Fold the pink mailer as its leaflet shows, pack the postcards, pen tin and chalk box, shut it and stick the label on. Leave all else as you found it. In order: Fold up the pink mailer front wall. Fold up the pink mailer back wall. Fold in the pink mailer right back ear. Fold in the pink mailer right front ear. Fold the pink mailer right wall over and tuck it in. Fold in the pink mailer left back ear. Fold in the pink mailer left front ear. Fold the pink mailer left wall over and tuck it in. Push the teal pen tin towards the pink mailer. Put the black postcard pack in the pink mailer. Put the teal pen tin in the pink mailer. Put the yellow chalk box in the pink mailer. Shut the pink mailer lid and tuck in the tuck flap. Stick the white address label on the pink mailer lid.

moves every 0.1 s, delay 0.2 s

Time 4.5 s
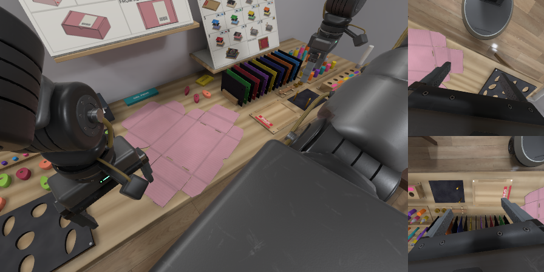C549 R595587397500600500431500427110e599499336 L461587285500600500431500427110e415490250 E453549

hold
B496500502
B487500509
B474500518
B461499528
R501498497 L502498496 B449498535
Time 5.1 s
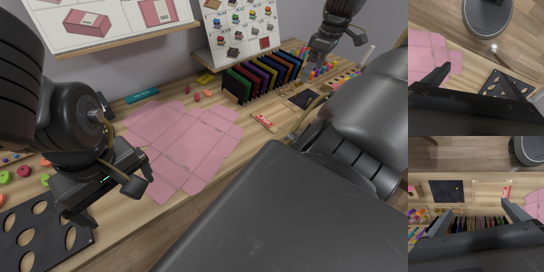C550 R595587397500600500431500427110e600499335 L461587285500600500431500427110e415490251 E453549

B441498541
B436498542
B434497544
B435497545
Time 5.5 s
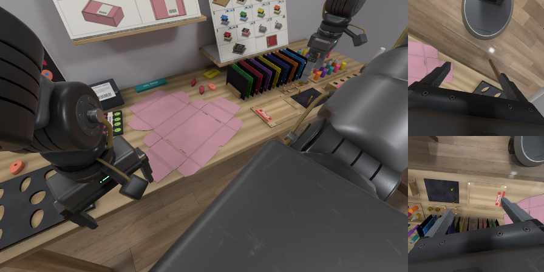C549 R594586398500600500431500427110e599499337 L461587285500600500431500427110e415490251 E453549

R499500500 B439498541
B445498535
B455499530
R500501501 B467499523
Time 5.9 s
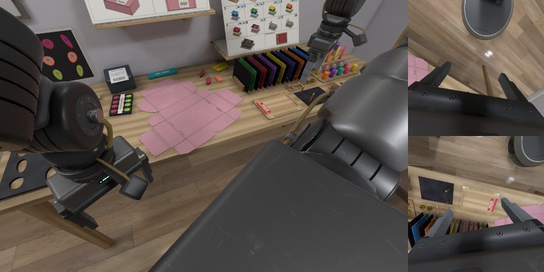C549 R594586398500600500431500427110e599499337 L461587285500600500431500427110e415490251 E453549

L498501502 B481499512
R499501502 B493500504
B500500493
L499501502 B501500484
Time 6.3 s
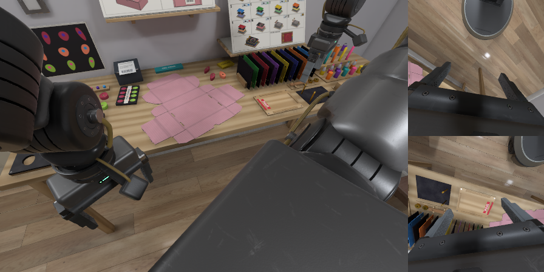C549 R594586398500600500431500427110e598499337 L460587285500600500431500427110e414490251 E453549

B500500474
R503499498 B500500465
L502499499 B500500457
R501500499 B500500449
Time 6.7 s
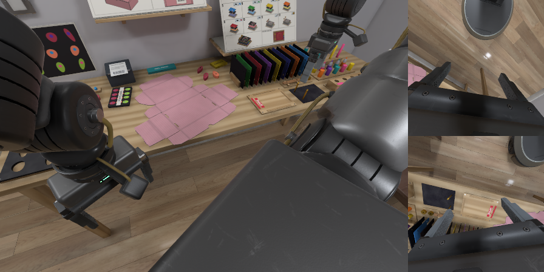C549 R595586397500600500431500427110e598499337 L461587285500600500431500427110e415490249 E453549

R500500500 B500500441
R501500499 B500500434
B500500429
B500500424
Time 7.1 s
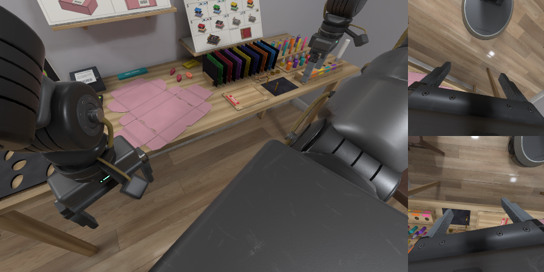C549 R595586397500600500431500427110e600499336 L461587285500600500431500427110e415490250 E453549

L501500500 B500500420
R500500500 B500500416
B500500414
R501500499 B500500414
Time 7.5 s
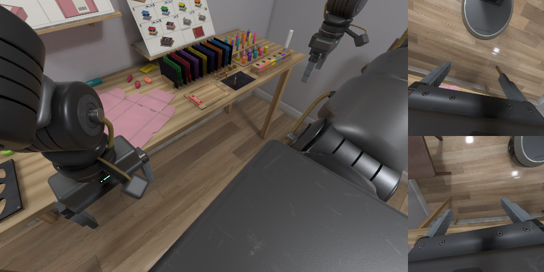C549 R595586397500600500431500427110e596499338 L461587286500600500431500427110e415490247 E453549

B500500413
B500500415
B500500417
B500500421
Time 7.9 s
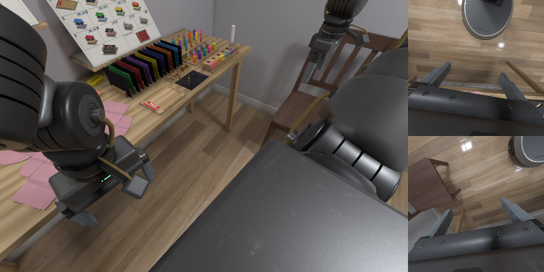C549 R595587397500600500431500427110e599499336 L461587286500600500431500427110e415490251 E453549

B500500426
B500500431
R499499500 B500500436
B500500444
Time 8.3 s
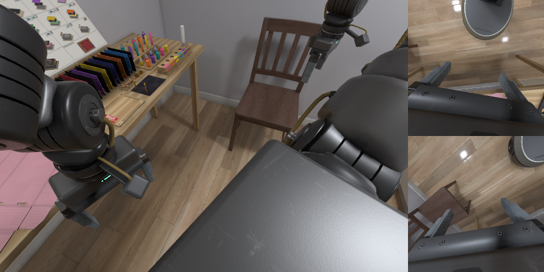C549 R595587397500600500431500427110e599499336 L461587286500600500431500427110e415490250 E453549

L499500499 B500499452
R498500500 B500499460
B500499469
B500499479
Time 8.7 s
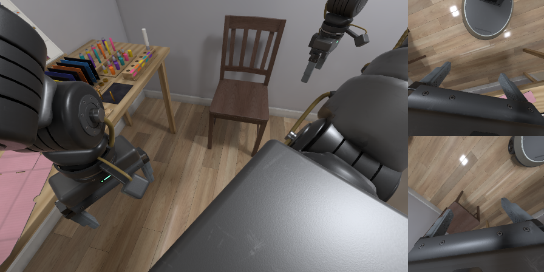C549 R595587397500600500431500427110e599499336 L461587286500600500431500427110e415490250 E453549

R499499500 B500499488
R498499500 L499500499 B501499498
B506500511
B514500525
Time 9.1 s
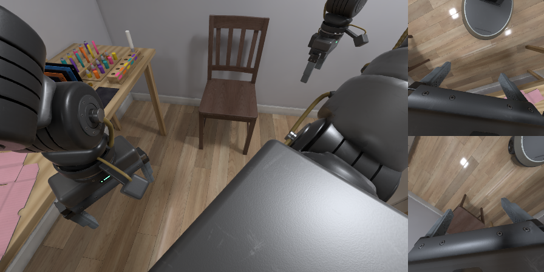C549 R595587397500600500431500427110e599499336 L461587286500600500431500427110e415490250 E453549

R497500502 L497500501 B523500539
R495500503 B531501551
L496501501 B538502564
R497499501 B543503573
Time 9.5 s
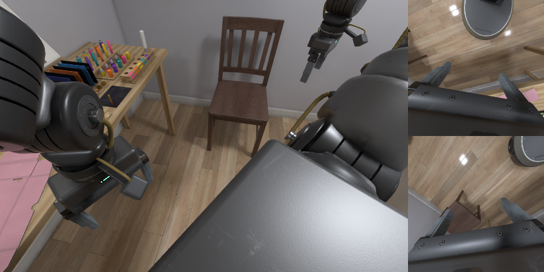C549 R594587398500600500431500427110e598499336 L460587285500600500431500427110e414490250 E453549

R497499500 B547503578
B549504581
B551504583
B550504582
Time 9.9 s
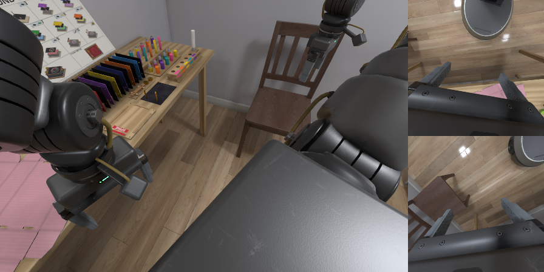C549 R594587398500600500431500427110e599499336 L460587285500600500431500427110e415490250 E453549

B548504577
B544503572
B540503564
B533502553
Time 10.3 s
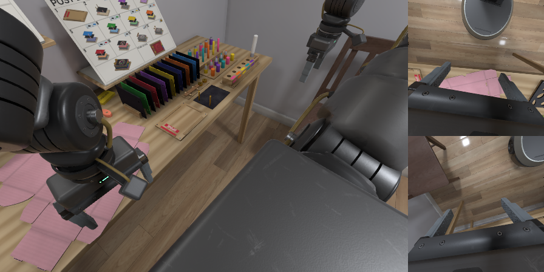C549 R594587398500600500431500427110e599499336 L461587285500600500431500427110e415490250 E453549

R502499498 B526502541
B518501527
B510501515
R504499498 L503499499
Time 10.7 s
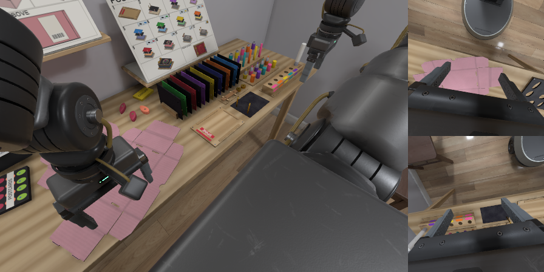C549 R594587397500600500431500427110e599499336 L461587285500600500431500427110e416490250 E453549

hold
hold
hold
R498500500
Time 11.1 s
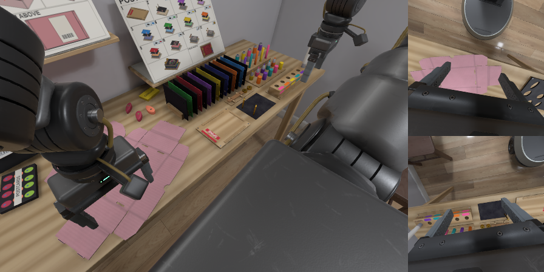C549 R594586397500600500431500427110e598499336 L461587285500600500431500427110e415490251 E453549

hold
hold
hold
hold
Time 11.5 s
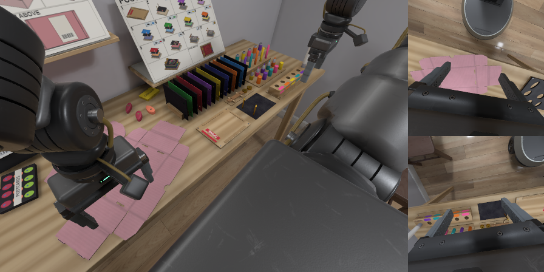C549 R595586397500600500431500427110e599499336 L461587285500600500431500427110e415490250 E453549

hold
B500500500
R500496500e500496500 L500496500e500496500
R500490500e500491500 L500491500e500491500
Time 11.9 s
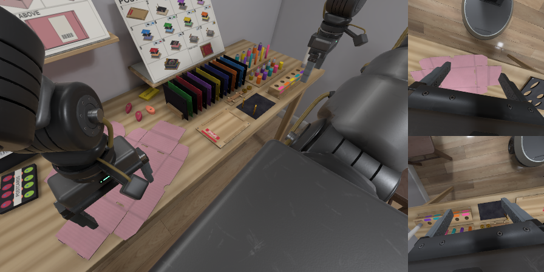C549 R595586397500600500431500427110e599499336 L461587285500600500431500427110e415490250 E453549

R500483500e500484500 L500484500e500484500
R500478499e500479500 L500478499e500479499
R500473499e499475499 L500472499e500475498
R500471499e498473499 L500470499e500473497
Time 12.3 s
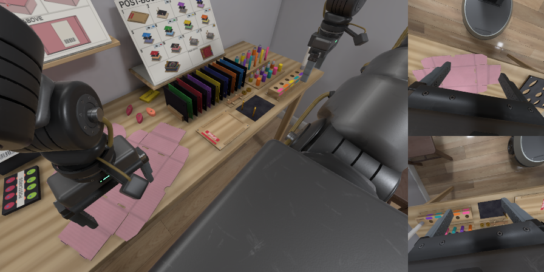C549 R594586397500600500431500427110e599500336 L461587285500600500431500427110e415491250 E453549

R500472500e499474499 L500473500e500474498
R500476500e500476500 L499477500e500476500
R500477500e500477500 L499478500e500477501
R500477500e500477500 L500476500e500477500
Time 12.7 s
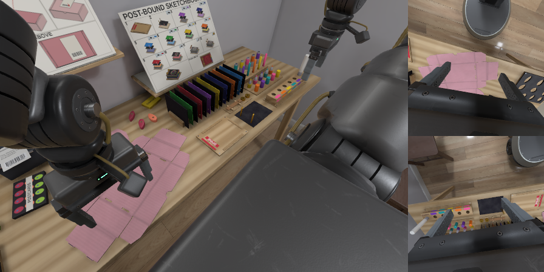C549 R595584397500600500431500427110e599498336 L461585285500600500431500427110e415489250 E453549

R500477500e500477500 L500477500e500477500
R500476499e500477500 L500477500e500477500
R500476499e500477500 L500477500e500477500
R500478500e501478500 L500478500e500478501
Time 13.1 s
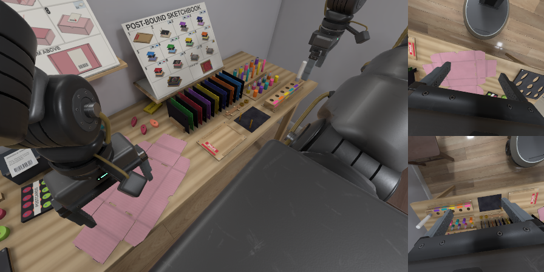C549 R595585397500600500431500427110e598499336 L461585285500600500431500427110e415490249 E453549

R500477500e500477500 L500477500e500477500
R500478500e500477500 L500478499e500477500
R500477499e500477500 L500478499e500477500
R500478499e500478500 L500478499e500478501
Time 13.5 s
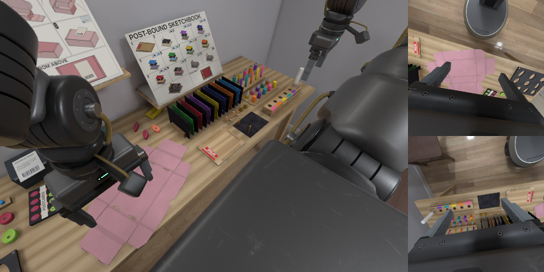C549 R595585397500600500431500427110e599499336 L461585285500600500431500427110e415490249 E453549

R499477500e500478500 L500477500e500478501
R499480500e501479501 L500479500e500479501
R500483500e502481501 L499484500e500481503
R500490500e502487501 L499491500e500488503
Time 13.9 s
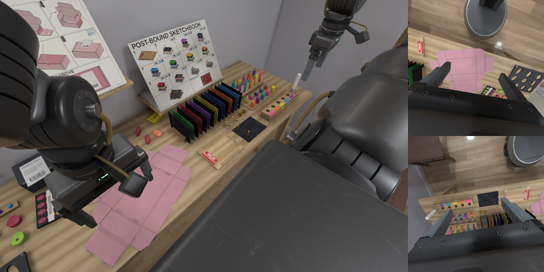C549 R594585397500600500431500427110e599499336 L461585285500600500431500427110e415490250 E453549

hold
hold
hold
hold
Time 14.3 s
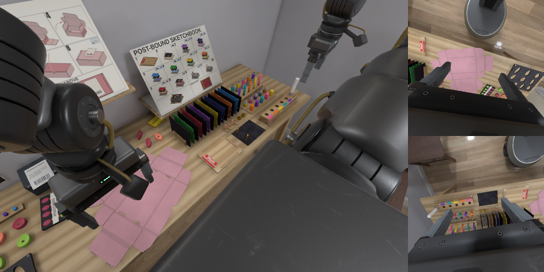C549 R595587397500600500431500427110e599499336 L461587285500600500431500427110e415490251 E453549

L500499499
R500499499 E501500
E515502
E543506
E578511
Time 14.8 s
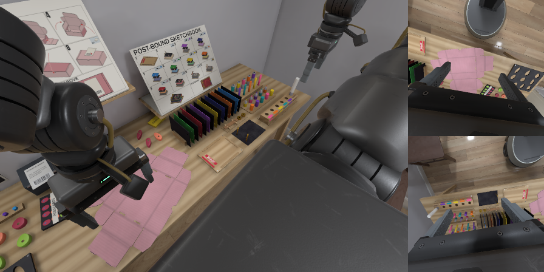C549 R595586397500600500431500427110e599499336 L461587285500600500431500427110e415490251 E453549

E609515
E627517
E629517
E614515
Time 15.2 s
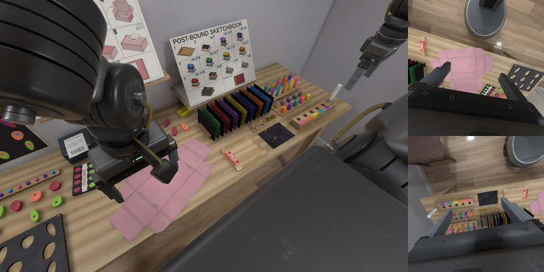C552 R641586360500600500412500452110e627498301 L480586295500600500412500452110e425489276 E471552

E583511
hold
hold
hold
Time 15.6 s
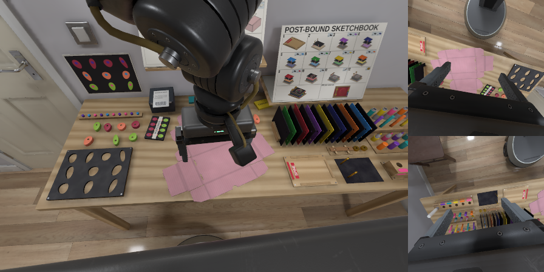C555 R682585291500600500400500493110e644497243 L508585299500600500400500493110e450488304 E496555

hold
hold
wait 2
L491509506496482498500
L483518512492463497500
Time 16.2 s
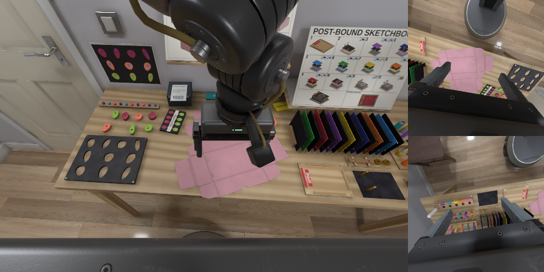C556 R686584277500600500400500500110e644497232 L513585298500600500400500500110e456488308 E500556

L477526516489451497500
R494501503501500501480 L478527517489450498500
R477514509509498507500 L481527515490450499500
R458528516517496513500 L485526512491450501500e469531520
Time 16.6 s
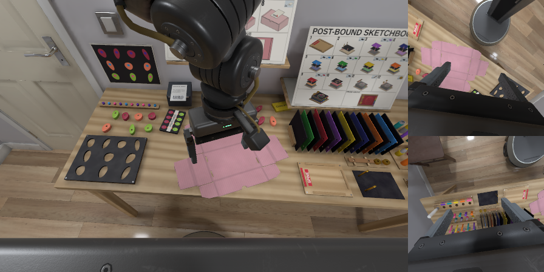C556 R686584277500600500400500500110e644497232 L507592302505599491411501455110e444499318 E500556

R444537523522495517500 L488526510492449502500e475528515
R441537525521495517500 L490526511493449503500
R440537528518495516500 L491527513493449504500
R440535530515496515500 L491527514493450505500
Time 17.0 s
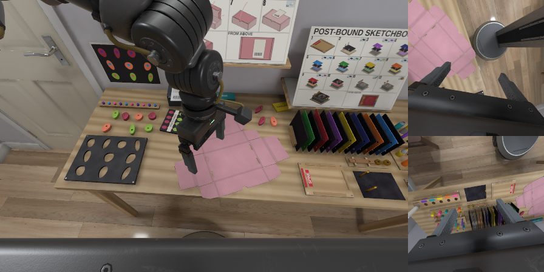C556 R673593283487598517401487495090e648507220 L502601307512598485450493414110e436508324 E500556

R440534530513497514500 L493527513493450506500
R441532529511498513500 L496527511493450507500
R442531529509498512500 L499527509494449508500e503522507
R443530531506498510500 L500526508495449508500
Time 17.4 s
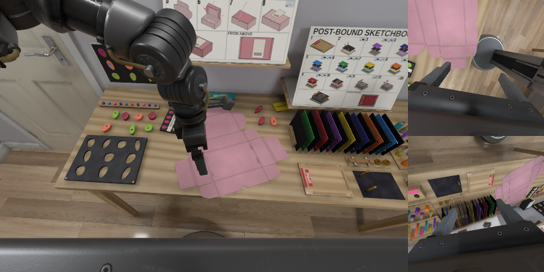C556 R648608295465586537406468484090e654525212 L498612312516598485523482404110e430522328 E500556

R443530532504497508500 L502526508496449508500
R443530532502497507500 L502526508496450508500
R443530532501497506500 L503526507497449508500
R444530530500496504500 L504525506497450507500
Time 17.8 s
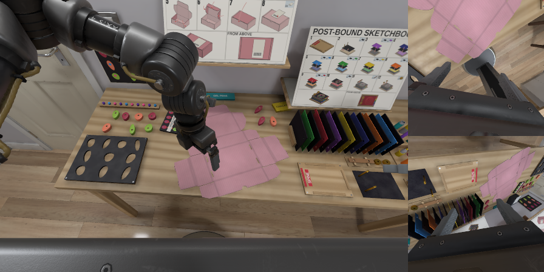C556 R626620307453578542412458479090e658537224 L498623316514598489579482441110e433531331 E500556

R443530529499495502500 L504524504498449507500e514520503
R444530528498495500500 L505523503498449506500e517519501
R443530529497495498500 L505522502499448506500
R443530528497494496500 L505522501500449505500
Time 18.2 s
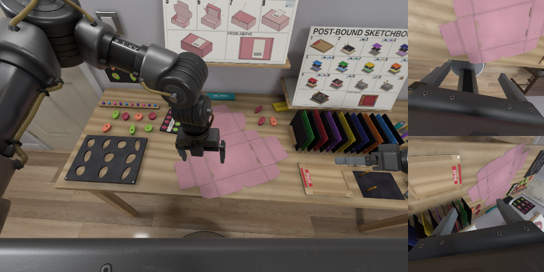C556 R604632319447575539415454474090e659551242 L500632318511599493599490504110e439539332 E500556

R442528529497494494500 L505521500500449505500
R443527529497493492500 L505521499500449504500
R443525529498493490500e467534570 L505520498501449504500
R443525528498492488500 L505520498501449503500
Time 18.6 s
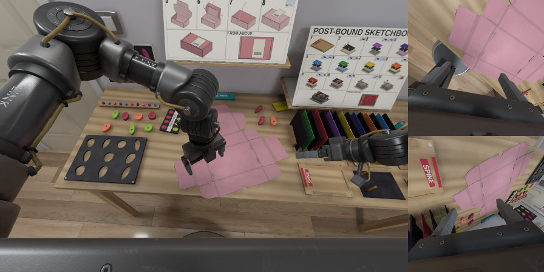C556 R582643330448580531415457469090e653567266 L502640318506600499576496565110e445547332 E500556

R442524528500491485500 L505519497502448503500e518514497
R442523528501491484500 L504521497502451502500e521509496
R442522528503491482500 L503527498502467501500e517513496
R445521526504492482500 L501535498e509524496
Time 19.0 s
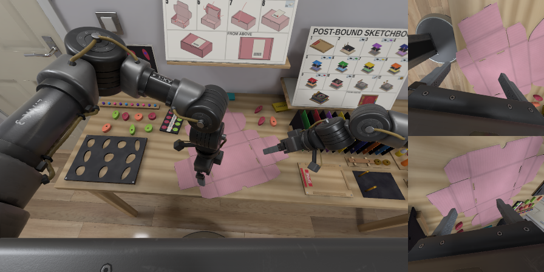C556 R561653341459588525413471460090e636578293 L504648317501600503518497598110e452554331 E500556

R458524516504495486500 L500540499500497500500e502533496
R475526505 L499538500e500534495
R491520498 L500526500
hold
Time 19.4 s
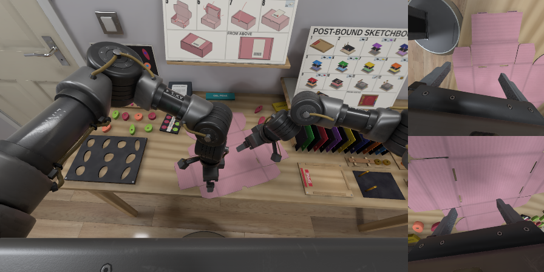C556 R543660349474593525413489452090e617582309 L505660317500600504498496600110e454561330 E500556

hold
hold
hold
hold
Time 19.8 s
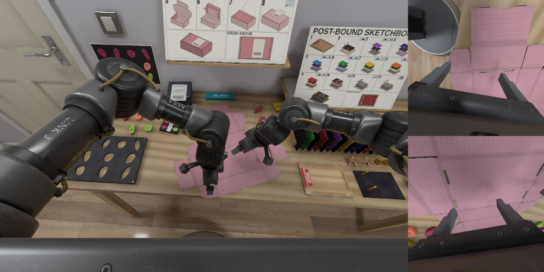C556 R541665349475593526413490452090e614586310 L504666317500600504498496600110e454567329 E500556

R499509499502505496500
R498517499503510493500
R496521498503510492500
R497517500502507495500
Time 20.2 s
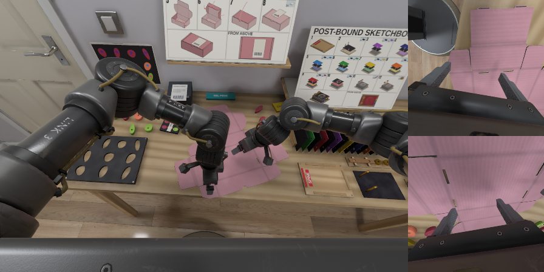C556 R540667349479594528411493455090e611588311 L505666317500600504498496600110e454567329 E500556

R499514499 L499500500
R501511500
R500507499500502500500
R499506497500504500500
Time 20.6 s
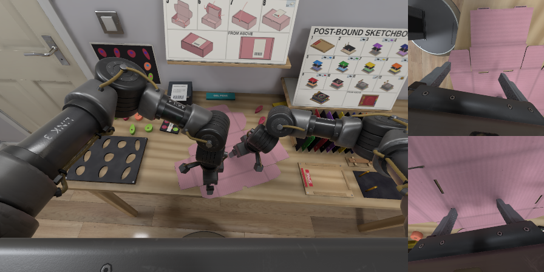C556 R540673348487594532407500463090e608591311 L505666317500600504498496600110e454567329 E500556

R497506496499507500500
R495507494499509500500
R492507492499510500500
R490507491499511500500e484506504
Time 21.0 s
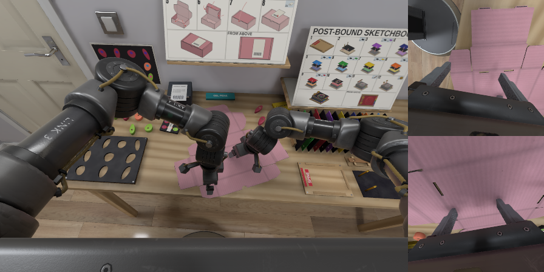C556 R539673348489594533405500468090e606592311 L505666317500600504498496600110e454567329 E500556

R488507490499511500500
R487507491499511500500
R487507491499511500500
R487507491498510500500
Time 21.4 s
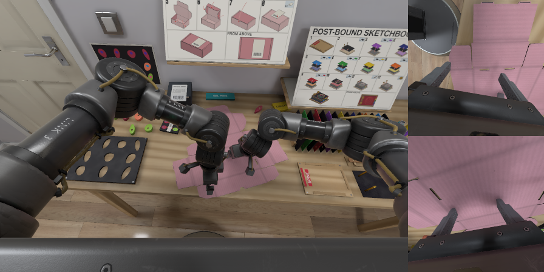C556 R536673346493594535402500481090e600594313 L505666317500600504498496600110e454567329 E500556

R488507492498509500500
R489507492499507500500
hold
R495507496499502500500
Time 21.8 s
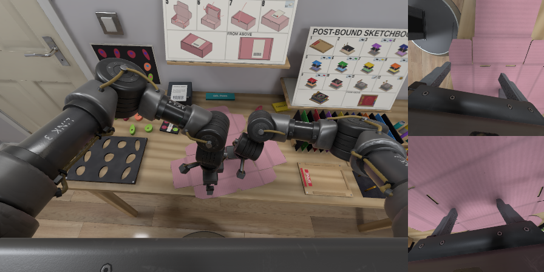C556 R533673344497594535400500492089e595596315 L505666317500600504498496600110e454567329 E500556

hold
hold
hold
R499505497498499504500 L499506500490499488500
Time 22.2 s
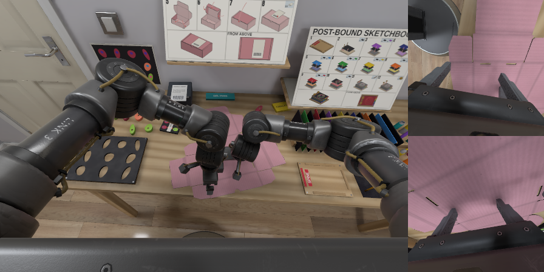C556 R531673343498593536400500495090e592596315 L505666317500600504498496600110e454567329 E500556

R499503496498498507500 L500510501482498478500
R499501496498497510500 L498514503484498480500
R499500496498497510500 L499513503
R500499497498497510500 L502511500
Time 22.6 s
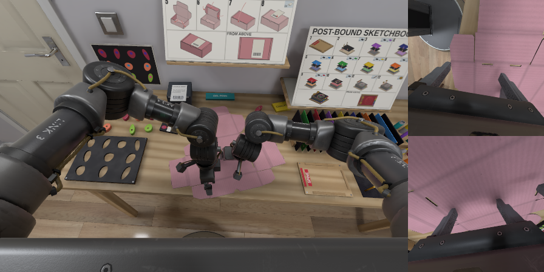C556 R531673343495593535400497494090e595596314 L504668317512599493497507600110e442571330 E500556

R501500497499497509500 L502508500
R500501498 L501505500
hold
R499503498 L499504501
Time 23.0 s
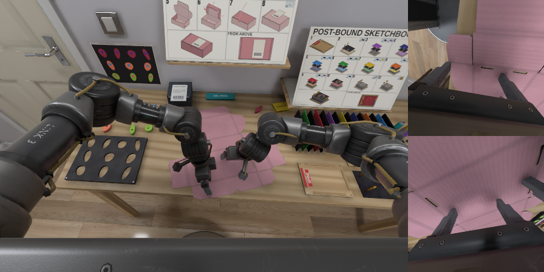C556 R531672342483592534402486489090e604597310 L504672318521597488497513599110e436576329 E500556

R498503496 L497504503
R496503494 L495504506
R494503492 L493504508
R492503491 L491504510498500500500
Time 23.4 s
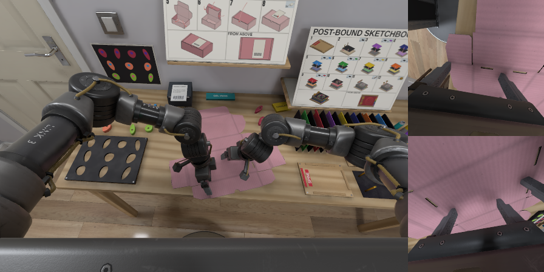C556 R531672342483592534402485489090e604597309 L504672318521597489497512599109e435576329 E500556

R491503491 L490504510
R490503491 L489504510
R489503492 L489504510
R490503493 L489504509
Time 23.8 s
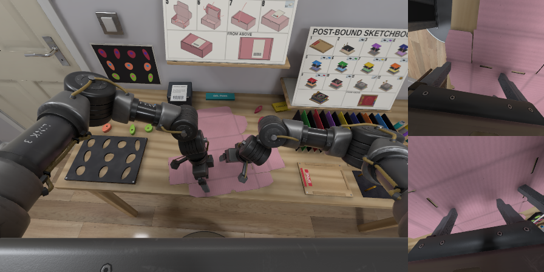C556 R529671339483592535402486489091e602598310 L502672321522597488498513599109e433575329 E500556

R491503494 L491504508
R493503496498500502500 L493504505
hold
hold
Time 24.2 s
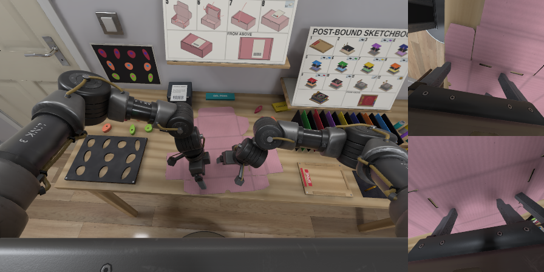C556 R526672337483592534402486489090e600599310 L499672323522597488498513599109e431574330 E500556

hold
hold
R498503498 L497505502
R497504496 L497505504
R496504495 L497505506
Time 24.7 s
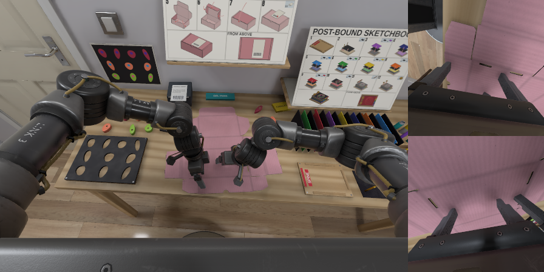C556 R526672337483592534402485489091e600599310 L499672324522597488498513599109e430574330 E500556

R496504494 L497505507
R496504494 L497505507
R497503495e501500500 L498504507
R498497497 L499498504
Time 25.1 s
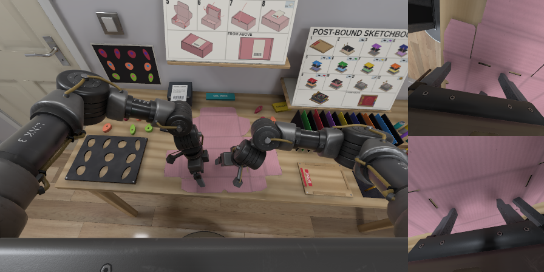C555 R525672336483592534402486489090e599599311 L498672326521597488498512599109e430574330 E500556

R500491499498501501500 L501492500500500502500
R504491505499502498500 L505492493503500506500e519490503
R509495510500503494500 L511496485507501510500e537491502
R516501516500504490500e484487514 L516502478511501514500e556495498
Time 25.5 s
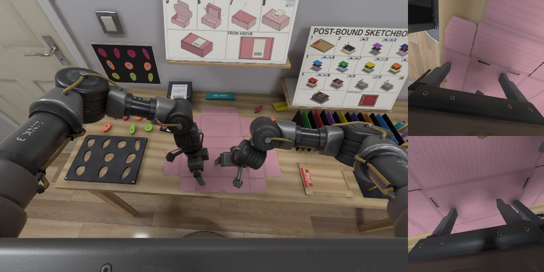C556 R525669335483593533402486490090e599597311 L499670325519598489497511599110e433572329 E500556

R520504521501505488500e480481518 L518503477513501516500
R515503517501504490500e484483516 L513503484510501511500
R507502508
L499501499501500501500
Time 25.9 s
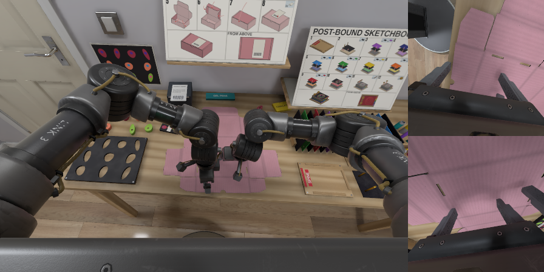C556 R530670341496594534400498495090e594593316 L504670318502600502498498600110e448571329 E500556

hold
hold
R500506501500499500500 L502503500500498500500
R499512502500497500500 L502506500500497500500
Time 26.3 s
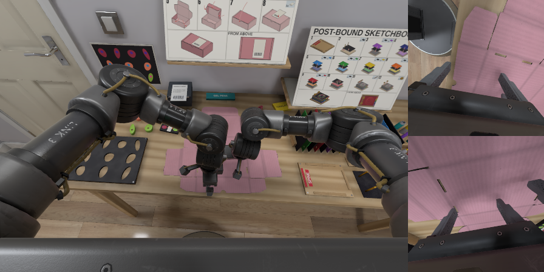C556 R531670342499594535400500496090e592591318 L505671317500600505498495600110e454571328 E500556

R499516502 L501508500
R499514501 L500507500
R500510499 L500505500
R501510499499500500500
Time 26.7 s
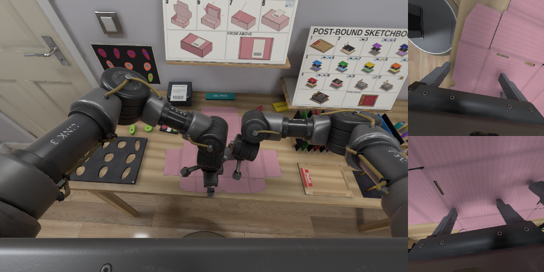C556 R531673343498594535400500493090e592593317 L505673318500600505495495600110e455573328 E500556

hold
hold
hold
hold
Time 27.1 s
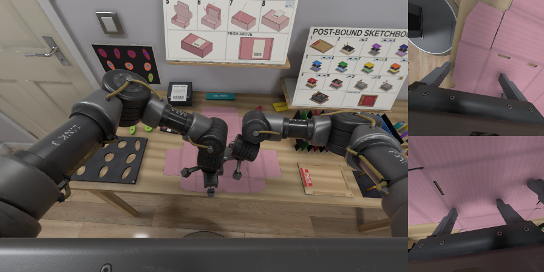C556 R531673343498594535400500493090e592593317 L505674318500600505495495600110e455573328 E500556

hold
hold
L500500503
hold
hold
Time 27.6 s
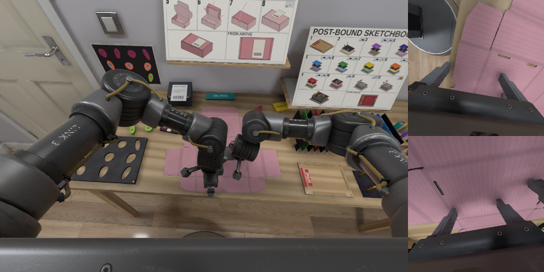C555 R531673343498594535400500493090e592593317 L505674318500600505495495600110e455573328 E500556

hold
R500511500 L501503503
R500512500 L501505505
R500512499499499500500 L501504508
R500512497499497500500 L501502510499499499500
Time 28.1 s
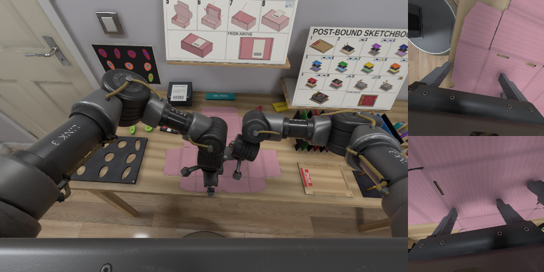C555 R531673344498594535400500493090e592593318 L505674319500600505495495600110e455574328 E500556

L501502510500500493500
L501500508502500487500
L501497509507502481500
L502494509511504480500
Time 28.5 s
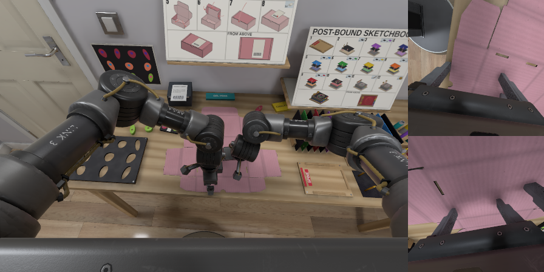C555 R531673344497593536400500493090e593593318 L505674320508600503496497600110e449574329 E500556

L503490509516506481500
L504488509518508483500e461505498
L504485508517508488500
L504483509513507493500
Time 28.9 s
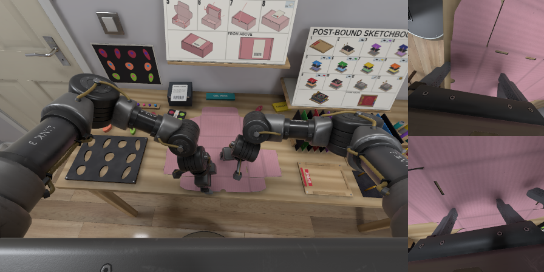C555 R531673344497593536400500492090e593593318 L507671320532593517502482598110e432577330 E500556

L503483511506504497500
L502483516498501499500
R501512498 L502483523491499500500
R501502502500500500500 L501506498501500500500
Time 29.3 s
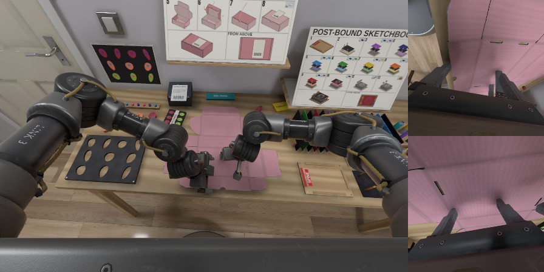C555 R531673344497593536400500492089e593593317 L507665322539589522507473596110e427574330 E500556

hold
hold
hold
hold
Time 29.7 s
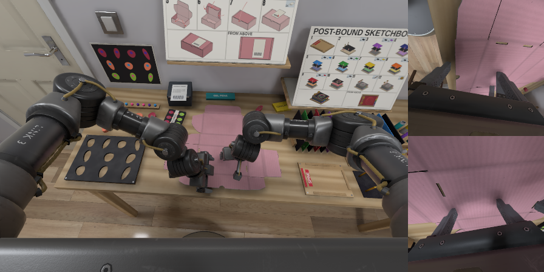C556 R531673343497593536400500493090e593593316 L507667320539590522508473596110e427576328 E500556

R501500502498503500500 L498506501498499502500
R503500504497506500500 L497511502496497504500
R503506505 L496512502496497505500
R502512504 L497510501497497505500e512499501
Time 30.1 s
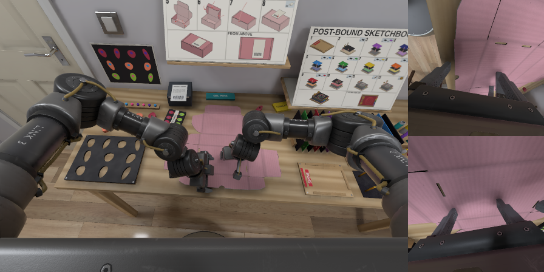C556 R531673344498594535400500495090e593593317 L506668321537590521507474596110e427576329 E500556

R501513502 L498506500498498503500
hold
hold
hold
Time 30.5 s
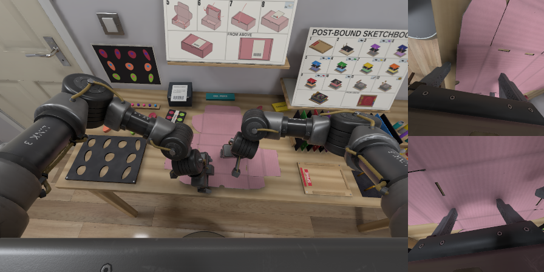C555 R532674346499594535400500498090e592593318 L505671322532593519505478597110e431577330 E500556

hold
L501500508502502497500
L502497512504504495500
L503491513507506494500
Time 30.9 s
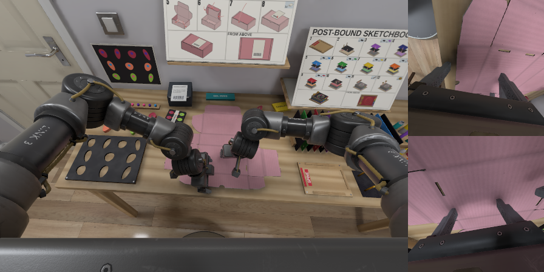C555 R532674346499594535400500498090e592593318 L506671322533592519505478597110e430577330 E500556

L504485510508507495500
L503483510503505497500
L502484514497502500500
L502485521489499501500
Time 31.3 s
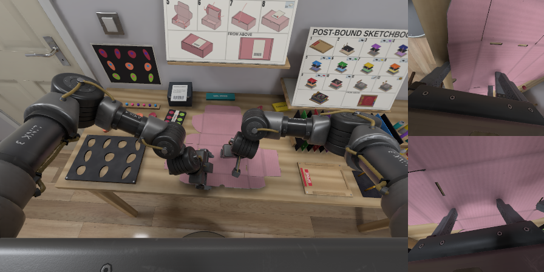C555 R532674346499594534400500498090e592593318 L507666325541588523511470595110e425575330 E500556

L502487528485497502500e503476506
L501490535484496501500e504479505
L500494539486495501500e505488503
L500501540491496501500e505497501
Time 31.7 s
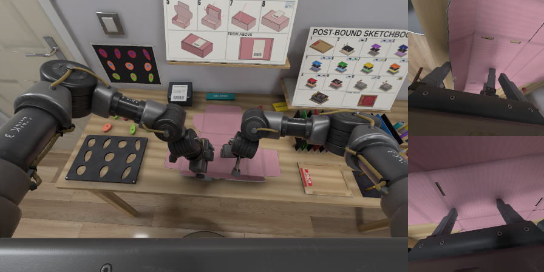C555 R532674346500594535400500499090e592593318 L507661332538592508510487599110e426567332 E500556

R500513500498499500500 L501506538e507501500
R500513501496499500500 L501512534e511504500
R500513501493499500500 L502515530e510507499
R500514501491499500500 L501519525e512509499
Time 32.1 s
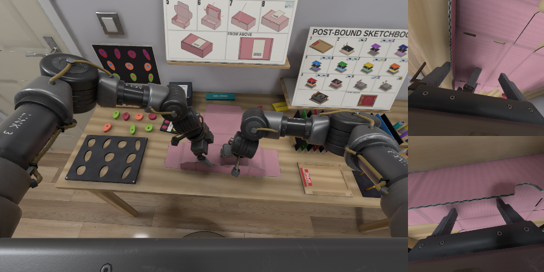C555 R532674346500594534400500499090e591593318 L507661345538593501507496600110e429566332 E500556

R500514501489499500500 L501520519e510512498
R500514501490499500500 L500519513e508510498
R500513501491499500500 L500520512
R500513501492499500500 L500522511
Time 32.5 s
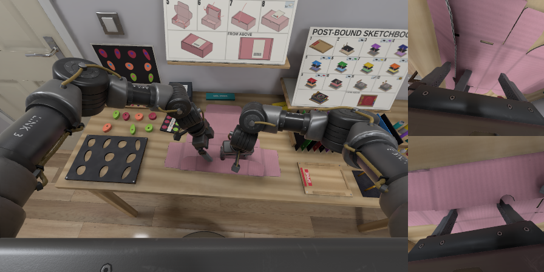C555 R532674347500598522400500499090e589591320 L508665351538593500507497600110e433569332 E500556

R500513500493499500500 L499523510
R500513500495499500500 L499521509
hold
hold
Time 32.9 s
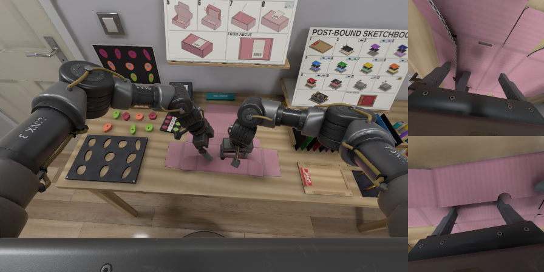C555 R532674347500599515400500499090e588591321 L508667352538592497508500600110e434570332 E500556

hold
L499517507
hold
hold
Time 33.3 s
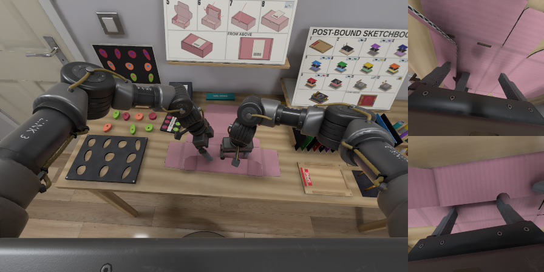C555 R532674347500599514400500499090e588590321 L508668353538592497507500600110e435571332 E500556

hold
hold
L499496496504500500500
L498481489503501500500
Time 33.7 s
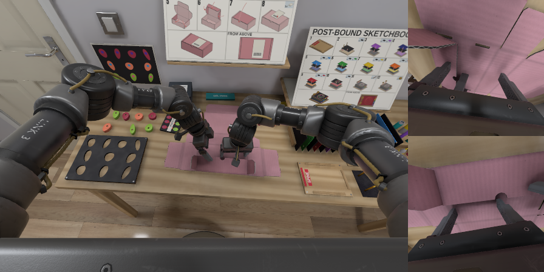C555 R532674346500599514400500499090e588590321 L508669353538593499507498600110e434571332 E500556

L498472486503502500500
L498472489503504501460
L496481499505508504460
R500511501 L494490509508514506460
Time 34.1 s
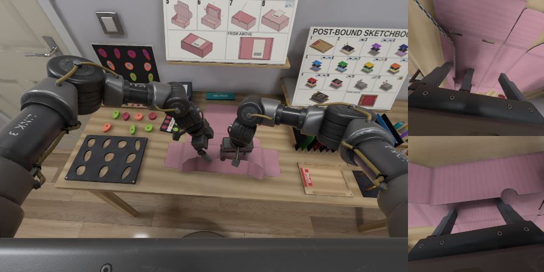C555 R532674346500599513400500499090e588590321 L507661348538593501509495600110e430567332 E500556

R500503502e501495502 L492499521511521509466
R501495505501499500500e501485507 L490504529514526512500
R501493517504499500500e501484507 L488506534516529513500e530481502
R501493530506500500500e499488505 L487504534517531514500e526487500
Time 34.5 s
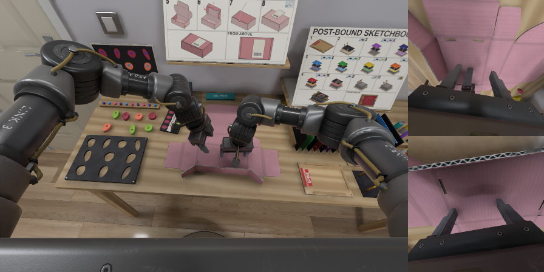C556 R532674346500599513400500499090e587590321 L505657351530595505530486594059e432560333 E500556

R502496545509500500500 L487503533517531514500e520495499
R502498557511501500500 L488504532517530514500e514507499
R503499564513501500500 L488505533517530513500e507512499
R503500565513501501500 L488505535517531513500e504512499
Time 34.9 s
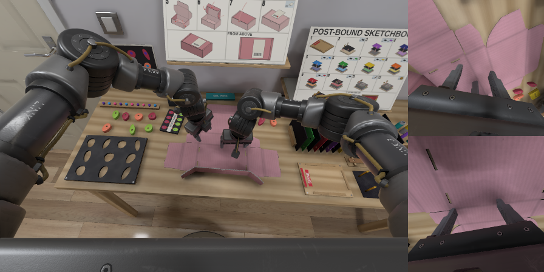C556 R532672358500598522400500499090e586585323 L500659364517597516567476570060e441555333 E500556

R502502550510501501500 L488504536518532514500e502513499
R501507531507500500500 L489504535518532514500e502511499
R500512513504500500500 L490505535518531514500e498512498
R500516504e496512495 L491506536517529513500e496515498
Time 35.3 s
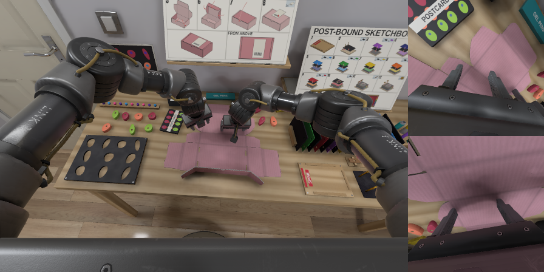C556 R533672379500594535400500500090e582583324 L496660377510594533593479531060e443558332 E500556

R500514500 L493510533514524510500e495521497
L495514530509517507500e497523496
L497520527505509504500e503525494
L500523523502504502500
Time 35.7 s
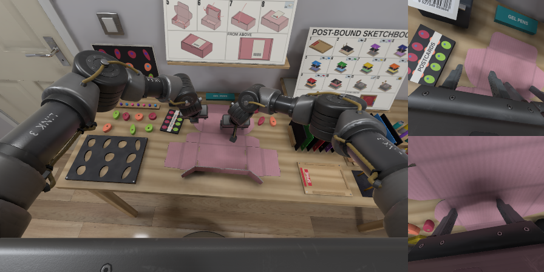C555 R534674383500592538400500500090e581586325 L492664392511587548599493491060e443567332 E500556

L502521515
L502517509
L501512504
hold
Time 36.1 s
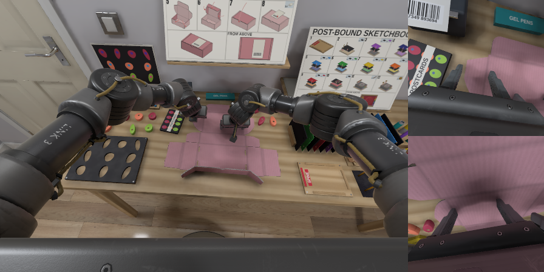C555 R533673383500592538400500500090e581585325 L492670398511586550599495488060e447575329 E500556

hold
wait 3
L500503503
R500514500 L499504504
hold
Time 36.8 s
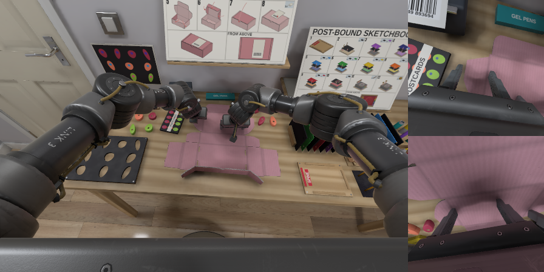C555 R534673383500592538400500500090e581585325 L492672398511586550599495488060e448576329 E500556

hold
hold
R500515501 L503506504
L506509505
L510509504e511512493
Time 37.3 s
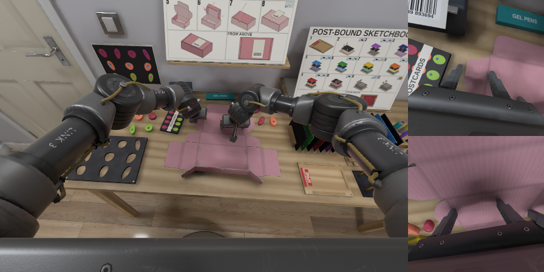C555 R534673383500592538400500500090e581585325 L492672398511586550599495488060e449577329 E500556

L512505503
L509503502
L508500502
L509496502
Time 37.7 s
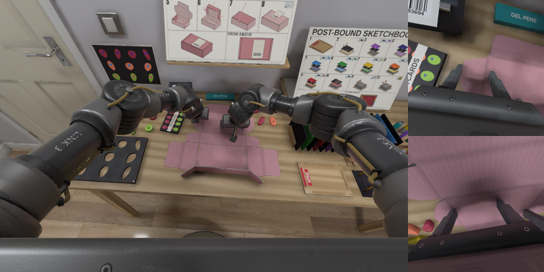C555 R534674383500592538400500500090e581585325 L494673399510586550599496488061e453580327 E500556

L509493502
L510490502
L511489501
L513487501
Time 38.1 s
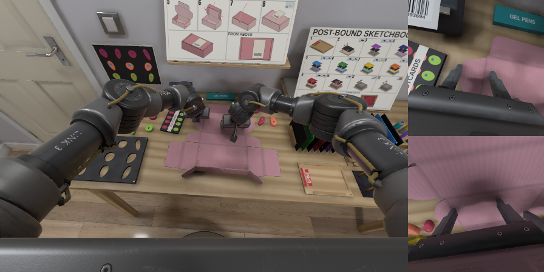C555 R534674383500593538400500501090e581585325 L495672399509586550599496489062e453578328 E500556

L514487501499501498491
L515489501
L514492501499501498479
L513494501
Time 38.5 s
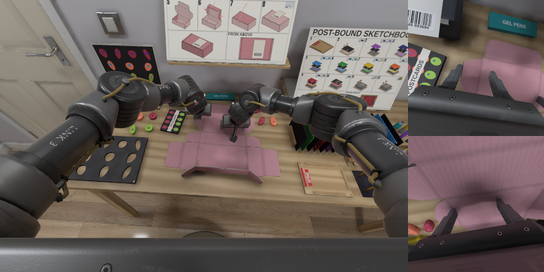C555 R534674383500592538400500501090e581585325 L497666399509586550599496489061e452574329 E500556

L515500501499501498483
L510515503499499501500
L506528504499497504488
L503536505
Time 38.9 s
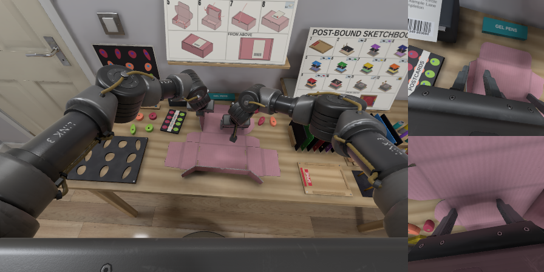C555 R534674383500592538400500501090e581586325 L500661399509586551599496489030e453571330 E500556

R500515501 L500525507500499501482
L498515505
R500514501
R500506501
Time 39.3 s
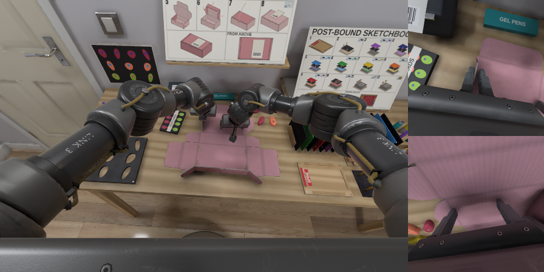C555 R533674383500592538400500501090e580585325 L500670400504586550600500491003e463580324 E500556

R500497499
R500494494
R499493486
R499497470499500500500
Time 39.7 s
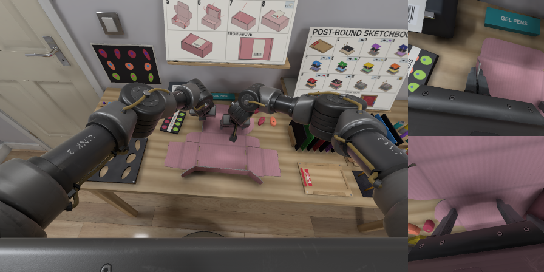C556 R534673382500593537400500500090e582585324 L500670400505586550600500491002e462579324 E500556

R498500456498500500500
R498502447e517508492
R498502445498500500500e514507493
R498501447498500500500
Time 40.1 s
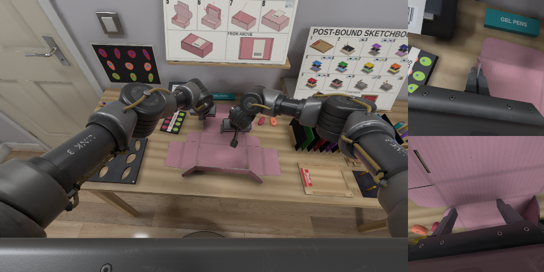C556 R533671372500593537400500500090e586586323 L500670400505586550600500491002e462579324 E500556

R498502452497500500500
R498506466
R499510482
R500515493
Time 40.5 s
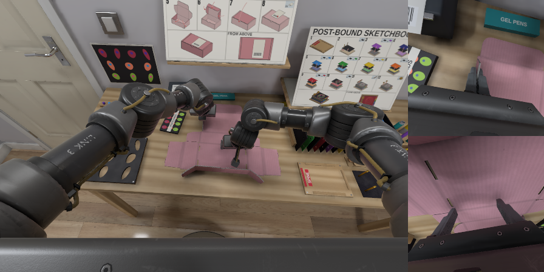C555 R532671352500594535400500500090e591589320 L500670400505586550600500491002e462579324 E500556

R500516499
R500514500
hold
hold
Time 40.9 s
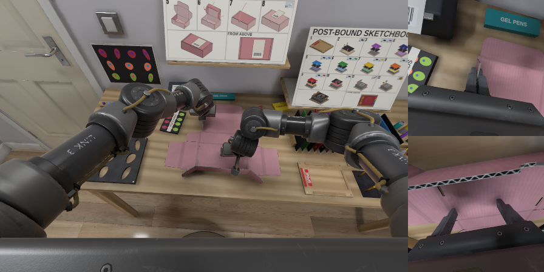C555 R532674347500594535400500500090e591592319 L500670400505586550600499491002e463579324 E500556

L500497499501500500500
L500486498
L500472492502499500500
L499462483502499500500
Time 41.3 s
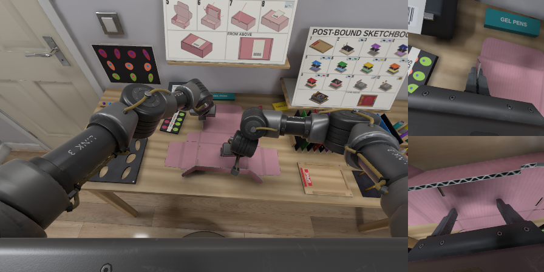C555 R532674347500594535400500500090e591592319 L500670400505586551600500491002e462579325 E500556

L498457473503500500500
L498457465503500499500
L497462456503500499500
L497468449503500500500
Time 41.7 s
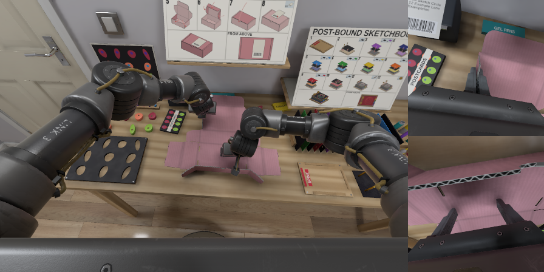C555 R532673347500594535400500500090e591592319 L500655393505582558600500491003e446564332 E500556

L497477443503500500500
L497487440503500500500
L497498439502501499500e509497500
L497507442502501499500e527493498
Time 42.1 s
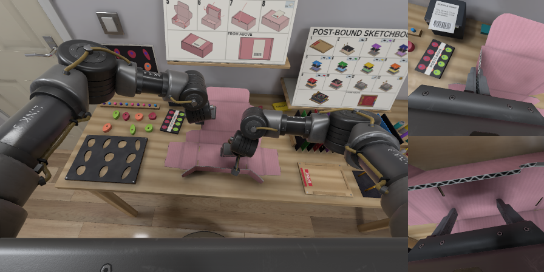C555 R532674347500594535400500500090e591592319 L498642374505576565600500492003e440559333 E500556

L498515448501501500500e541489497
L498519457500501500500e544493493
L499518470499501500500e535496494
L500516481498501500500e524499494
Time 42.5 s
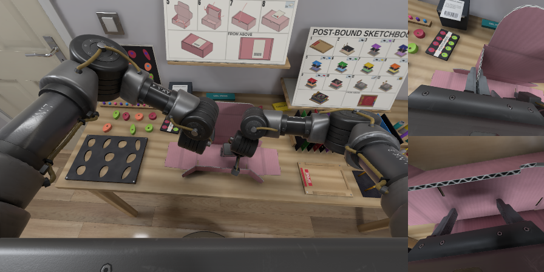C555 R532674347500594535400500499090e591592319 L496642356506571570600500492003e450557333 E500556

L501511491
L501508496
hold
hold
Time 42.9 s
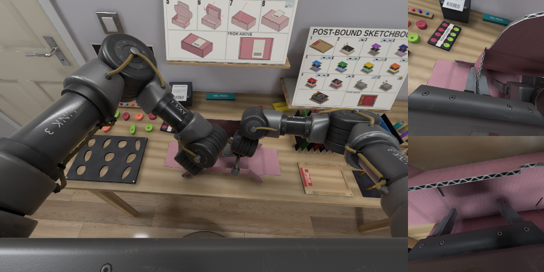C555 R532673347500594535400500500090e591592319 L496645347506569572600500491003e461555330 E500556

hold
L502500513496500500500
L504494526494500500500
L505491542493500500500
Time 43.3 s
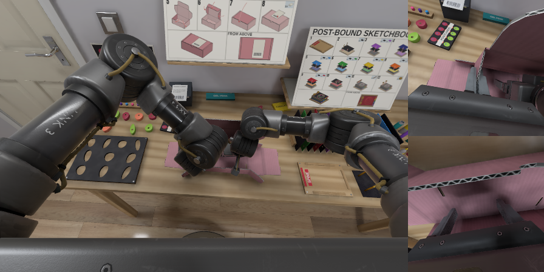C555 R532673347500594535400500499090e591592319 L496645348506570571600500491002e460555330 E500556

L505490550495500500510
L506492555498500500500e479489504
L506497553498500500540e489493503
L504503545498500500540
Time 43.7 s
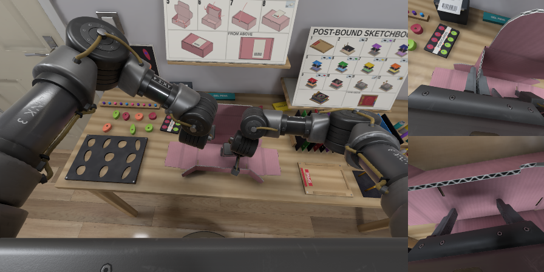C555 R532673347500594535400500501090e591592319 L497642363506577563600500491007e448549333 E500556

L501507531498500500540
L491501503499500500540
L481494478499500500540
L479492470497498498528
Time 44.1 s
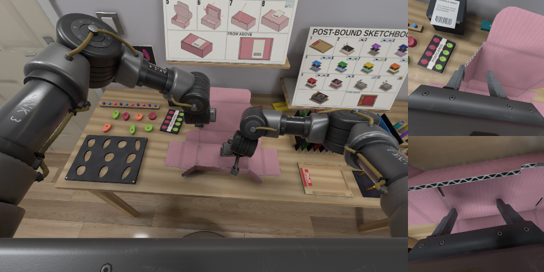C555 R532674347500594535400500501090e591592318 L497643374505579561600500492064e445548333 E500556

L482497478494494495500
L485503488489489490500
L486507493483485486500
L486510496477479481500
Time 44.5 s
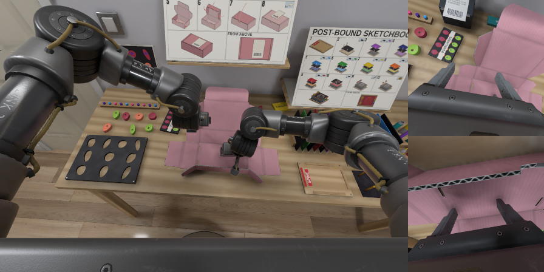C555 R532674347500594535400500501090e591592319 L491640366506581558600495496092e439546334 E500556

L486512498473475477500e451512497
L488513501472474476500
L490512503474477478500
L492510504475479480500
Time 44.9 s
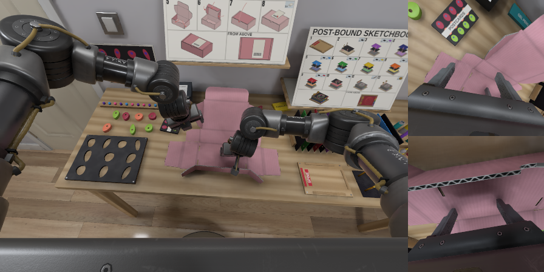C555 R532673347500594535400500501090e591592319 L486643363516593534592474529092e424549333 E500556

L493509505476479480500
L493509505477479480500
L493509505477479480500
L493508505477479480500
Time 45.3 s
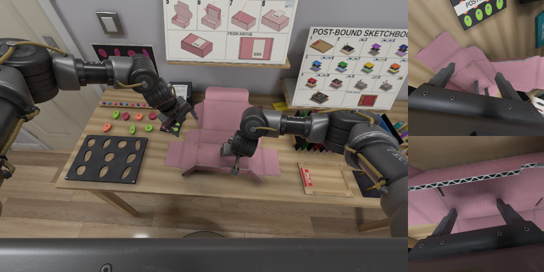C555 R532673347500594535400500501090e591592319 L482647364535593511570466563092e410556330 E500556

L493507505476479481500
L493507506476479480500
L493507507477479480500
L493507507477478480500
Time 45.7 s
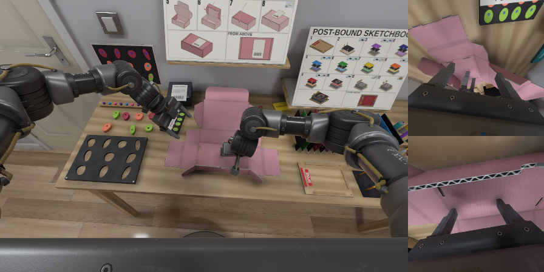C555 R532673347500594535400500501090e591592319 L479649365560580495537478590092e400570325 E500556

L493506507478480482500
L495505506485487488500
hold
L501501503499499499500
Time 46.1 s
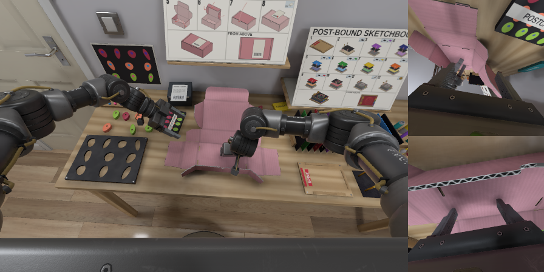C555 R532673347500594535400500501090e591592319 L477651367577564493511497599092e397578320 E500556

hold
hold
hold
hold
L501501501
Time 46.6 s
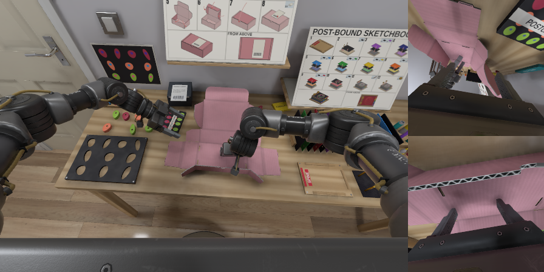C555 R532673347500594535400500501090e591592319 L477651367578562493509499600092e396581319 E500556

hold
L501501502
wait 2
L515514504
L530525505
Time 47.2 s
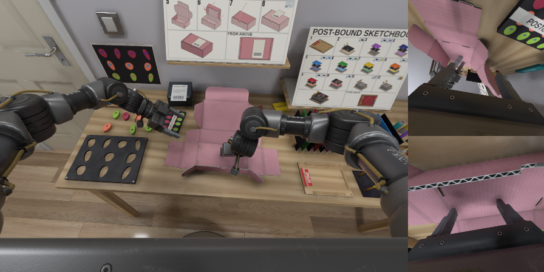C555 R532673347500594535400500501090e591592319 L477651367578562493509499600092e396581319 E500556

L538531504
L534528503500500500500
L529525501
L527523500
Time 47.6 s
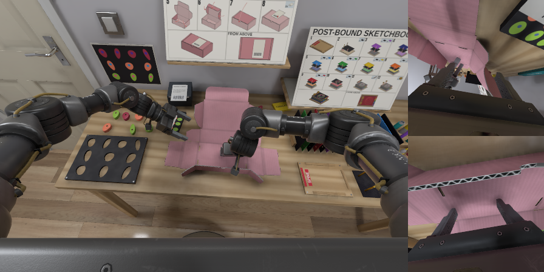C555 R532673347500594535400500501090e591592319 L485657368578562493509499600092e405585321 E500556

L527522500
L526521500
L518515500
hold
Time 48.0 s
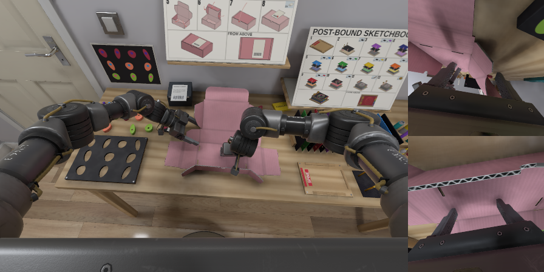C555 R532673347500594535400500501090e591592319 L498667367579561493509499600092e419592322 E500556

hold
L500502502500500500483
L500501502
hold
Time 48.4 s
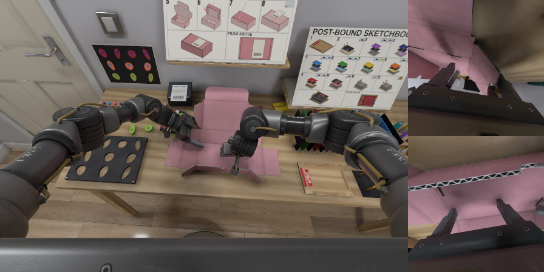C555 R532673347500594535400500501090e591592319 L501669367579562493509499600092e422593322 E500556

hold
L500501502499500500475
L500501501
L500502498500500500463
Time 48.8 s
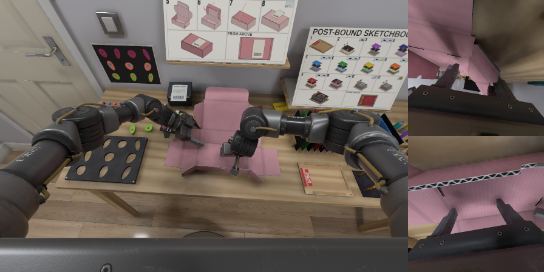C555 R532673347500594535400500501090e591592319 L501669367579562493509499600069e421593322 E500556

L500503495
L500505491499500500463
L500506489
L500508490
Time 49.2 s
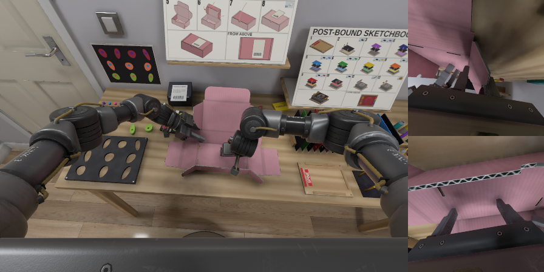C555 R532674347500594535400500501090e591592319 L501668367579561495509498600023e419593321 E500556

L500509496500500502500
L500510500
hold
hold
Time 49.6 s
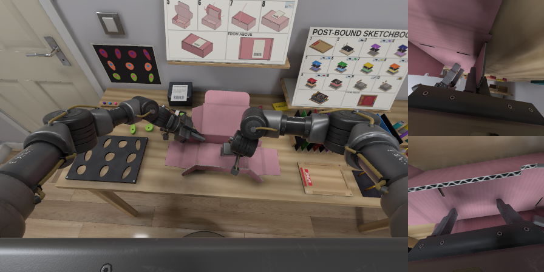C555 R532673348500594535400500501090e591592319 L500667363580560493509500600003e416594321 E500556

hold
R501502500498499500460
R501491500498497500460 L500510501
R503484500499490501460 L494510498500498502500e490501496
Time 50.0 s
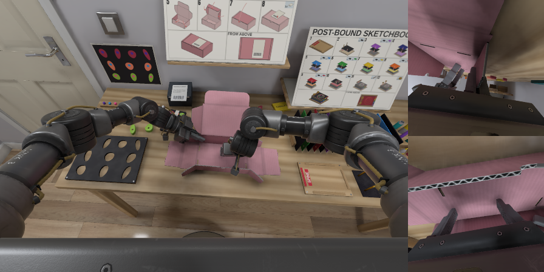C555 R532673347500594535400500500090e591592319 L500667363580560493509500600003e416594321 E500556

R505481501500482503460e528483498 L487510494501495502500
R509486500500472504460 L480510491501494502500
R509490499500466505460 L477510488500494502500
R509492499500462506466 L476510488499494502500
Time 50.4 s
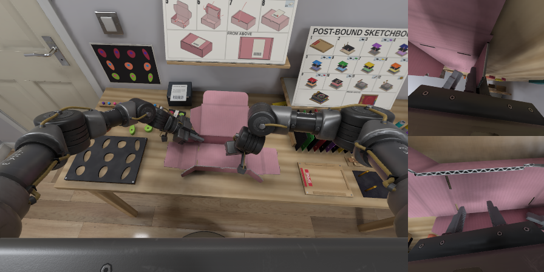C556 R533667346490594533402497480035e599587317 L497667361580560497505499600003e408594317 E500556

R511493499501461507500 L477510488499494502500
R513494501502462507500 L477510488499494502500
R514496503503463507500e529488485 L478510487499494502500
R514498506504465507500e522488489 L477510487499495502500
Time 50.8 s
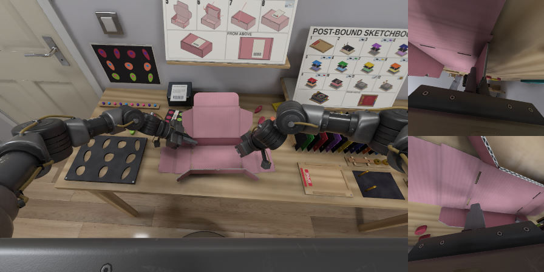C556 R538664345468592524425491435000e616584310 L490667357580560504497498600003e397596312 E500556

R516499509505467508500 L478510488498495501500
R518502512505469509500 L484510492
R520503515506469510500 L491510495499498502500
R522505518507469511500
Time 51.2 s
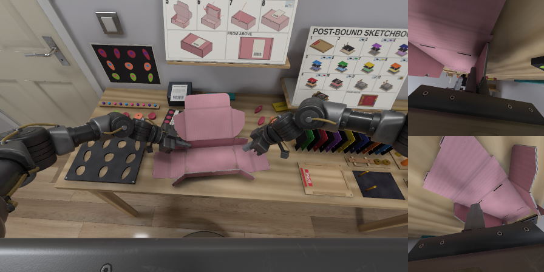C556 R543664348453587513456490411000e622580307 L484667354580560508491499600003e391597308 E500556

R522505518508470510500 L496510497
R515503512506480507500
R506502505503491503500
hold
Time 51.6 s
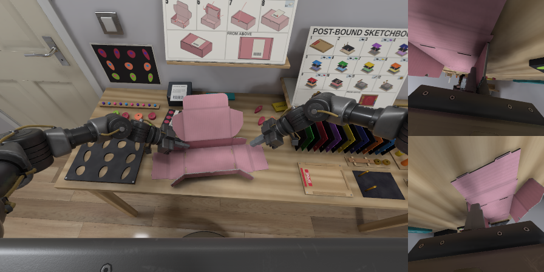C556 R552665354439579498497496400000e621578308 L483667354579560509490498600003e389597306 E500556

hold
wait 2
R499500501
R499501502
hold
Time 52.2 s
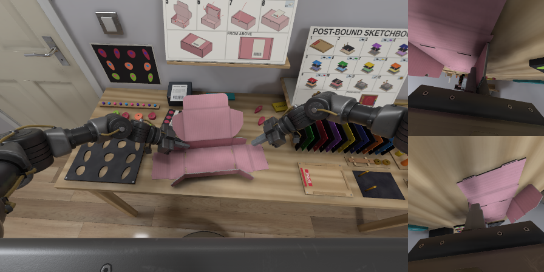C556 R552665354438579498499497400000e621578308 L483667354579560509490498599003e389597306 E500556

R499501501
hold
hold
hold
R493504521501495506500
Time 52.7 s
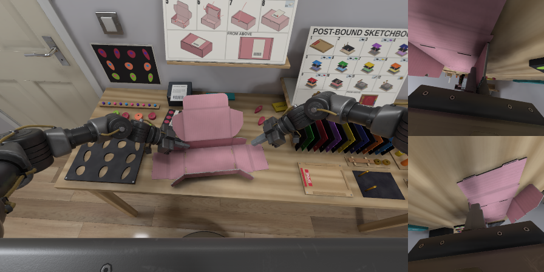C556 R552665354438579498499497400000e621578308 L483667354579560509490498599003e389597306 E500556

R486508538502490512500e454505529
R473507530503490509500e456506527
R464505503502495500500e479504511
R468504477503499494500e507505494
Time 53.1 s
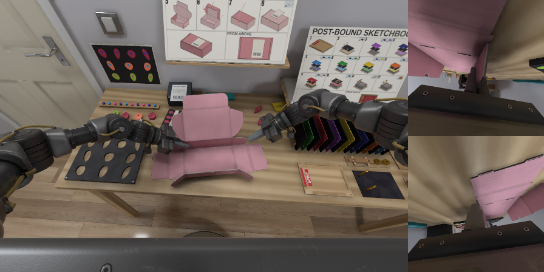C556 R547667364431572493508499400000e609580315 L483667353579560509490498600003e389597306 E500556

R482502468506500493500e523501485
R488500469510500493500e526499484
R484501474512501494500
R478501481514501494500
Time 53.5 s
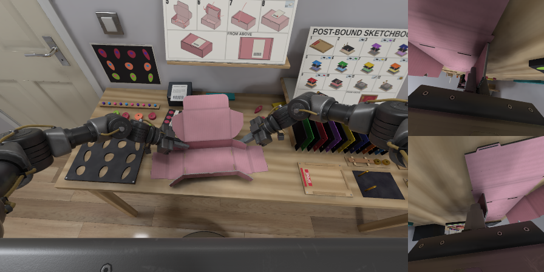C555 R539668356436577497510504401000e612581314 L483667354580560508491498600003e389597307 E500556

R474501488517501494500
R473500497519501495500
R474499505519502496500
R477498513517502498500
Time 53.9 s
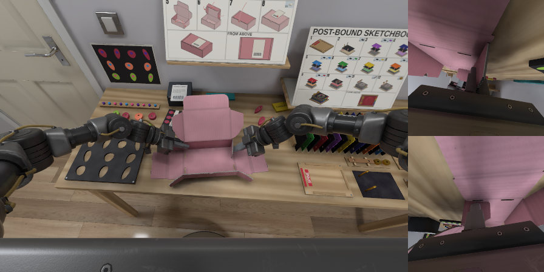C556 R531668349443581514509523403000e617582310 L483667354580560508491499600003e389597307 E500556

R479495519515501499500 L498510499499499502500
R487496517510501499500
R493498510
hold
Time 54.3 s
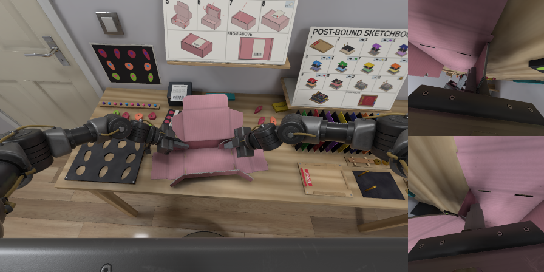C556 R522667354447578533509544411000e613587310 L483667354580560509490499599003e389597306 E500556

hold
hold
R509497491492500500500
R519493481484500499500
R530484476480500496500e515469504
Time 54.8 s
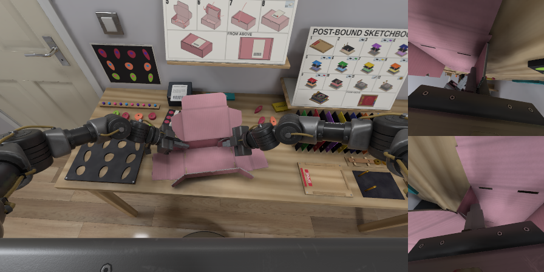C556 R522667354447578534508545411000e613587310 L483667354580560509489499599003e389597306 E500556

R533479475480501493540
R527480465484502487540
R517487452488503482540
R511491444492503479536
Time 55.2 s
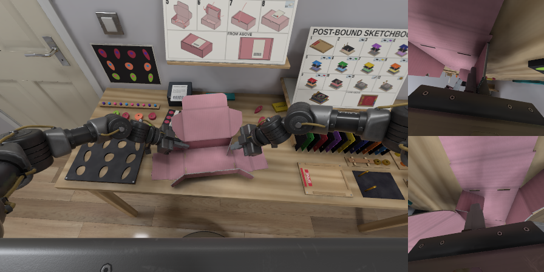C556 R531661347450585517509525404000e617578311 L483667354579560509490499599003e389597306 E500556

R511493443495503479500e474482522
R511497445501502483500
R511502447506501488500
R509506453508501492500
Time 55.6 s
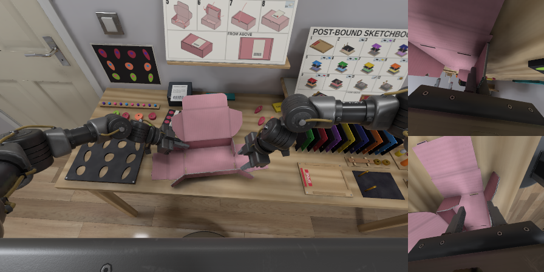C556 R536657327472596509509512401051e614571316 L483667354579560509490499599003e389597307 E500556

R508507461507501495500
R505511475505501497500
R502516488503500498500
R500525500
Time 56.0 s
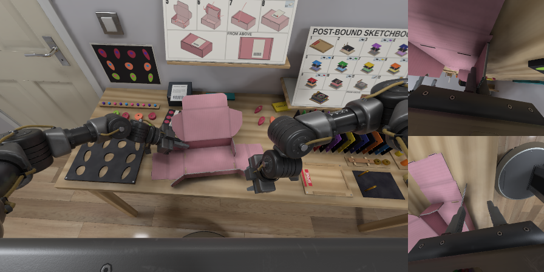C556 R540658308485597519509520403051e603574321 L483667354579560509490499599003e389597307 E500556

R501532508499500501500
R505526521493499507500
R510513533487498514500e560497464
R510500541485497518500
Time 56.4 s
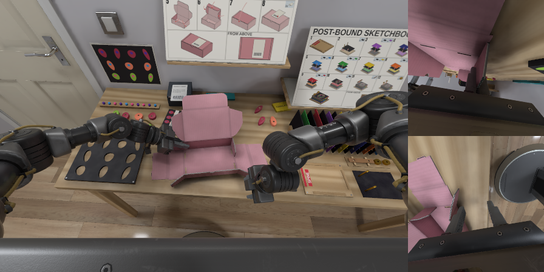C556 R540668307485597519509521403051e609583314 L483667354579560509490499599003e390597307 E500556

R503498540485498518500
R494502535486499516500
R484503529490500514500
R476499519495500512500
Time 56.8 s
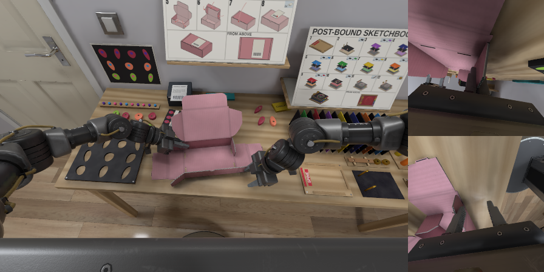C555 R542668319467594503510507401050e622579308 L483667354579560509489498599003e389597307 E500556

R468497509499500509500
R468496502499500506460
R471495500500500503460
R476496501500500502460
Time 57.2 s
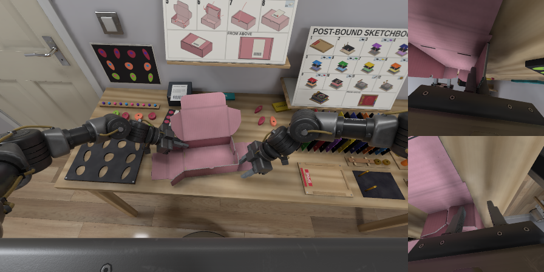C556 R534668326452588495509500400051e619582308 L482667354579560509490498599003e389596306 E500556

R484497499500500501468
R490499498
R494500497
hold
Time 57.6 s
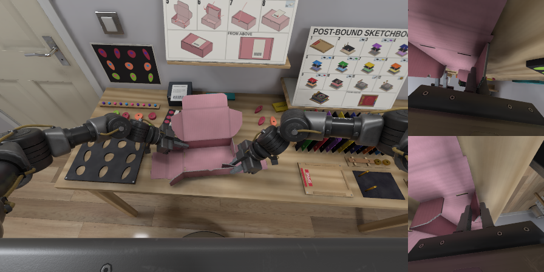C556 R526667326450587495509499400009e615583311 L483667354579561509490498599003e389596306 E500556

R499501499
hold
hold
hold
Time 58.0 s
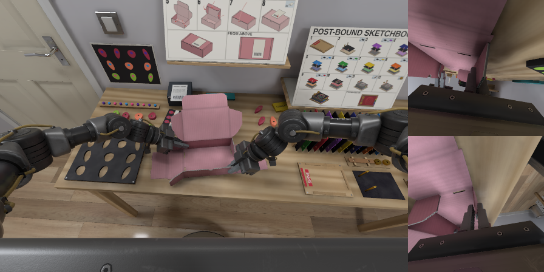C556 R525666325450586495509500400009e614584311 L482667354579561509490498600003e389596307 E500556

R500501502500500500531
R501501504
R507501505e503494501
R517500506e509491498
R529499510500500498500e515487495
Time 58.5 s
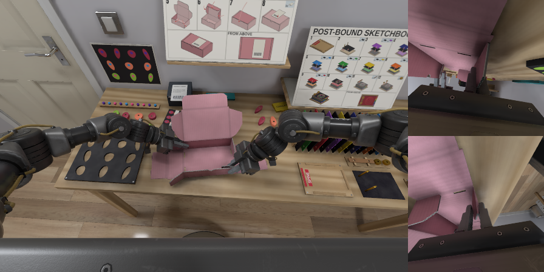C556 R525667325450586495509500400022e614584311 L483667354579561509490498600003e389596307 E500556

R537498515501498496460e516486494
R539495522505490493500
R537492527509481491500
R532493526511473490500
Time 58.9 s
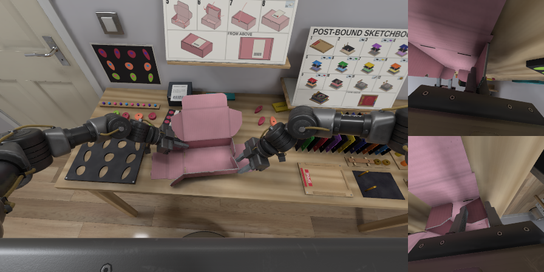C556 R536666329453588495511501401039e619580310 L482667354579561509490498599003e389597307 E500556

R528496521510470491500
R526500515509466491500
R525503512509464491500
R524504510508464491500
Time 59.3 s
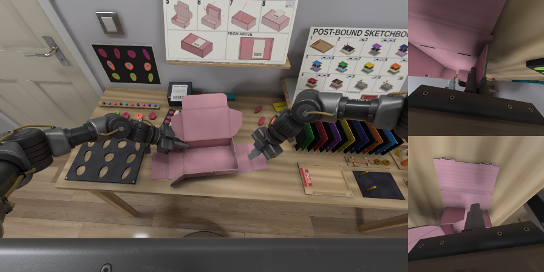C556 R548664338466594494545510411000e619571313 L483667354579561509490498599003e389596306 E500556

R522504510508465492500e487483512
R524504511508463491500
R525505512509460491500
R526506512509460490500
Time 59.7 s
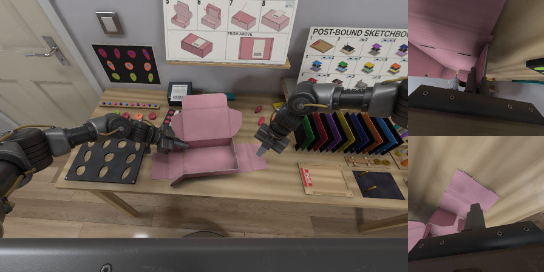C556 R558665342482598492585511449000e613563319 L482667354579561509490498599003e389596307 E500556

R524507512508462491500
R520508510506469493500
R515509508505477495500
R510512505503486497500
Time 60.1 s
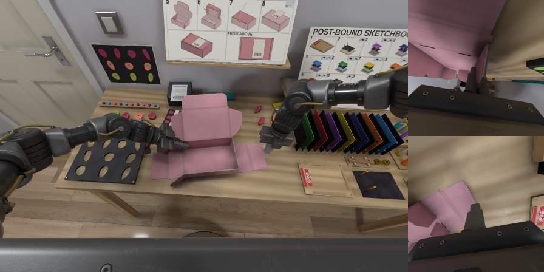C556 R567667346497600497600503496000e609560321 L483667354579561509490498599003e389596307 E500556

R506515503502493498500
R503512501
hold
R500501501
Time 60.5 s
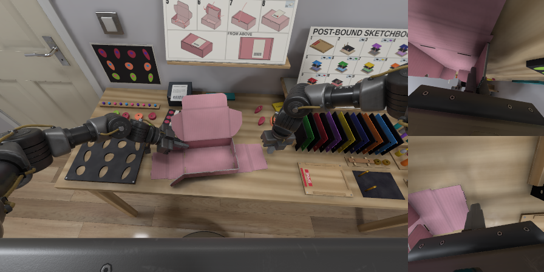C556 R570672347500600499600500510000e608562321 L482667354579561509490498599003e389596306 E500556

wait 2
R497505502
R494508503500499500500
R494510502
R495508501
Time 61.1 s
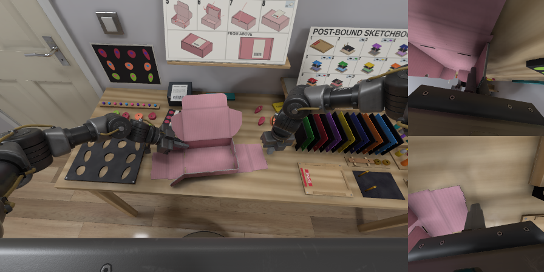C556 R570672348500600500600500509000e608563321 L482667354579561509490498599003e389596307 E500556

R494505500
R491501500
R490498500
R494493501
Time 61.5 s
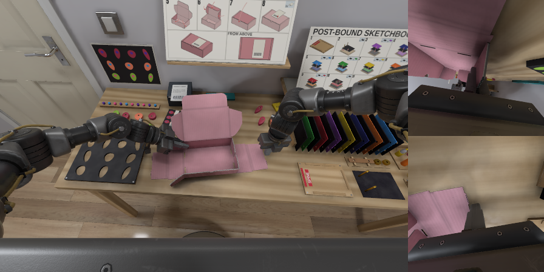C556 R568675348500600500599500510000e606565322 L482667354579561509490498599003e389596307 E500556

R494487501
R492482501
R488479500e499484503
R484477500e495483505
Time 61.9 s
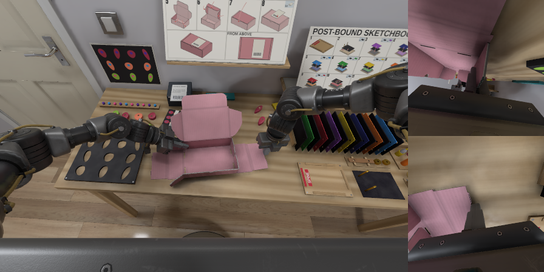C556 R566672348501600500600499510000e605562323 L482667354579561509490499599003e389596307 E500556

R479478500
R478481500
R483488500
R490496501
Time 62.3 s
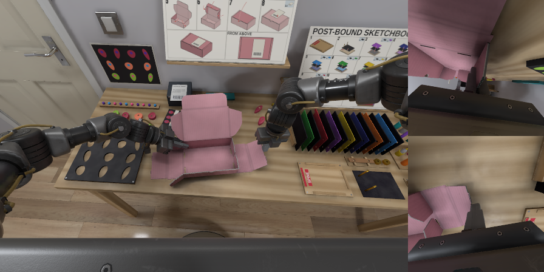C556 R563664347501600500600499510000e604557324 L482667354579561509490498599003e389596307 E500556

hold
hold
hold
R493510504498500511520
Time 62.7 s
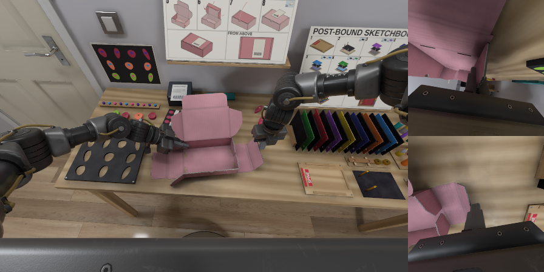C556 R559661347501600500600499510000e602555325 L482667354579561509490498599003e389596307 E500556

R488518507497500522540
R486521506498500531500
R484516502501500534540
R481507498503499536500
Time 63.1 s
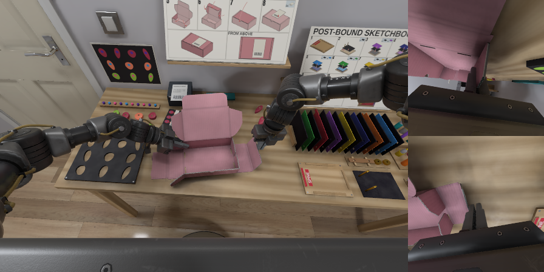C556 R557664348489599498599511510011e607559323 L483667354579561509490498599003e390596307 E500556

R478496498504498535513
R474489500507497532500
R471486502510497527500
R469484503513498518500e509513487
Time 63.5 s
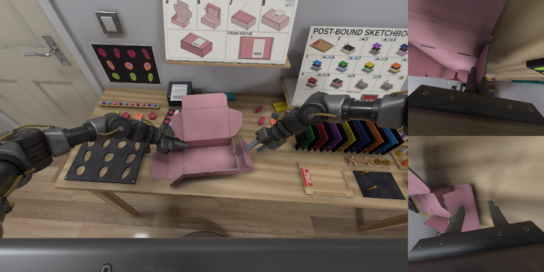C556 R550667348447585499584553512053e621570311 L482667354579561509490499600003e389596306 E500556

R467482504516499510491e505507492 L500509497
R465483504519501502500e501504497
R467488504521503496486e498504500
R473494505521506489500
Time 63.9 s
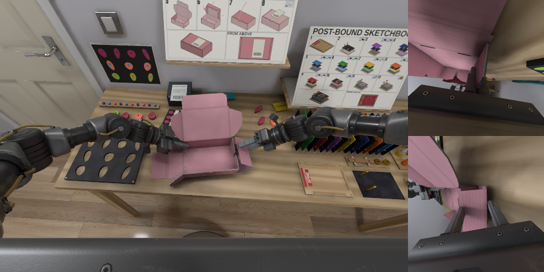C556 R537660349426567512567569527049e626577305 L482667354579561509490499599003e389596306 E500556

R480500505521509483496
R488507506519515475500
R495512505516521469500
R498514504511521470500
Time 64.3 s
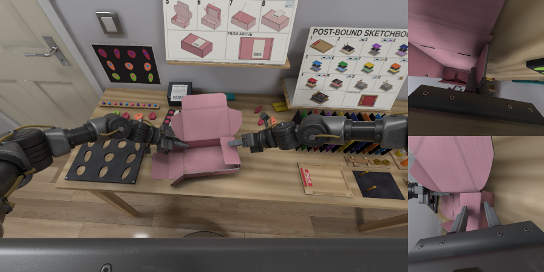C556 R528658350440571537579548537037e621578308 L482668354579561509490498599003e389597306 E500556

R500515503506518475500e439503534
R502515503503515479497e436506529
R503516504502512484500e443511519
R502521505501507491500
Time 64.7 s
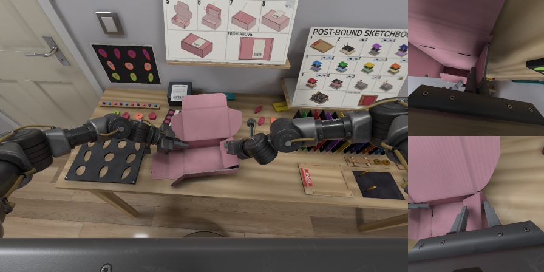C556 R527661351476579556597515521037e607580317 L483668354579561509490498599003e389597306 E500556

R503524506500503496497
R504525505
R504523504
R505518503498500499497
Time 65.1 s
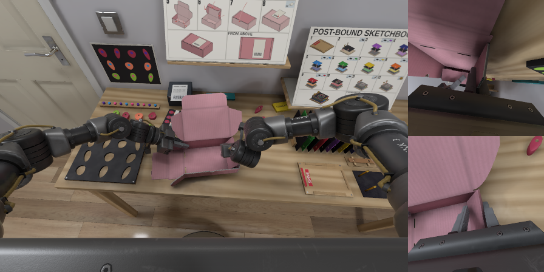C555 R528667353493579561599501510033e592584322 L483667354579561509489498599003e389597307 E500556

R505513503499500499490
R506507504500500500490
R506503504501500500490
R507501505502499500490
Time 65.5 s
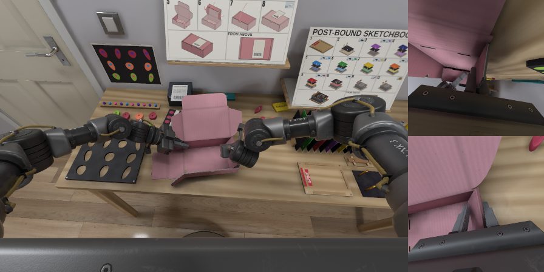C555 R528669353494581559600500510031e592585322 L483668355579561510489498599003e390597307 E500556

R507501505502499499490
R507501504503499499490
R506501503503500499490
R505501503503500499490
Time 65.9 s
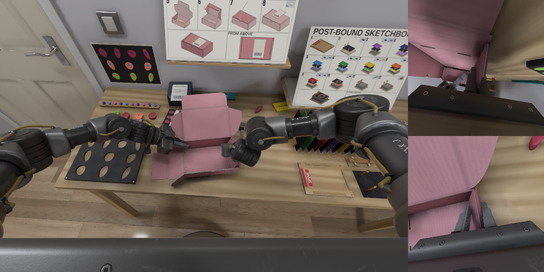C556 R529669353493581558600501510025e593584321 L483667354579561509489499599003e389597306 E500556

R505501503502500499490
R504501503502500499490
R504501503502500499490
R503501503502500499491
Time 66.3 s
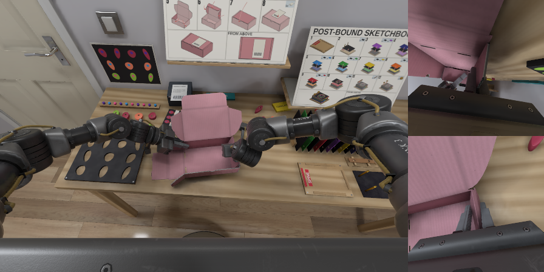C556 R529669353493581558599501510019e594584321 L483667354579561509489499599003e389597306 E500556

R503501503502500499491
R503501503502501499492
R502501502502501499492
R502499502502500499493
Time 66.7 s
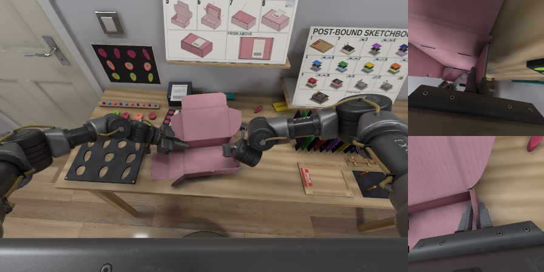C556 R530669353493581558599501510015e594584321 L483667354579561509489499599003e389597306 E500556

R501497502502500499493
R501496502502500499494
R501497502502500500494
R500498502502500500494
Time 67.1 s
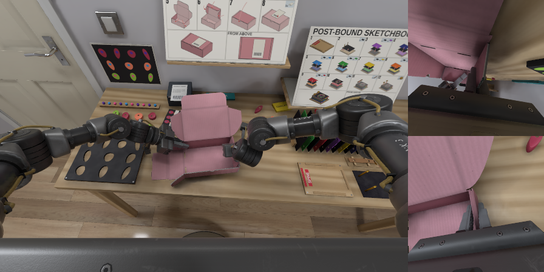C556 R530668353494581558599500510013e594584321 L483667354579560509489499599003e389597306 E500556

R500499502
hold
hold
hold
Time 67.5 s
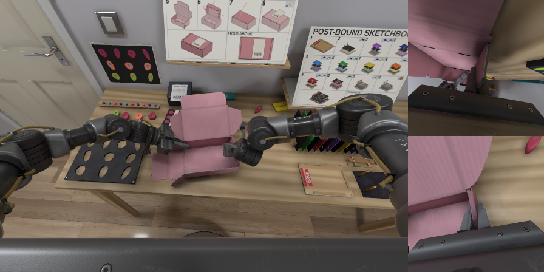C556 R530668353494581558599500511010e594583321 L483667354580559510489499599003e389597306 E500556

hold
hold
R499500502501501501510
R499501502501501501505
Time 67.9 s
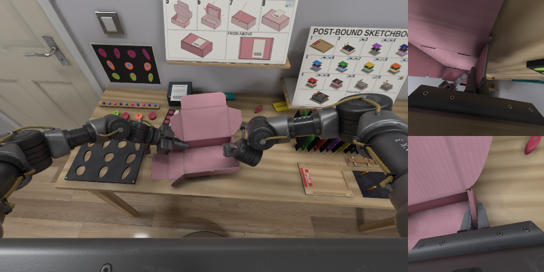C556 R531668353494581559599499511009e594583321 L483667354580559510489499599003e389597306 E500556

R499504502
R500508500
R501510500
R501509500
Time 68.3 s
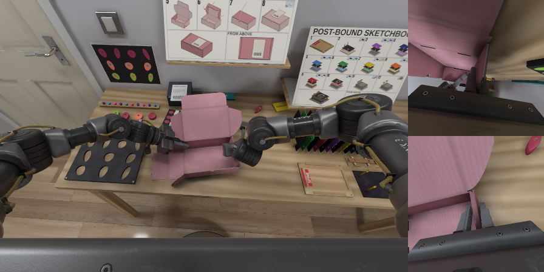C556 R530668353494580559599500510019e594584321 L483667354579561509489499599003e389597306 E500556

R501509500500500500493
R501508500501500500493
R499508500502499500495
R499508500502499500495
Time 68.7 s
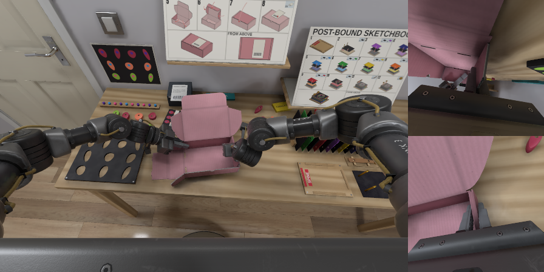C555 R531669354494581558600500509011e594584321 L483667354579561510489498599003e389597307 E500556

R499507500501500500495
hold
R499509500
R499513500
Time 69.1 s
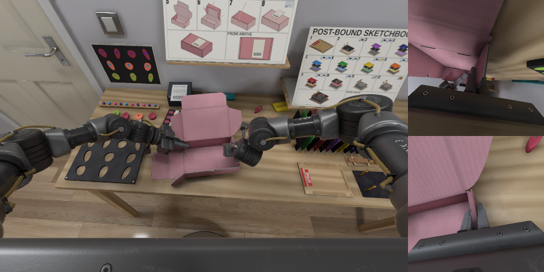C555 R531669354494581558600500510009e595584321 L483667354579561510489498599003e389597307 E500556

R500517500502500500500
R500521500
R501523500501500500508
hold
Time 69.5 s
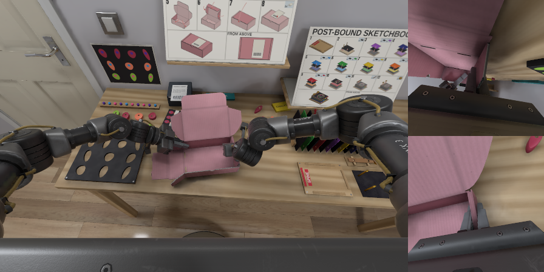C555 R531669355494581559599500510009e595584322 L483668355579561510489498599003e390597307 E500556

R501522500501500500510
R500522500
hold
hold
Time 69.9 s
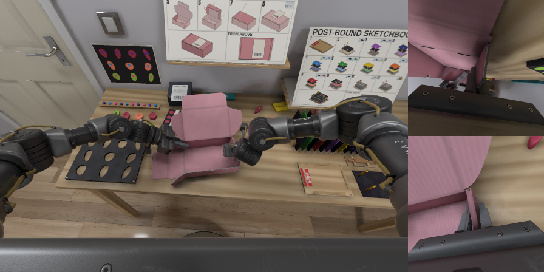C555 R531671354493583555600502510019e595585321 L483667355579561510489498599003e389597307 E500556

R501517502
hold
hold
hold
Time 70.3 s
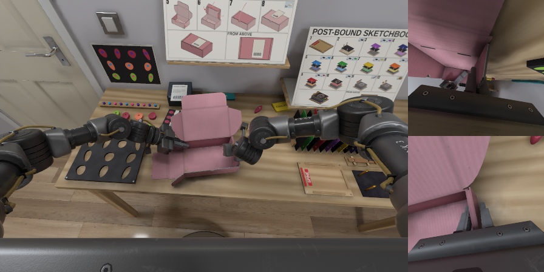C555 R530671354492584554599503510019e595584321 L483667355579561510489498599003e389597307 E500556

hold
R502516503508500497495
hold
hold
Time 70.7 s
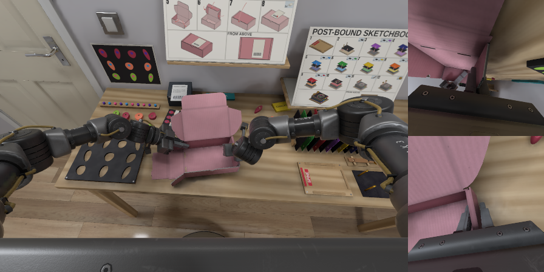C555 R530672354492584554599503510019e595585321 L483667355579561510489498599003e389597307 E500556

hold
hold
R501508505507500498500
R500501506507499498484
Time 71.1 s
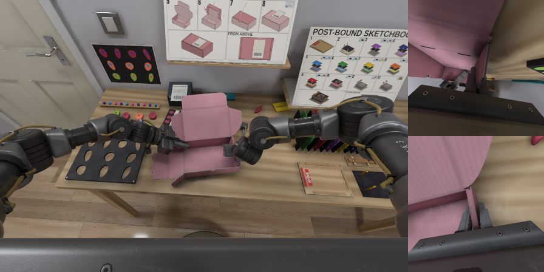C555 R531671354492584554599502511016e595584321 L483667355579561510489498599003e390597307 E500556

R500499507508499499500
hold
hold
R498502505
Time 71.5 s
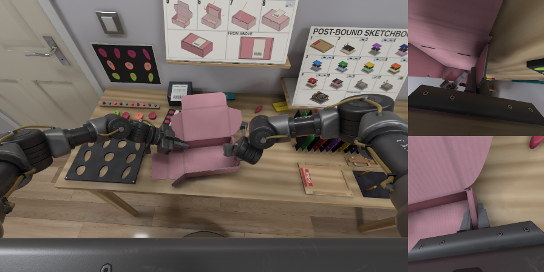C555 R531670353493583555599500512009e595584321 L483667354579560510489498599003e389597306 E500556

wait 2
R499506505e498500500
R499510505
R500514505
R500517505505500501508
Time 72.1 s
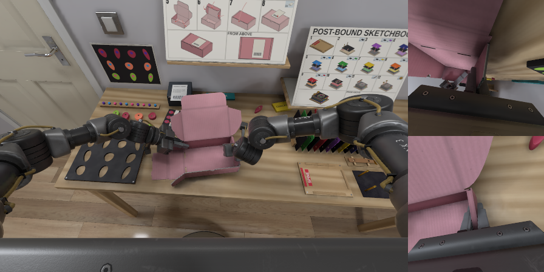C555 R531671354493583556599500512009e594583322 L483668354579560510489498599003e389597307 E500556

R500518505
R501518505505500500510
R501518505
R501518505
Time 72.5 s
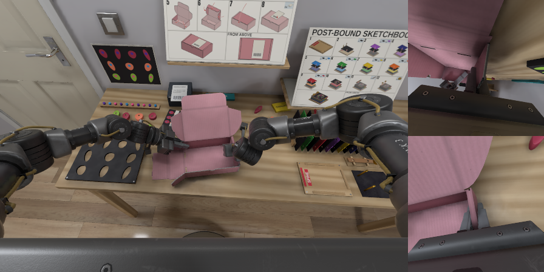C555 R530671355492583556599501512017e595584322 L483668355579560511489497599003e389597307 E500556

hold
hold
hold
hold
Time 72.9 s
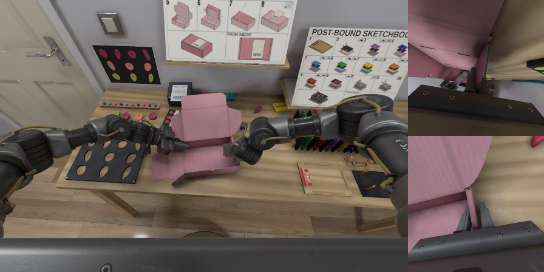C555 R530672354492583555599502512019e595584322 L483668355579560511489498599003e389597307 E500556

hold
hold
R502517505507500498495
hold
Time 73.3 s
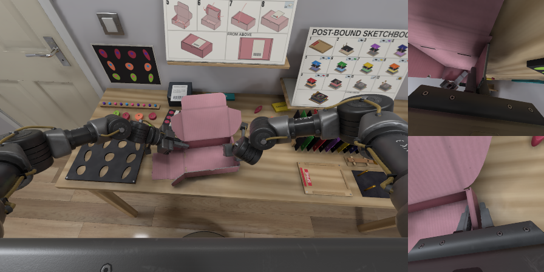C555 R530672354492583555599503512019e595584322 L483668355579560510489498599003e389597307 E500556

hold
hold
hold
hold
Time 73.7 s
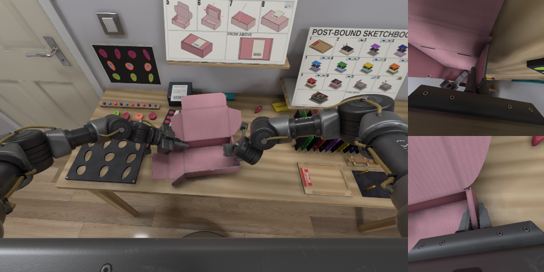C555 R530672354491583555599503511014e595584322 L483668355579560510489498599003e389597307 E500556

hold
hold
hold
hold
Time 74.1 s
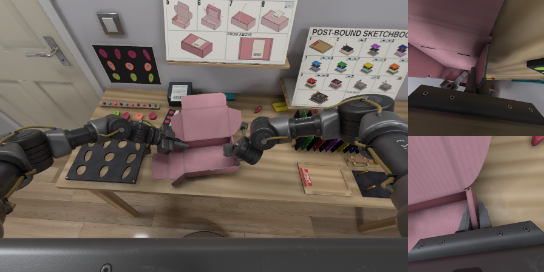C555 R530672354491583555599503511014e595584322 L483668355579560510489498599003e389597307 E500556

hold
hold
R501516505507499497486 L500509498498502501532
R501510506
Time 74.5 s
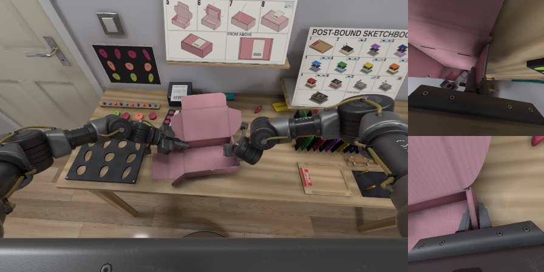C555 R530672354491583555599503511014e595584322 L483668355579560510489498599003e389597307 E500556

R500504506 L497507497
R498503506507499499500 L483491500498500501500
L465475501499499501500
R498503502 L455466499500498500500
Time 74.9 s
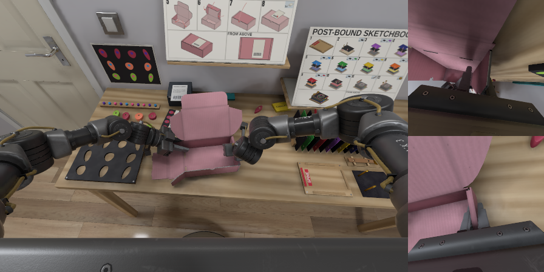C556 R531671354494584555599500512009e594584321 L482669353579561509490499599034e388596305 E500556

L456468497500499500465
L468478503
L479489509499500502500
L490500516499500504500
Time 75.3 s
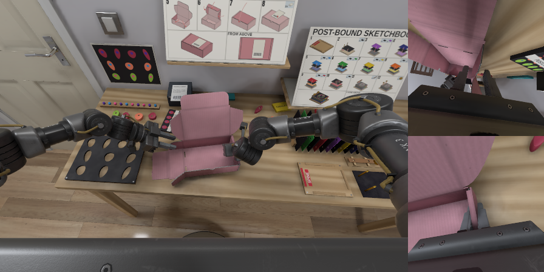C555 R531671355493582557599500513009e595583322 L468658353578561510488499599031e377590302 E500556

L495507520499500506500e512492516
L503514516499500506500
L510519510499500505500
L519529502499500505500
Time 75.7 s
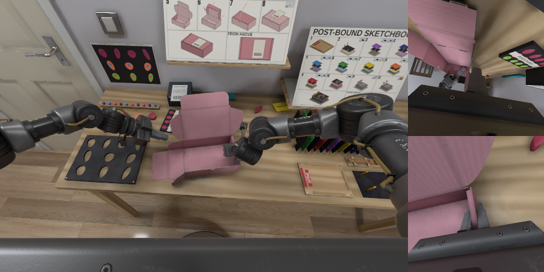C556 R531671354493582556599500513009e595583321 L462656357575565510488499599000e376586303 E500556

L524533498499500505500
L517525490499500506500
L505513483500499507500
L501503475502499508500
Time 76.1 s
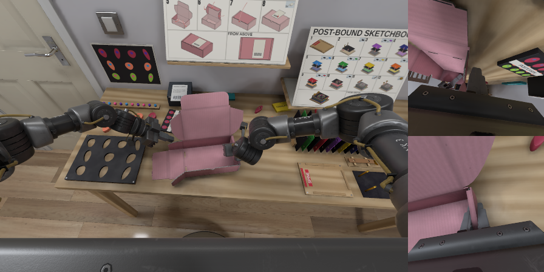C556 R531671354493583556599500512009e595583321 L469667358571570509488500599000e386590308 E500556

L505501471505499509500
L515501473508500509500
L523502478510500510500e504504501
L528501488513499510500
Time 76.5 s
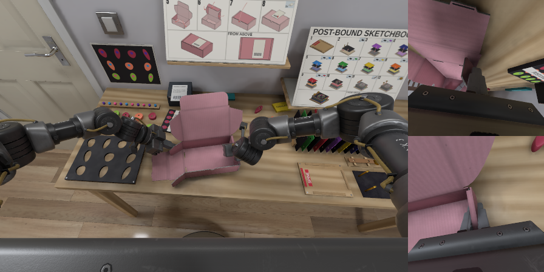C556 R530671354492582556599500515009e595583321 L471668349562577513487494599000e382591305 E500556

L529500497516499510500
L527500505517499509500
L524500511517499507500
L519498519516498506500
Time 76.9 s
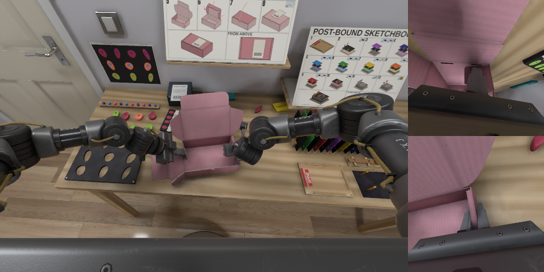C556 R531671354493583556599500513009e595583321 L479668345553581526487477597000e386593307 E500556

L516496523513498505500
L510496519508499503500
L505498511504500501500
hold
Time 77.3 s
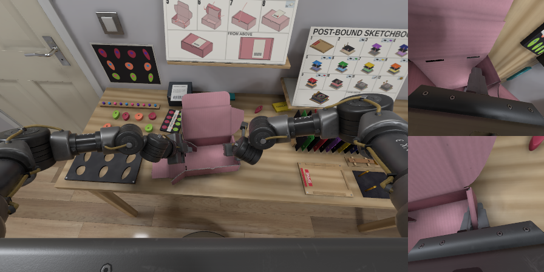C556 R531671354493583556599500511009e595583321 L486668350545578543488457590000e393597309 E500556

hold
hold
hold
L494497490492500499500
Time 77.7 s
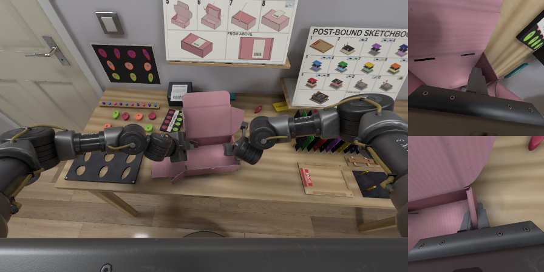C556 R531671354493583556599501511009e595583321 L487667352545577546489454588000e394597309 E500556

R497505502 L486492478484500498500e488481505
L477484471479500499500
L474479469478499503500
L483478459479497513500
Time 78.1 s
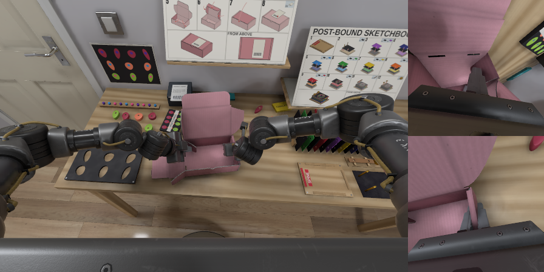C556 R531671354493583556599500512009e595583321 L483664345546582534488468594000e390592310 E500556

L494482449482496522500
L502488445488497524500e563465544
L503494447493497521500e567462540
L501499450498498515500e565466530
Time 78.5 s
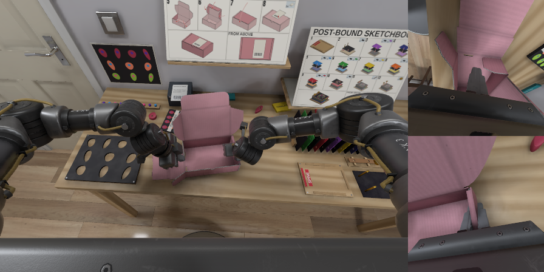C556 R531671354493583556599500513009e595583321 L479657330530594517488486598000e395583317 E500556

L500504455501498510500e561472522
L499509468502499506500e548482513
L499514482e533491505
L499524495500500502500e511509499
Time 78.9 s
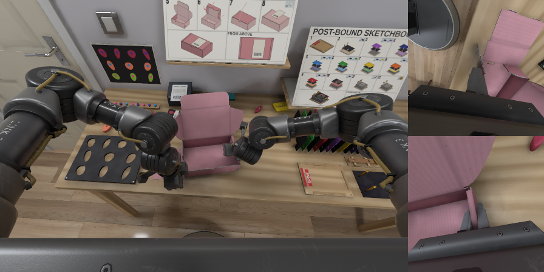C555 R531671354493583556599500512009e595583321 L480657310513598517488485598000e423569330 E500556

L497532504499500499500e485528490
L489528515495501491500
L480517526492502483500
L479505536492502478500
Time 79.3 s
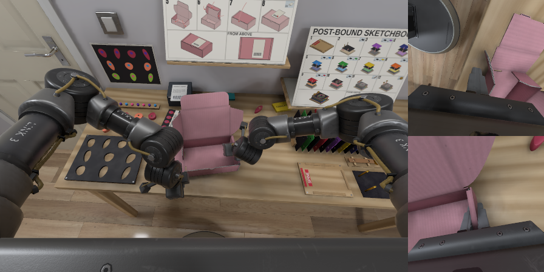C556 R530671354493583556599500512009e594583321 L478667310514598515487487598000e418577327 E500556

L488500538494501478500
L503497535497501482500
L514496531499501486500
L522497524500500489500
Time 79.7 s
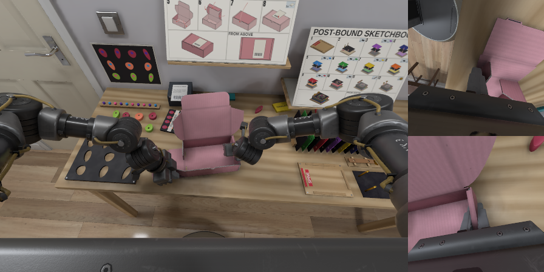C556 R531671354494583556599500512009e595583321 L474669323539592506487499599000e391580316 E500556

L525498516498499491500
L527500507496500494500
L526501500494500497500e520503510
L524500493493500498500
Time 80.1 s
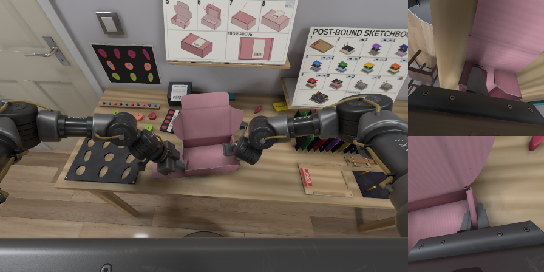C556 R531671354494583556599500512009e595583321 L482668329550587504488503599000e392582316 E500556

L522498487492500499500
L516498487493500499500
hold
hold
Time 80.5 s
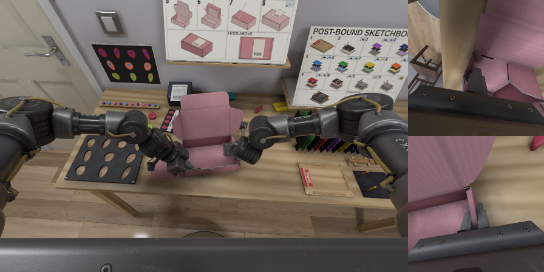C556 R530671354492583556599500514009e595583321 L490667325551586496488512598000e398583319 E500556

L503500499
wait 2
L502500499
L500500501502500500500
L491500510508500501500
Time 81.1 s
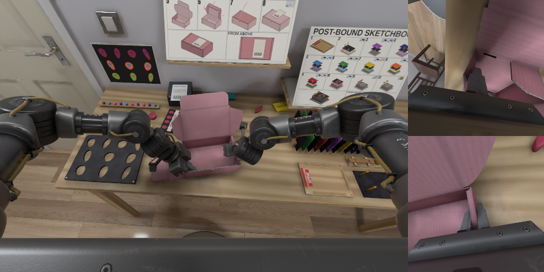C556 R530671354492583556599500514009e595583321 L491667325551586495487513598000e399583319 E500556

L480501517513500502500
L467500517511500503500
L460498511506503505500e474485492
L458494506505511508500e481476498
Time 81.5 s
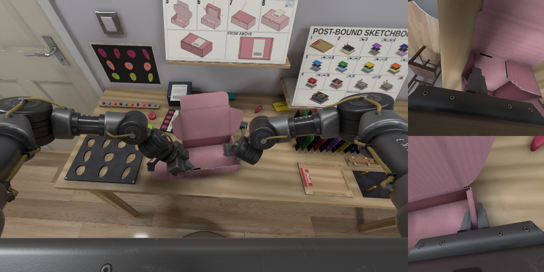C556 R530671354492583556599500513009e594583321 L486667329550587505487502599000e393582317 E500556

L462492503507520511500
L467493502509527512500
L469497502508531512500
L471501503507534512500
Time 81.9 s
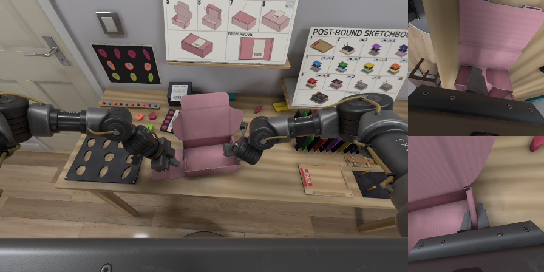C556 R531671354493583556599500513009e595583321 L471665330541591505504493600000e388573317 E500556

L473503504506536511500
L476504504506536510500e511483510
L477504505506535510500e512484510
L475504505506537511500e512482510
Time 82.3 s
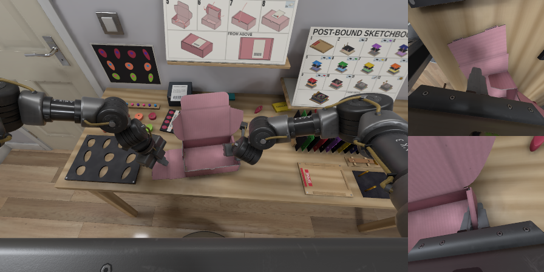C556 R531671354493583556599500513009e595583321 L461665331530596499543487589000e389568319 E500556

L473505506506539512500
L472505506506540512500
L475507506506537511500
L479507506505530509500e506499503
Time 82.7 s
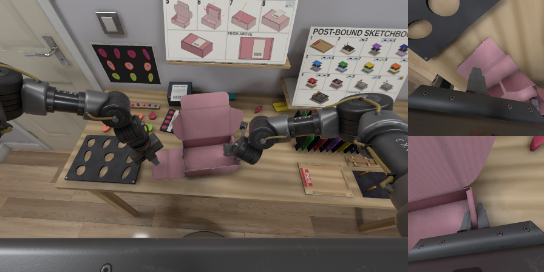C556 R531671354493583556599500513009e595583321 L450666333513599496585491551000e394560323 E500556

L485509505504522506500e502506500
L490513503502513504500e500513498
L495515501501507502500e500513498
L498511500e501509499
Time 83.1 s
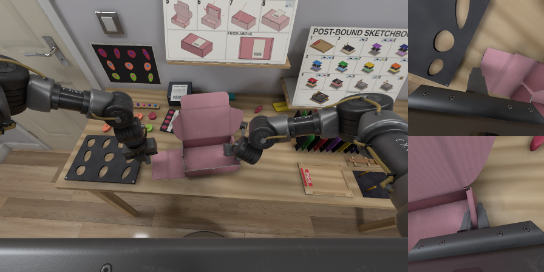C556 R531671354493583556599500513009e595583321 L443668335502600500598498518000e395560324 E500556

L500505501e501502500
hold
hold
hold
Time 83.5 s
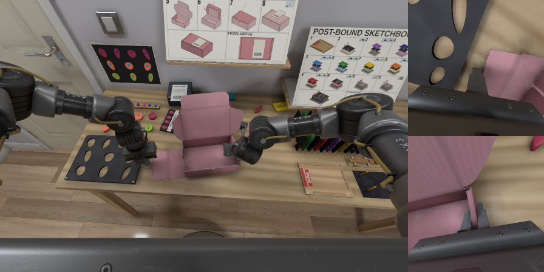C556 R531671354493583556599500513009e595583321 L442672335500600501599500512000e396564324 E500556

hold
L500500501
L500499500
hold
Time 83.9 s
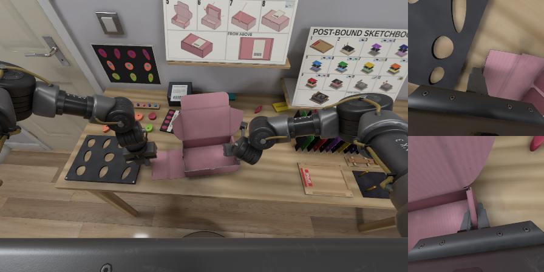C556 R531671354493583556599500513009e595583321 L442673335500600501599500512000e396564323 E500556

hold
hold
L501504503500499500500
L501508504
L502509504
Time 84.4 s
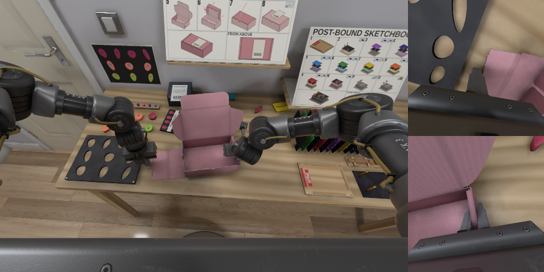C556 R531671354493583556599500513009e595583321 L442672334500600501599500512000e396564323 E500556

L503508503
L507505502
L510502501
L510498502
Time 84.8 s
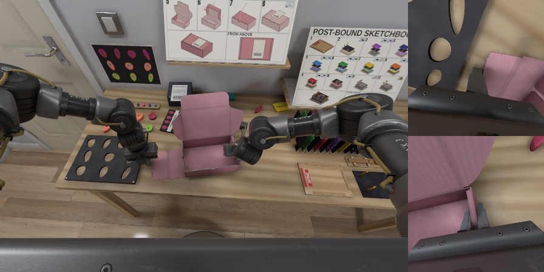C556 R531671354493583556599500512009e595583321 L442675336500600501599500513000e397566324 E500556

L507493502
L507487502
L508482501
L512478502
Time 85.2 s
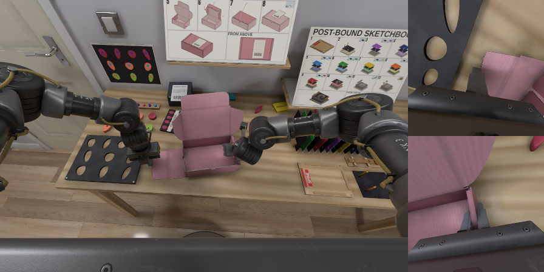C556 R531671354493583556599500512009e595583321 L444674336499600501599501513000e399565324 E500556

L516477503
L520478503
L522481503
L517488502
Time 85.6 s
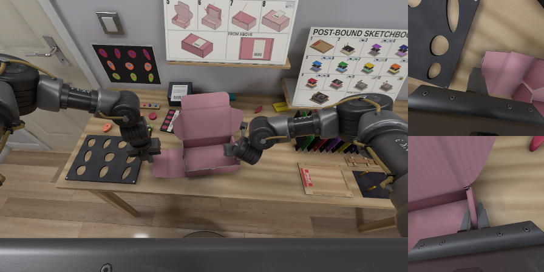C556 R531671354493583556599500512009e595583321 L447667336499600501599501513000e400561326 E500556

L510495502
hold
hold
L507510505501500489520
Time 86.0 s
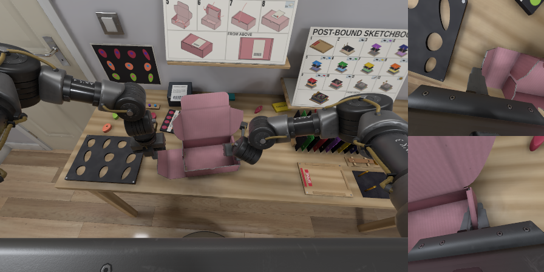C556 R531671354493583556599500512009e594583321 L452661337500600501599500513000e403557327 E500556

L512518509503500478540
L514521509506500470500e445529469
L514515506508500467540
L518505503511501466535
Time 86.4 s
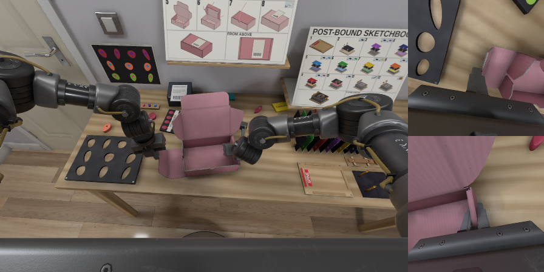C556 R531671354493583555599500512009e594583321 L454664338512599502598488513001e396561324 E500556

L523496503512502467523
L526489506514503471500
L529486509516503476500
L530483512518502485500
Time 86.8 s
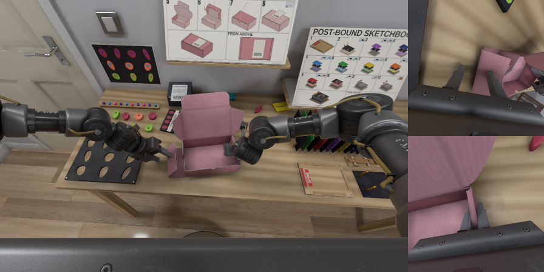C555 R531671354493583556599500512009e595583321 L462666340556582514582443506052e375575307 E500556

L531482512518501494491
L532482512519499503500e513506509
L532488511519497509486e521506516
L527494511518494516500e528507520
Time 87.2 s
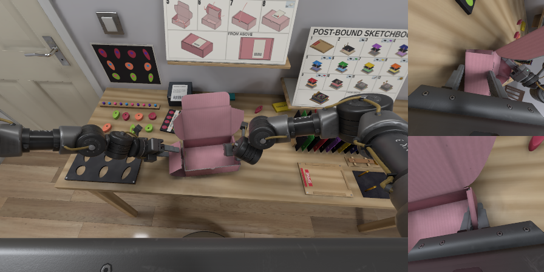C556 R531671354494583556599500512009e595583321 L471661343569567527571430491053e374580304 E500556

L520500510515491520496e534508522
L511504508511489521500e536505523
L504507505506489519500e539500524
L501508504503488518500e543496526
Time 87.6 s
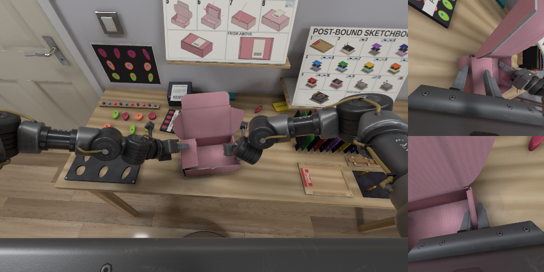C556 R531671354494583556599500512009e595583321 L481657347551570550585450482036e387583313 E500556

L500508504503488518500e550500524
L500509504502488518500e557509520
L499510504501489517497e561515514
L498510503499489516508e567514511
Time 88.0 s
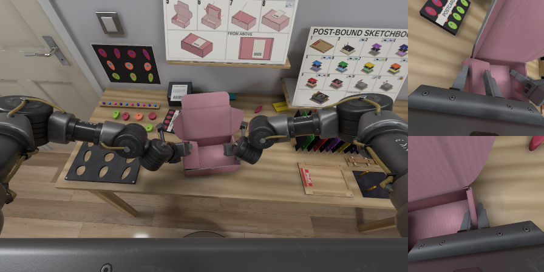C556 R531671354494583555599500512009e594583321 L482659347526576560596473493036e404583321 E500556

L499511501498488515500e574501514
L500511500497488515500e585475519
L497514504498491512500e568468515
L495519507e536481507
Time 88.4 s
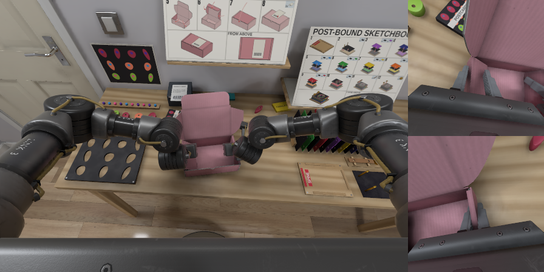C556 R531671354494583555599500512009e595583321 L482662348505579561599489505035e422586325 E500556

L494523507e507501499
L494523505500499500496e498509497
L494516504
L494513504501500500486
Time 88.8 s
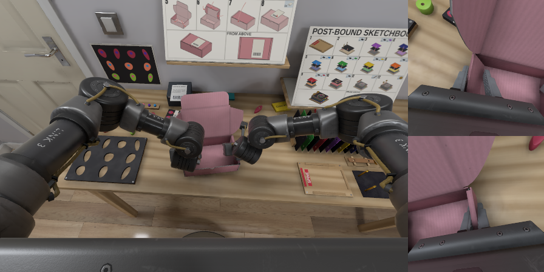C555 R531671354493583555599500512009e594583321 L481668349492579560599500513034e439579328 E500556

L493508504
L494503505504501500490
L493500505505502501490
L493499505506502501490
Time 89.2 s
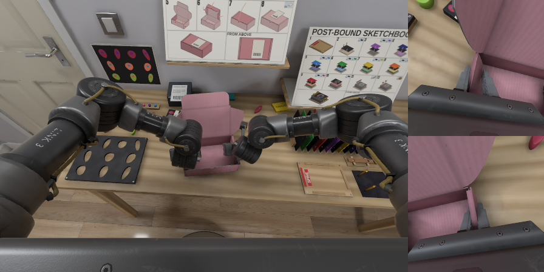C555 R531672355494583555599500511009e594584322 L481670349492582556599500515026e438578329 E500556

L494499505505502501490
L494500505504501501491
L495500505504501502492
L496500505503500502493
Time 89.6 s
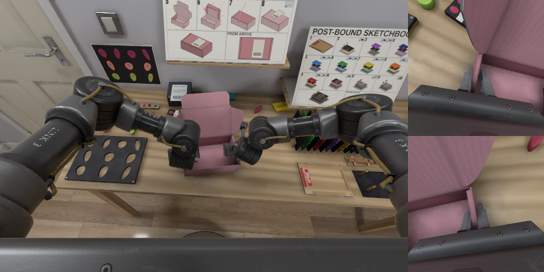C555 R531671355494582557599500511009e594584321 L479669349493581558599499514016e436578329 E500556

L497501504503500502493
L498501504503500501494
L498501504503500501494
L498501504502499501495
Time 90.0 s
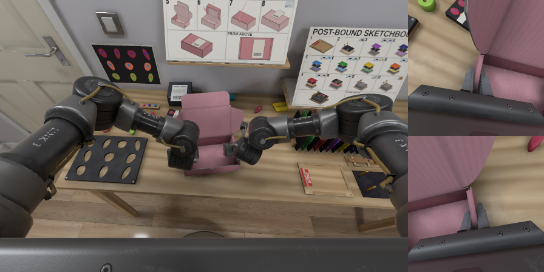C555 R531671355494582557599500511009e594584321 L479669349493581558599499513011e436578329 E500556

L498501504502499501495
hold
L499500505
hold
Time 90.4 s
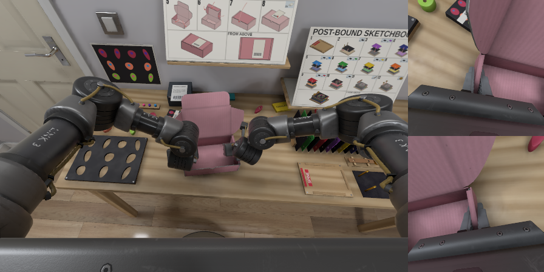C555 R531671355494582557599500511009e594584321 L479669349493581558599499513009e436578329 E500556

hold
hold
L499505504
L498509504
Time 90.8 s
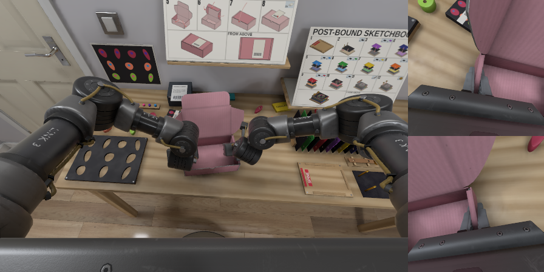C555 R531671355494582557599500511009e595584321 L479669349493581559599499513009e436578329 E500556

L498513504
L497516503503499501508
L497515503
L497515503503499501510
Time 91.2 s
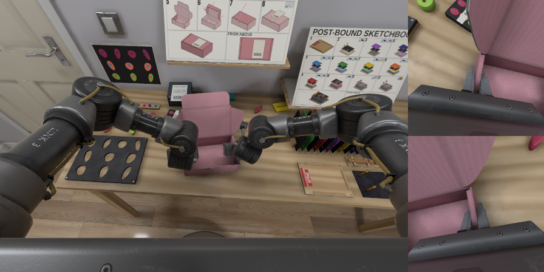C555 R531671355494583555599500511009e594584322 L479670349493581558599499512009e436578329 E500556

L497515503
R497504502506498500521 L497513504
R497502504 L497515504
R497501506506497501500 L497517505
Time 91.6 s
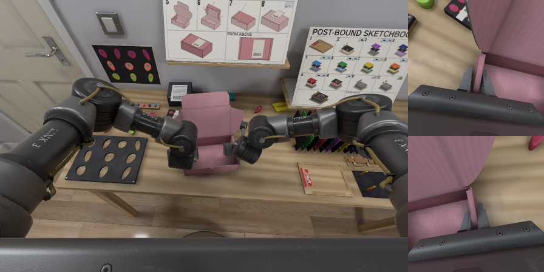C555 R531671355494583555599500511009e594584322 L479671349493582556599500513019e435579329 E500556

R498501506 L497517504
hold
hold
R499504505
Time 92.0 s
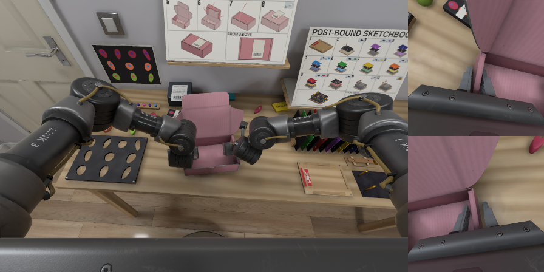C555 R530670356492581558599500513030e595583322 L479672350494583555599499512019e434579330 E500556

L496515505508499502495
hold
hold
hold
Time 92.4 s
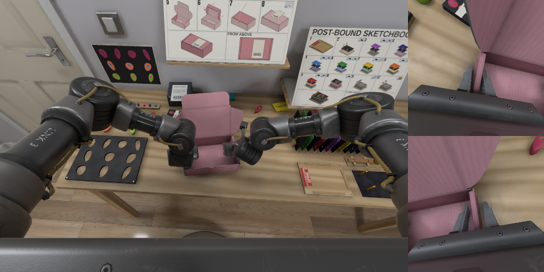C555 R530670356492581558599500513030e595583322 L479672349494584554599499512019e434578330 E500556

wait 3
R501488496501500500505 L496505505509499502521
R502471488e503490503 L496494504e512503498
R502460482e501485505 L498482498e520491503
R504461481500500500510 L500470491e530476506
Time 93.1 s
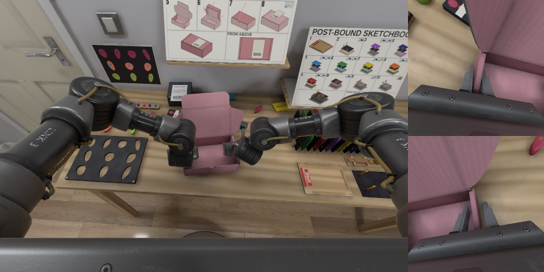C555 R531669355492581558599500513030e595582322 L479672349494584554599499512014e434578329 E500556

R510471484499499501500 L502463483e537464507
R520481489496499502500 L501463481503499501505e538459506
R537490493491498504500 L496472485501499500500e527463504
R551493495488497506500 L490480488499500499500e510469504
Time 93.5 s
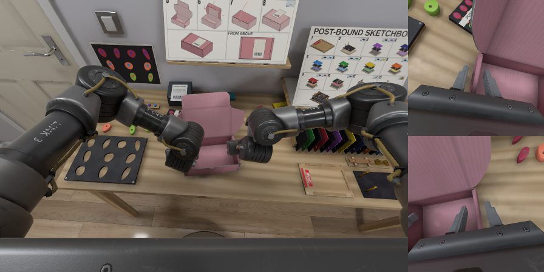C556 R534654347491581558599501514040e600575322 L479661344493580559599499513040e446567331 E500556

R560493495486496508500 L478488490496502497500e475482504
R556491494487495508500 L467492489494504495500
R536493496491497506500 L455494488492505493500
R514497498 L448495487491505492500
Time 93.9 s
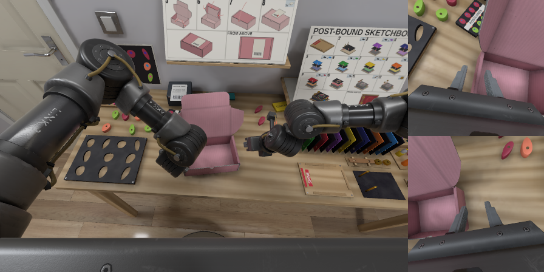C556 R552651345482588544598512517040e626568306 L473653339496582557599497511040e438558332 E500556

L445495487490505491500
L449495487491505491500
L467495491494504494500
L487496495
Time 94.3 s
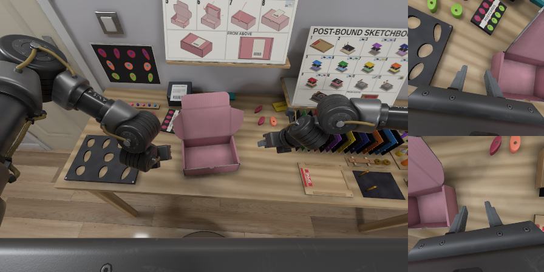C556 R559650344478589539597516518040e632566302 L455651334508588547599488506040e397557324 E500556

hold
hold
L500501501
hold
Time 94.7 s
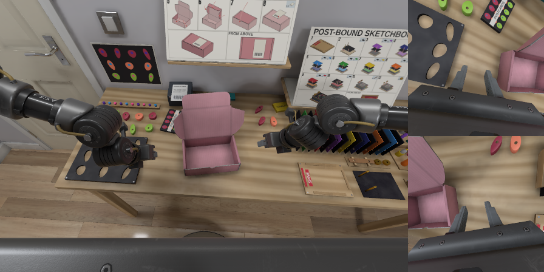C556 R559650345478589539597516518040e631566303 L449650332512589544599484504040e387557320 E500556

hold
hold
hold
R503501500 L502500499
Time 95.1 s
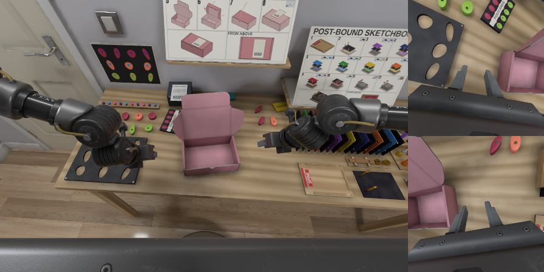C556 R559650344478589539597516518040e632566302 L449650332512589544599484504040e388557320 E500556

hold
R501500499
L499500499
hold
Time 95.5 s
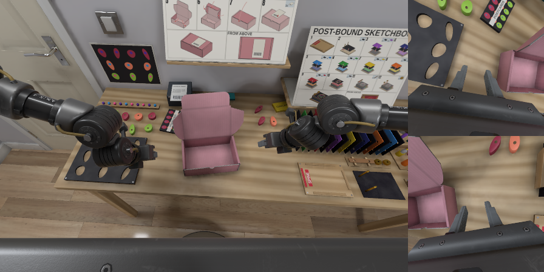C556 R559650344478589539597516518040e632566302 L449650332512589544599484504040e388557320 E500556

hold
B504500500
B517500500
B532500500
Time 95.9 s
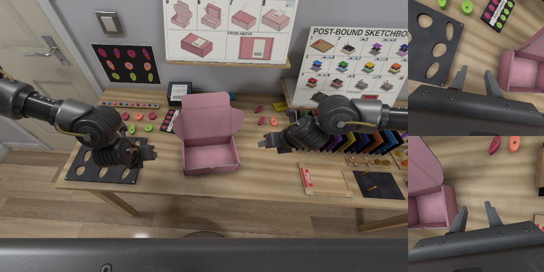C556 R559650344478589539597516518040e632566302 L449650332512589544599484504040e388557320 E500556

B542500501
B541500501
B530500500
hold
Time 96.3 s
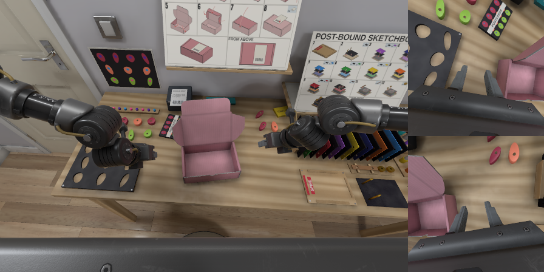C556 R559650344478589539597516518040e632566304 L449650332512589544599484504040e388557322 E500556

hold
hold
hold
hold
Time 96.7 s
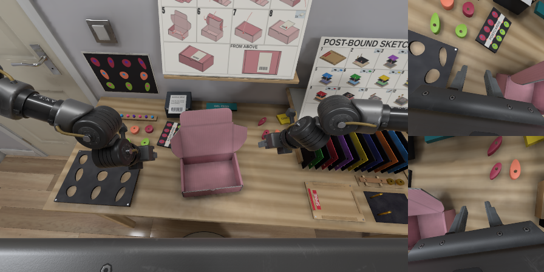C556 R559650342478590539597516518040e632566299 L449650330512589543599484504040e388556317 E500556

hold
hold
hold
hold
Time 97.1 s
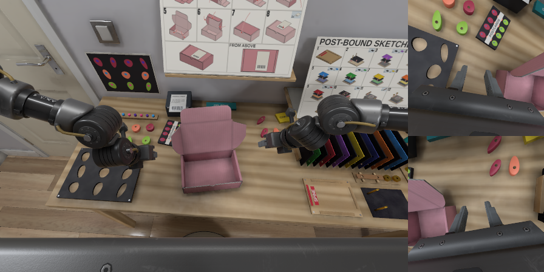C556 R559650344478589539597516518040e632566301 L449650331512589543599484504040e388557319 E500556

hold
hold
L500501502
R500500501 L500500501
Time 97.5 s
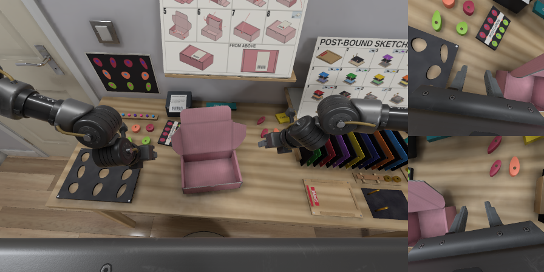C555 R559650345478589539597516518040e632566303 L449650332512589544599484504040e388557321 E500556

Re500502501 Le502499502
Re501504502 Le503499503
Re501506502 Le504500503
Re501505502 L500499501e504499503
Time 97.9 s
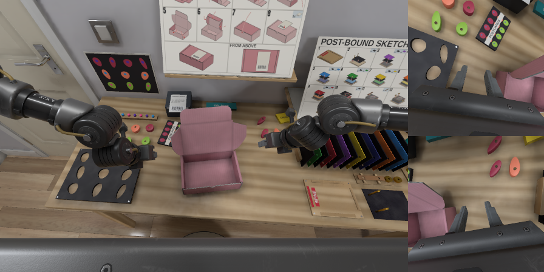C556 R559649344478589539597516518040e632566302 L449648332512589544599484504040e388555320 E500556

Re500506502 Le504499503
Re500506502 Le504499502
Re500506502 Le504499502
Re500506502 L500500500e504499501
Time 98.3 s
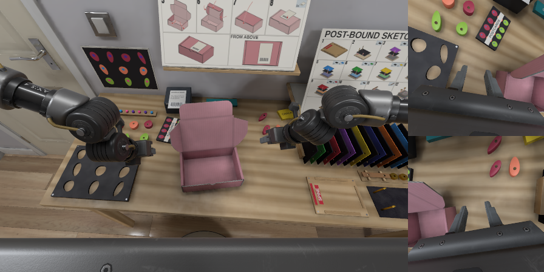C556 R559642344478589539597516518040e633561303 L449641332512589544599484504040e389548321 E500556

Re500506502 Le504499501
R500501500e500505501 Le502500500
Re500503501 L500500500e501500500
hold
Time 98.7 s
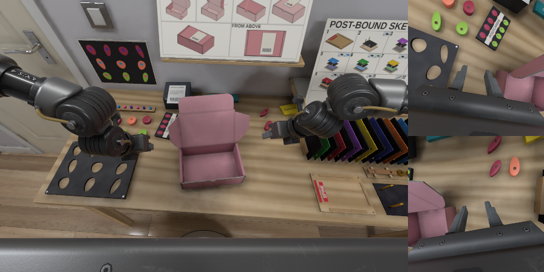C556 R559635344478589539597516518040e633556303 L449634332512589544599484504040e390541321 E500556

hold
hold
hold
R493503525504493501460 L505504524499502499540
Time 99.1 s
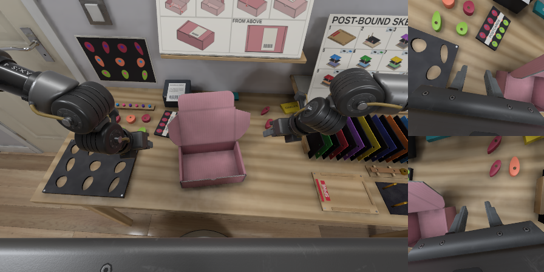C556 R559632344478589539597516518040e633555303 L449632332512589544599484504040e391539321 E500556

R486505549508487502500 L510508548498504498540
R482507564511483504500 L513509563498506500540e493513497
R481507563513482505500 L514509562497508502540e511506507
R481506561515482506500 L518509558494512507540e531498516
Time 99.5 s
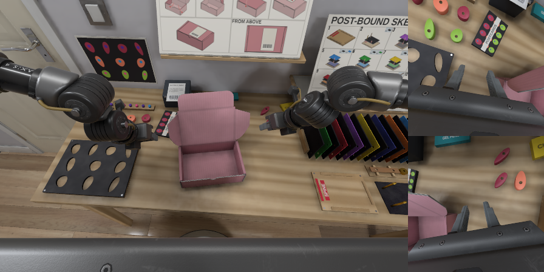C556 R555634358470586542593517532019e631559305 L452635346515590541599484501065e387543320 E500556

R480506559517482505500 L521512554490515511527
R476505560520482502500e477518516 L522516548488517512500
R473506561524482498500e471518519 L519520540488515511500
R470507560527482494500e465517522 L513525527492510507500
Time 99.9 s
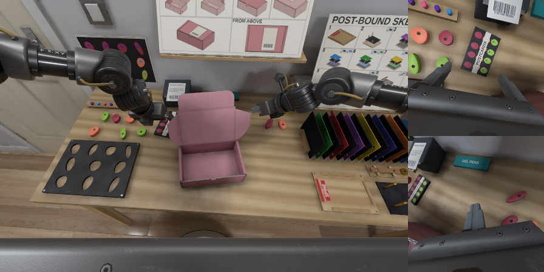C556 R547636381455574550582512556000e625566309 L459639367510595528599495484106e402543327 E500556

R469509557527483491500e460520522 L507526515496505504500
R469511553523482488500 L502518505
R470516550518482485500 L500508501
R476519540512485487500
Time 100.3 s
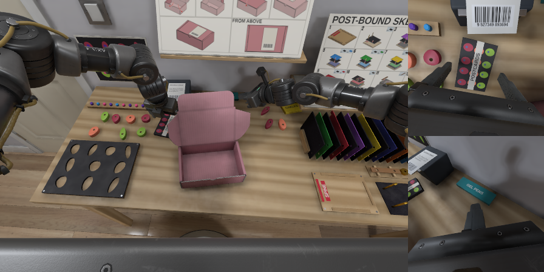C556 R536640403449561560566484573000e610572318 L463648374505598519597500475106e416548331 E500556

R482520529507490491500
R491514514503495495500
hold
R500501500
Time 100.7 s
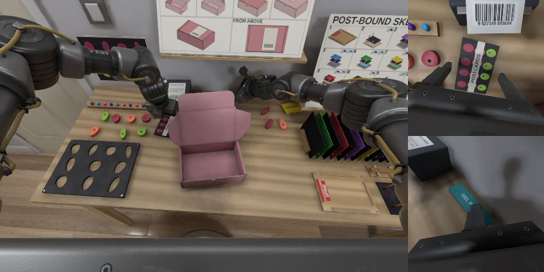C556 R529646415448561559552468579000e595575323 L463649374505598520597500475106e416548331 E500556

hold
hold
hold
hold
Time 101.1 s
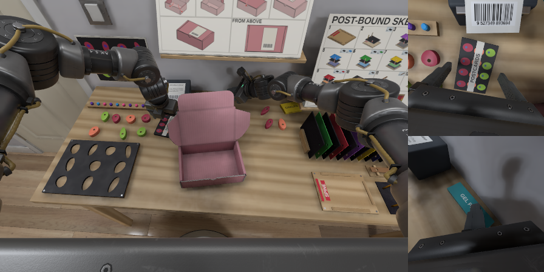C556 R529647415448562559551467579000e592576324 L463648374505598520597500475106e416548331 E500556

R500499500 L499500501
hold
R499500501
hold
hold
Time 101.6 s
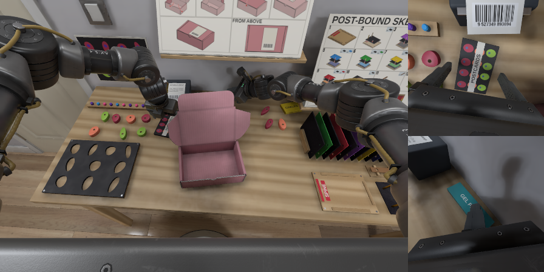C556 R528647415448562559551467579000e592576324 L463648374505598520597500475106e416548331 E500556

hold
R499504504
R498509508
R496514510
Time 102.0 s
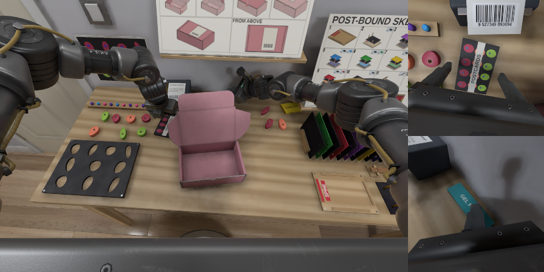C556 R528647416448562559551467579000e591576324 L463648374505598520597500475106e416548331 E500556

R496513509 L500501500
R500509500500499500500 L501507501500499500500
R505503489500498500500 L502514501
R510502476499496499500 L502519501
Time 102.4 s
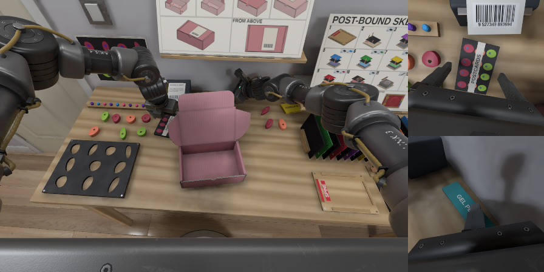C556 R527652419448561559551467580000e584580325 L463649374505598520597500475106e416549331 E500556

R512502470499496499500 L501519501
R509502477 L500513501
R504502488500498500500
hold
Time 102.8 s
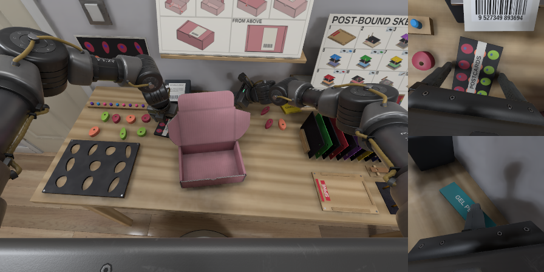C556 R530652410445562557547467582000e595578322 L463656375505598520597500476106e417554331 E500556

L500500500500500500480
hold
hold
hold
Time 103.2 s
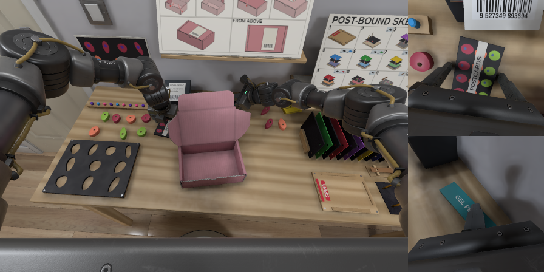C556 R531652410445562556546466582000e596578322 L463656375505598520597500476106e418554331 E500556

hold
hold
hold
hold
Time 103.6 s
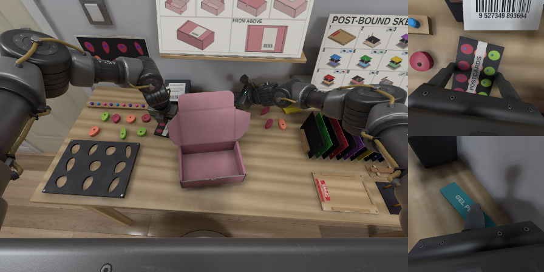C556 R531652410445562556546466582000e596578322 L463656375505598520597500476090e418554331 E500556

L500497500
L499485498
L499472497
L499475498
L500488499
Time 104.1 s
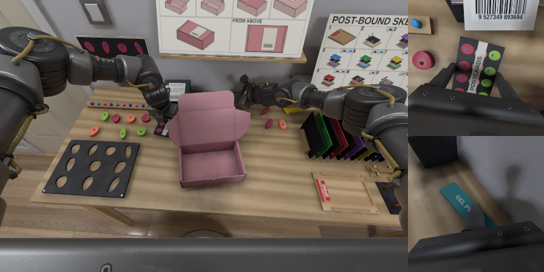C556 R531652410445562556546467582000e596578322 L463653374505598520597500476090e417553331 E500556

L500498500
hold
hold
R506502485499501499500 L492496476497510500500
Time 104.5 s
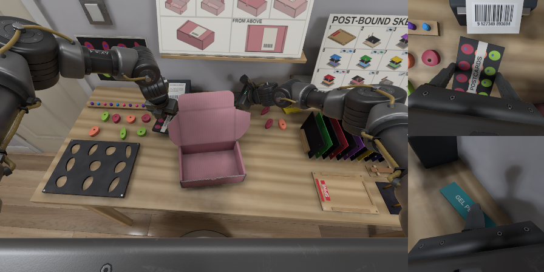C556 R531652409445562556546467582000e596578322 L463648374505598520597500476090e416549331 E500556

R512502470 L485491452494520500500
R518502459499502499500 L480488437492527499500e457480487
R518502457499502499500 L482487436492528499500e463481487
R517502459 L484489437493530499500e465484486
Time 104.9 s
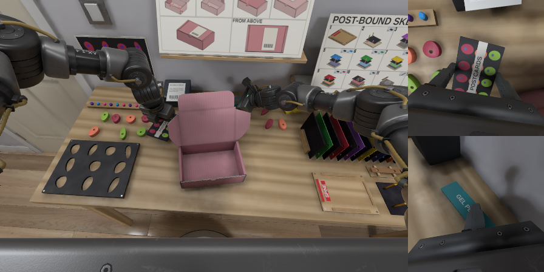C556 R534651401446562557547467582000e606577318 L459645360509599513590498456090e406544328 E500556

R517502460499502500500 L486490437494532498500e469486486
R516502459 L489489436494534497500
R516502457498502499500 L494485435495536497500
R515502458 L503483439496535498500
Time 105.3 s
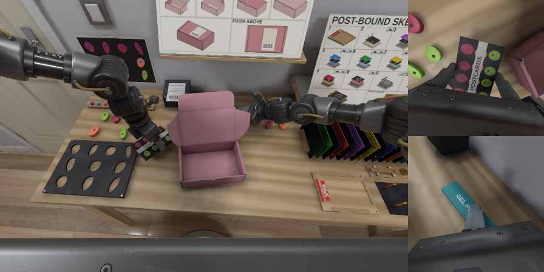C556 R540652386447562558549467580000e619576311 L453642336514599501565492425090e394539323 E500556

R514502458498502499500 L513482447498532499500
R515502458 L523483459500527499500
R514501461499502499500 L533487470503522498500
R510493473 L546494482507515496500e544496516
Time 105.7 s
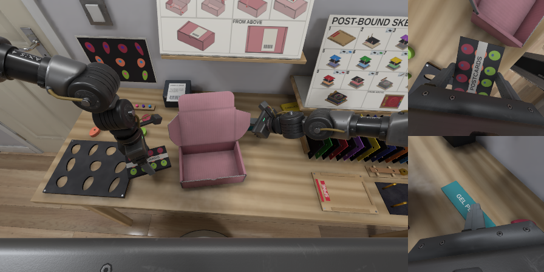C556 R545652372449564558551468580000e627576305 L456636318514599493533488406090e392536322 E500556

R503486487498498499540e509487496 L557500491510511494500
R496486497494487500540e502477507 L562502501509506495500
R492493497488475501540e493474516 L563502509506504496500
R491500495484468502540e485478522 L562503517
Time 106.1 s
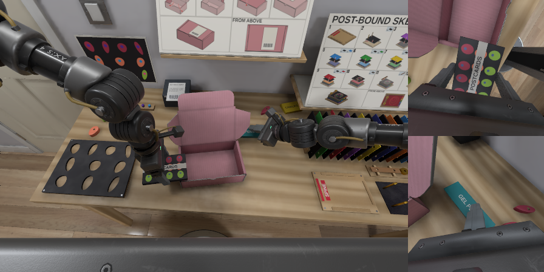C556 R548648363449565557550468581000e633574299 L473634311518598499513497401090e407534328 E500556

R493500493482466502540 L559503521
R493499493482466502526 L547504523
R494498493484468501500 L533507520
R495497495489479501500 L517514514
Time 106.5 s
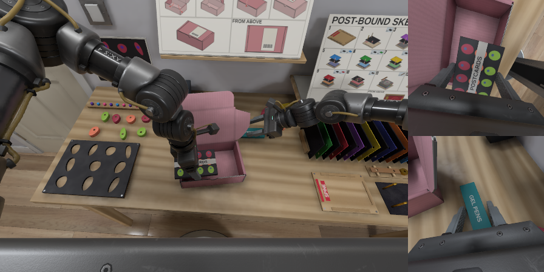C556 R544648361431571512508490599061e625564309 L498635319520598502511500401090e433537332 E500556

R497498497 L508523508
L502533502
R501500498500499500500 L502539500
L500536500
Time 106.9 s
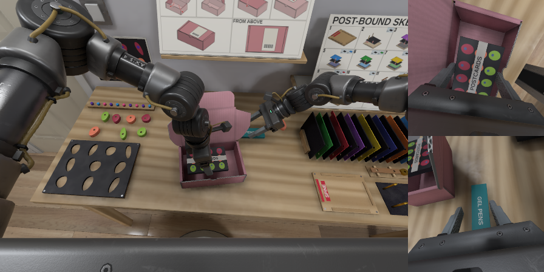C556 R544648360430571492489500599061e618562315 L504644322521598502511500401090e438544332 E500556

L499529500500500500510
L499516500500500500506
hold
L500500500
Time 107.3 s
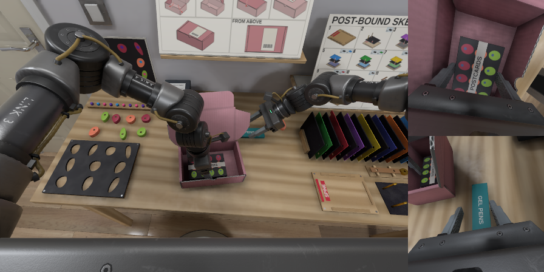C556 R544648360430571492489500599061e617562315 L504655322520598502511500401100e439554332 E500556

R500500500
hold
hold
hold
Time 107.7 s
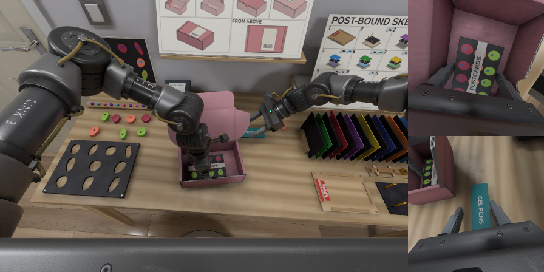C556 R544648360430571492489500599061e617562315 L503655323520598502511500401096e439554333 E500556

hold
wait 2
R494506503500508500500
R490513506500514500500
R490519504500512500500
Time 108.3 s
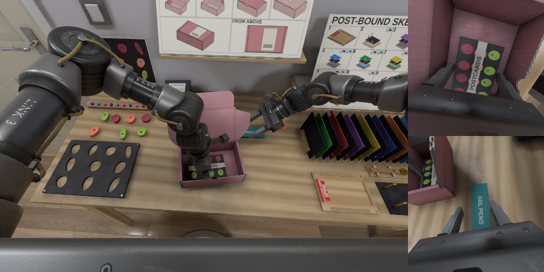C556 R544648360430571492489500599061e617562315 L503655323520598502511500401096e439554333 E500556

R494518503500506500500
R496513501
hold
hold
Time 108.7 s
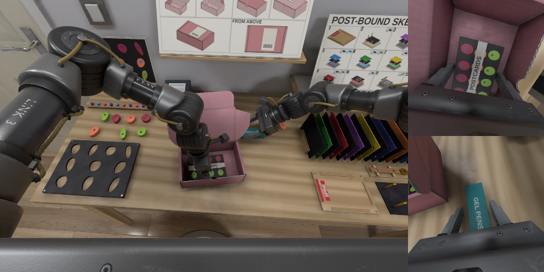C556 R540654361429571501502500600061e617568314 L503655323520598502511500401096e439554333 E500556

R501500499500500500481
hold
R500500500
hold
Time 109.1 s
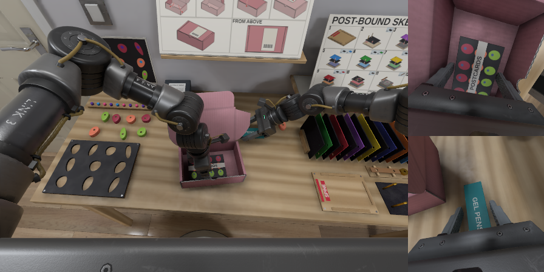C556 R540655361429571501502500600056e617569314 L504655323520598502511500401096e439554333 E500556

R500497500
R506485500
R511474500
R510476500
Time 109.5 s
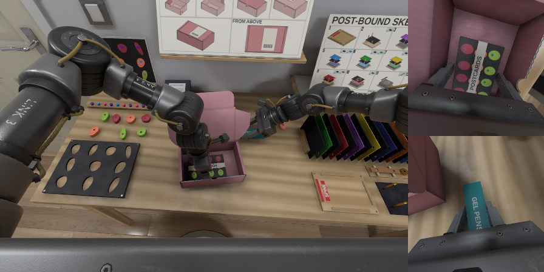C556 R541654361429571501502501600045e618568314 L504655322520598502511500401096e439554332 E500556

hold
hold
hold
R515495479501497494500 L500483500
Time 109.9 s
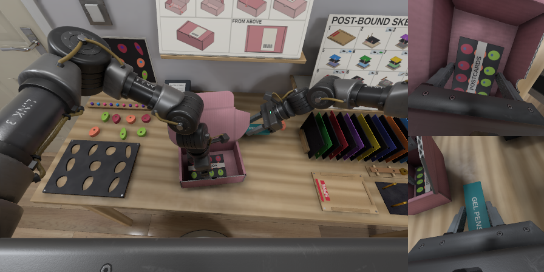C556 R543647361429571501502500600045e620564313 L503655323520598502511500401096e439554333 E500556

R531489458502495488500 L500465499
R539484446503493486500 L500452499e495458500
R533484448502493489500 L498454497500498500460
R519482454501494497500 L492459498500492499460
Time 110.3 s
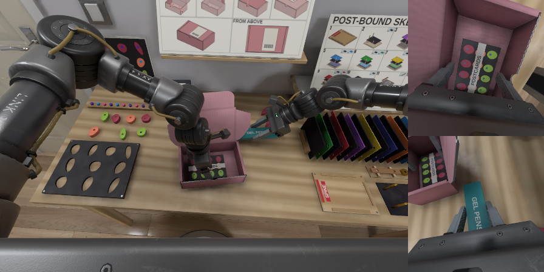C556 R552645349438578500497498600045e629557307 L503645322521598502511500401096e438546332 E500556

R505480459499495504500 L484465496499485498460
R488479464497496511500 L472469494498477497460
R473479468496498513500e510502488 L462471491498471497461
R457485470496499511500 L452479492498466497500
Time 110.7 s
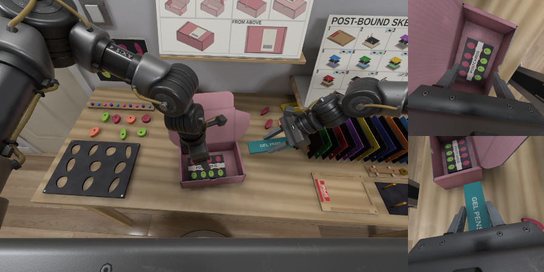C556 R556639335438579497491497600045e637553299 L500632321522597505524499403066e433536332 E500556

R446490471 L448487496498465496500e453486489
R440496474 L449496504499465496500
R439499479 L453501510501465497500
R437501484e462511536 L461505514502466497500
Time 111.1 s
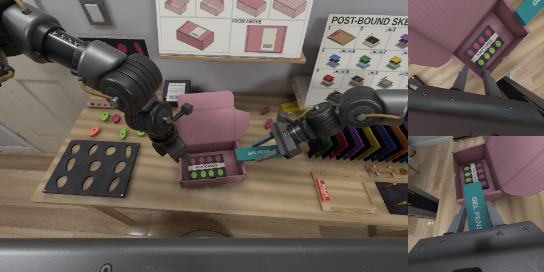C556 R537633323430571493490500599045e635555301 L479624320523596514567494426034e412528328 E500556

R437502489e452512539 L466507516504467496500
R442503492e453510535 L469508519505466494500
R451504495 L467509522507465493500
R466509496 L468509524508464492500
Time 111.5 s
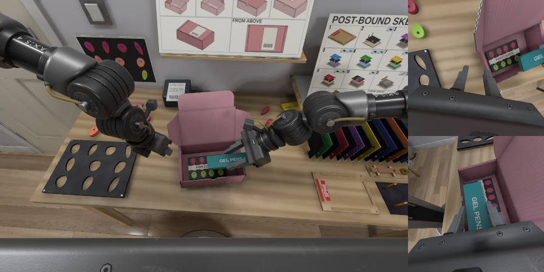C556 R513634318430571492490501599045e619559315 L466626326519594527592492462034e402530325 E500556

R481516498 L472508522507467493500
R493527499 L482505514505478495500
R499535500
R501535500 L499500501
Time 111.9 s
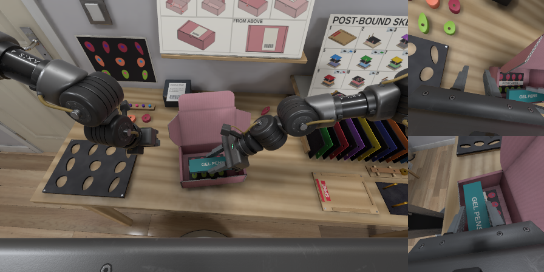C556 R503639317430571492490500599045e610565319 L455629334513590542599484502034e397534324 E500556

R500528499500500500510
R500516499500500500506
hold
R501501501
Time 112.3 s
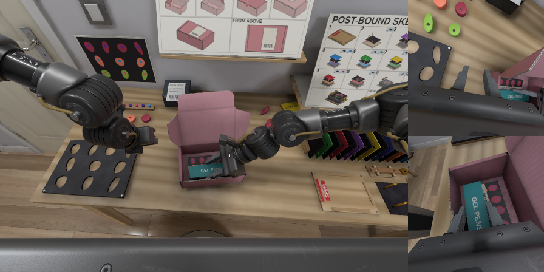C556 R503651316430570492490501599050e608574318 L455630334513589543599484503034e397534324 E500556

hold
hold
hold
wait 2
R500499499
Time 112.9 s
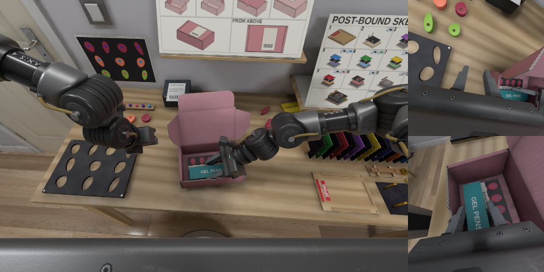C556 R503651317430571492490501599051e609574318 L455629334513589543599484503034e397534324 E500556

hold
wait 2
R501480500
R501462501500500500520e505471505
R503454503500502501500
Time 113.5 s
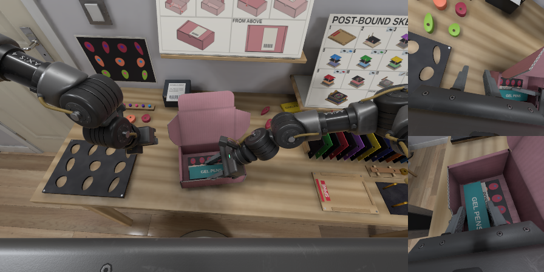C556 R503650316430571492490501599051e609573318 L455629334513589543599484503034e397534324 E500556

R507462505500505502500
R518468512498513505500
R529471520497520508500
R542470528496528512500
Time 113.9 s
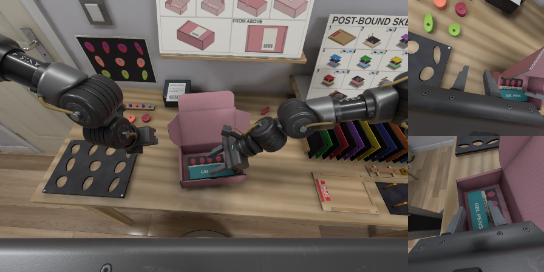C556 R505635318428570496494500600052e616563317 L455630334513589543599484503034e397534324 E500556

R549469533497533514500
R551471536498534514500e552499447
R549476536499533512500
R549481539501532509500
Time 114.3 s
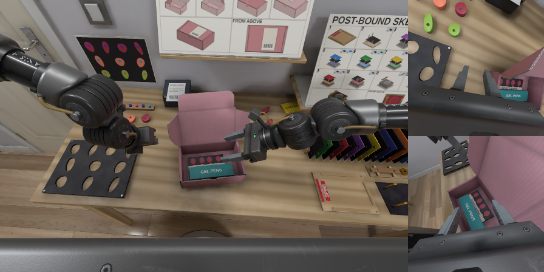C556 R521623329422558521531507595071e636563298 L455630334513589543599484503034e397534324 E500556

R551486542502533507500
R552491546504533504500
R551499547504533500500
R548509550503532496500e497505503
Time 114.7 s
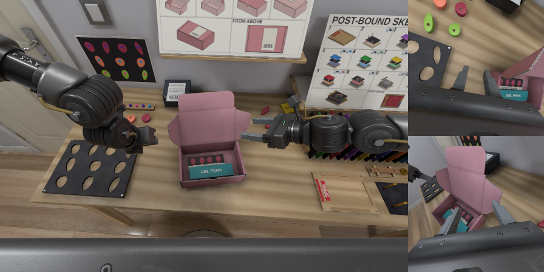C556 R540617344432549554567511574071e646563285 L455630334513589543599484503034e397534324 E500556

R543518552501531492500
R536526554498530490500
R530531554495530490500
R525532555494532493500
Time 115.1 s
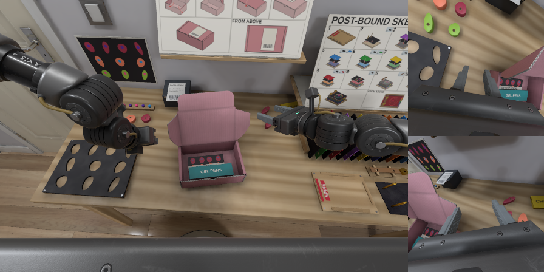C556 R558620363462550578591505541071e643565289 L455630334513589543599484503034e397534324 E500556

R522529555495535497500
R520523554497537501500
R520519550499539504500
R520516543501539505500
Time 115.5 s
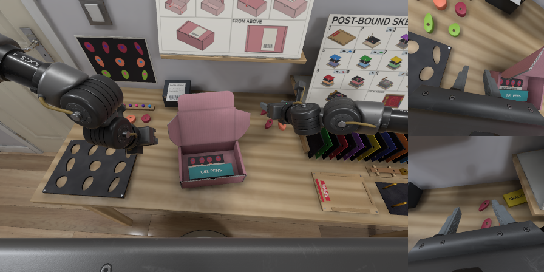C556 R569632383500557582600500499071e627570306 L455630334513589543599484503034e397534324 E500556

R520515535503539505500
R522515526504539503500
R524516518504540501500
R526518507502539499500
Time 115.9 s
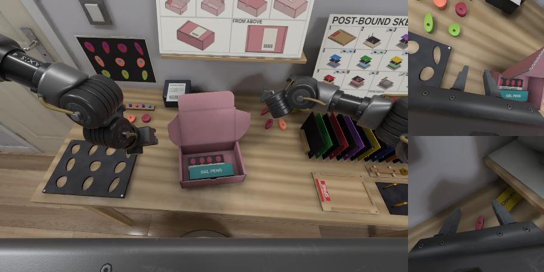C556 R577638399537557574587508451071e607583315 L455630334513589543599484503034e397534324 E500556

R527519496499538498500
R532523483495538496500
R533524474492536495500
R523518477493525496500
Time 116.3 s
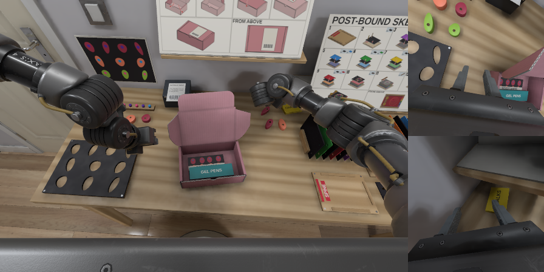C556 R588644401569555547552508415071e587591319 L455630334513589543599484503034e397534324 E500556

hold
hold
hold
hold
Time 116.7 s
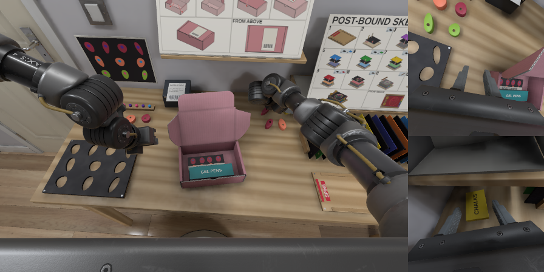C556 R596650395581554522526500403071e579592320 L455630334513589543599484503034e397534324 E500556

hold
hold
R499501500
hold
hold
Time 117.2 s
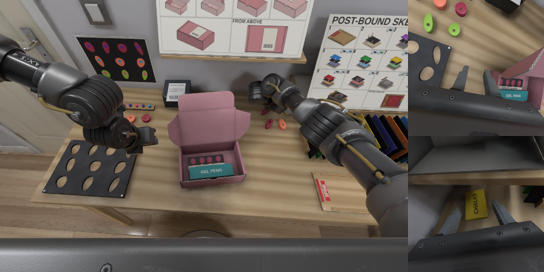C556 R596650395581554522526500404071e579592321 L455630334513589543599484503034e397534324 E500556

hold
R504504502499503503500
R508508504498505506500
R510511504498504509500
R508511503498502509500
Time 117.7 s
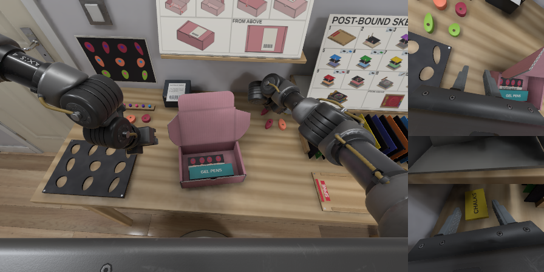C556 R597652395580557519523500403071e577591322 L455630334513589543599484503034e397534324 E500556

R505508501499500506500
hold
R501501500
R500500500500500500481
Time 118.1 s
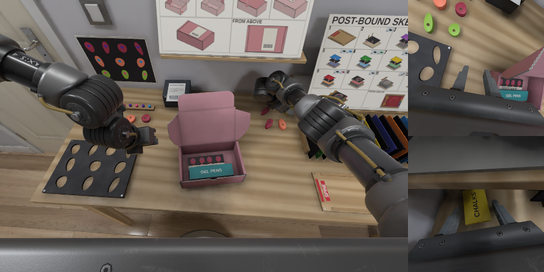C556 R599655396575564517522500402071e577590322 L455630334513589543599484503034e397534324 E500556

hold
hold
hold
R499499499
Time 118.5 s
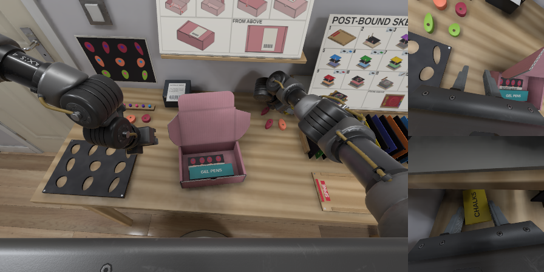C556 R599655396575564517522500402055e577590322 L455630334513589543599484503034e397534324 E500556

R495491498502500494500
R490483498503500488500
R490485498502500489500
R495492499
hold
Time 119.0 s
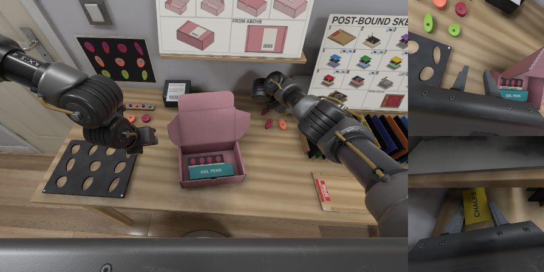C556 R597652396579558518522500402055e576590322 L455630334513589543599484503034e397534324 E500556

hold
hold
hold
hold
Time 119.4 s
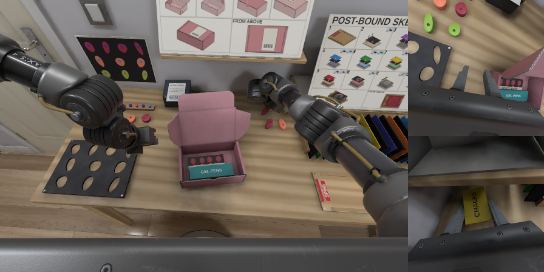C556 R596650396582555518522500402055e575590322 L455630334513589543599484503034e397534324 E500556

R501499499
hold
R501500499
hold
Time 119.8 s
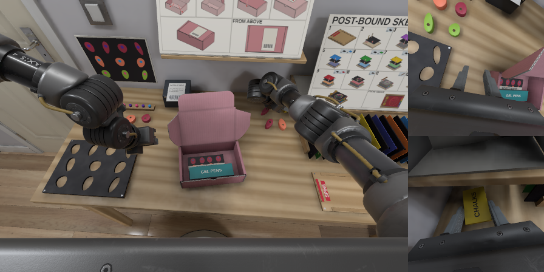C556 R597650395582555518522500402055e576590322 L455630334513589543599484503034e397534324 E500556

hold
hold
R488495505503487503500e521504495
R476489509505474506500
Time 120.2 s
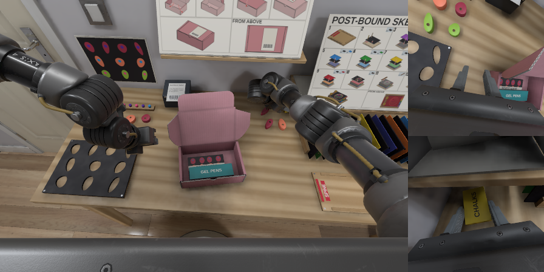C556 R597650395582555518522500402055e575590322 L455630334513589543599484503034e397534324 E500556

R471484505504465508500
R472482498501464507500
R474480489498462505500
R474479483496461503500
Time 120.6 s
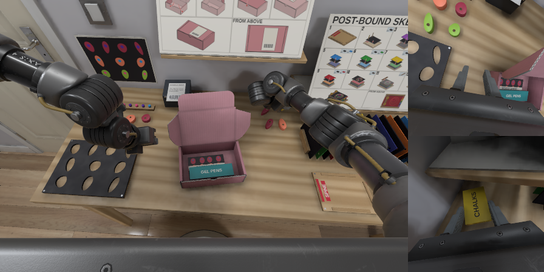C556 R588646397567559545552506415055e593593316 L455630334513589543599484503034e397534324 E500556

R476479475495461501500
R478479470494461499500
R480479465493462497500
R481479461493461496500
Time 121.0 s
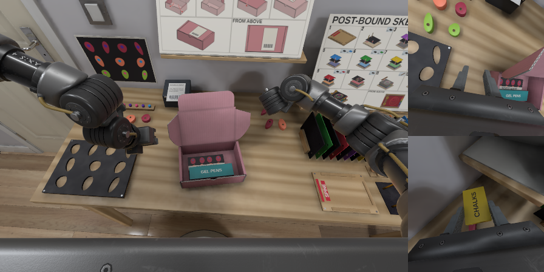C556 R578638390536563569586506450055e614587309 L455630334513589543599484503034e397534324 E500556

R481480458494461495500
R482481456495461495500
R483481454496461494500
R484482452497460494500
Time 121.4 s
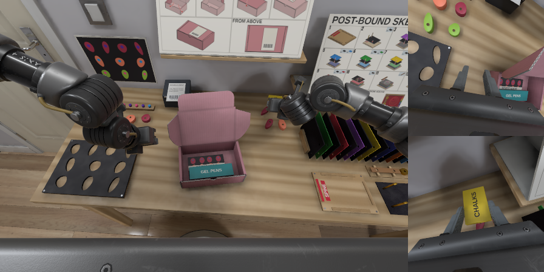C556 R572631378507568573600499491055e627580302 L455630334513589543599484503034e397534324 E500556

R483483452498460495500
R483486452499460496500
R482489453499460498500
R481494454499460500500
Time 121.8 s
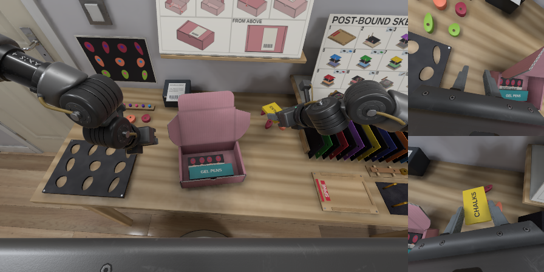C556 R565624358473572564588491547055e643572286 L455630334513589543599484503034e397534324 E500556

R478499456499460503500e514491479
R474505457498460506500
R468511459497461507500
R463516460496461508500
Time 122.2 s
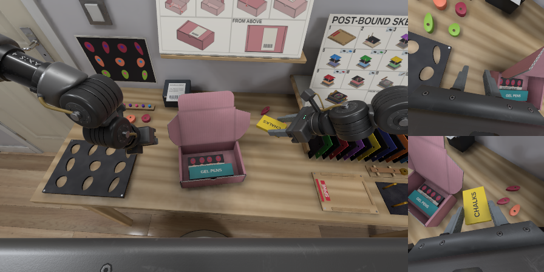C556 R557623341445572542553492584055e648569279 L455630334513589543599484503034e397534324 E500556

R457519463497463508500
R454520466497466507500
R448516474498476505500
R444510482499486503500
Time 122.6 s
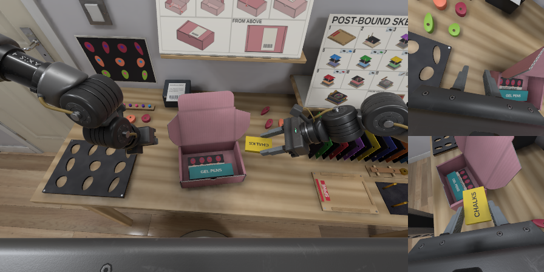C556 R543629326426567506507499600055e641576286 L455630334513589543599484503034e397534324 E500556

R439505488
R438504491
R448505493
R465509496
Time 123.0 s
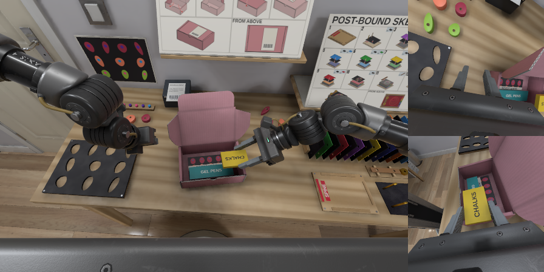C556 R521633320424564491489500599055e627585299 L455630334513589543599484503034e397534324 E500556

R483518498
R493526499
R499530499e496513495
R500527500501500500507
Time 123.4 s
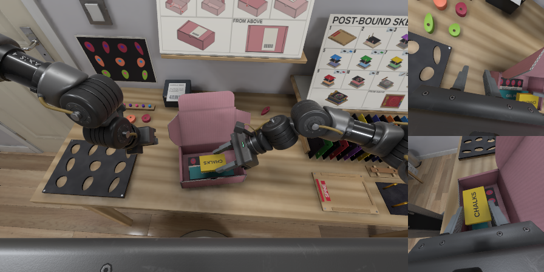C556 R509638318424564491489501599055e620592302 L455630334513589543599484503034e397534324 E500556

R500518500
R500508500500500500500
hold
hold
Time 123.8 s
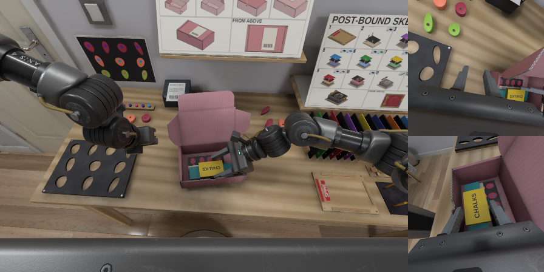C556 R508647318424564492489500599062e619594301 L455629334513589543599484503034e397534324 E500556

hold
R500484500
R501468501499501501473
R504459504498508501500
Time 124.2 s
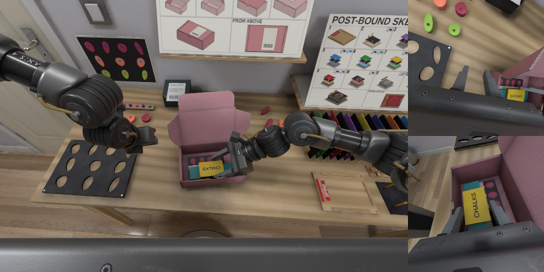C556 R509647318425565492489500599062e618594302 L455629334513589543599484503034e397534324 E500556

R508465506495515499500
R513473510492523497500
R518479515491528495500
R524485518490531494500
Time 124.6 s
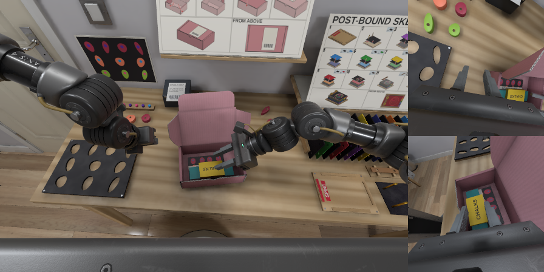C556 R510635319424565497499503600035e622588302 L455629334513589543599484503034e397534324 E500556

R528488520490532493500
R532492522490533493500
R535495523490533493500
R538498523490533494500
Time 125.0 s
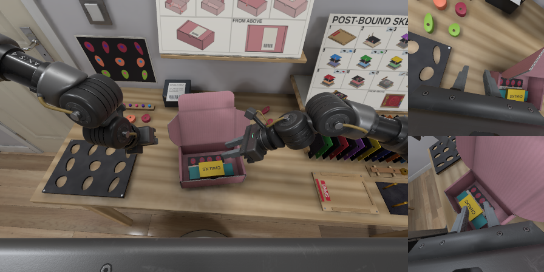C556 R518628326432571517537514592035e626582302 L455629334513589543599484503034e397534324 E500556

R542499524490533494500
R543502523491532494500
R544504523492531493500e502479506
R547507522491532492500e500478508
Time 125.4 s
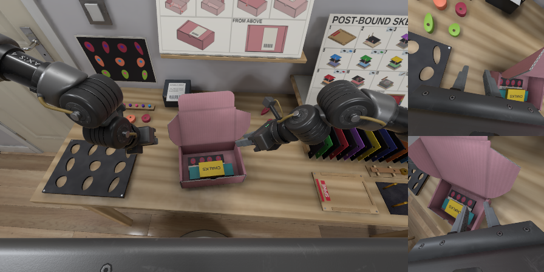C556 R533626334449580533573520565035e629574303 L455629334513589543599484503034e397534324 E500556

R547507522491531492500e498471510
R532505514493522494500e496477510
R515503507e498488506
Re498497503
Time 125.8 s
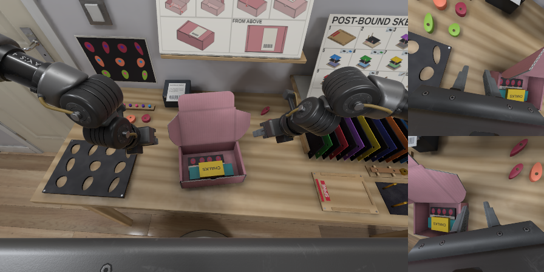C556 R550629343472587540595518527035e629566305 L455630334513589543599484503034e397534324 E500556

hold
hold
hold
hold
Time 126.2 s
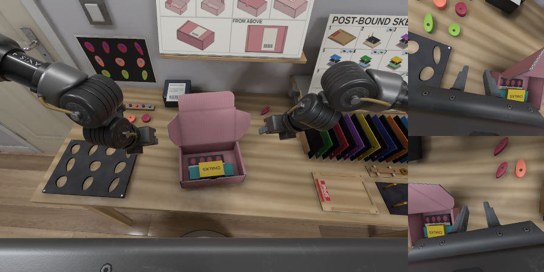C556 R554629345478589539597516518035e629563306 L455630334513589543599484503034e397534324 E500556

B499500500
B490500500
B476500500
R500498497 B462500500
B457500499
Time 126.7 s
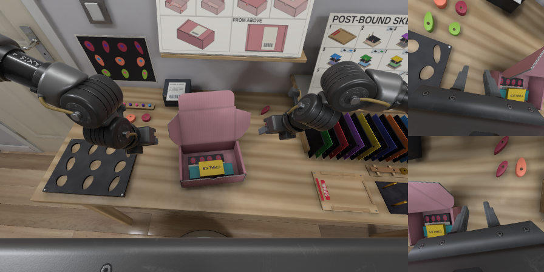C556 R554630344478590539597516518035e628562304 L455630333513589543599484503034e397534322 E500556

B462500499
B478500499
hold
hold
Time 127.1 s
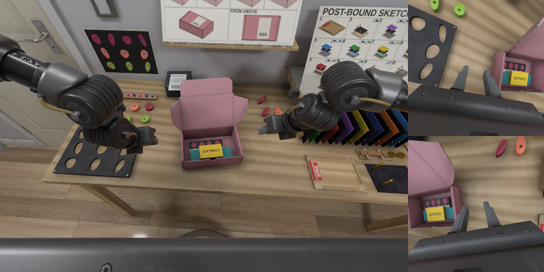C555 R554629346478589540597516518035e628563309 L455629335513589544599484503034e397534327 E500556

hold
hold
hold
hold
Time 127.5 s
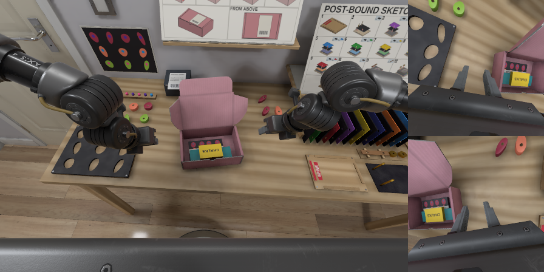C556 R554630344478589539597516518035e628563306 L455630334513589543599484503034e397534323 E500556

hold
hold
hold
hold
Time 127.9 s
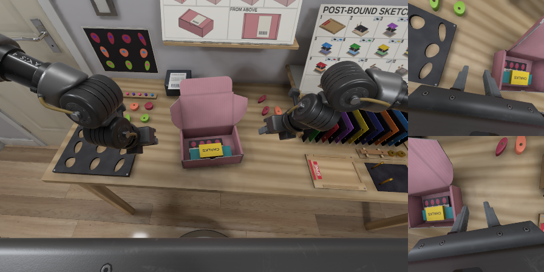C556 R554630344478589539597516518035e628563306 L455630334513589543599484503034e397534323 E500556

R496500500 L498497501500501499526
R479505507502502501500e481498516 L488489516501506497500
R460510515504505501500e461499531 L477480532503512494500
R448514518510507495500e433493548 L468475540505518492500
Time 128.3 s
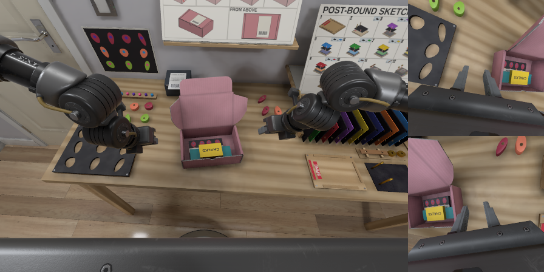C556 R553630345478589539597516518035e628563307 L454629335514589543599483502034e396534324 E500556

R448517517515507489496e409486553 L467476538507523492500
R461521512516505488500e411483544 L474482534509528494500
R477525508513503492500e432490527 L483489531511531495500
R492535504507501496500e463509509 L495499528511530494500
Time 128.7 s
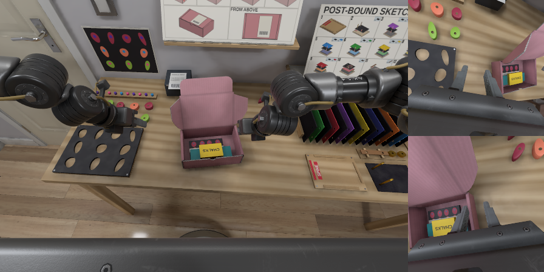C556 R535637352490583555599504511031e599559326 L444620350535583542593475472052e365540301 E500556

R499541502503500498470e488525500 L508506527509527490500
R501532500 L525514528505524482500
R500517500 L539518531502523475500
R501510499 L543518530500519477500
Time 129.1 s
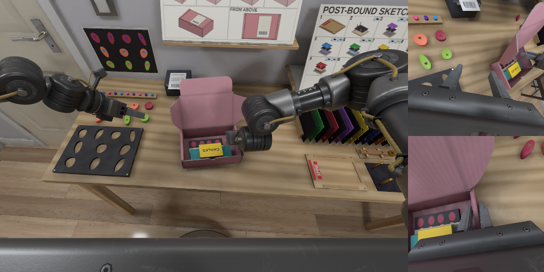C556 R531649353494579560599500510010e588564328 L444621360560573534573469438060e360547297 E500556

R501513499 L539515526500513484500
L526509517499506492500
R501513499 L513505508
L503502503500500499500
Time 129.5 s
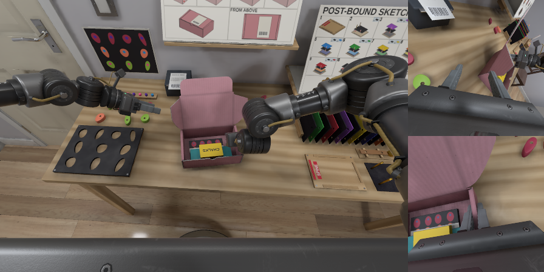C555 R531650354494579561599499510010e589565329 L458627370580556520550455426060e371559308 E500556

R500512499498500500500
hold
L509499500499502499500
L527495494499506497500
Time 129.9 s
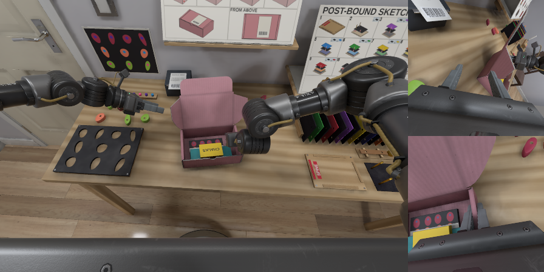C555 R531650354494579561599499510009e589565329 L459627371581556520550455426060e371560308 E500556

L539493490499510494500
L538493491499512493500
L531495495500513492500
L530497499501513492500
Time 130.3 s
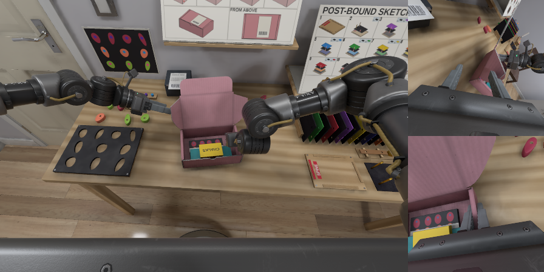C555 R531650354494579561599499510009e589565329 L470625367586551511539451422060e376561312 E500556

L531499503501512492500
L530501506500510494500
L527501506502508496460
L522500502507506498500e516500510
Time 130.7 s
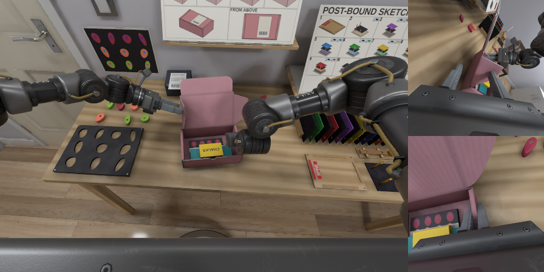C555 R531650354494579562599499510009e589565329 L481623367591542497521449416060e385565318 E500556

L517498495514505499460e504494504
L512495488522505500460
L508495483527505501490
L505497480531503502490
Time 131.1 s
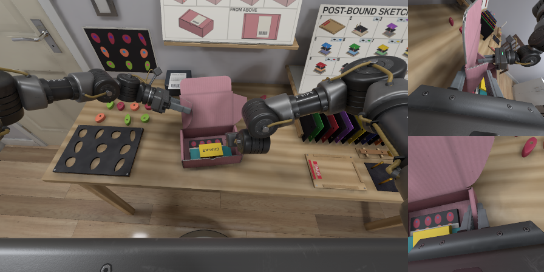C555 R531649354494579561599499510009e589565329 L488623365591540495513459410033e389565320 E500556

L504500480532501503493
L502503481530500503500
R501511499498500500523 L501505484525500503500
R501507498 L501506490517500502500
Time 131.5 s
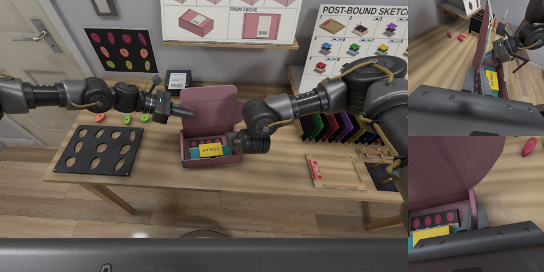C555 R531649354494579562599499510009e589565329 L490621356590542511510504401009e382561316 E500556

R501505497 L500506495510499501500
R500499500 L500506499504499501500
hold
L499505501
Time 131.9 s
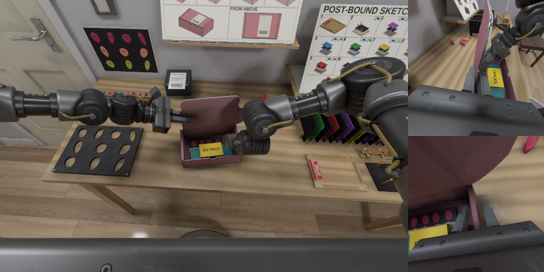C556 R531651352494580560599499510032e589565328 L490621352590540518510521403008e379562313 E500556

hold
hold
hold
hold
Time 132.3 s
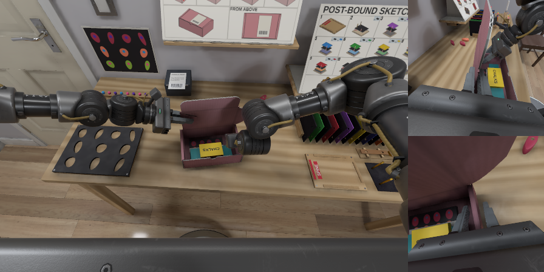C556 R531650352494580560599500510032e589565328 L490621352590541518510522403008e379562314 E500556

hold
R500501501
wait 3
R501484488e493486505
R503469477499500501514e480461510
R506461474499498500500e478447511
R511467478497495499500e498455505
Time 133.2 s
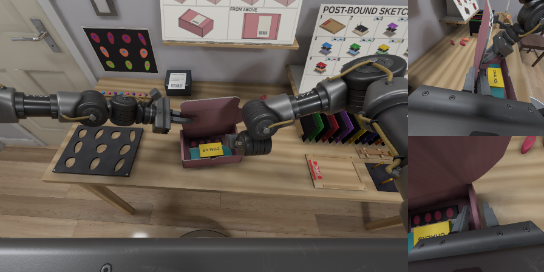C556 R531646348493580560599500510032e586561329 L490622352590541518510522403008e379563313 E500556

R519476486494489499500e544475490
R527483491491482500500
R530487498492475501500
R529489502494471502500
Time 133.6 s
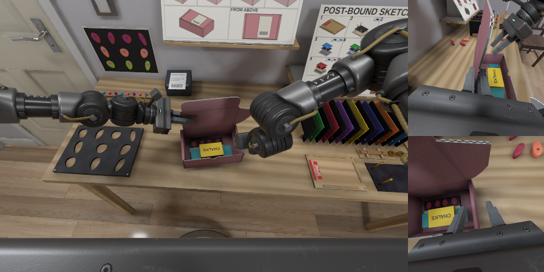C556 R538635342487584553597500523046e598548327 L491622352590540518510522403008e379563314 E500556

R527491507498469502500
R525490511502466503500
R522490515506463504500
R519488518509462505500e536502460
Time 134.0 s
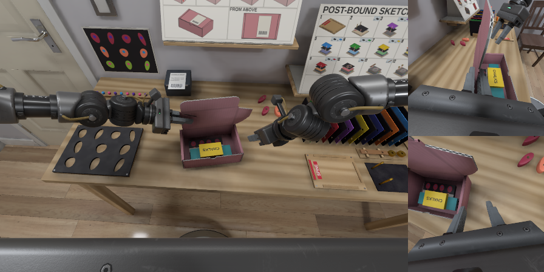C556 R548631343467585540581504558046e630552307 L490622352590540518510522403008e379563313 E500556

R514488519511463506500
R508487521512464508500
R503488523513466510500
R499488525514468513500
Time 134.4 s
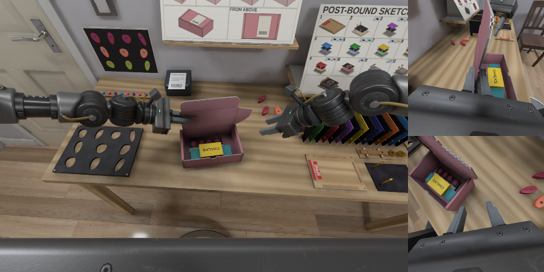C556 R554627350444578529544499590046e640553295 L490622352590540518510522403008e379563314 E500556

R493489527513469516500
R484488530511470522500
R477488532509473524500
R474490528506480521500
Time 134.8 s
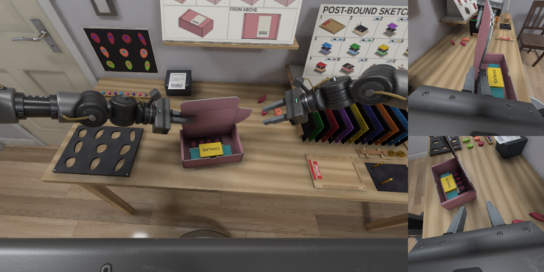C556 R553623359424563516511489599046e639555296 L490622352590541518510522403008e379563314 E500556

R473493521504487514500
R473496510
R477500499
R486502488
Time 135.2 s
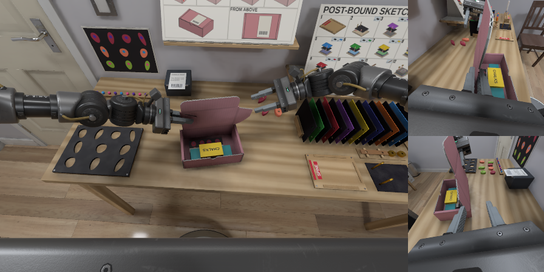C556 R542619368409542498489481598046e625563309 L490622352590540518510522403008e379563313 E500556

R495504481
R496505476
R492505476
R486504479
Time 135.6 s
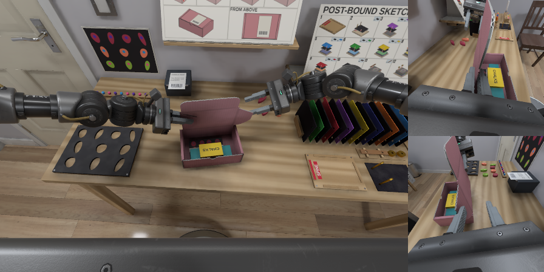C556 R538620363409542499490480598046e628564307 L490622352590541518510522403008e379563313 E500556

R481503483
R476502488
R473501492
R472500497e488502510
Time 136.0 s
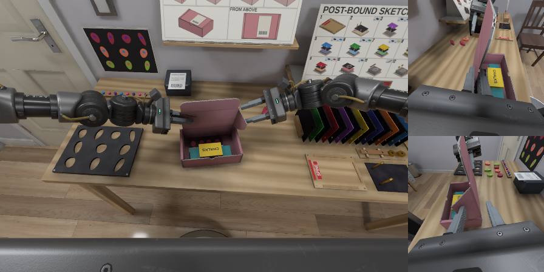C556 R533621356409542499490480598046e629565305 L490622352590541518509522403008e379563313 E500556

R474499501500500501474
R479499505
R485499505500500500466
R490499504
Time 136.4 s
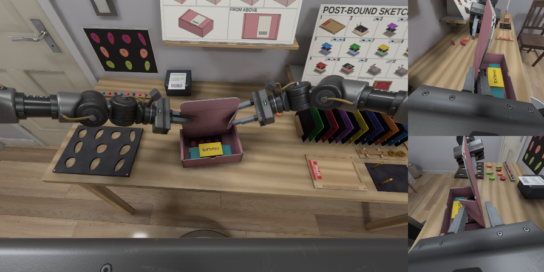C556 R522621355409541498489481598028e624567309 L490622353590541518510522403008e379563313 E500556

R494500500
hold
R497500500
hold
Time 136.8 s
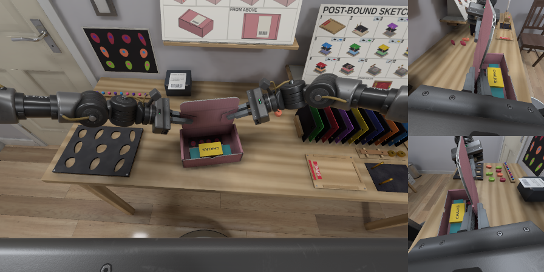C556 R520621356409542498489480597009e623567311 L490622352589541519510522403008e378563313 E500556

hold
hold
R499500499500500500539
R501501498
R509502496
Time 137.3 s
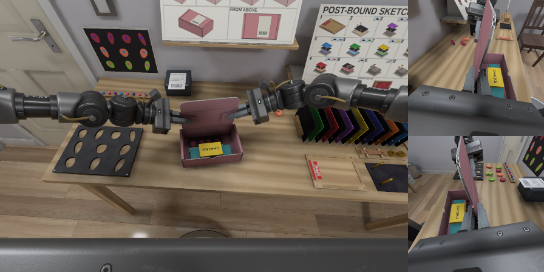C556 R520621356409542498489481597011e622567311 L490622352589541519510522403008e379563313 E500556

R520502494
R532502495
R540501499
R546501505
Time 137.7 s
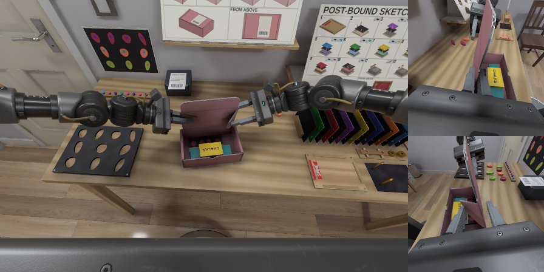C556 R526622354409542498489480597048e627566307 L490622352590541519510522403008e379563313 E500556

R545498508499500499514
R528483513496501491500
R507466518492502482500
R493457520491502477500 L500504500500500501500
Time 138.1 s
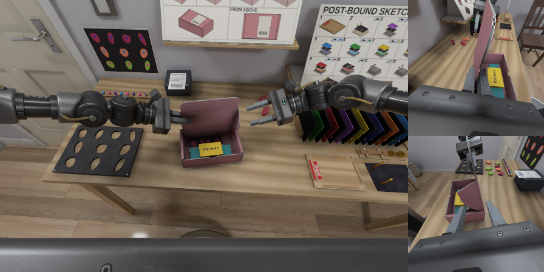C556 R541621356410543498489481598056e632564303 L490622352589541519510522403008e379563313 E500556

R489460518491502476500
R485469513493502479500 L499504499
R479477509496501482500
R468487504499500483500
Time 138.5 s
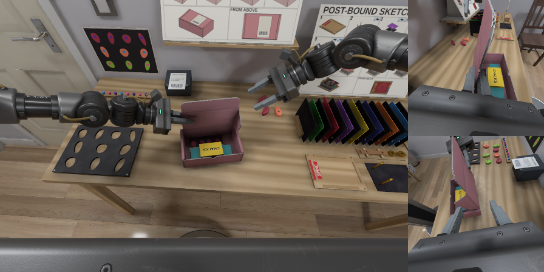C556 R539605363427568494489497599062e623543313 L490622352589541519510523403008e379563314 E500556

R458491502501500484500
R450494500502500483500e445471524
R447494499502500482500
R446493499502500482500
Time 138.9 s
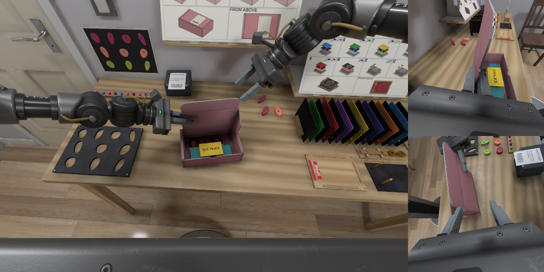C556 R524601364443582494489500599062e606532322 L490622352589541519510523403008e379563313 E500556

R445493499502500482500
R445493499502500482500
R449494497502500483500
R467497487502500488500
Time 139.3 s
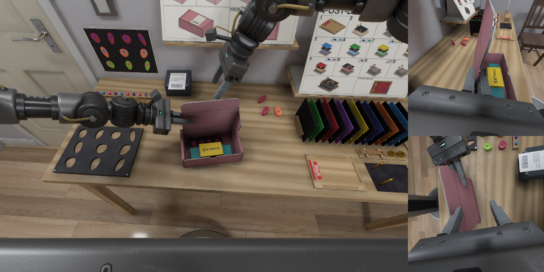C556 R503598364464593496489500599062e577521328 L490622352589541519510523403008e379563313 E500556

R488500477
R503508472498500499500
R507515473496500500500
R505523478494500500500
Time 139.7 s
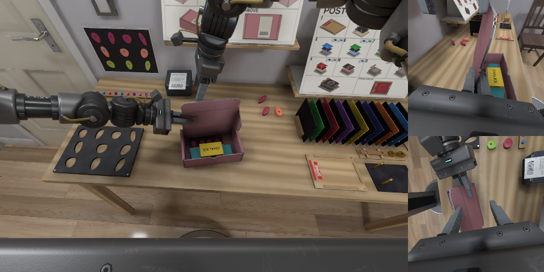C556 R495598358475597498489500599061e565518327 L491622352590540519510523403008e380563313 E500556

R502528482494500499500
R501530485495500499500
R502529487497500499495
R502524494498500500500
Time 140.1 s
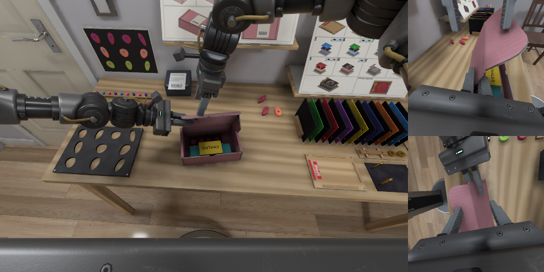C556 R496606349475596490490508599062e568523329 L490623352589542518509523403010e379563314 E500556

R501519500498500500485
R501512500500500500500
R501508498
hold
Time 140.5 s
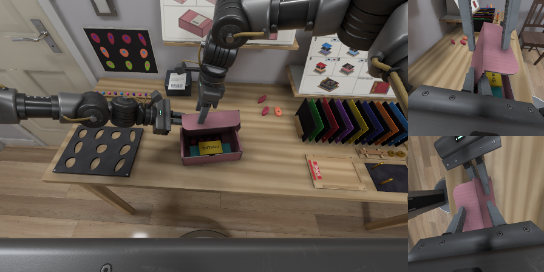C556 R496613347476596487490510599047e567528330 L490623352589541519510523403009e379563314 E500556

R501503498
L500500501
hold
hold
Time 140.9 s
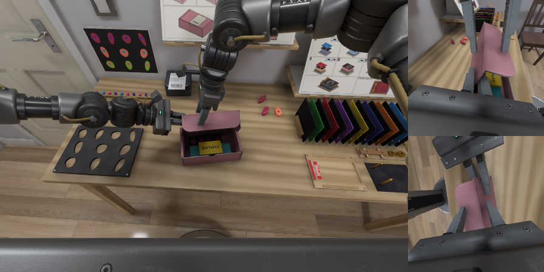C556 R496613347476596489490509599046e568528330 L490623352589542519510523403010e379563313 E500556

L500499503504499500538
L498498503507498500500
L492499499506498500500
L483501492
L471502489501499500500
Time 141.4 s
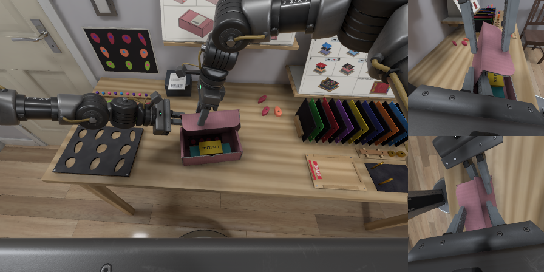C556 R496614346476596488490509599047e568528330 L489623352589540522511529405025e378564312 E500556

L461501490
L455500494e472491475
L455502499499500500460
L470512518493497503460
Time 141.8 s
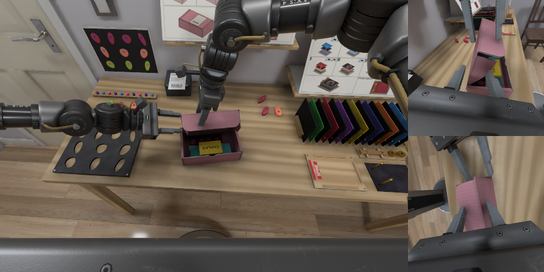C556 R497614346476596488490509599047e568528330 L476623349588540524512530405048e368562304 E500556

R500501501501500501500 L487522538486494505460
L499529551482492506460
L502530551482491506500
R501502502 L506527543485493506500
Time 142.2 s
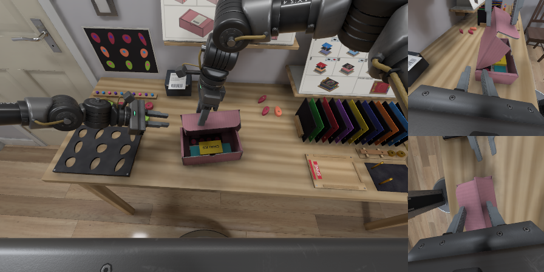C556 R497613346476596489490509599047e569528331 L468628358586546523515520403018e368561304 E500556

L512525532488497505500
L523523519492502503500
L532523510496505502500
L540523503499508501500
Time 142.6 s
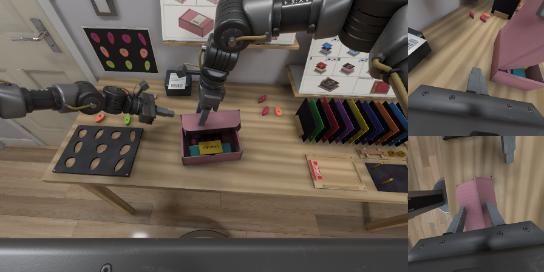C556 R497613346475596489490509599047e569528330 L471638372581556519521502402000e380563314 E500556

R500502501 L543523497500510501500
R501506497503499500500 L536519490500511501500
R501511493506498501500 L526513484500511501500
R502515490508499501500 L515508477500511500500
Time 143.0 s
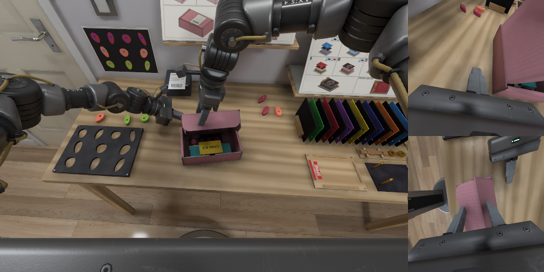C556 R497613346475596489490509599047e569528330 L486647373582557508510500400000e396570322 E500556

R502516490508500501500 L510505472500510500500
R502517490508500501500 L505502480500507500500
R502518491509500501503
R502520491511500501500 L500500499
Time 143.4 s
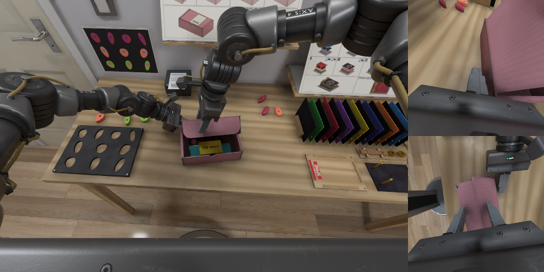C556 R497618342474597498489499599047e571530331 L492650364582557497496500400000e402571324 E500556

R502521491512500501500e501510502
R502521491514500502500e498508501
R501518493514500502500e497509502 Le501497501
R501513496510500501500
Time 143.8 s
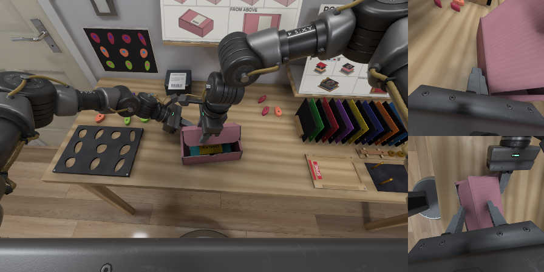C556 R497625338473596511489486598051e573534331 L492650363582558496495500400000e402571324 E500556

hold
hold
hold
R499507501504501501500
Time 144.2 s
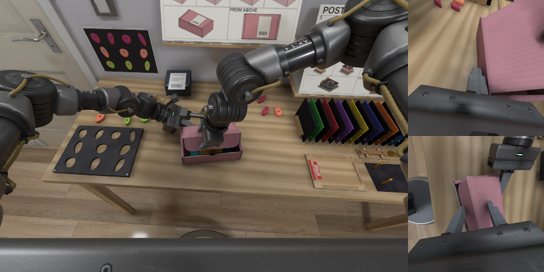C556 R498629337472593522489474596050e571536332 L492650363582558496495500400000e402571324 E500556

R499512501508502501495
R499515499511502501500
R499514497512501501493
R500513495510500501500
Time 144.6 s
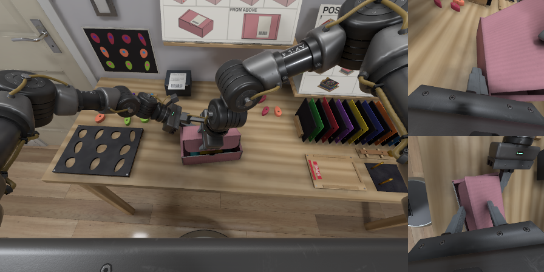C556 R497632336471591530491466594050e569539332 L492650363582558496495500400000e402571324 E500556

R500513494507500501513
R500513492
R501513490501500500525 L500500500
R501513490
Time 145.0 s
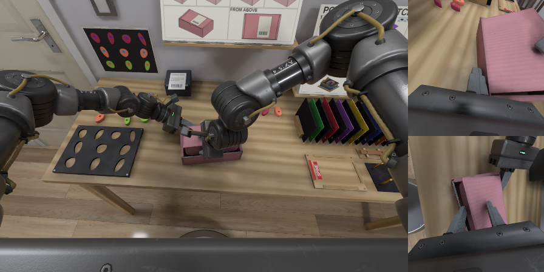C556 R498636334471587539492457590054e566542332 L492650363582557496495500400000e402570324 E500556

R501513490
R501514492
R501514494
R501513498
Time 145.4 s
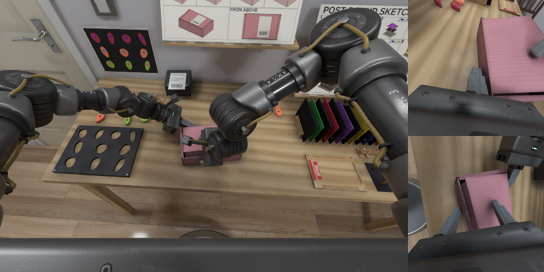C556 R498641331471587540492456589072e563548332 L492650363582557496495500400000e402571324 E500556

R501512499
R500510500
R500509500
R500506500
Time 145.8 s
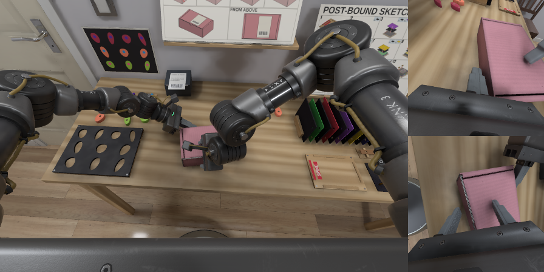C556 R498645330471587540491456589071e564552332 L492650363582557496495500400000e402571324 E500556

hold
hold
R501490498 L484488503
R502475498498500500460 L468476506499499499530
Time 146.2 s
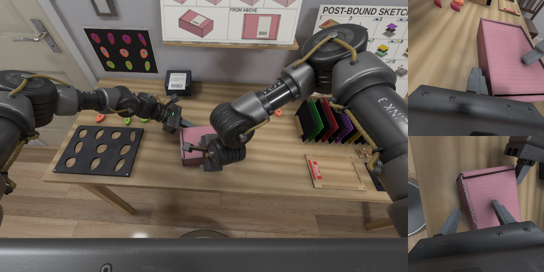C556 R498645331470586541492455589072e564553333 L492650363582558496495500400000e402571325 E500556

R505468501497500501460 L461470510494494495500
R510474506495499501460e527476499 L468475509488489491500
R522483516492498502460e552485496 L478481512482483487500
R534489526489498503460 L485485516478480484500
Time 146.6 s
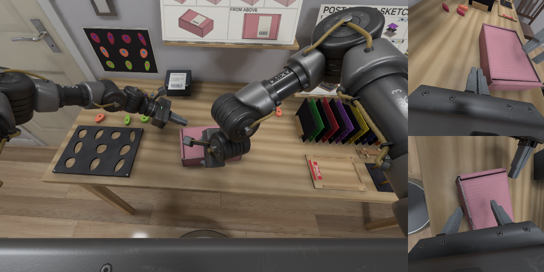C556 R499637330470587539492457590057e565546333 L481642365584554497499496400009e395566322 E500556

R542491533486498505464 L489489517476478483500
R545491535485498505500 L489490517476477482500
R545489535485497505500 L489491516476476482500
R544489534485497505500 L489493516476476482500
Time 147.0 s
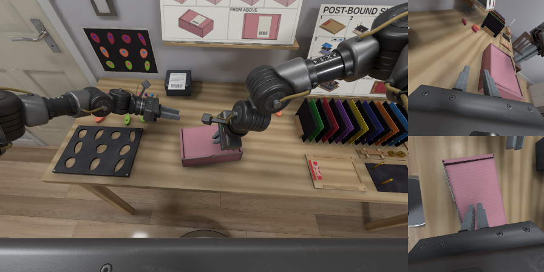C556 R512633340465591525491471595000e587542329 L475637371593537507521466408030e385574315 E500556

R545490535485497505500 L490494517476476482500
R543491534486498504500 L491495519476475482500
R529494522490499503500 L492497520476475482500
R512496509 L491497520477475481500
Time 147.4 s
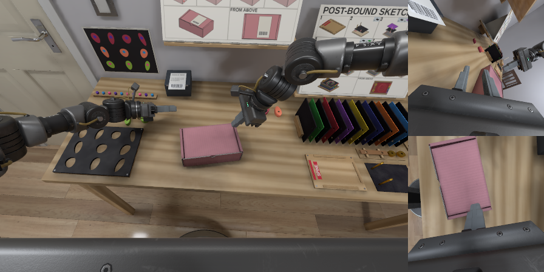C556 R529629354459591506489489599000e607541322 L471634378594521528534433434030e381585307 E500556

L489498521477475481500
R499500499 L489499521477475482500
L490501524477475482500
L490502526477476482500e507516494
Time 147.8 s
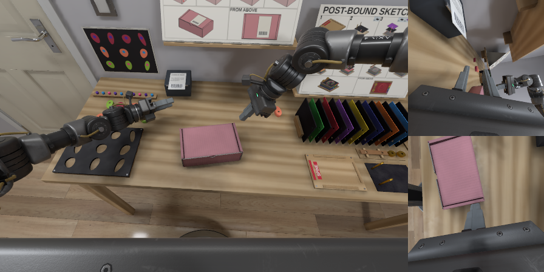C556 R534627357457590500488495599000e609541321 L467633387582511556529408475030e380598298 E500556

Re499497500 L490504528477476482500e511514499
L488506531478477483500
L490510531484483487500
L492512530490489492500
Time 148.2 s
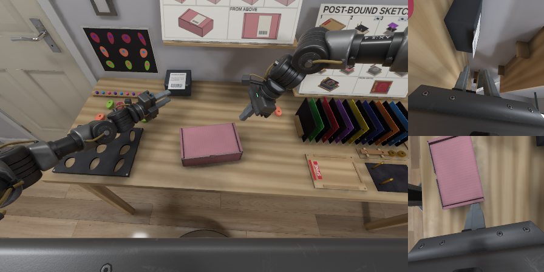C556 R534627357457590500489495599000e609540321 L463634396567513573512401507030e382602296 E500556

L497509521
L499504510498498499500
hold
hold
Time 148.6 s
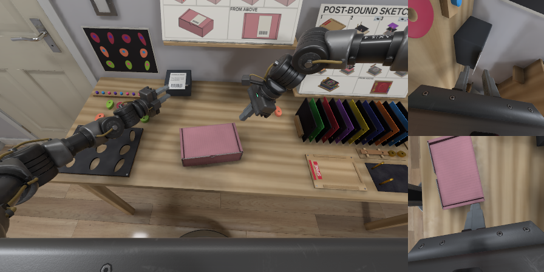C556 R534627357457590500489495599000e609540321 L461637406558517580500402520030e389605299 E500556

hold
hold
L507500507500500501497
L513500515
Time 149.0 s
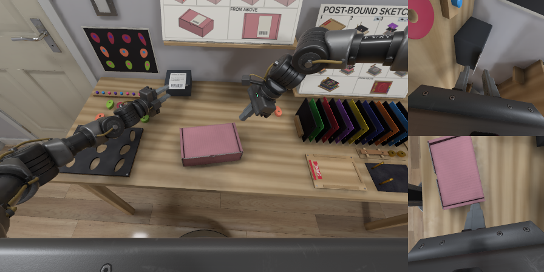C556 R534627357457590500488495599000e609540321 L461637406558517580500402521030e389605299 E500556

L517500519
L514500518500500500485
L508500511
L503498505500500500487
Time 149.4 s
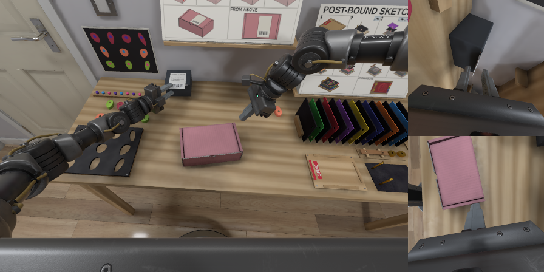C556 R534627357457590500489495599000e609540321 L466638412558517580500402521013e396605304 E500556

L500496501
L500496499
L500496499
L500496499
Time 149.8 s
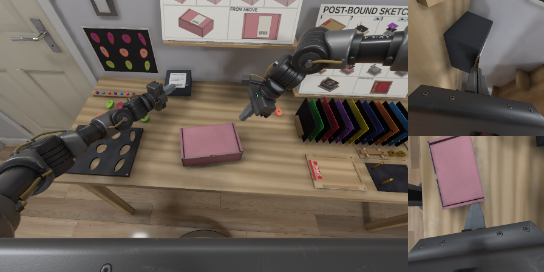C556 R534627357457590500488495599000e609540321 L467637413558517580500402521000e398604305 E500556

hold
L500497498
L500491494499500500500
L499483489
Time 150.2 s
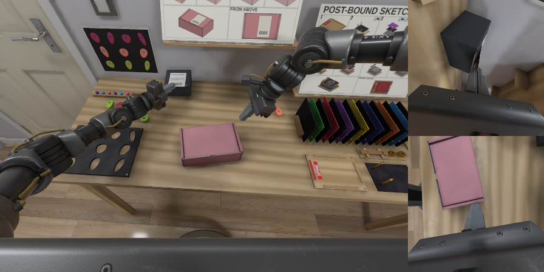C556 R534627357457590500488495599000e609540321 L467635413558517580500402521000e397604305 E500556

L499477482498500500500
L500478476497500500500
L500478469497500500500
L501479467497500500500
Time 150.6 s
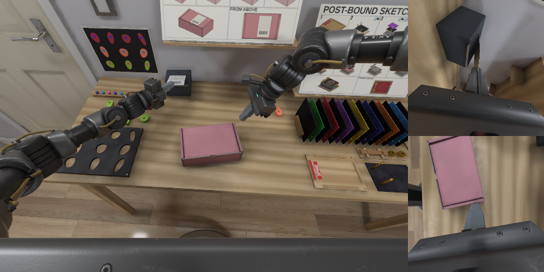C556 R534627357457590500488495599000e609540321 L467628407557519580501403523000e389601302 E500556

L500486476
hold
hold
L501501501500501499500
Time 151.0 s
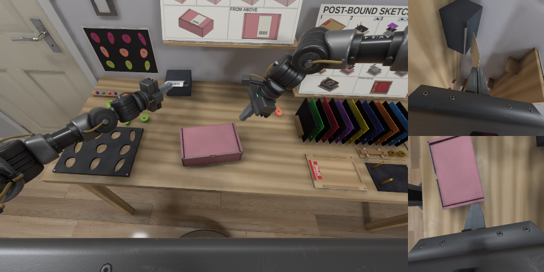C556 R534627357457590500488495599000e609540321 L467623398557522579501403526000e382600299 E500556

hold
hold
hold
hold
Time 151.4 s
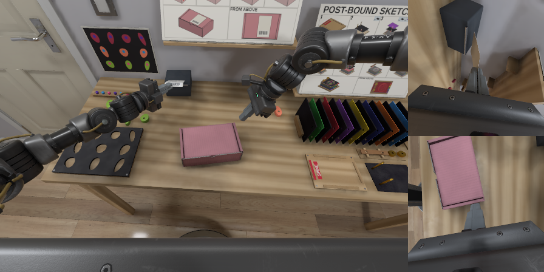C556 R534627357457590500488495599000e609540321 L467623398558521579500403526000e382600298 E500556

L514498481503498501500e500507494
L528496461505496501500e503517487
L538496447505495500500e508525483
L538495448503496500500
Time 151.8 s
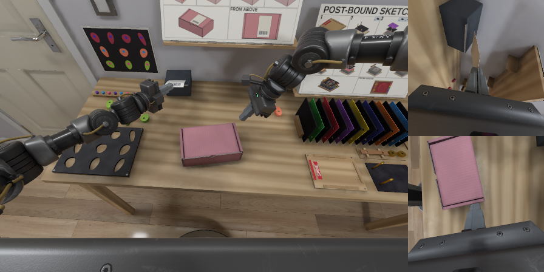C556 R534627357457590500488495599000e609540321 L471622391556519580500403523000e383602296 E500556

L537496449501497499500
L537496450500497499500
L537496449
L538496448499498500500
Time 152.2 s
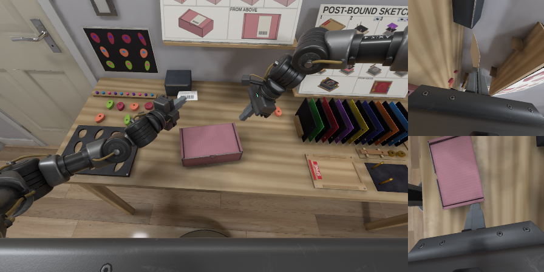C556 R534628357457590500488495599000e609540321 L485621372552517584499402521000e388613290 E500556

L538498447498498500500
L537500448498498500500e551540470
L533505451498497500500e554539463
R498500499 L528510456498497500500
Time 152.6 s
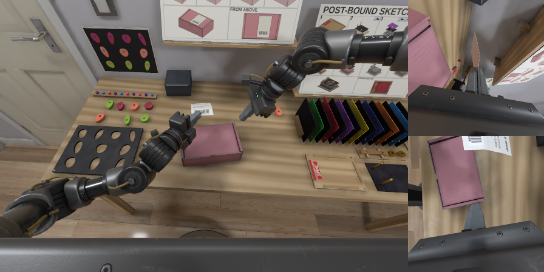C556 R534627357457590500488495599000e609540321 L498620355550519584498403523000e399623284 E500556

R486504497 L520519465500498500500
R472508495 L513525475502498500500
R462511494 L506531483504499501500
R460511494 L502530488505500500500
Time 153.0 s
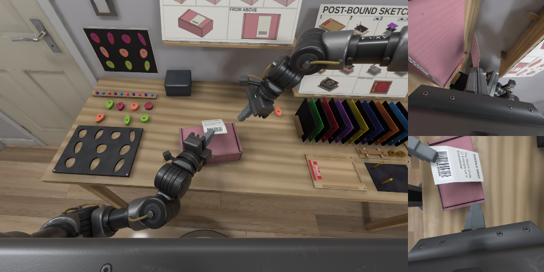C556 R529629357457590500488495599000e605541323 L508626338548520586497403524000e417637267 E500556

R461510493 L500527491506500501500
R464509493 L501521493506500501500
R476506495 L501513496
hold
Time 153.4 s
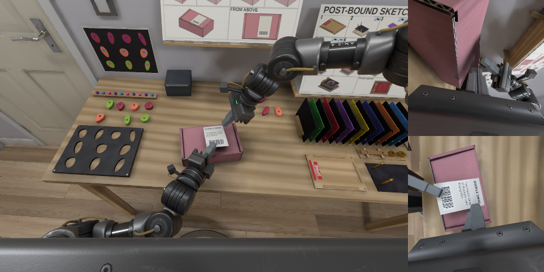C556 R515633354457590499488495599000e595545327 L509636334547514587498401517000e417639260 E500556

R499501500
hold
hold
hold
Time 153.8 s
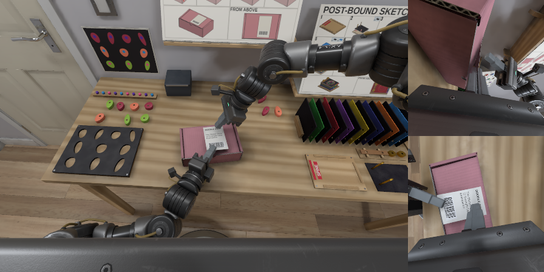C556 R512634354457590500489495599000e593546328 L509638334547513587499401516000e416639260 E500556

hold
R500499500
hold
hold
hold
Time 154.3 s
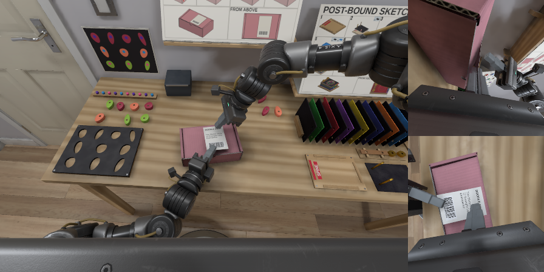C556 R512634354457590500488495599000e593546328 L509638334547513587499401516000e416639260 E500556

R498507499
R496514499
R495520499 L500497500
R496518500 L500495500500500500512
R498513500 L500495500
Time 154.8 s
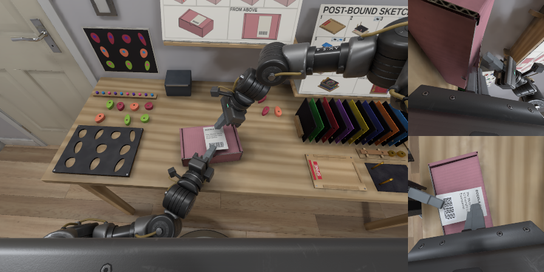C556 R512636353457590500488495599000e592547328 L509638334547513587499401516000e416639260 E500556

hold
hold
L498500499
L494499491e493500496
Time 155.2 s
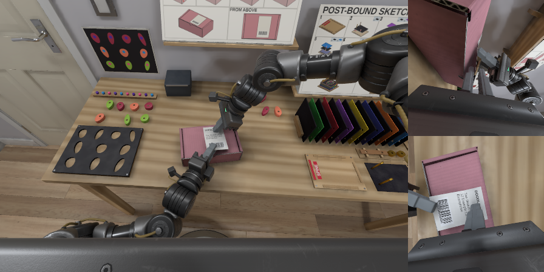C556 R511640354457590500489495599000e591550329 L509636334547513587499401515012e416639260 E500556

L489497482
L485495480500502500500
L482493485499504500500
L475490494498510500500
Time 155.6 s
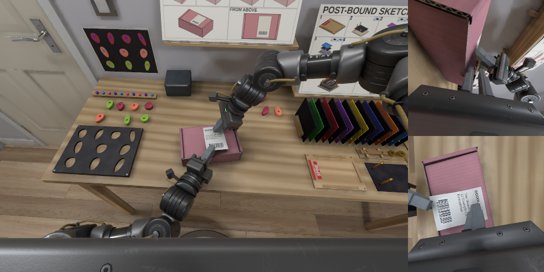C556 R511640354457590500489495599000e591550329 L506635329547513587499401516012e413639257 E500556

R499503499500500498500 L466486500496515500500
R498496498500500493500 L457482504496519500500
R498490494501500487500 L453480504495521500500
R499489483502500486500 L452480503495522500500e414412535
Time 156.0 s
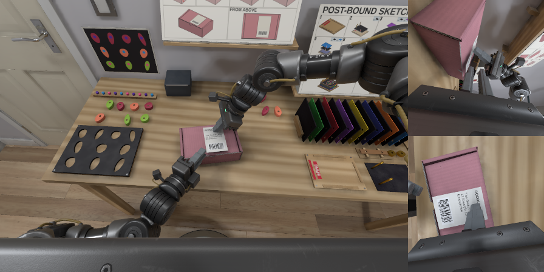C556 R510640354457590500489494599000e590550329 L498632327557515581501402518012e397633261 E500556

R502495472502501487500 L454481501495521501500e428412523
R503500476 L469488500496514501500
hold
hold
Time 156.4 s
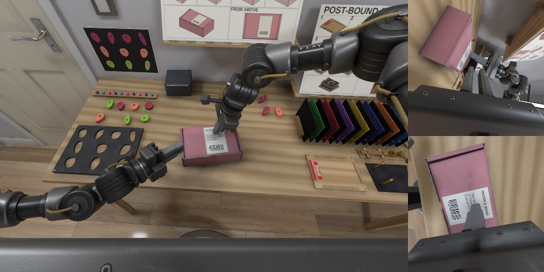C556 R511637346474597502488495599000e582543331 L479624328577520560507403523012e363598274 E500556

L501500501
hold
R499504499 L497498499500500500540
R500512497 L493496498500500500540
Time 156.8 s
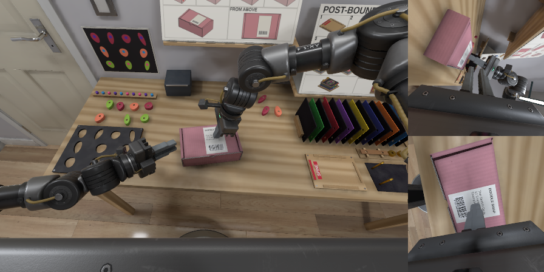C556 R511637345475597502489495599000e582543331 L477623328579521557508403525012e361597274 E500556

R501515497 L492495499500500500540
R501510499500499500500 L495497500500500500540
R500500499 L498499500500500500528
R500492498
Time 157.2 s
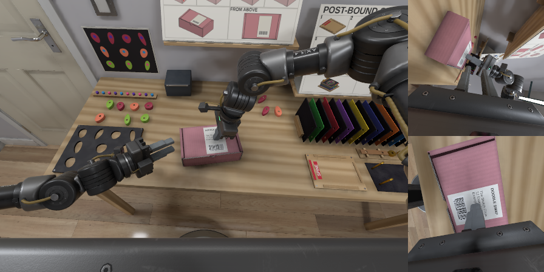C556 R511641345475597502488495599000e582545331 L475622327579521557508403525039e359594273 E500556

R501489488e502487499
R503492473e506491498
R505502468
R504512478
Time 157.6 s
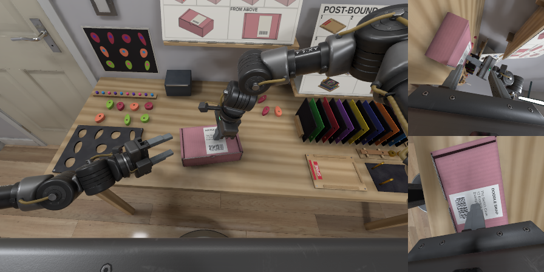C556 R511639343475597502488495599000e582543330 L475622327579521557508403525060e359594272 E500556

R502513493
hold
R501497500
R502485500
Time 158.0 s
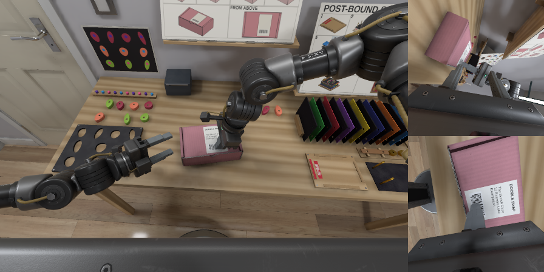C556 R512640335475597502488495599000e584544331 L474621327579521557508403525060e359594273 E500556

R506475501
R513473501500500501500
R523476501500500502540
R535478501500500503540
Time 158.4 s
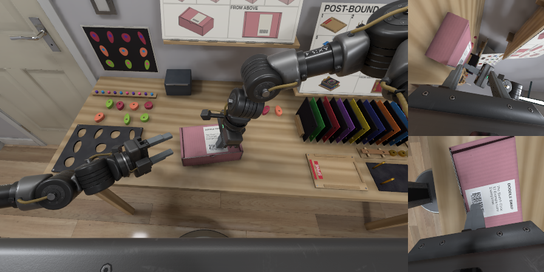C556 R513635334475597502488495599000e585540330 L475621327579521557508403525060e359594272 E500556

R544478502499500504540
R548478502499500505540e555487475
R549477502499500505540
R549476502499500504531
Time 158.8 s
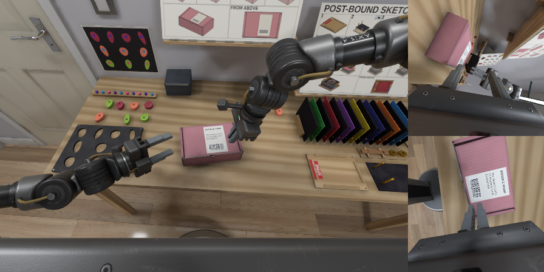C556 R525627335472596502488494599015e600535325 L475621327579521557508403525060e359594273 E500556

R539482501499500503500
R521490501
hold
hold
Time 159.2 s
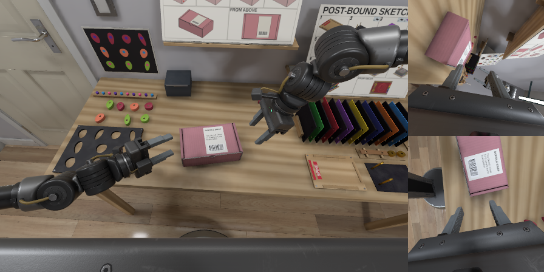C556 R543619336466594501488495599060e621532312 L474622327579521557508403525060e359595273 E500556

R499500500500500500500
hold
hold
hold
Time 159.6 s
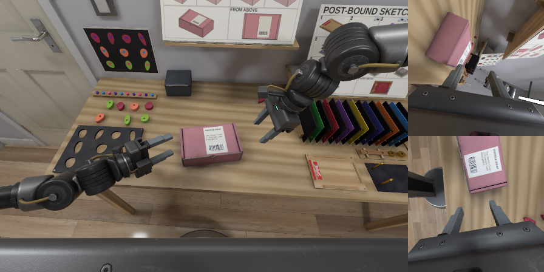C556 R544619336466594501488495599060e621532312 L475622327579521557508403525060e360595272 E500556

hold
hold
hold
hold
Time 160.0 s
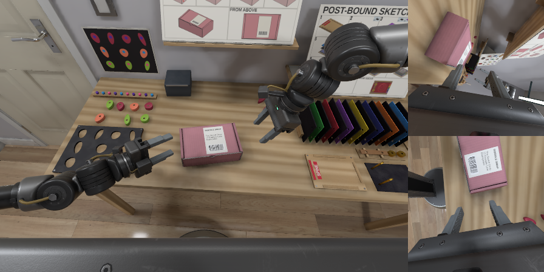C556 R544619336465594501488495599060e621532312 L475622327579521557508403525060e359595272 E500556

hold
hold
hold
hold
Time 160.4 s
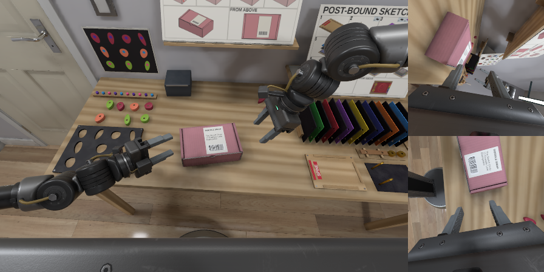C556 R544619336465594501488495599060e621532312 L475622327579521557508403525060e359595273 E500556

hold
hold
hold
hold
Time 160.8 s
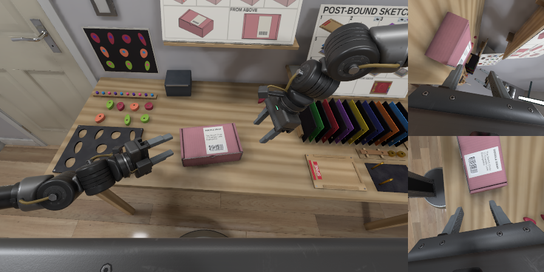C556 R544619336465594501488495599060e621532312 L475622327579521557508403525060e359595273 E500556

hold
hold
hold
hold
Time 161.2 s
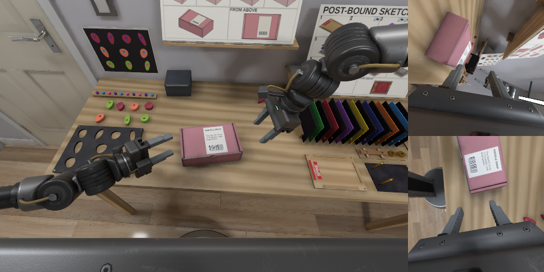C556 R544619336465594501488495599060e621532312 L475622327579521557508403525060e359595273 E500556

done
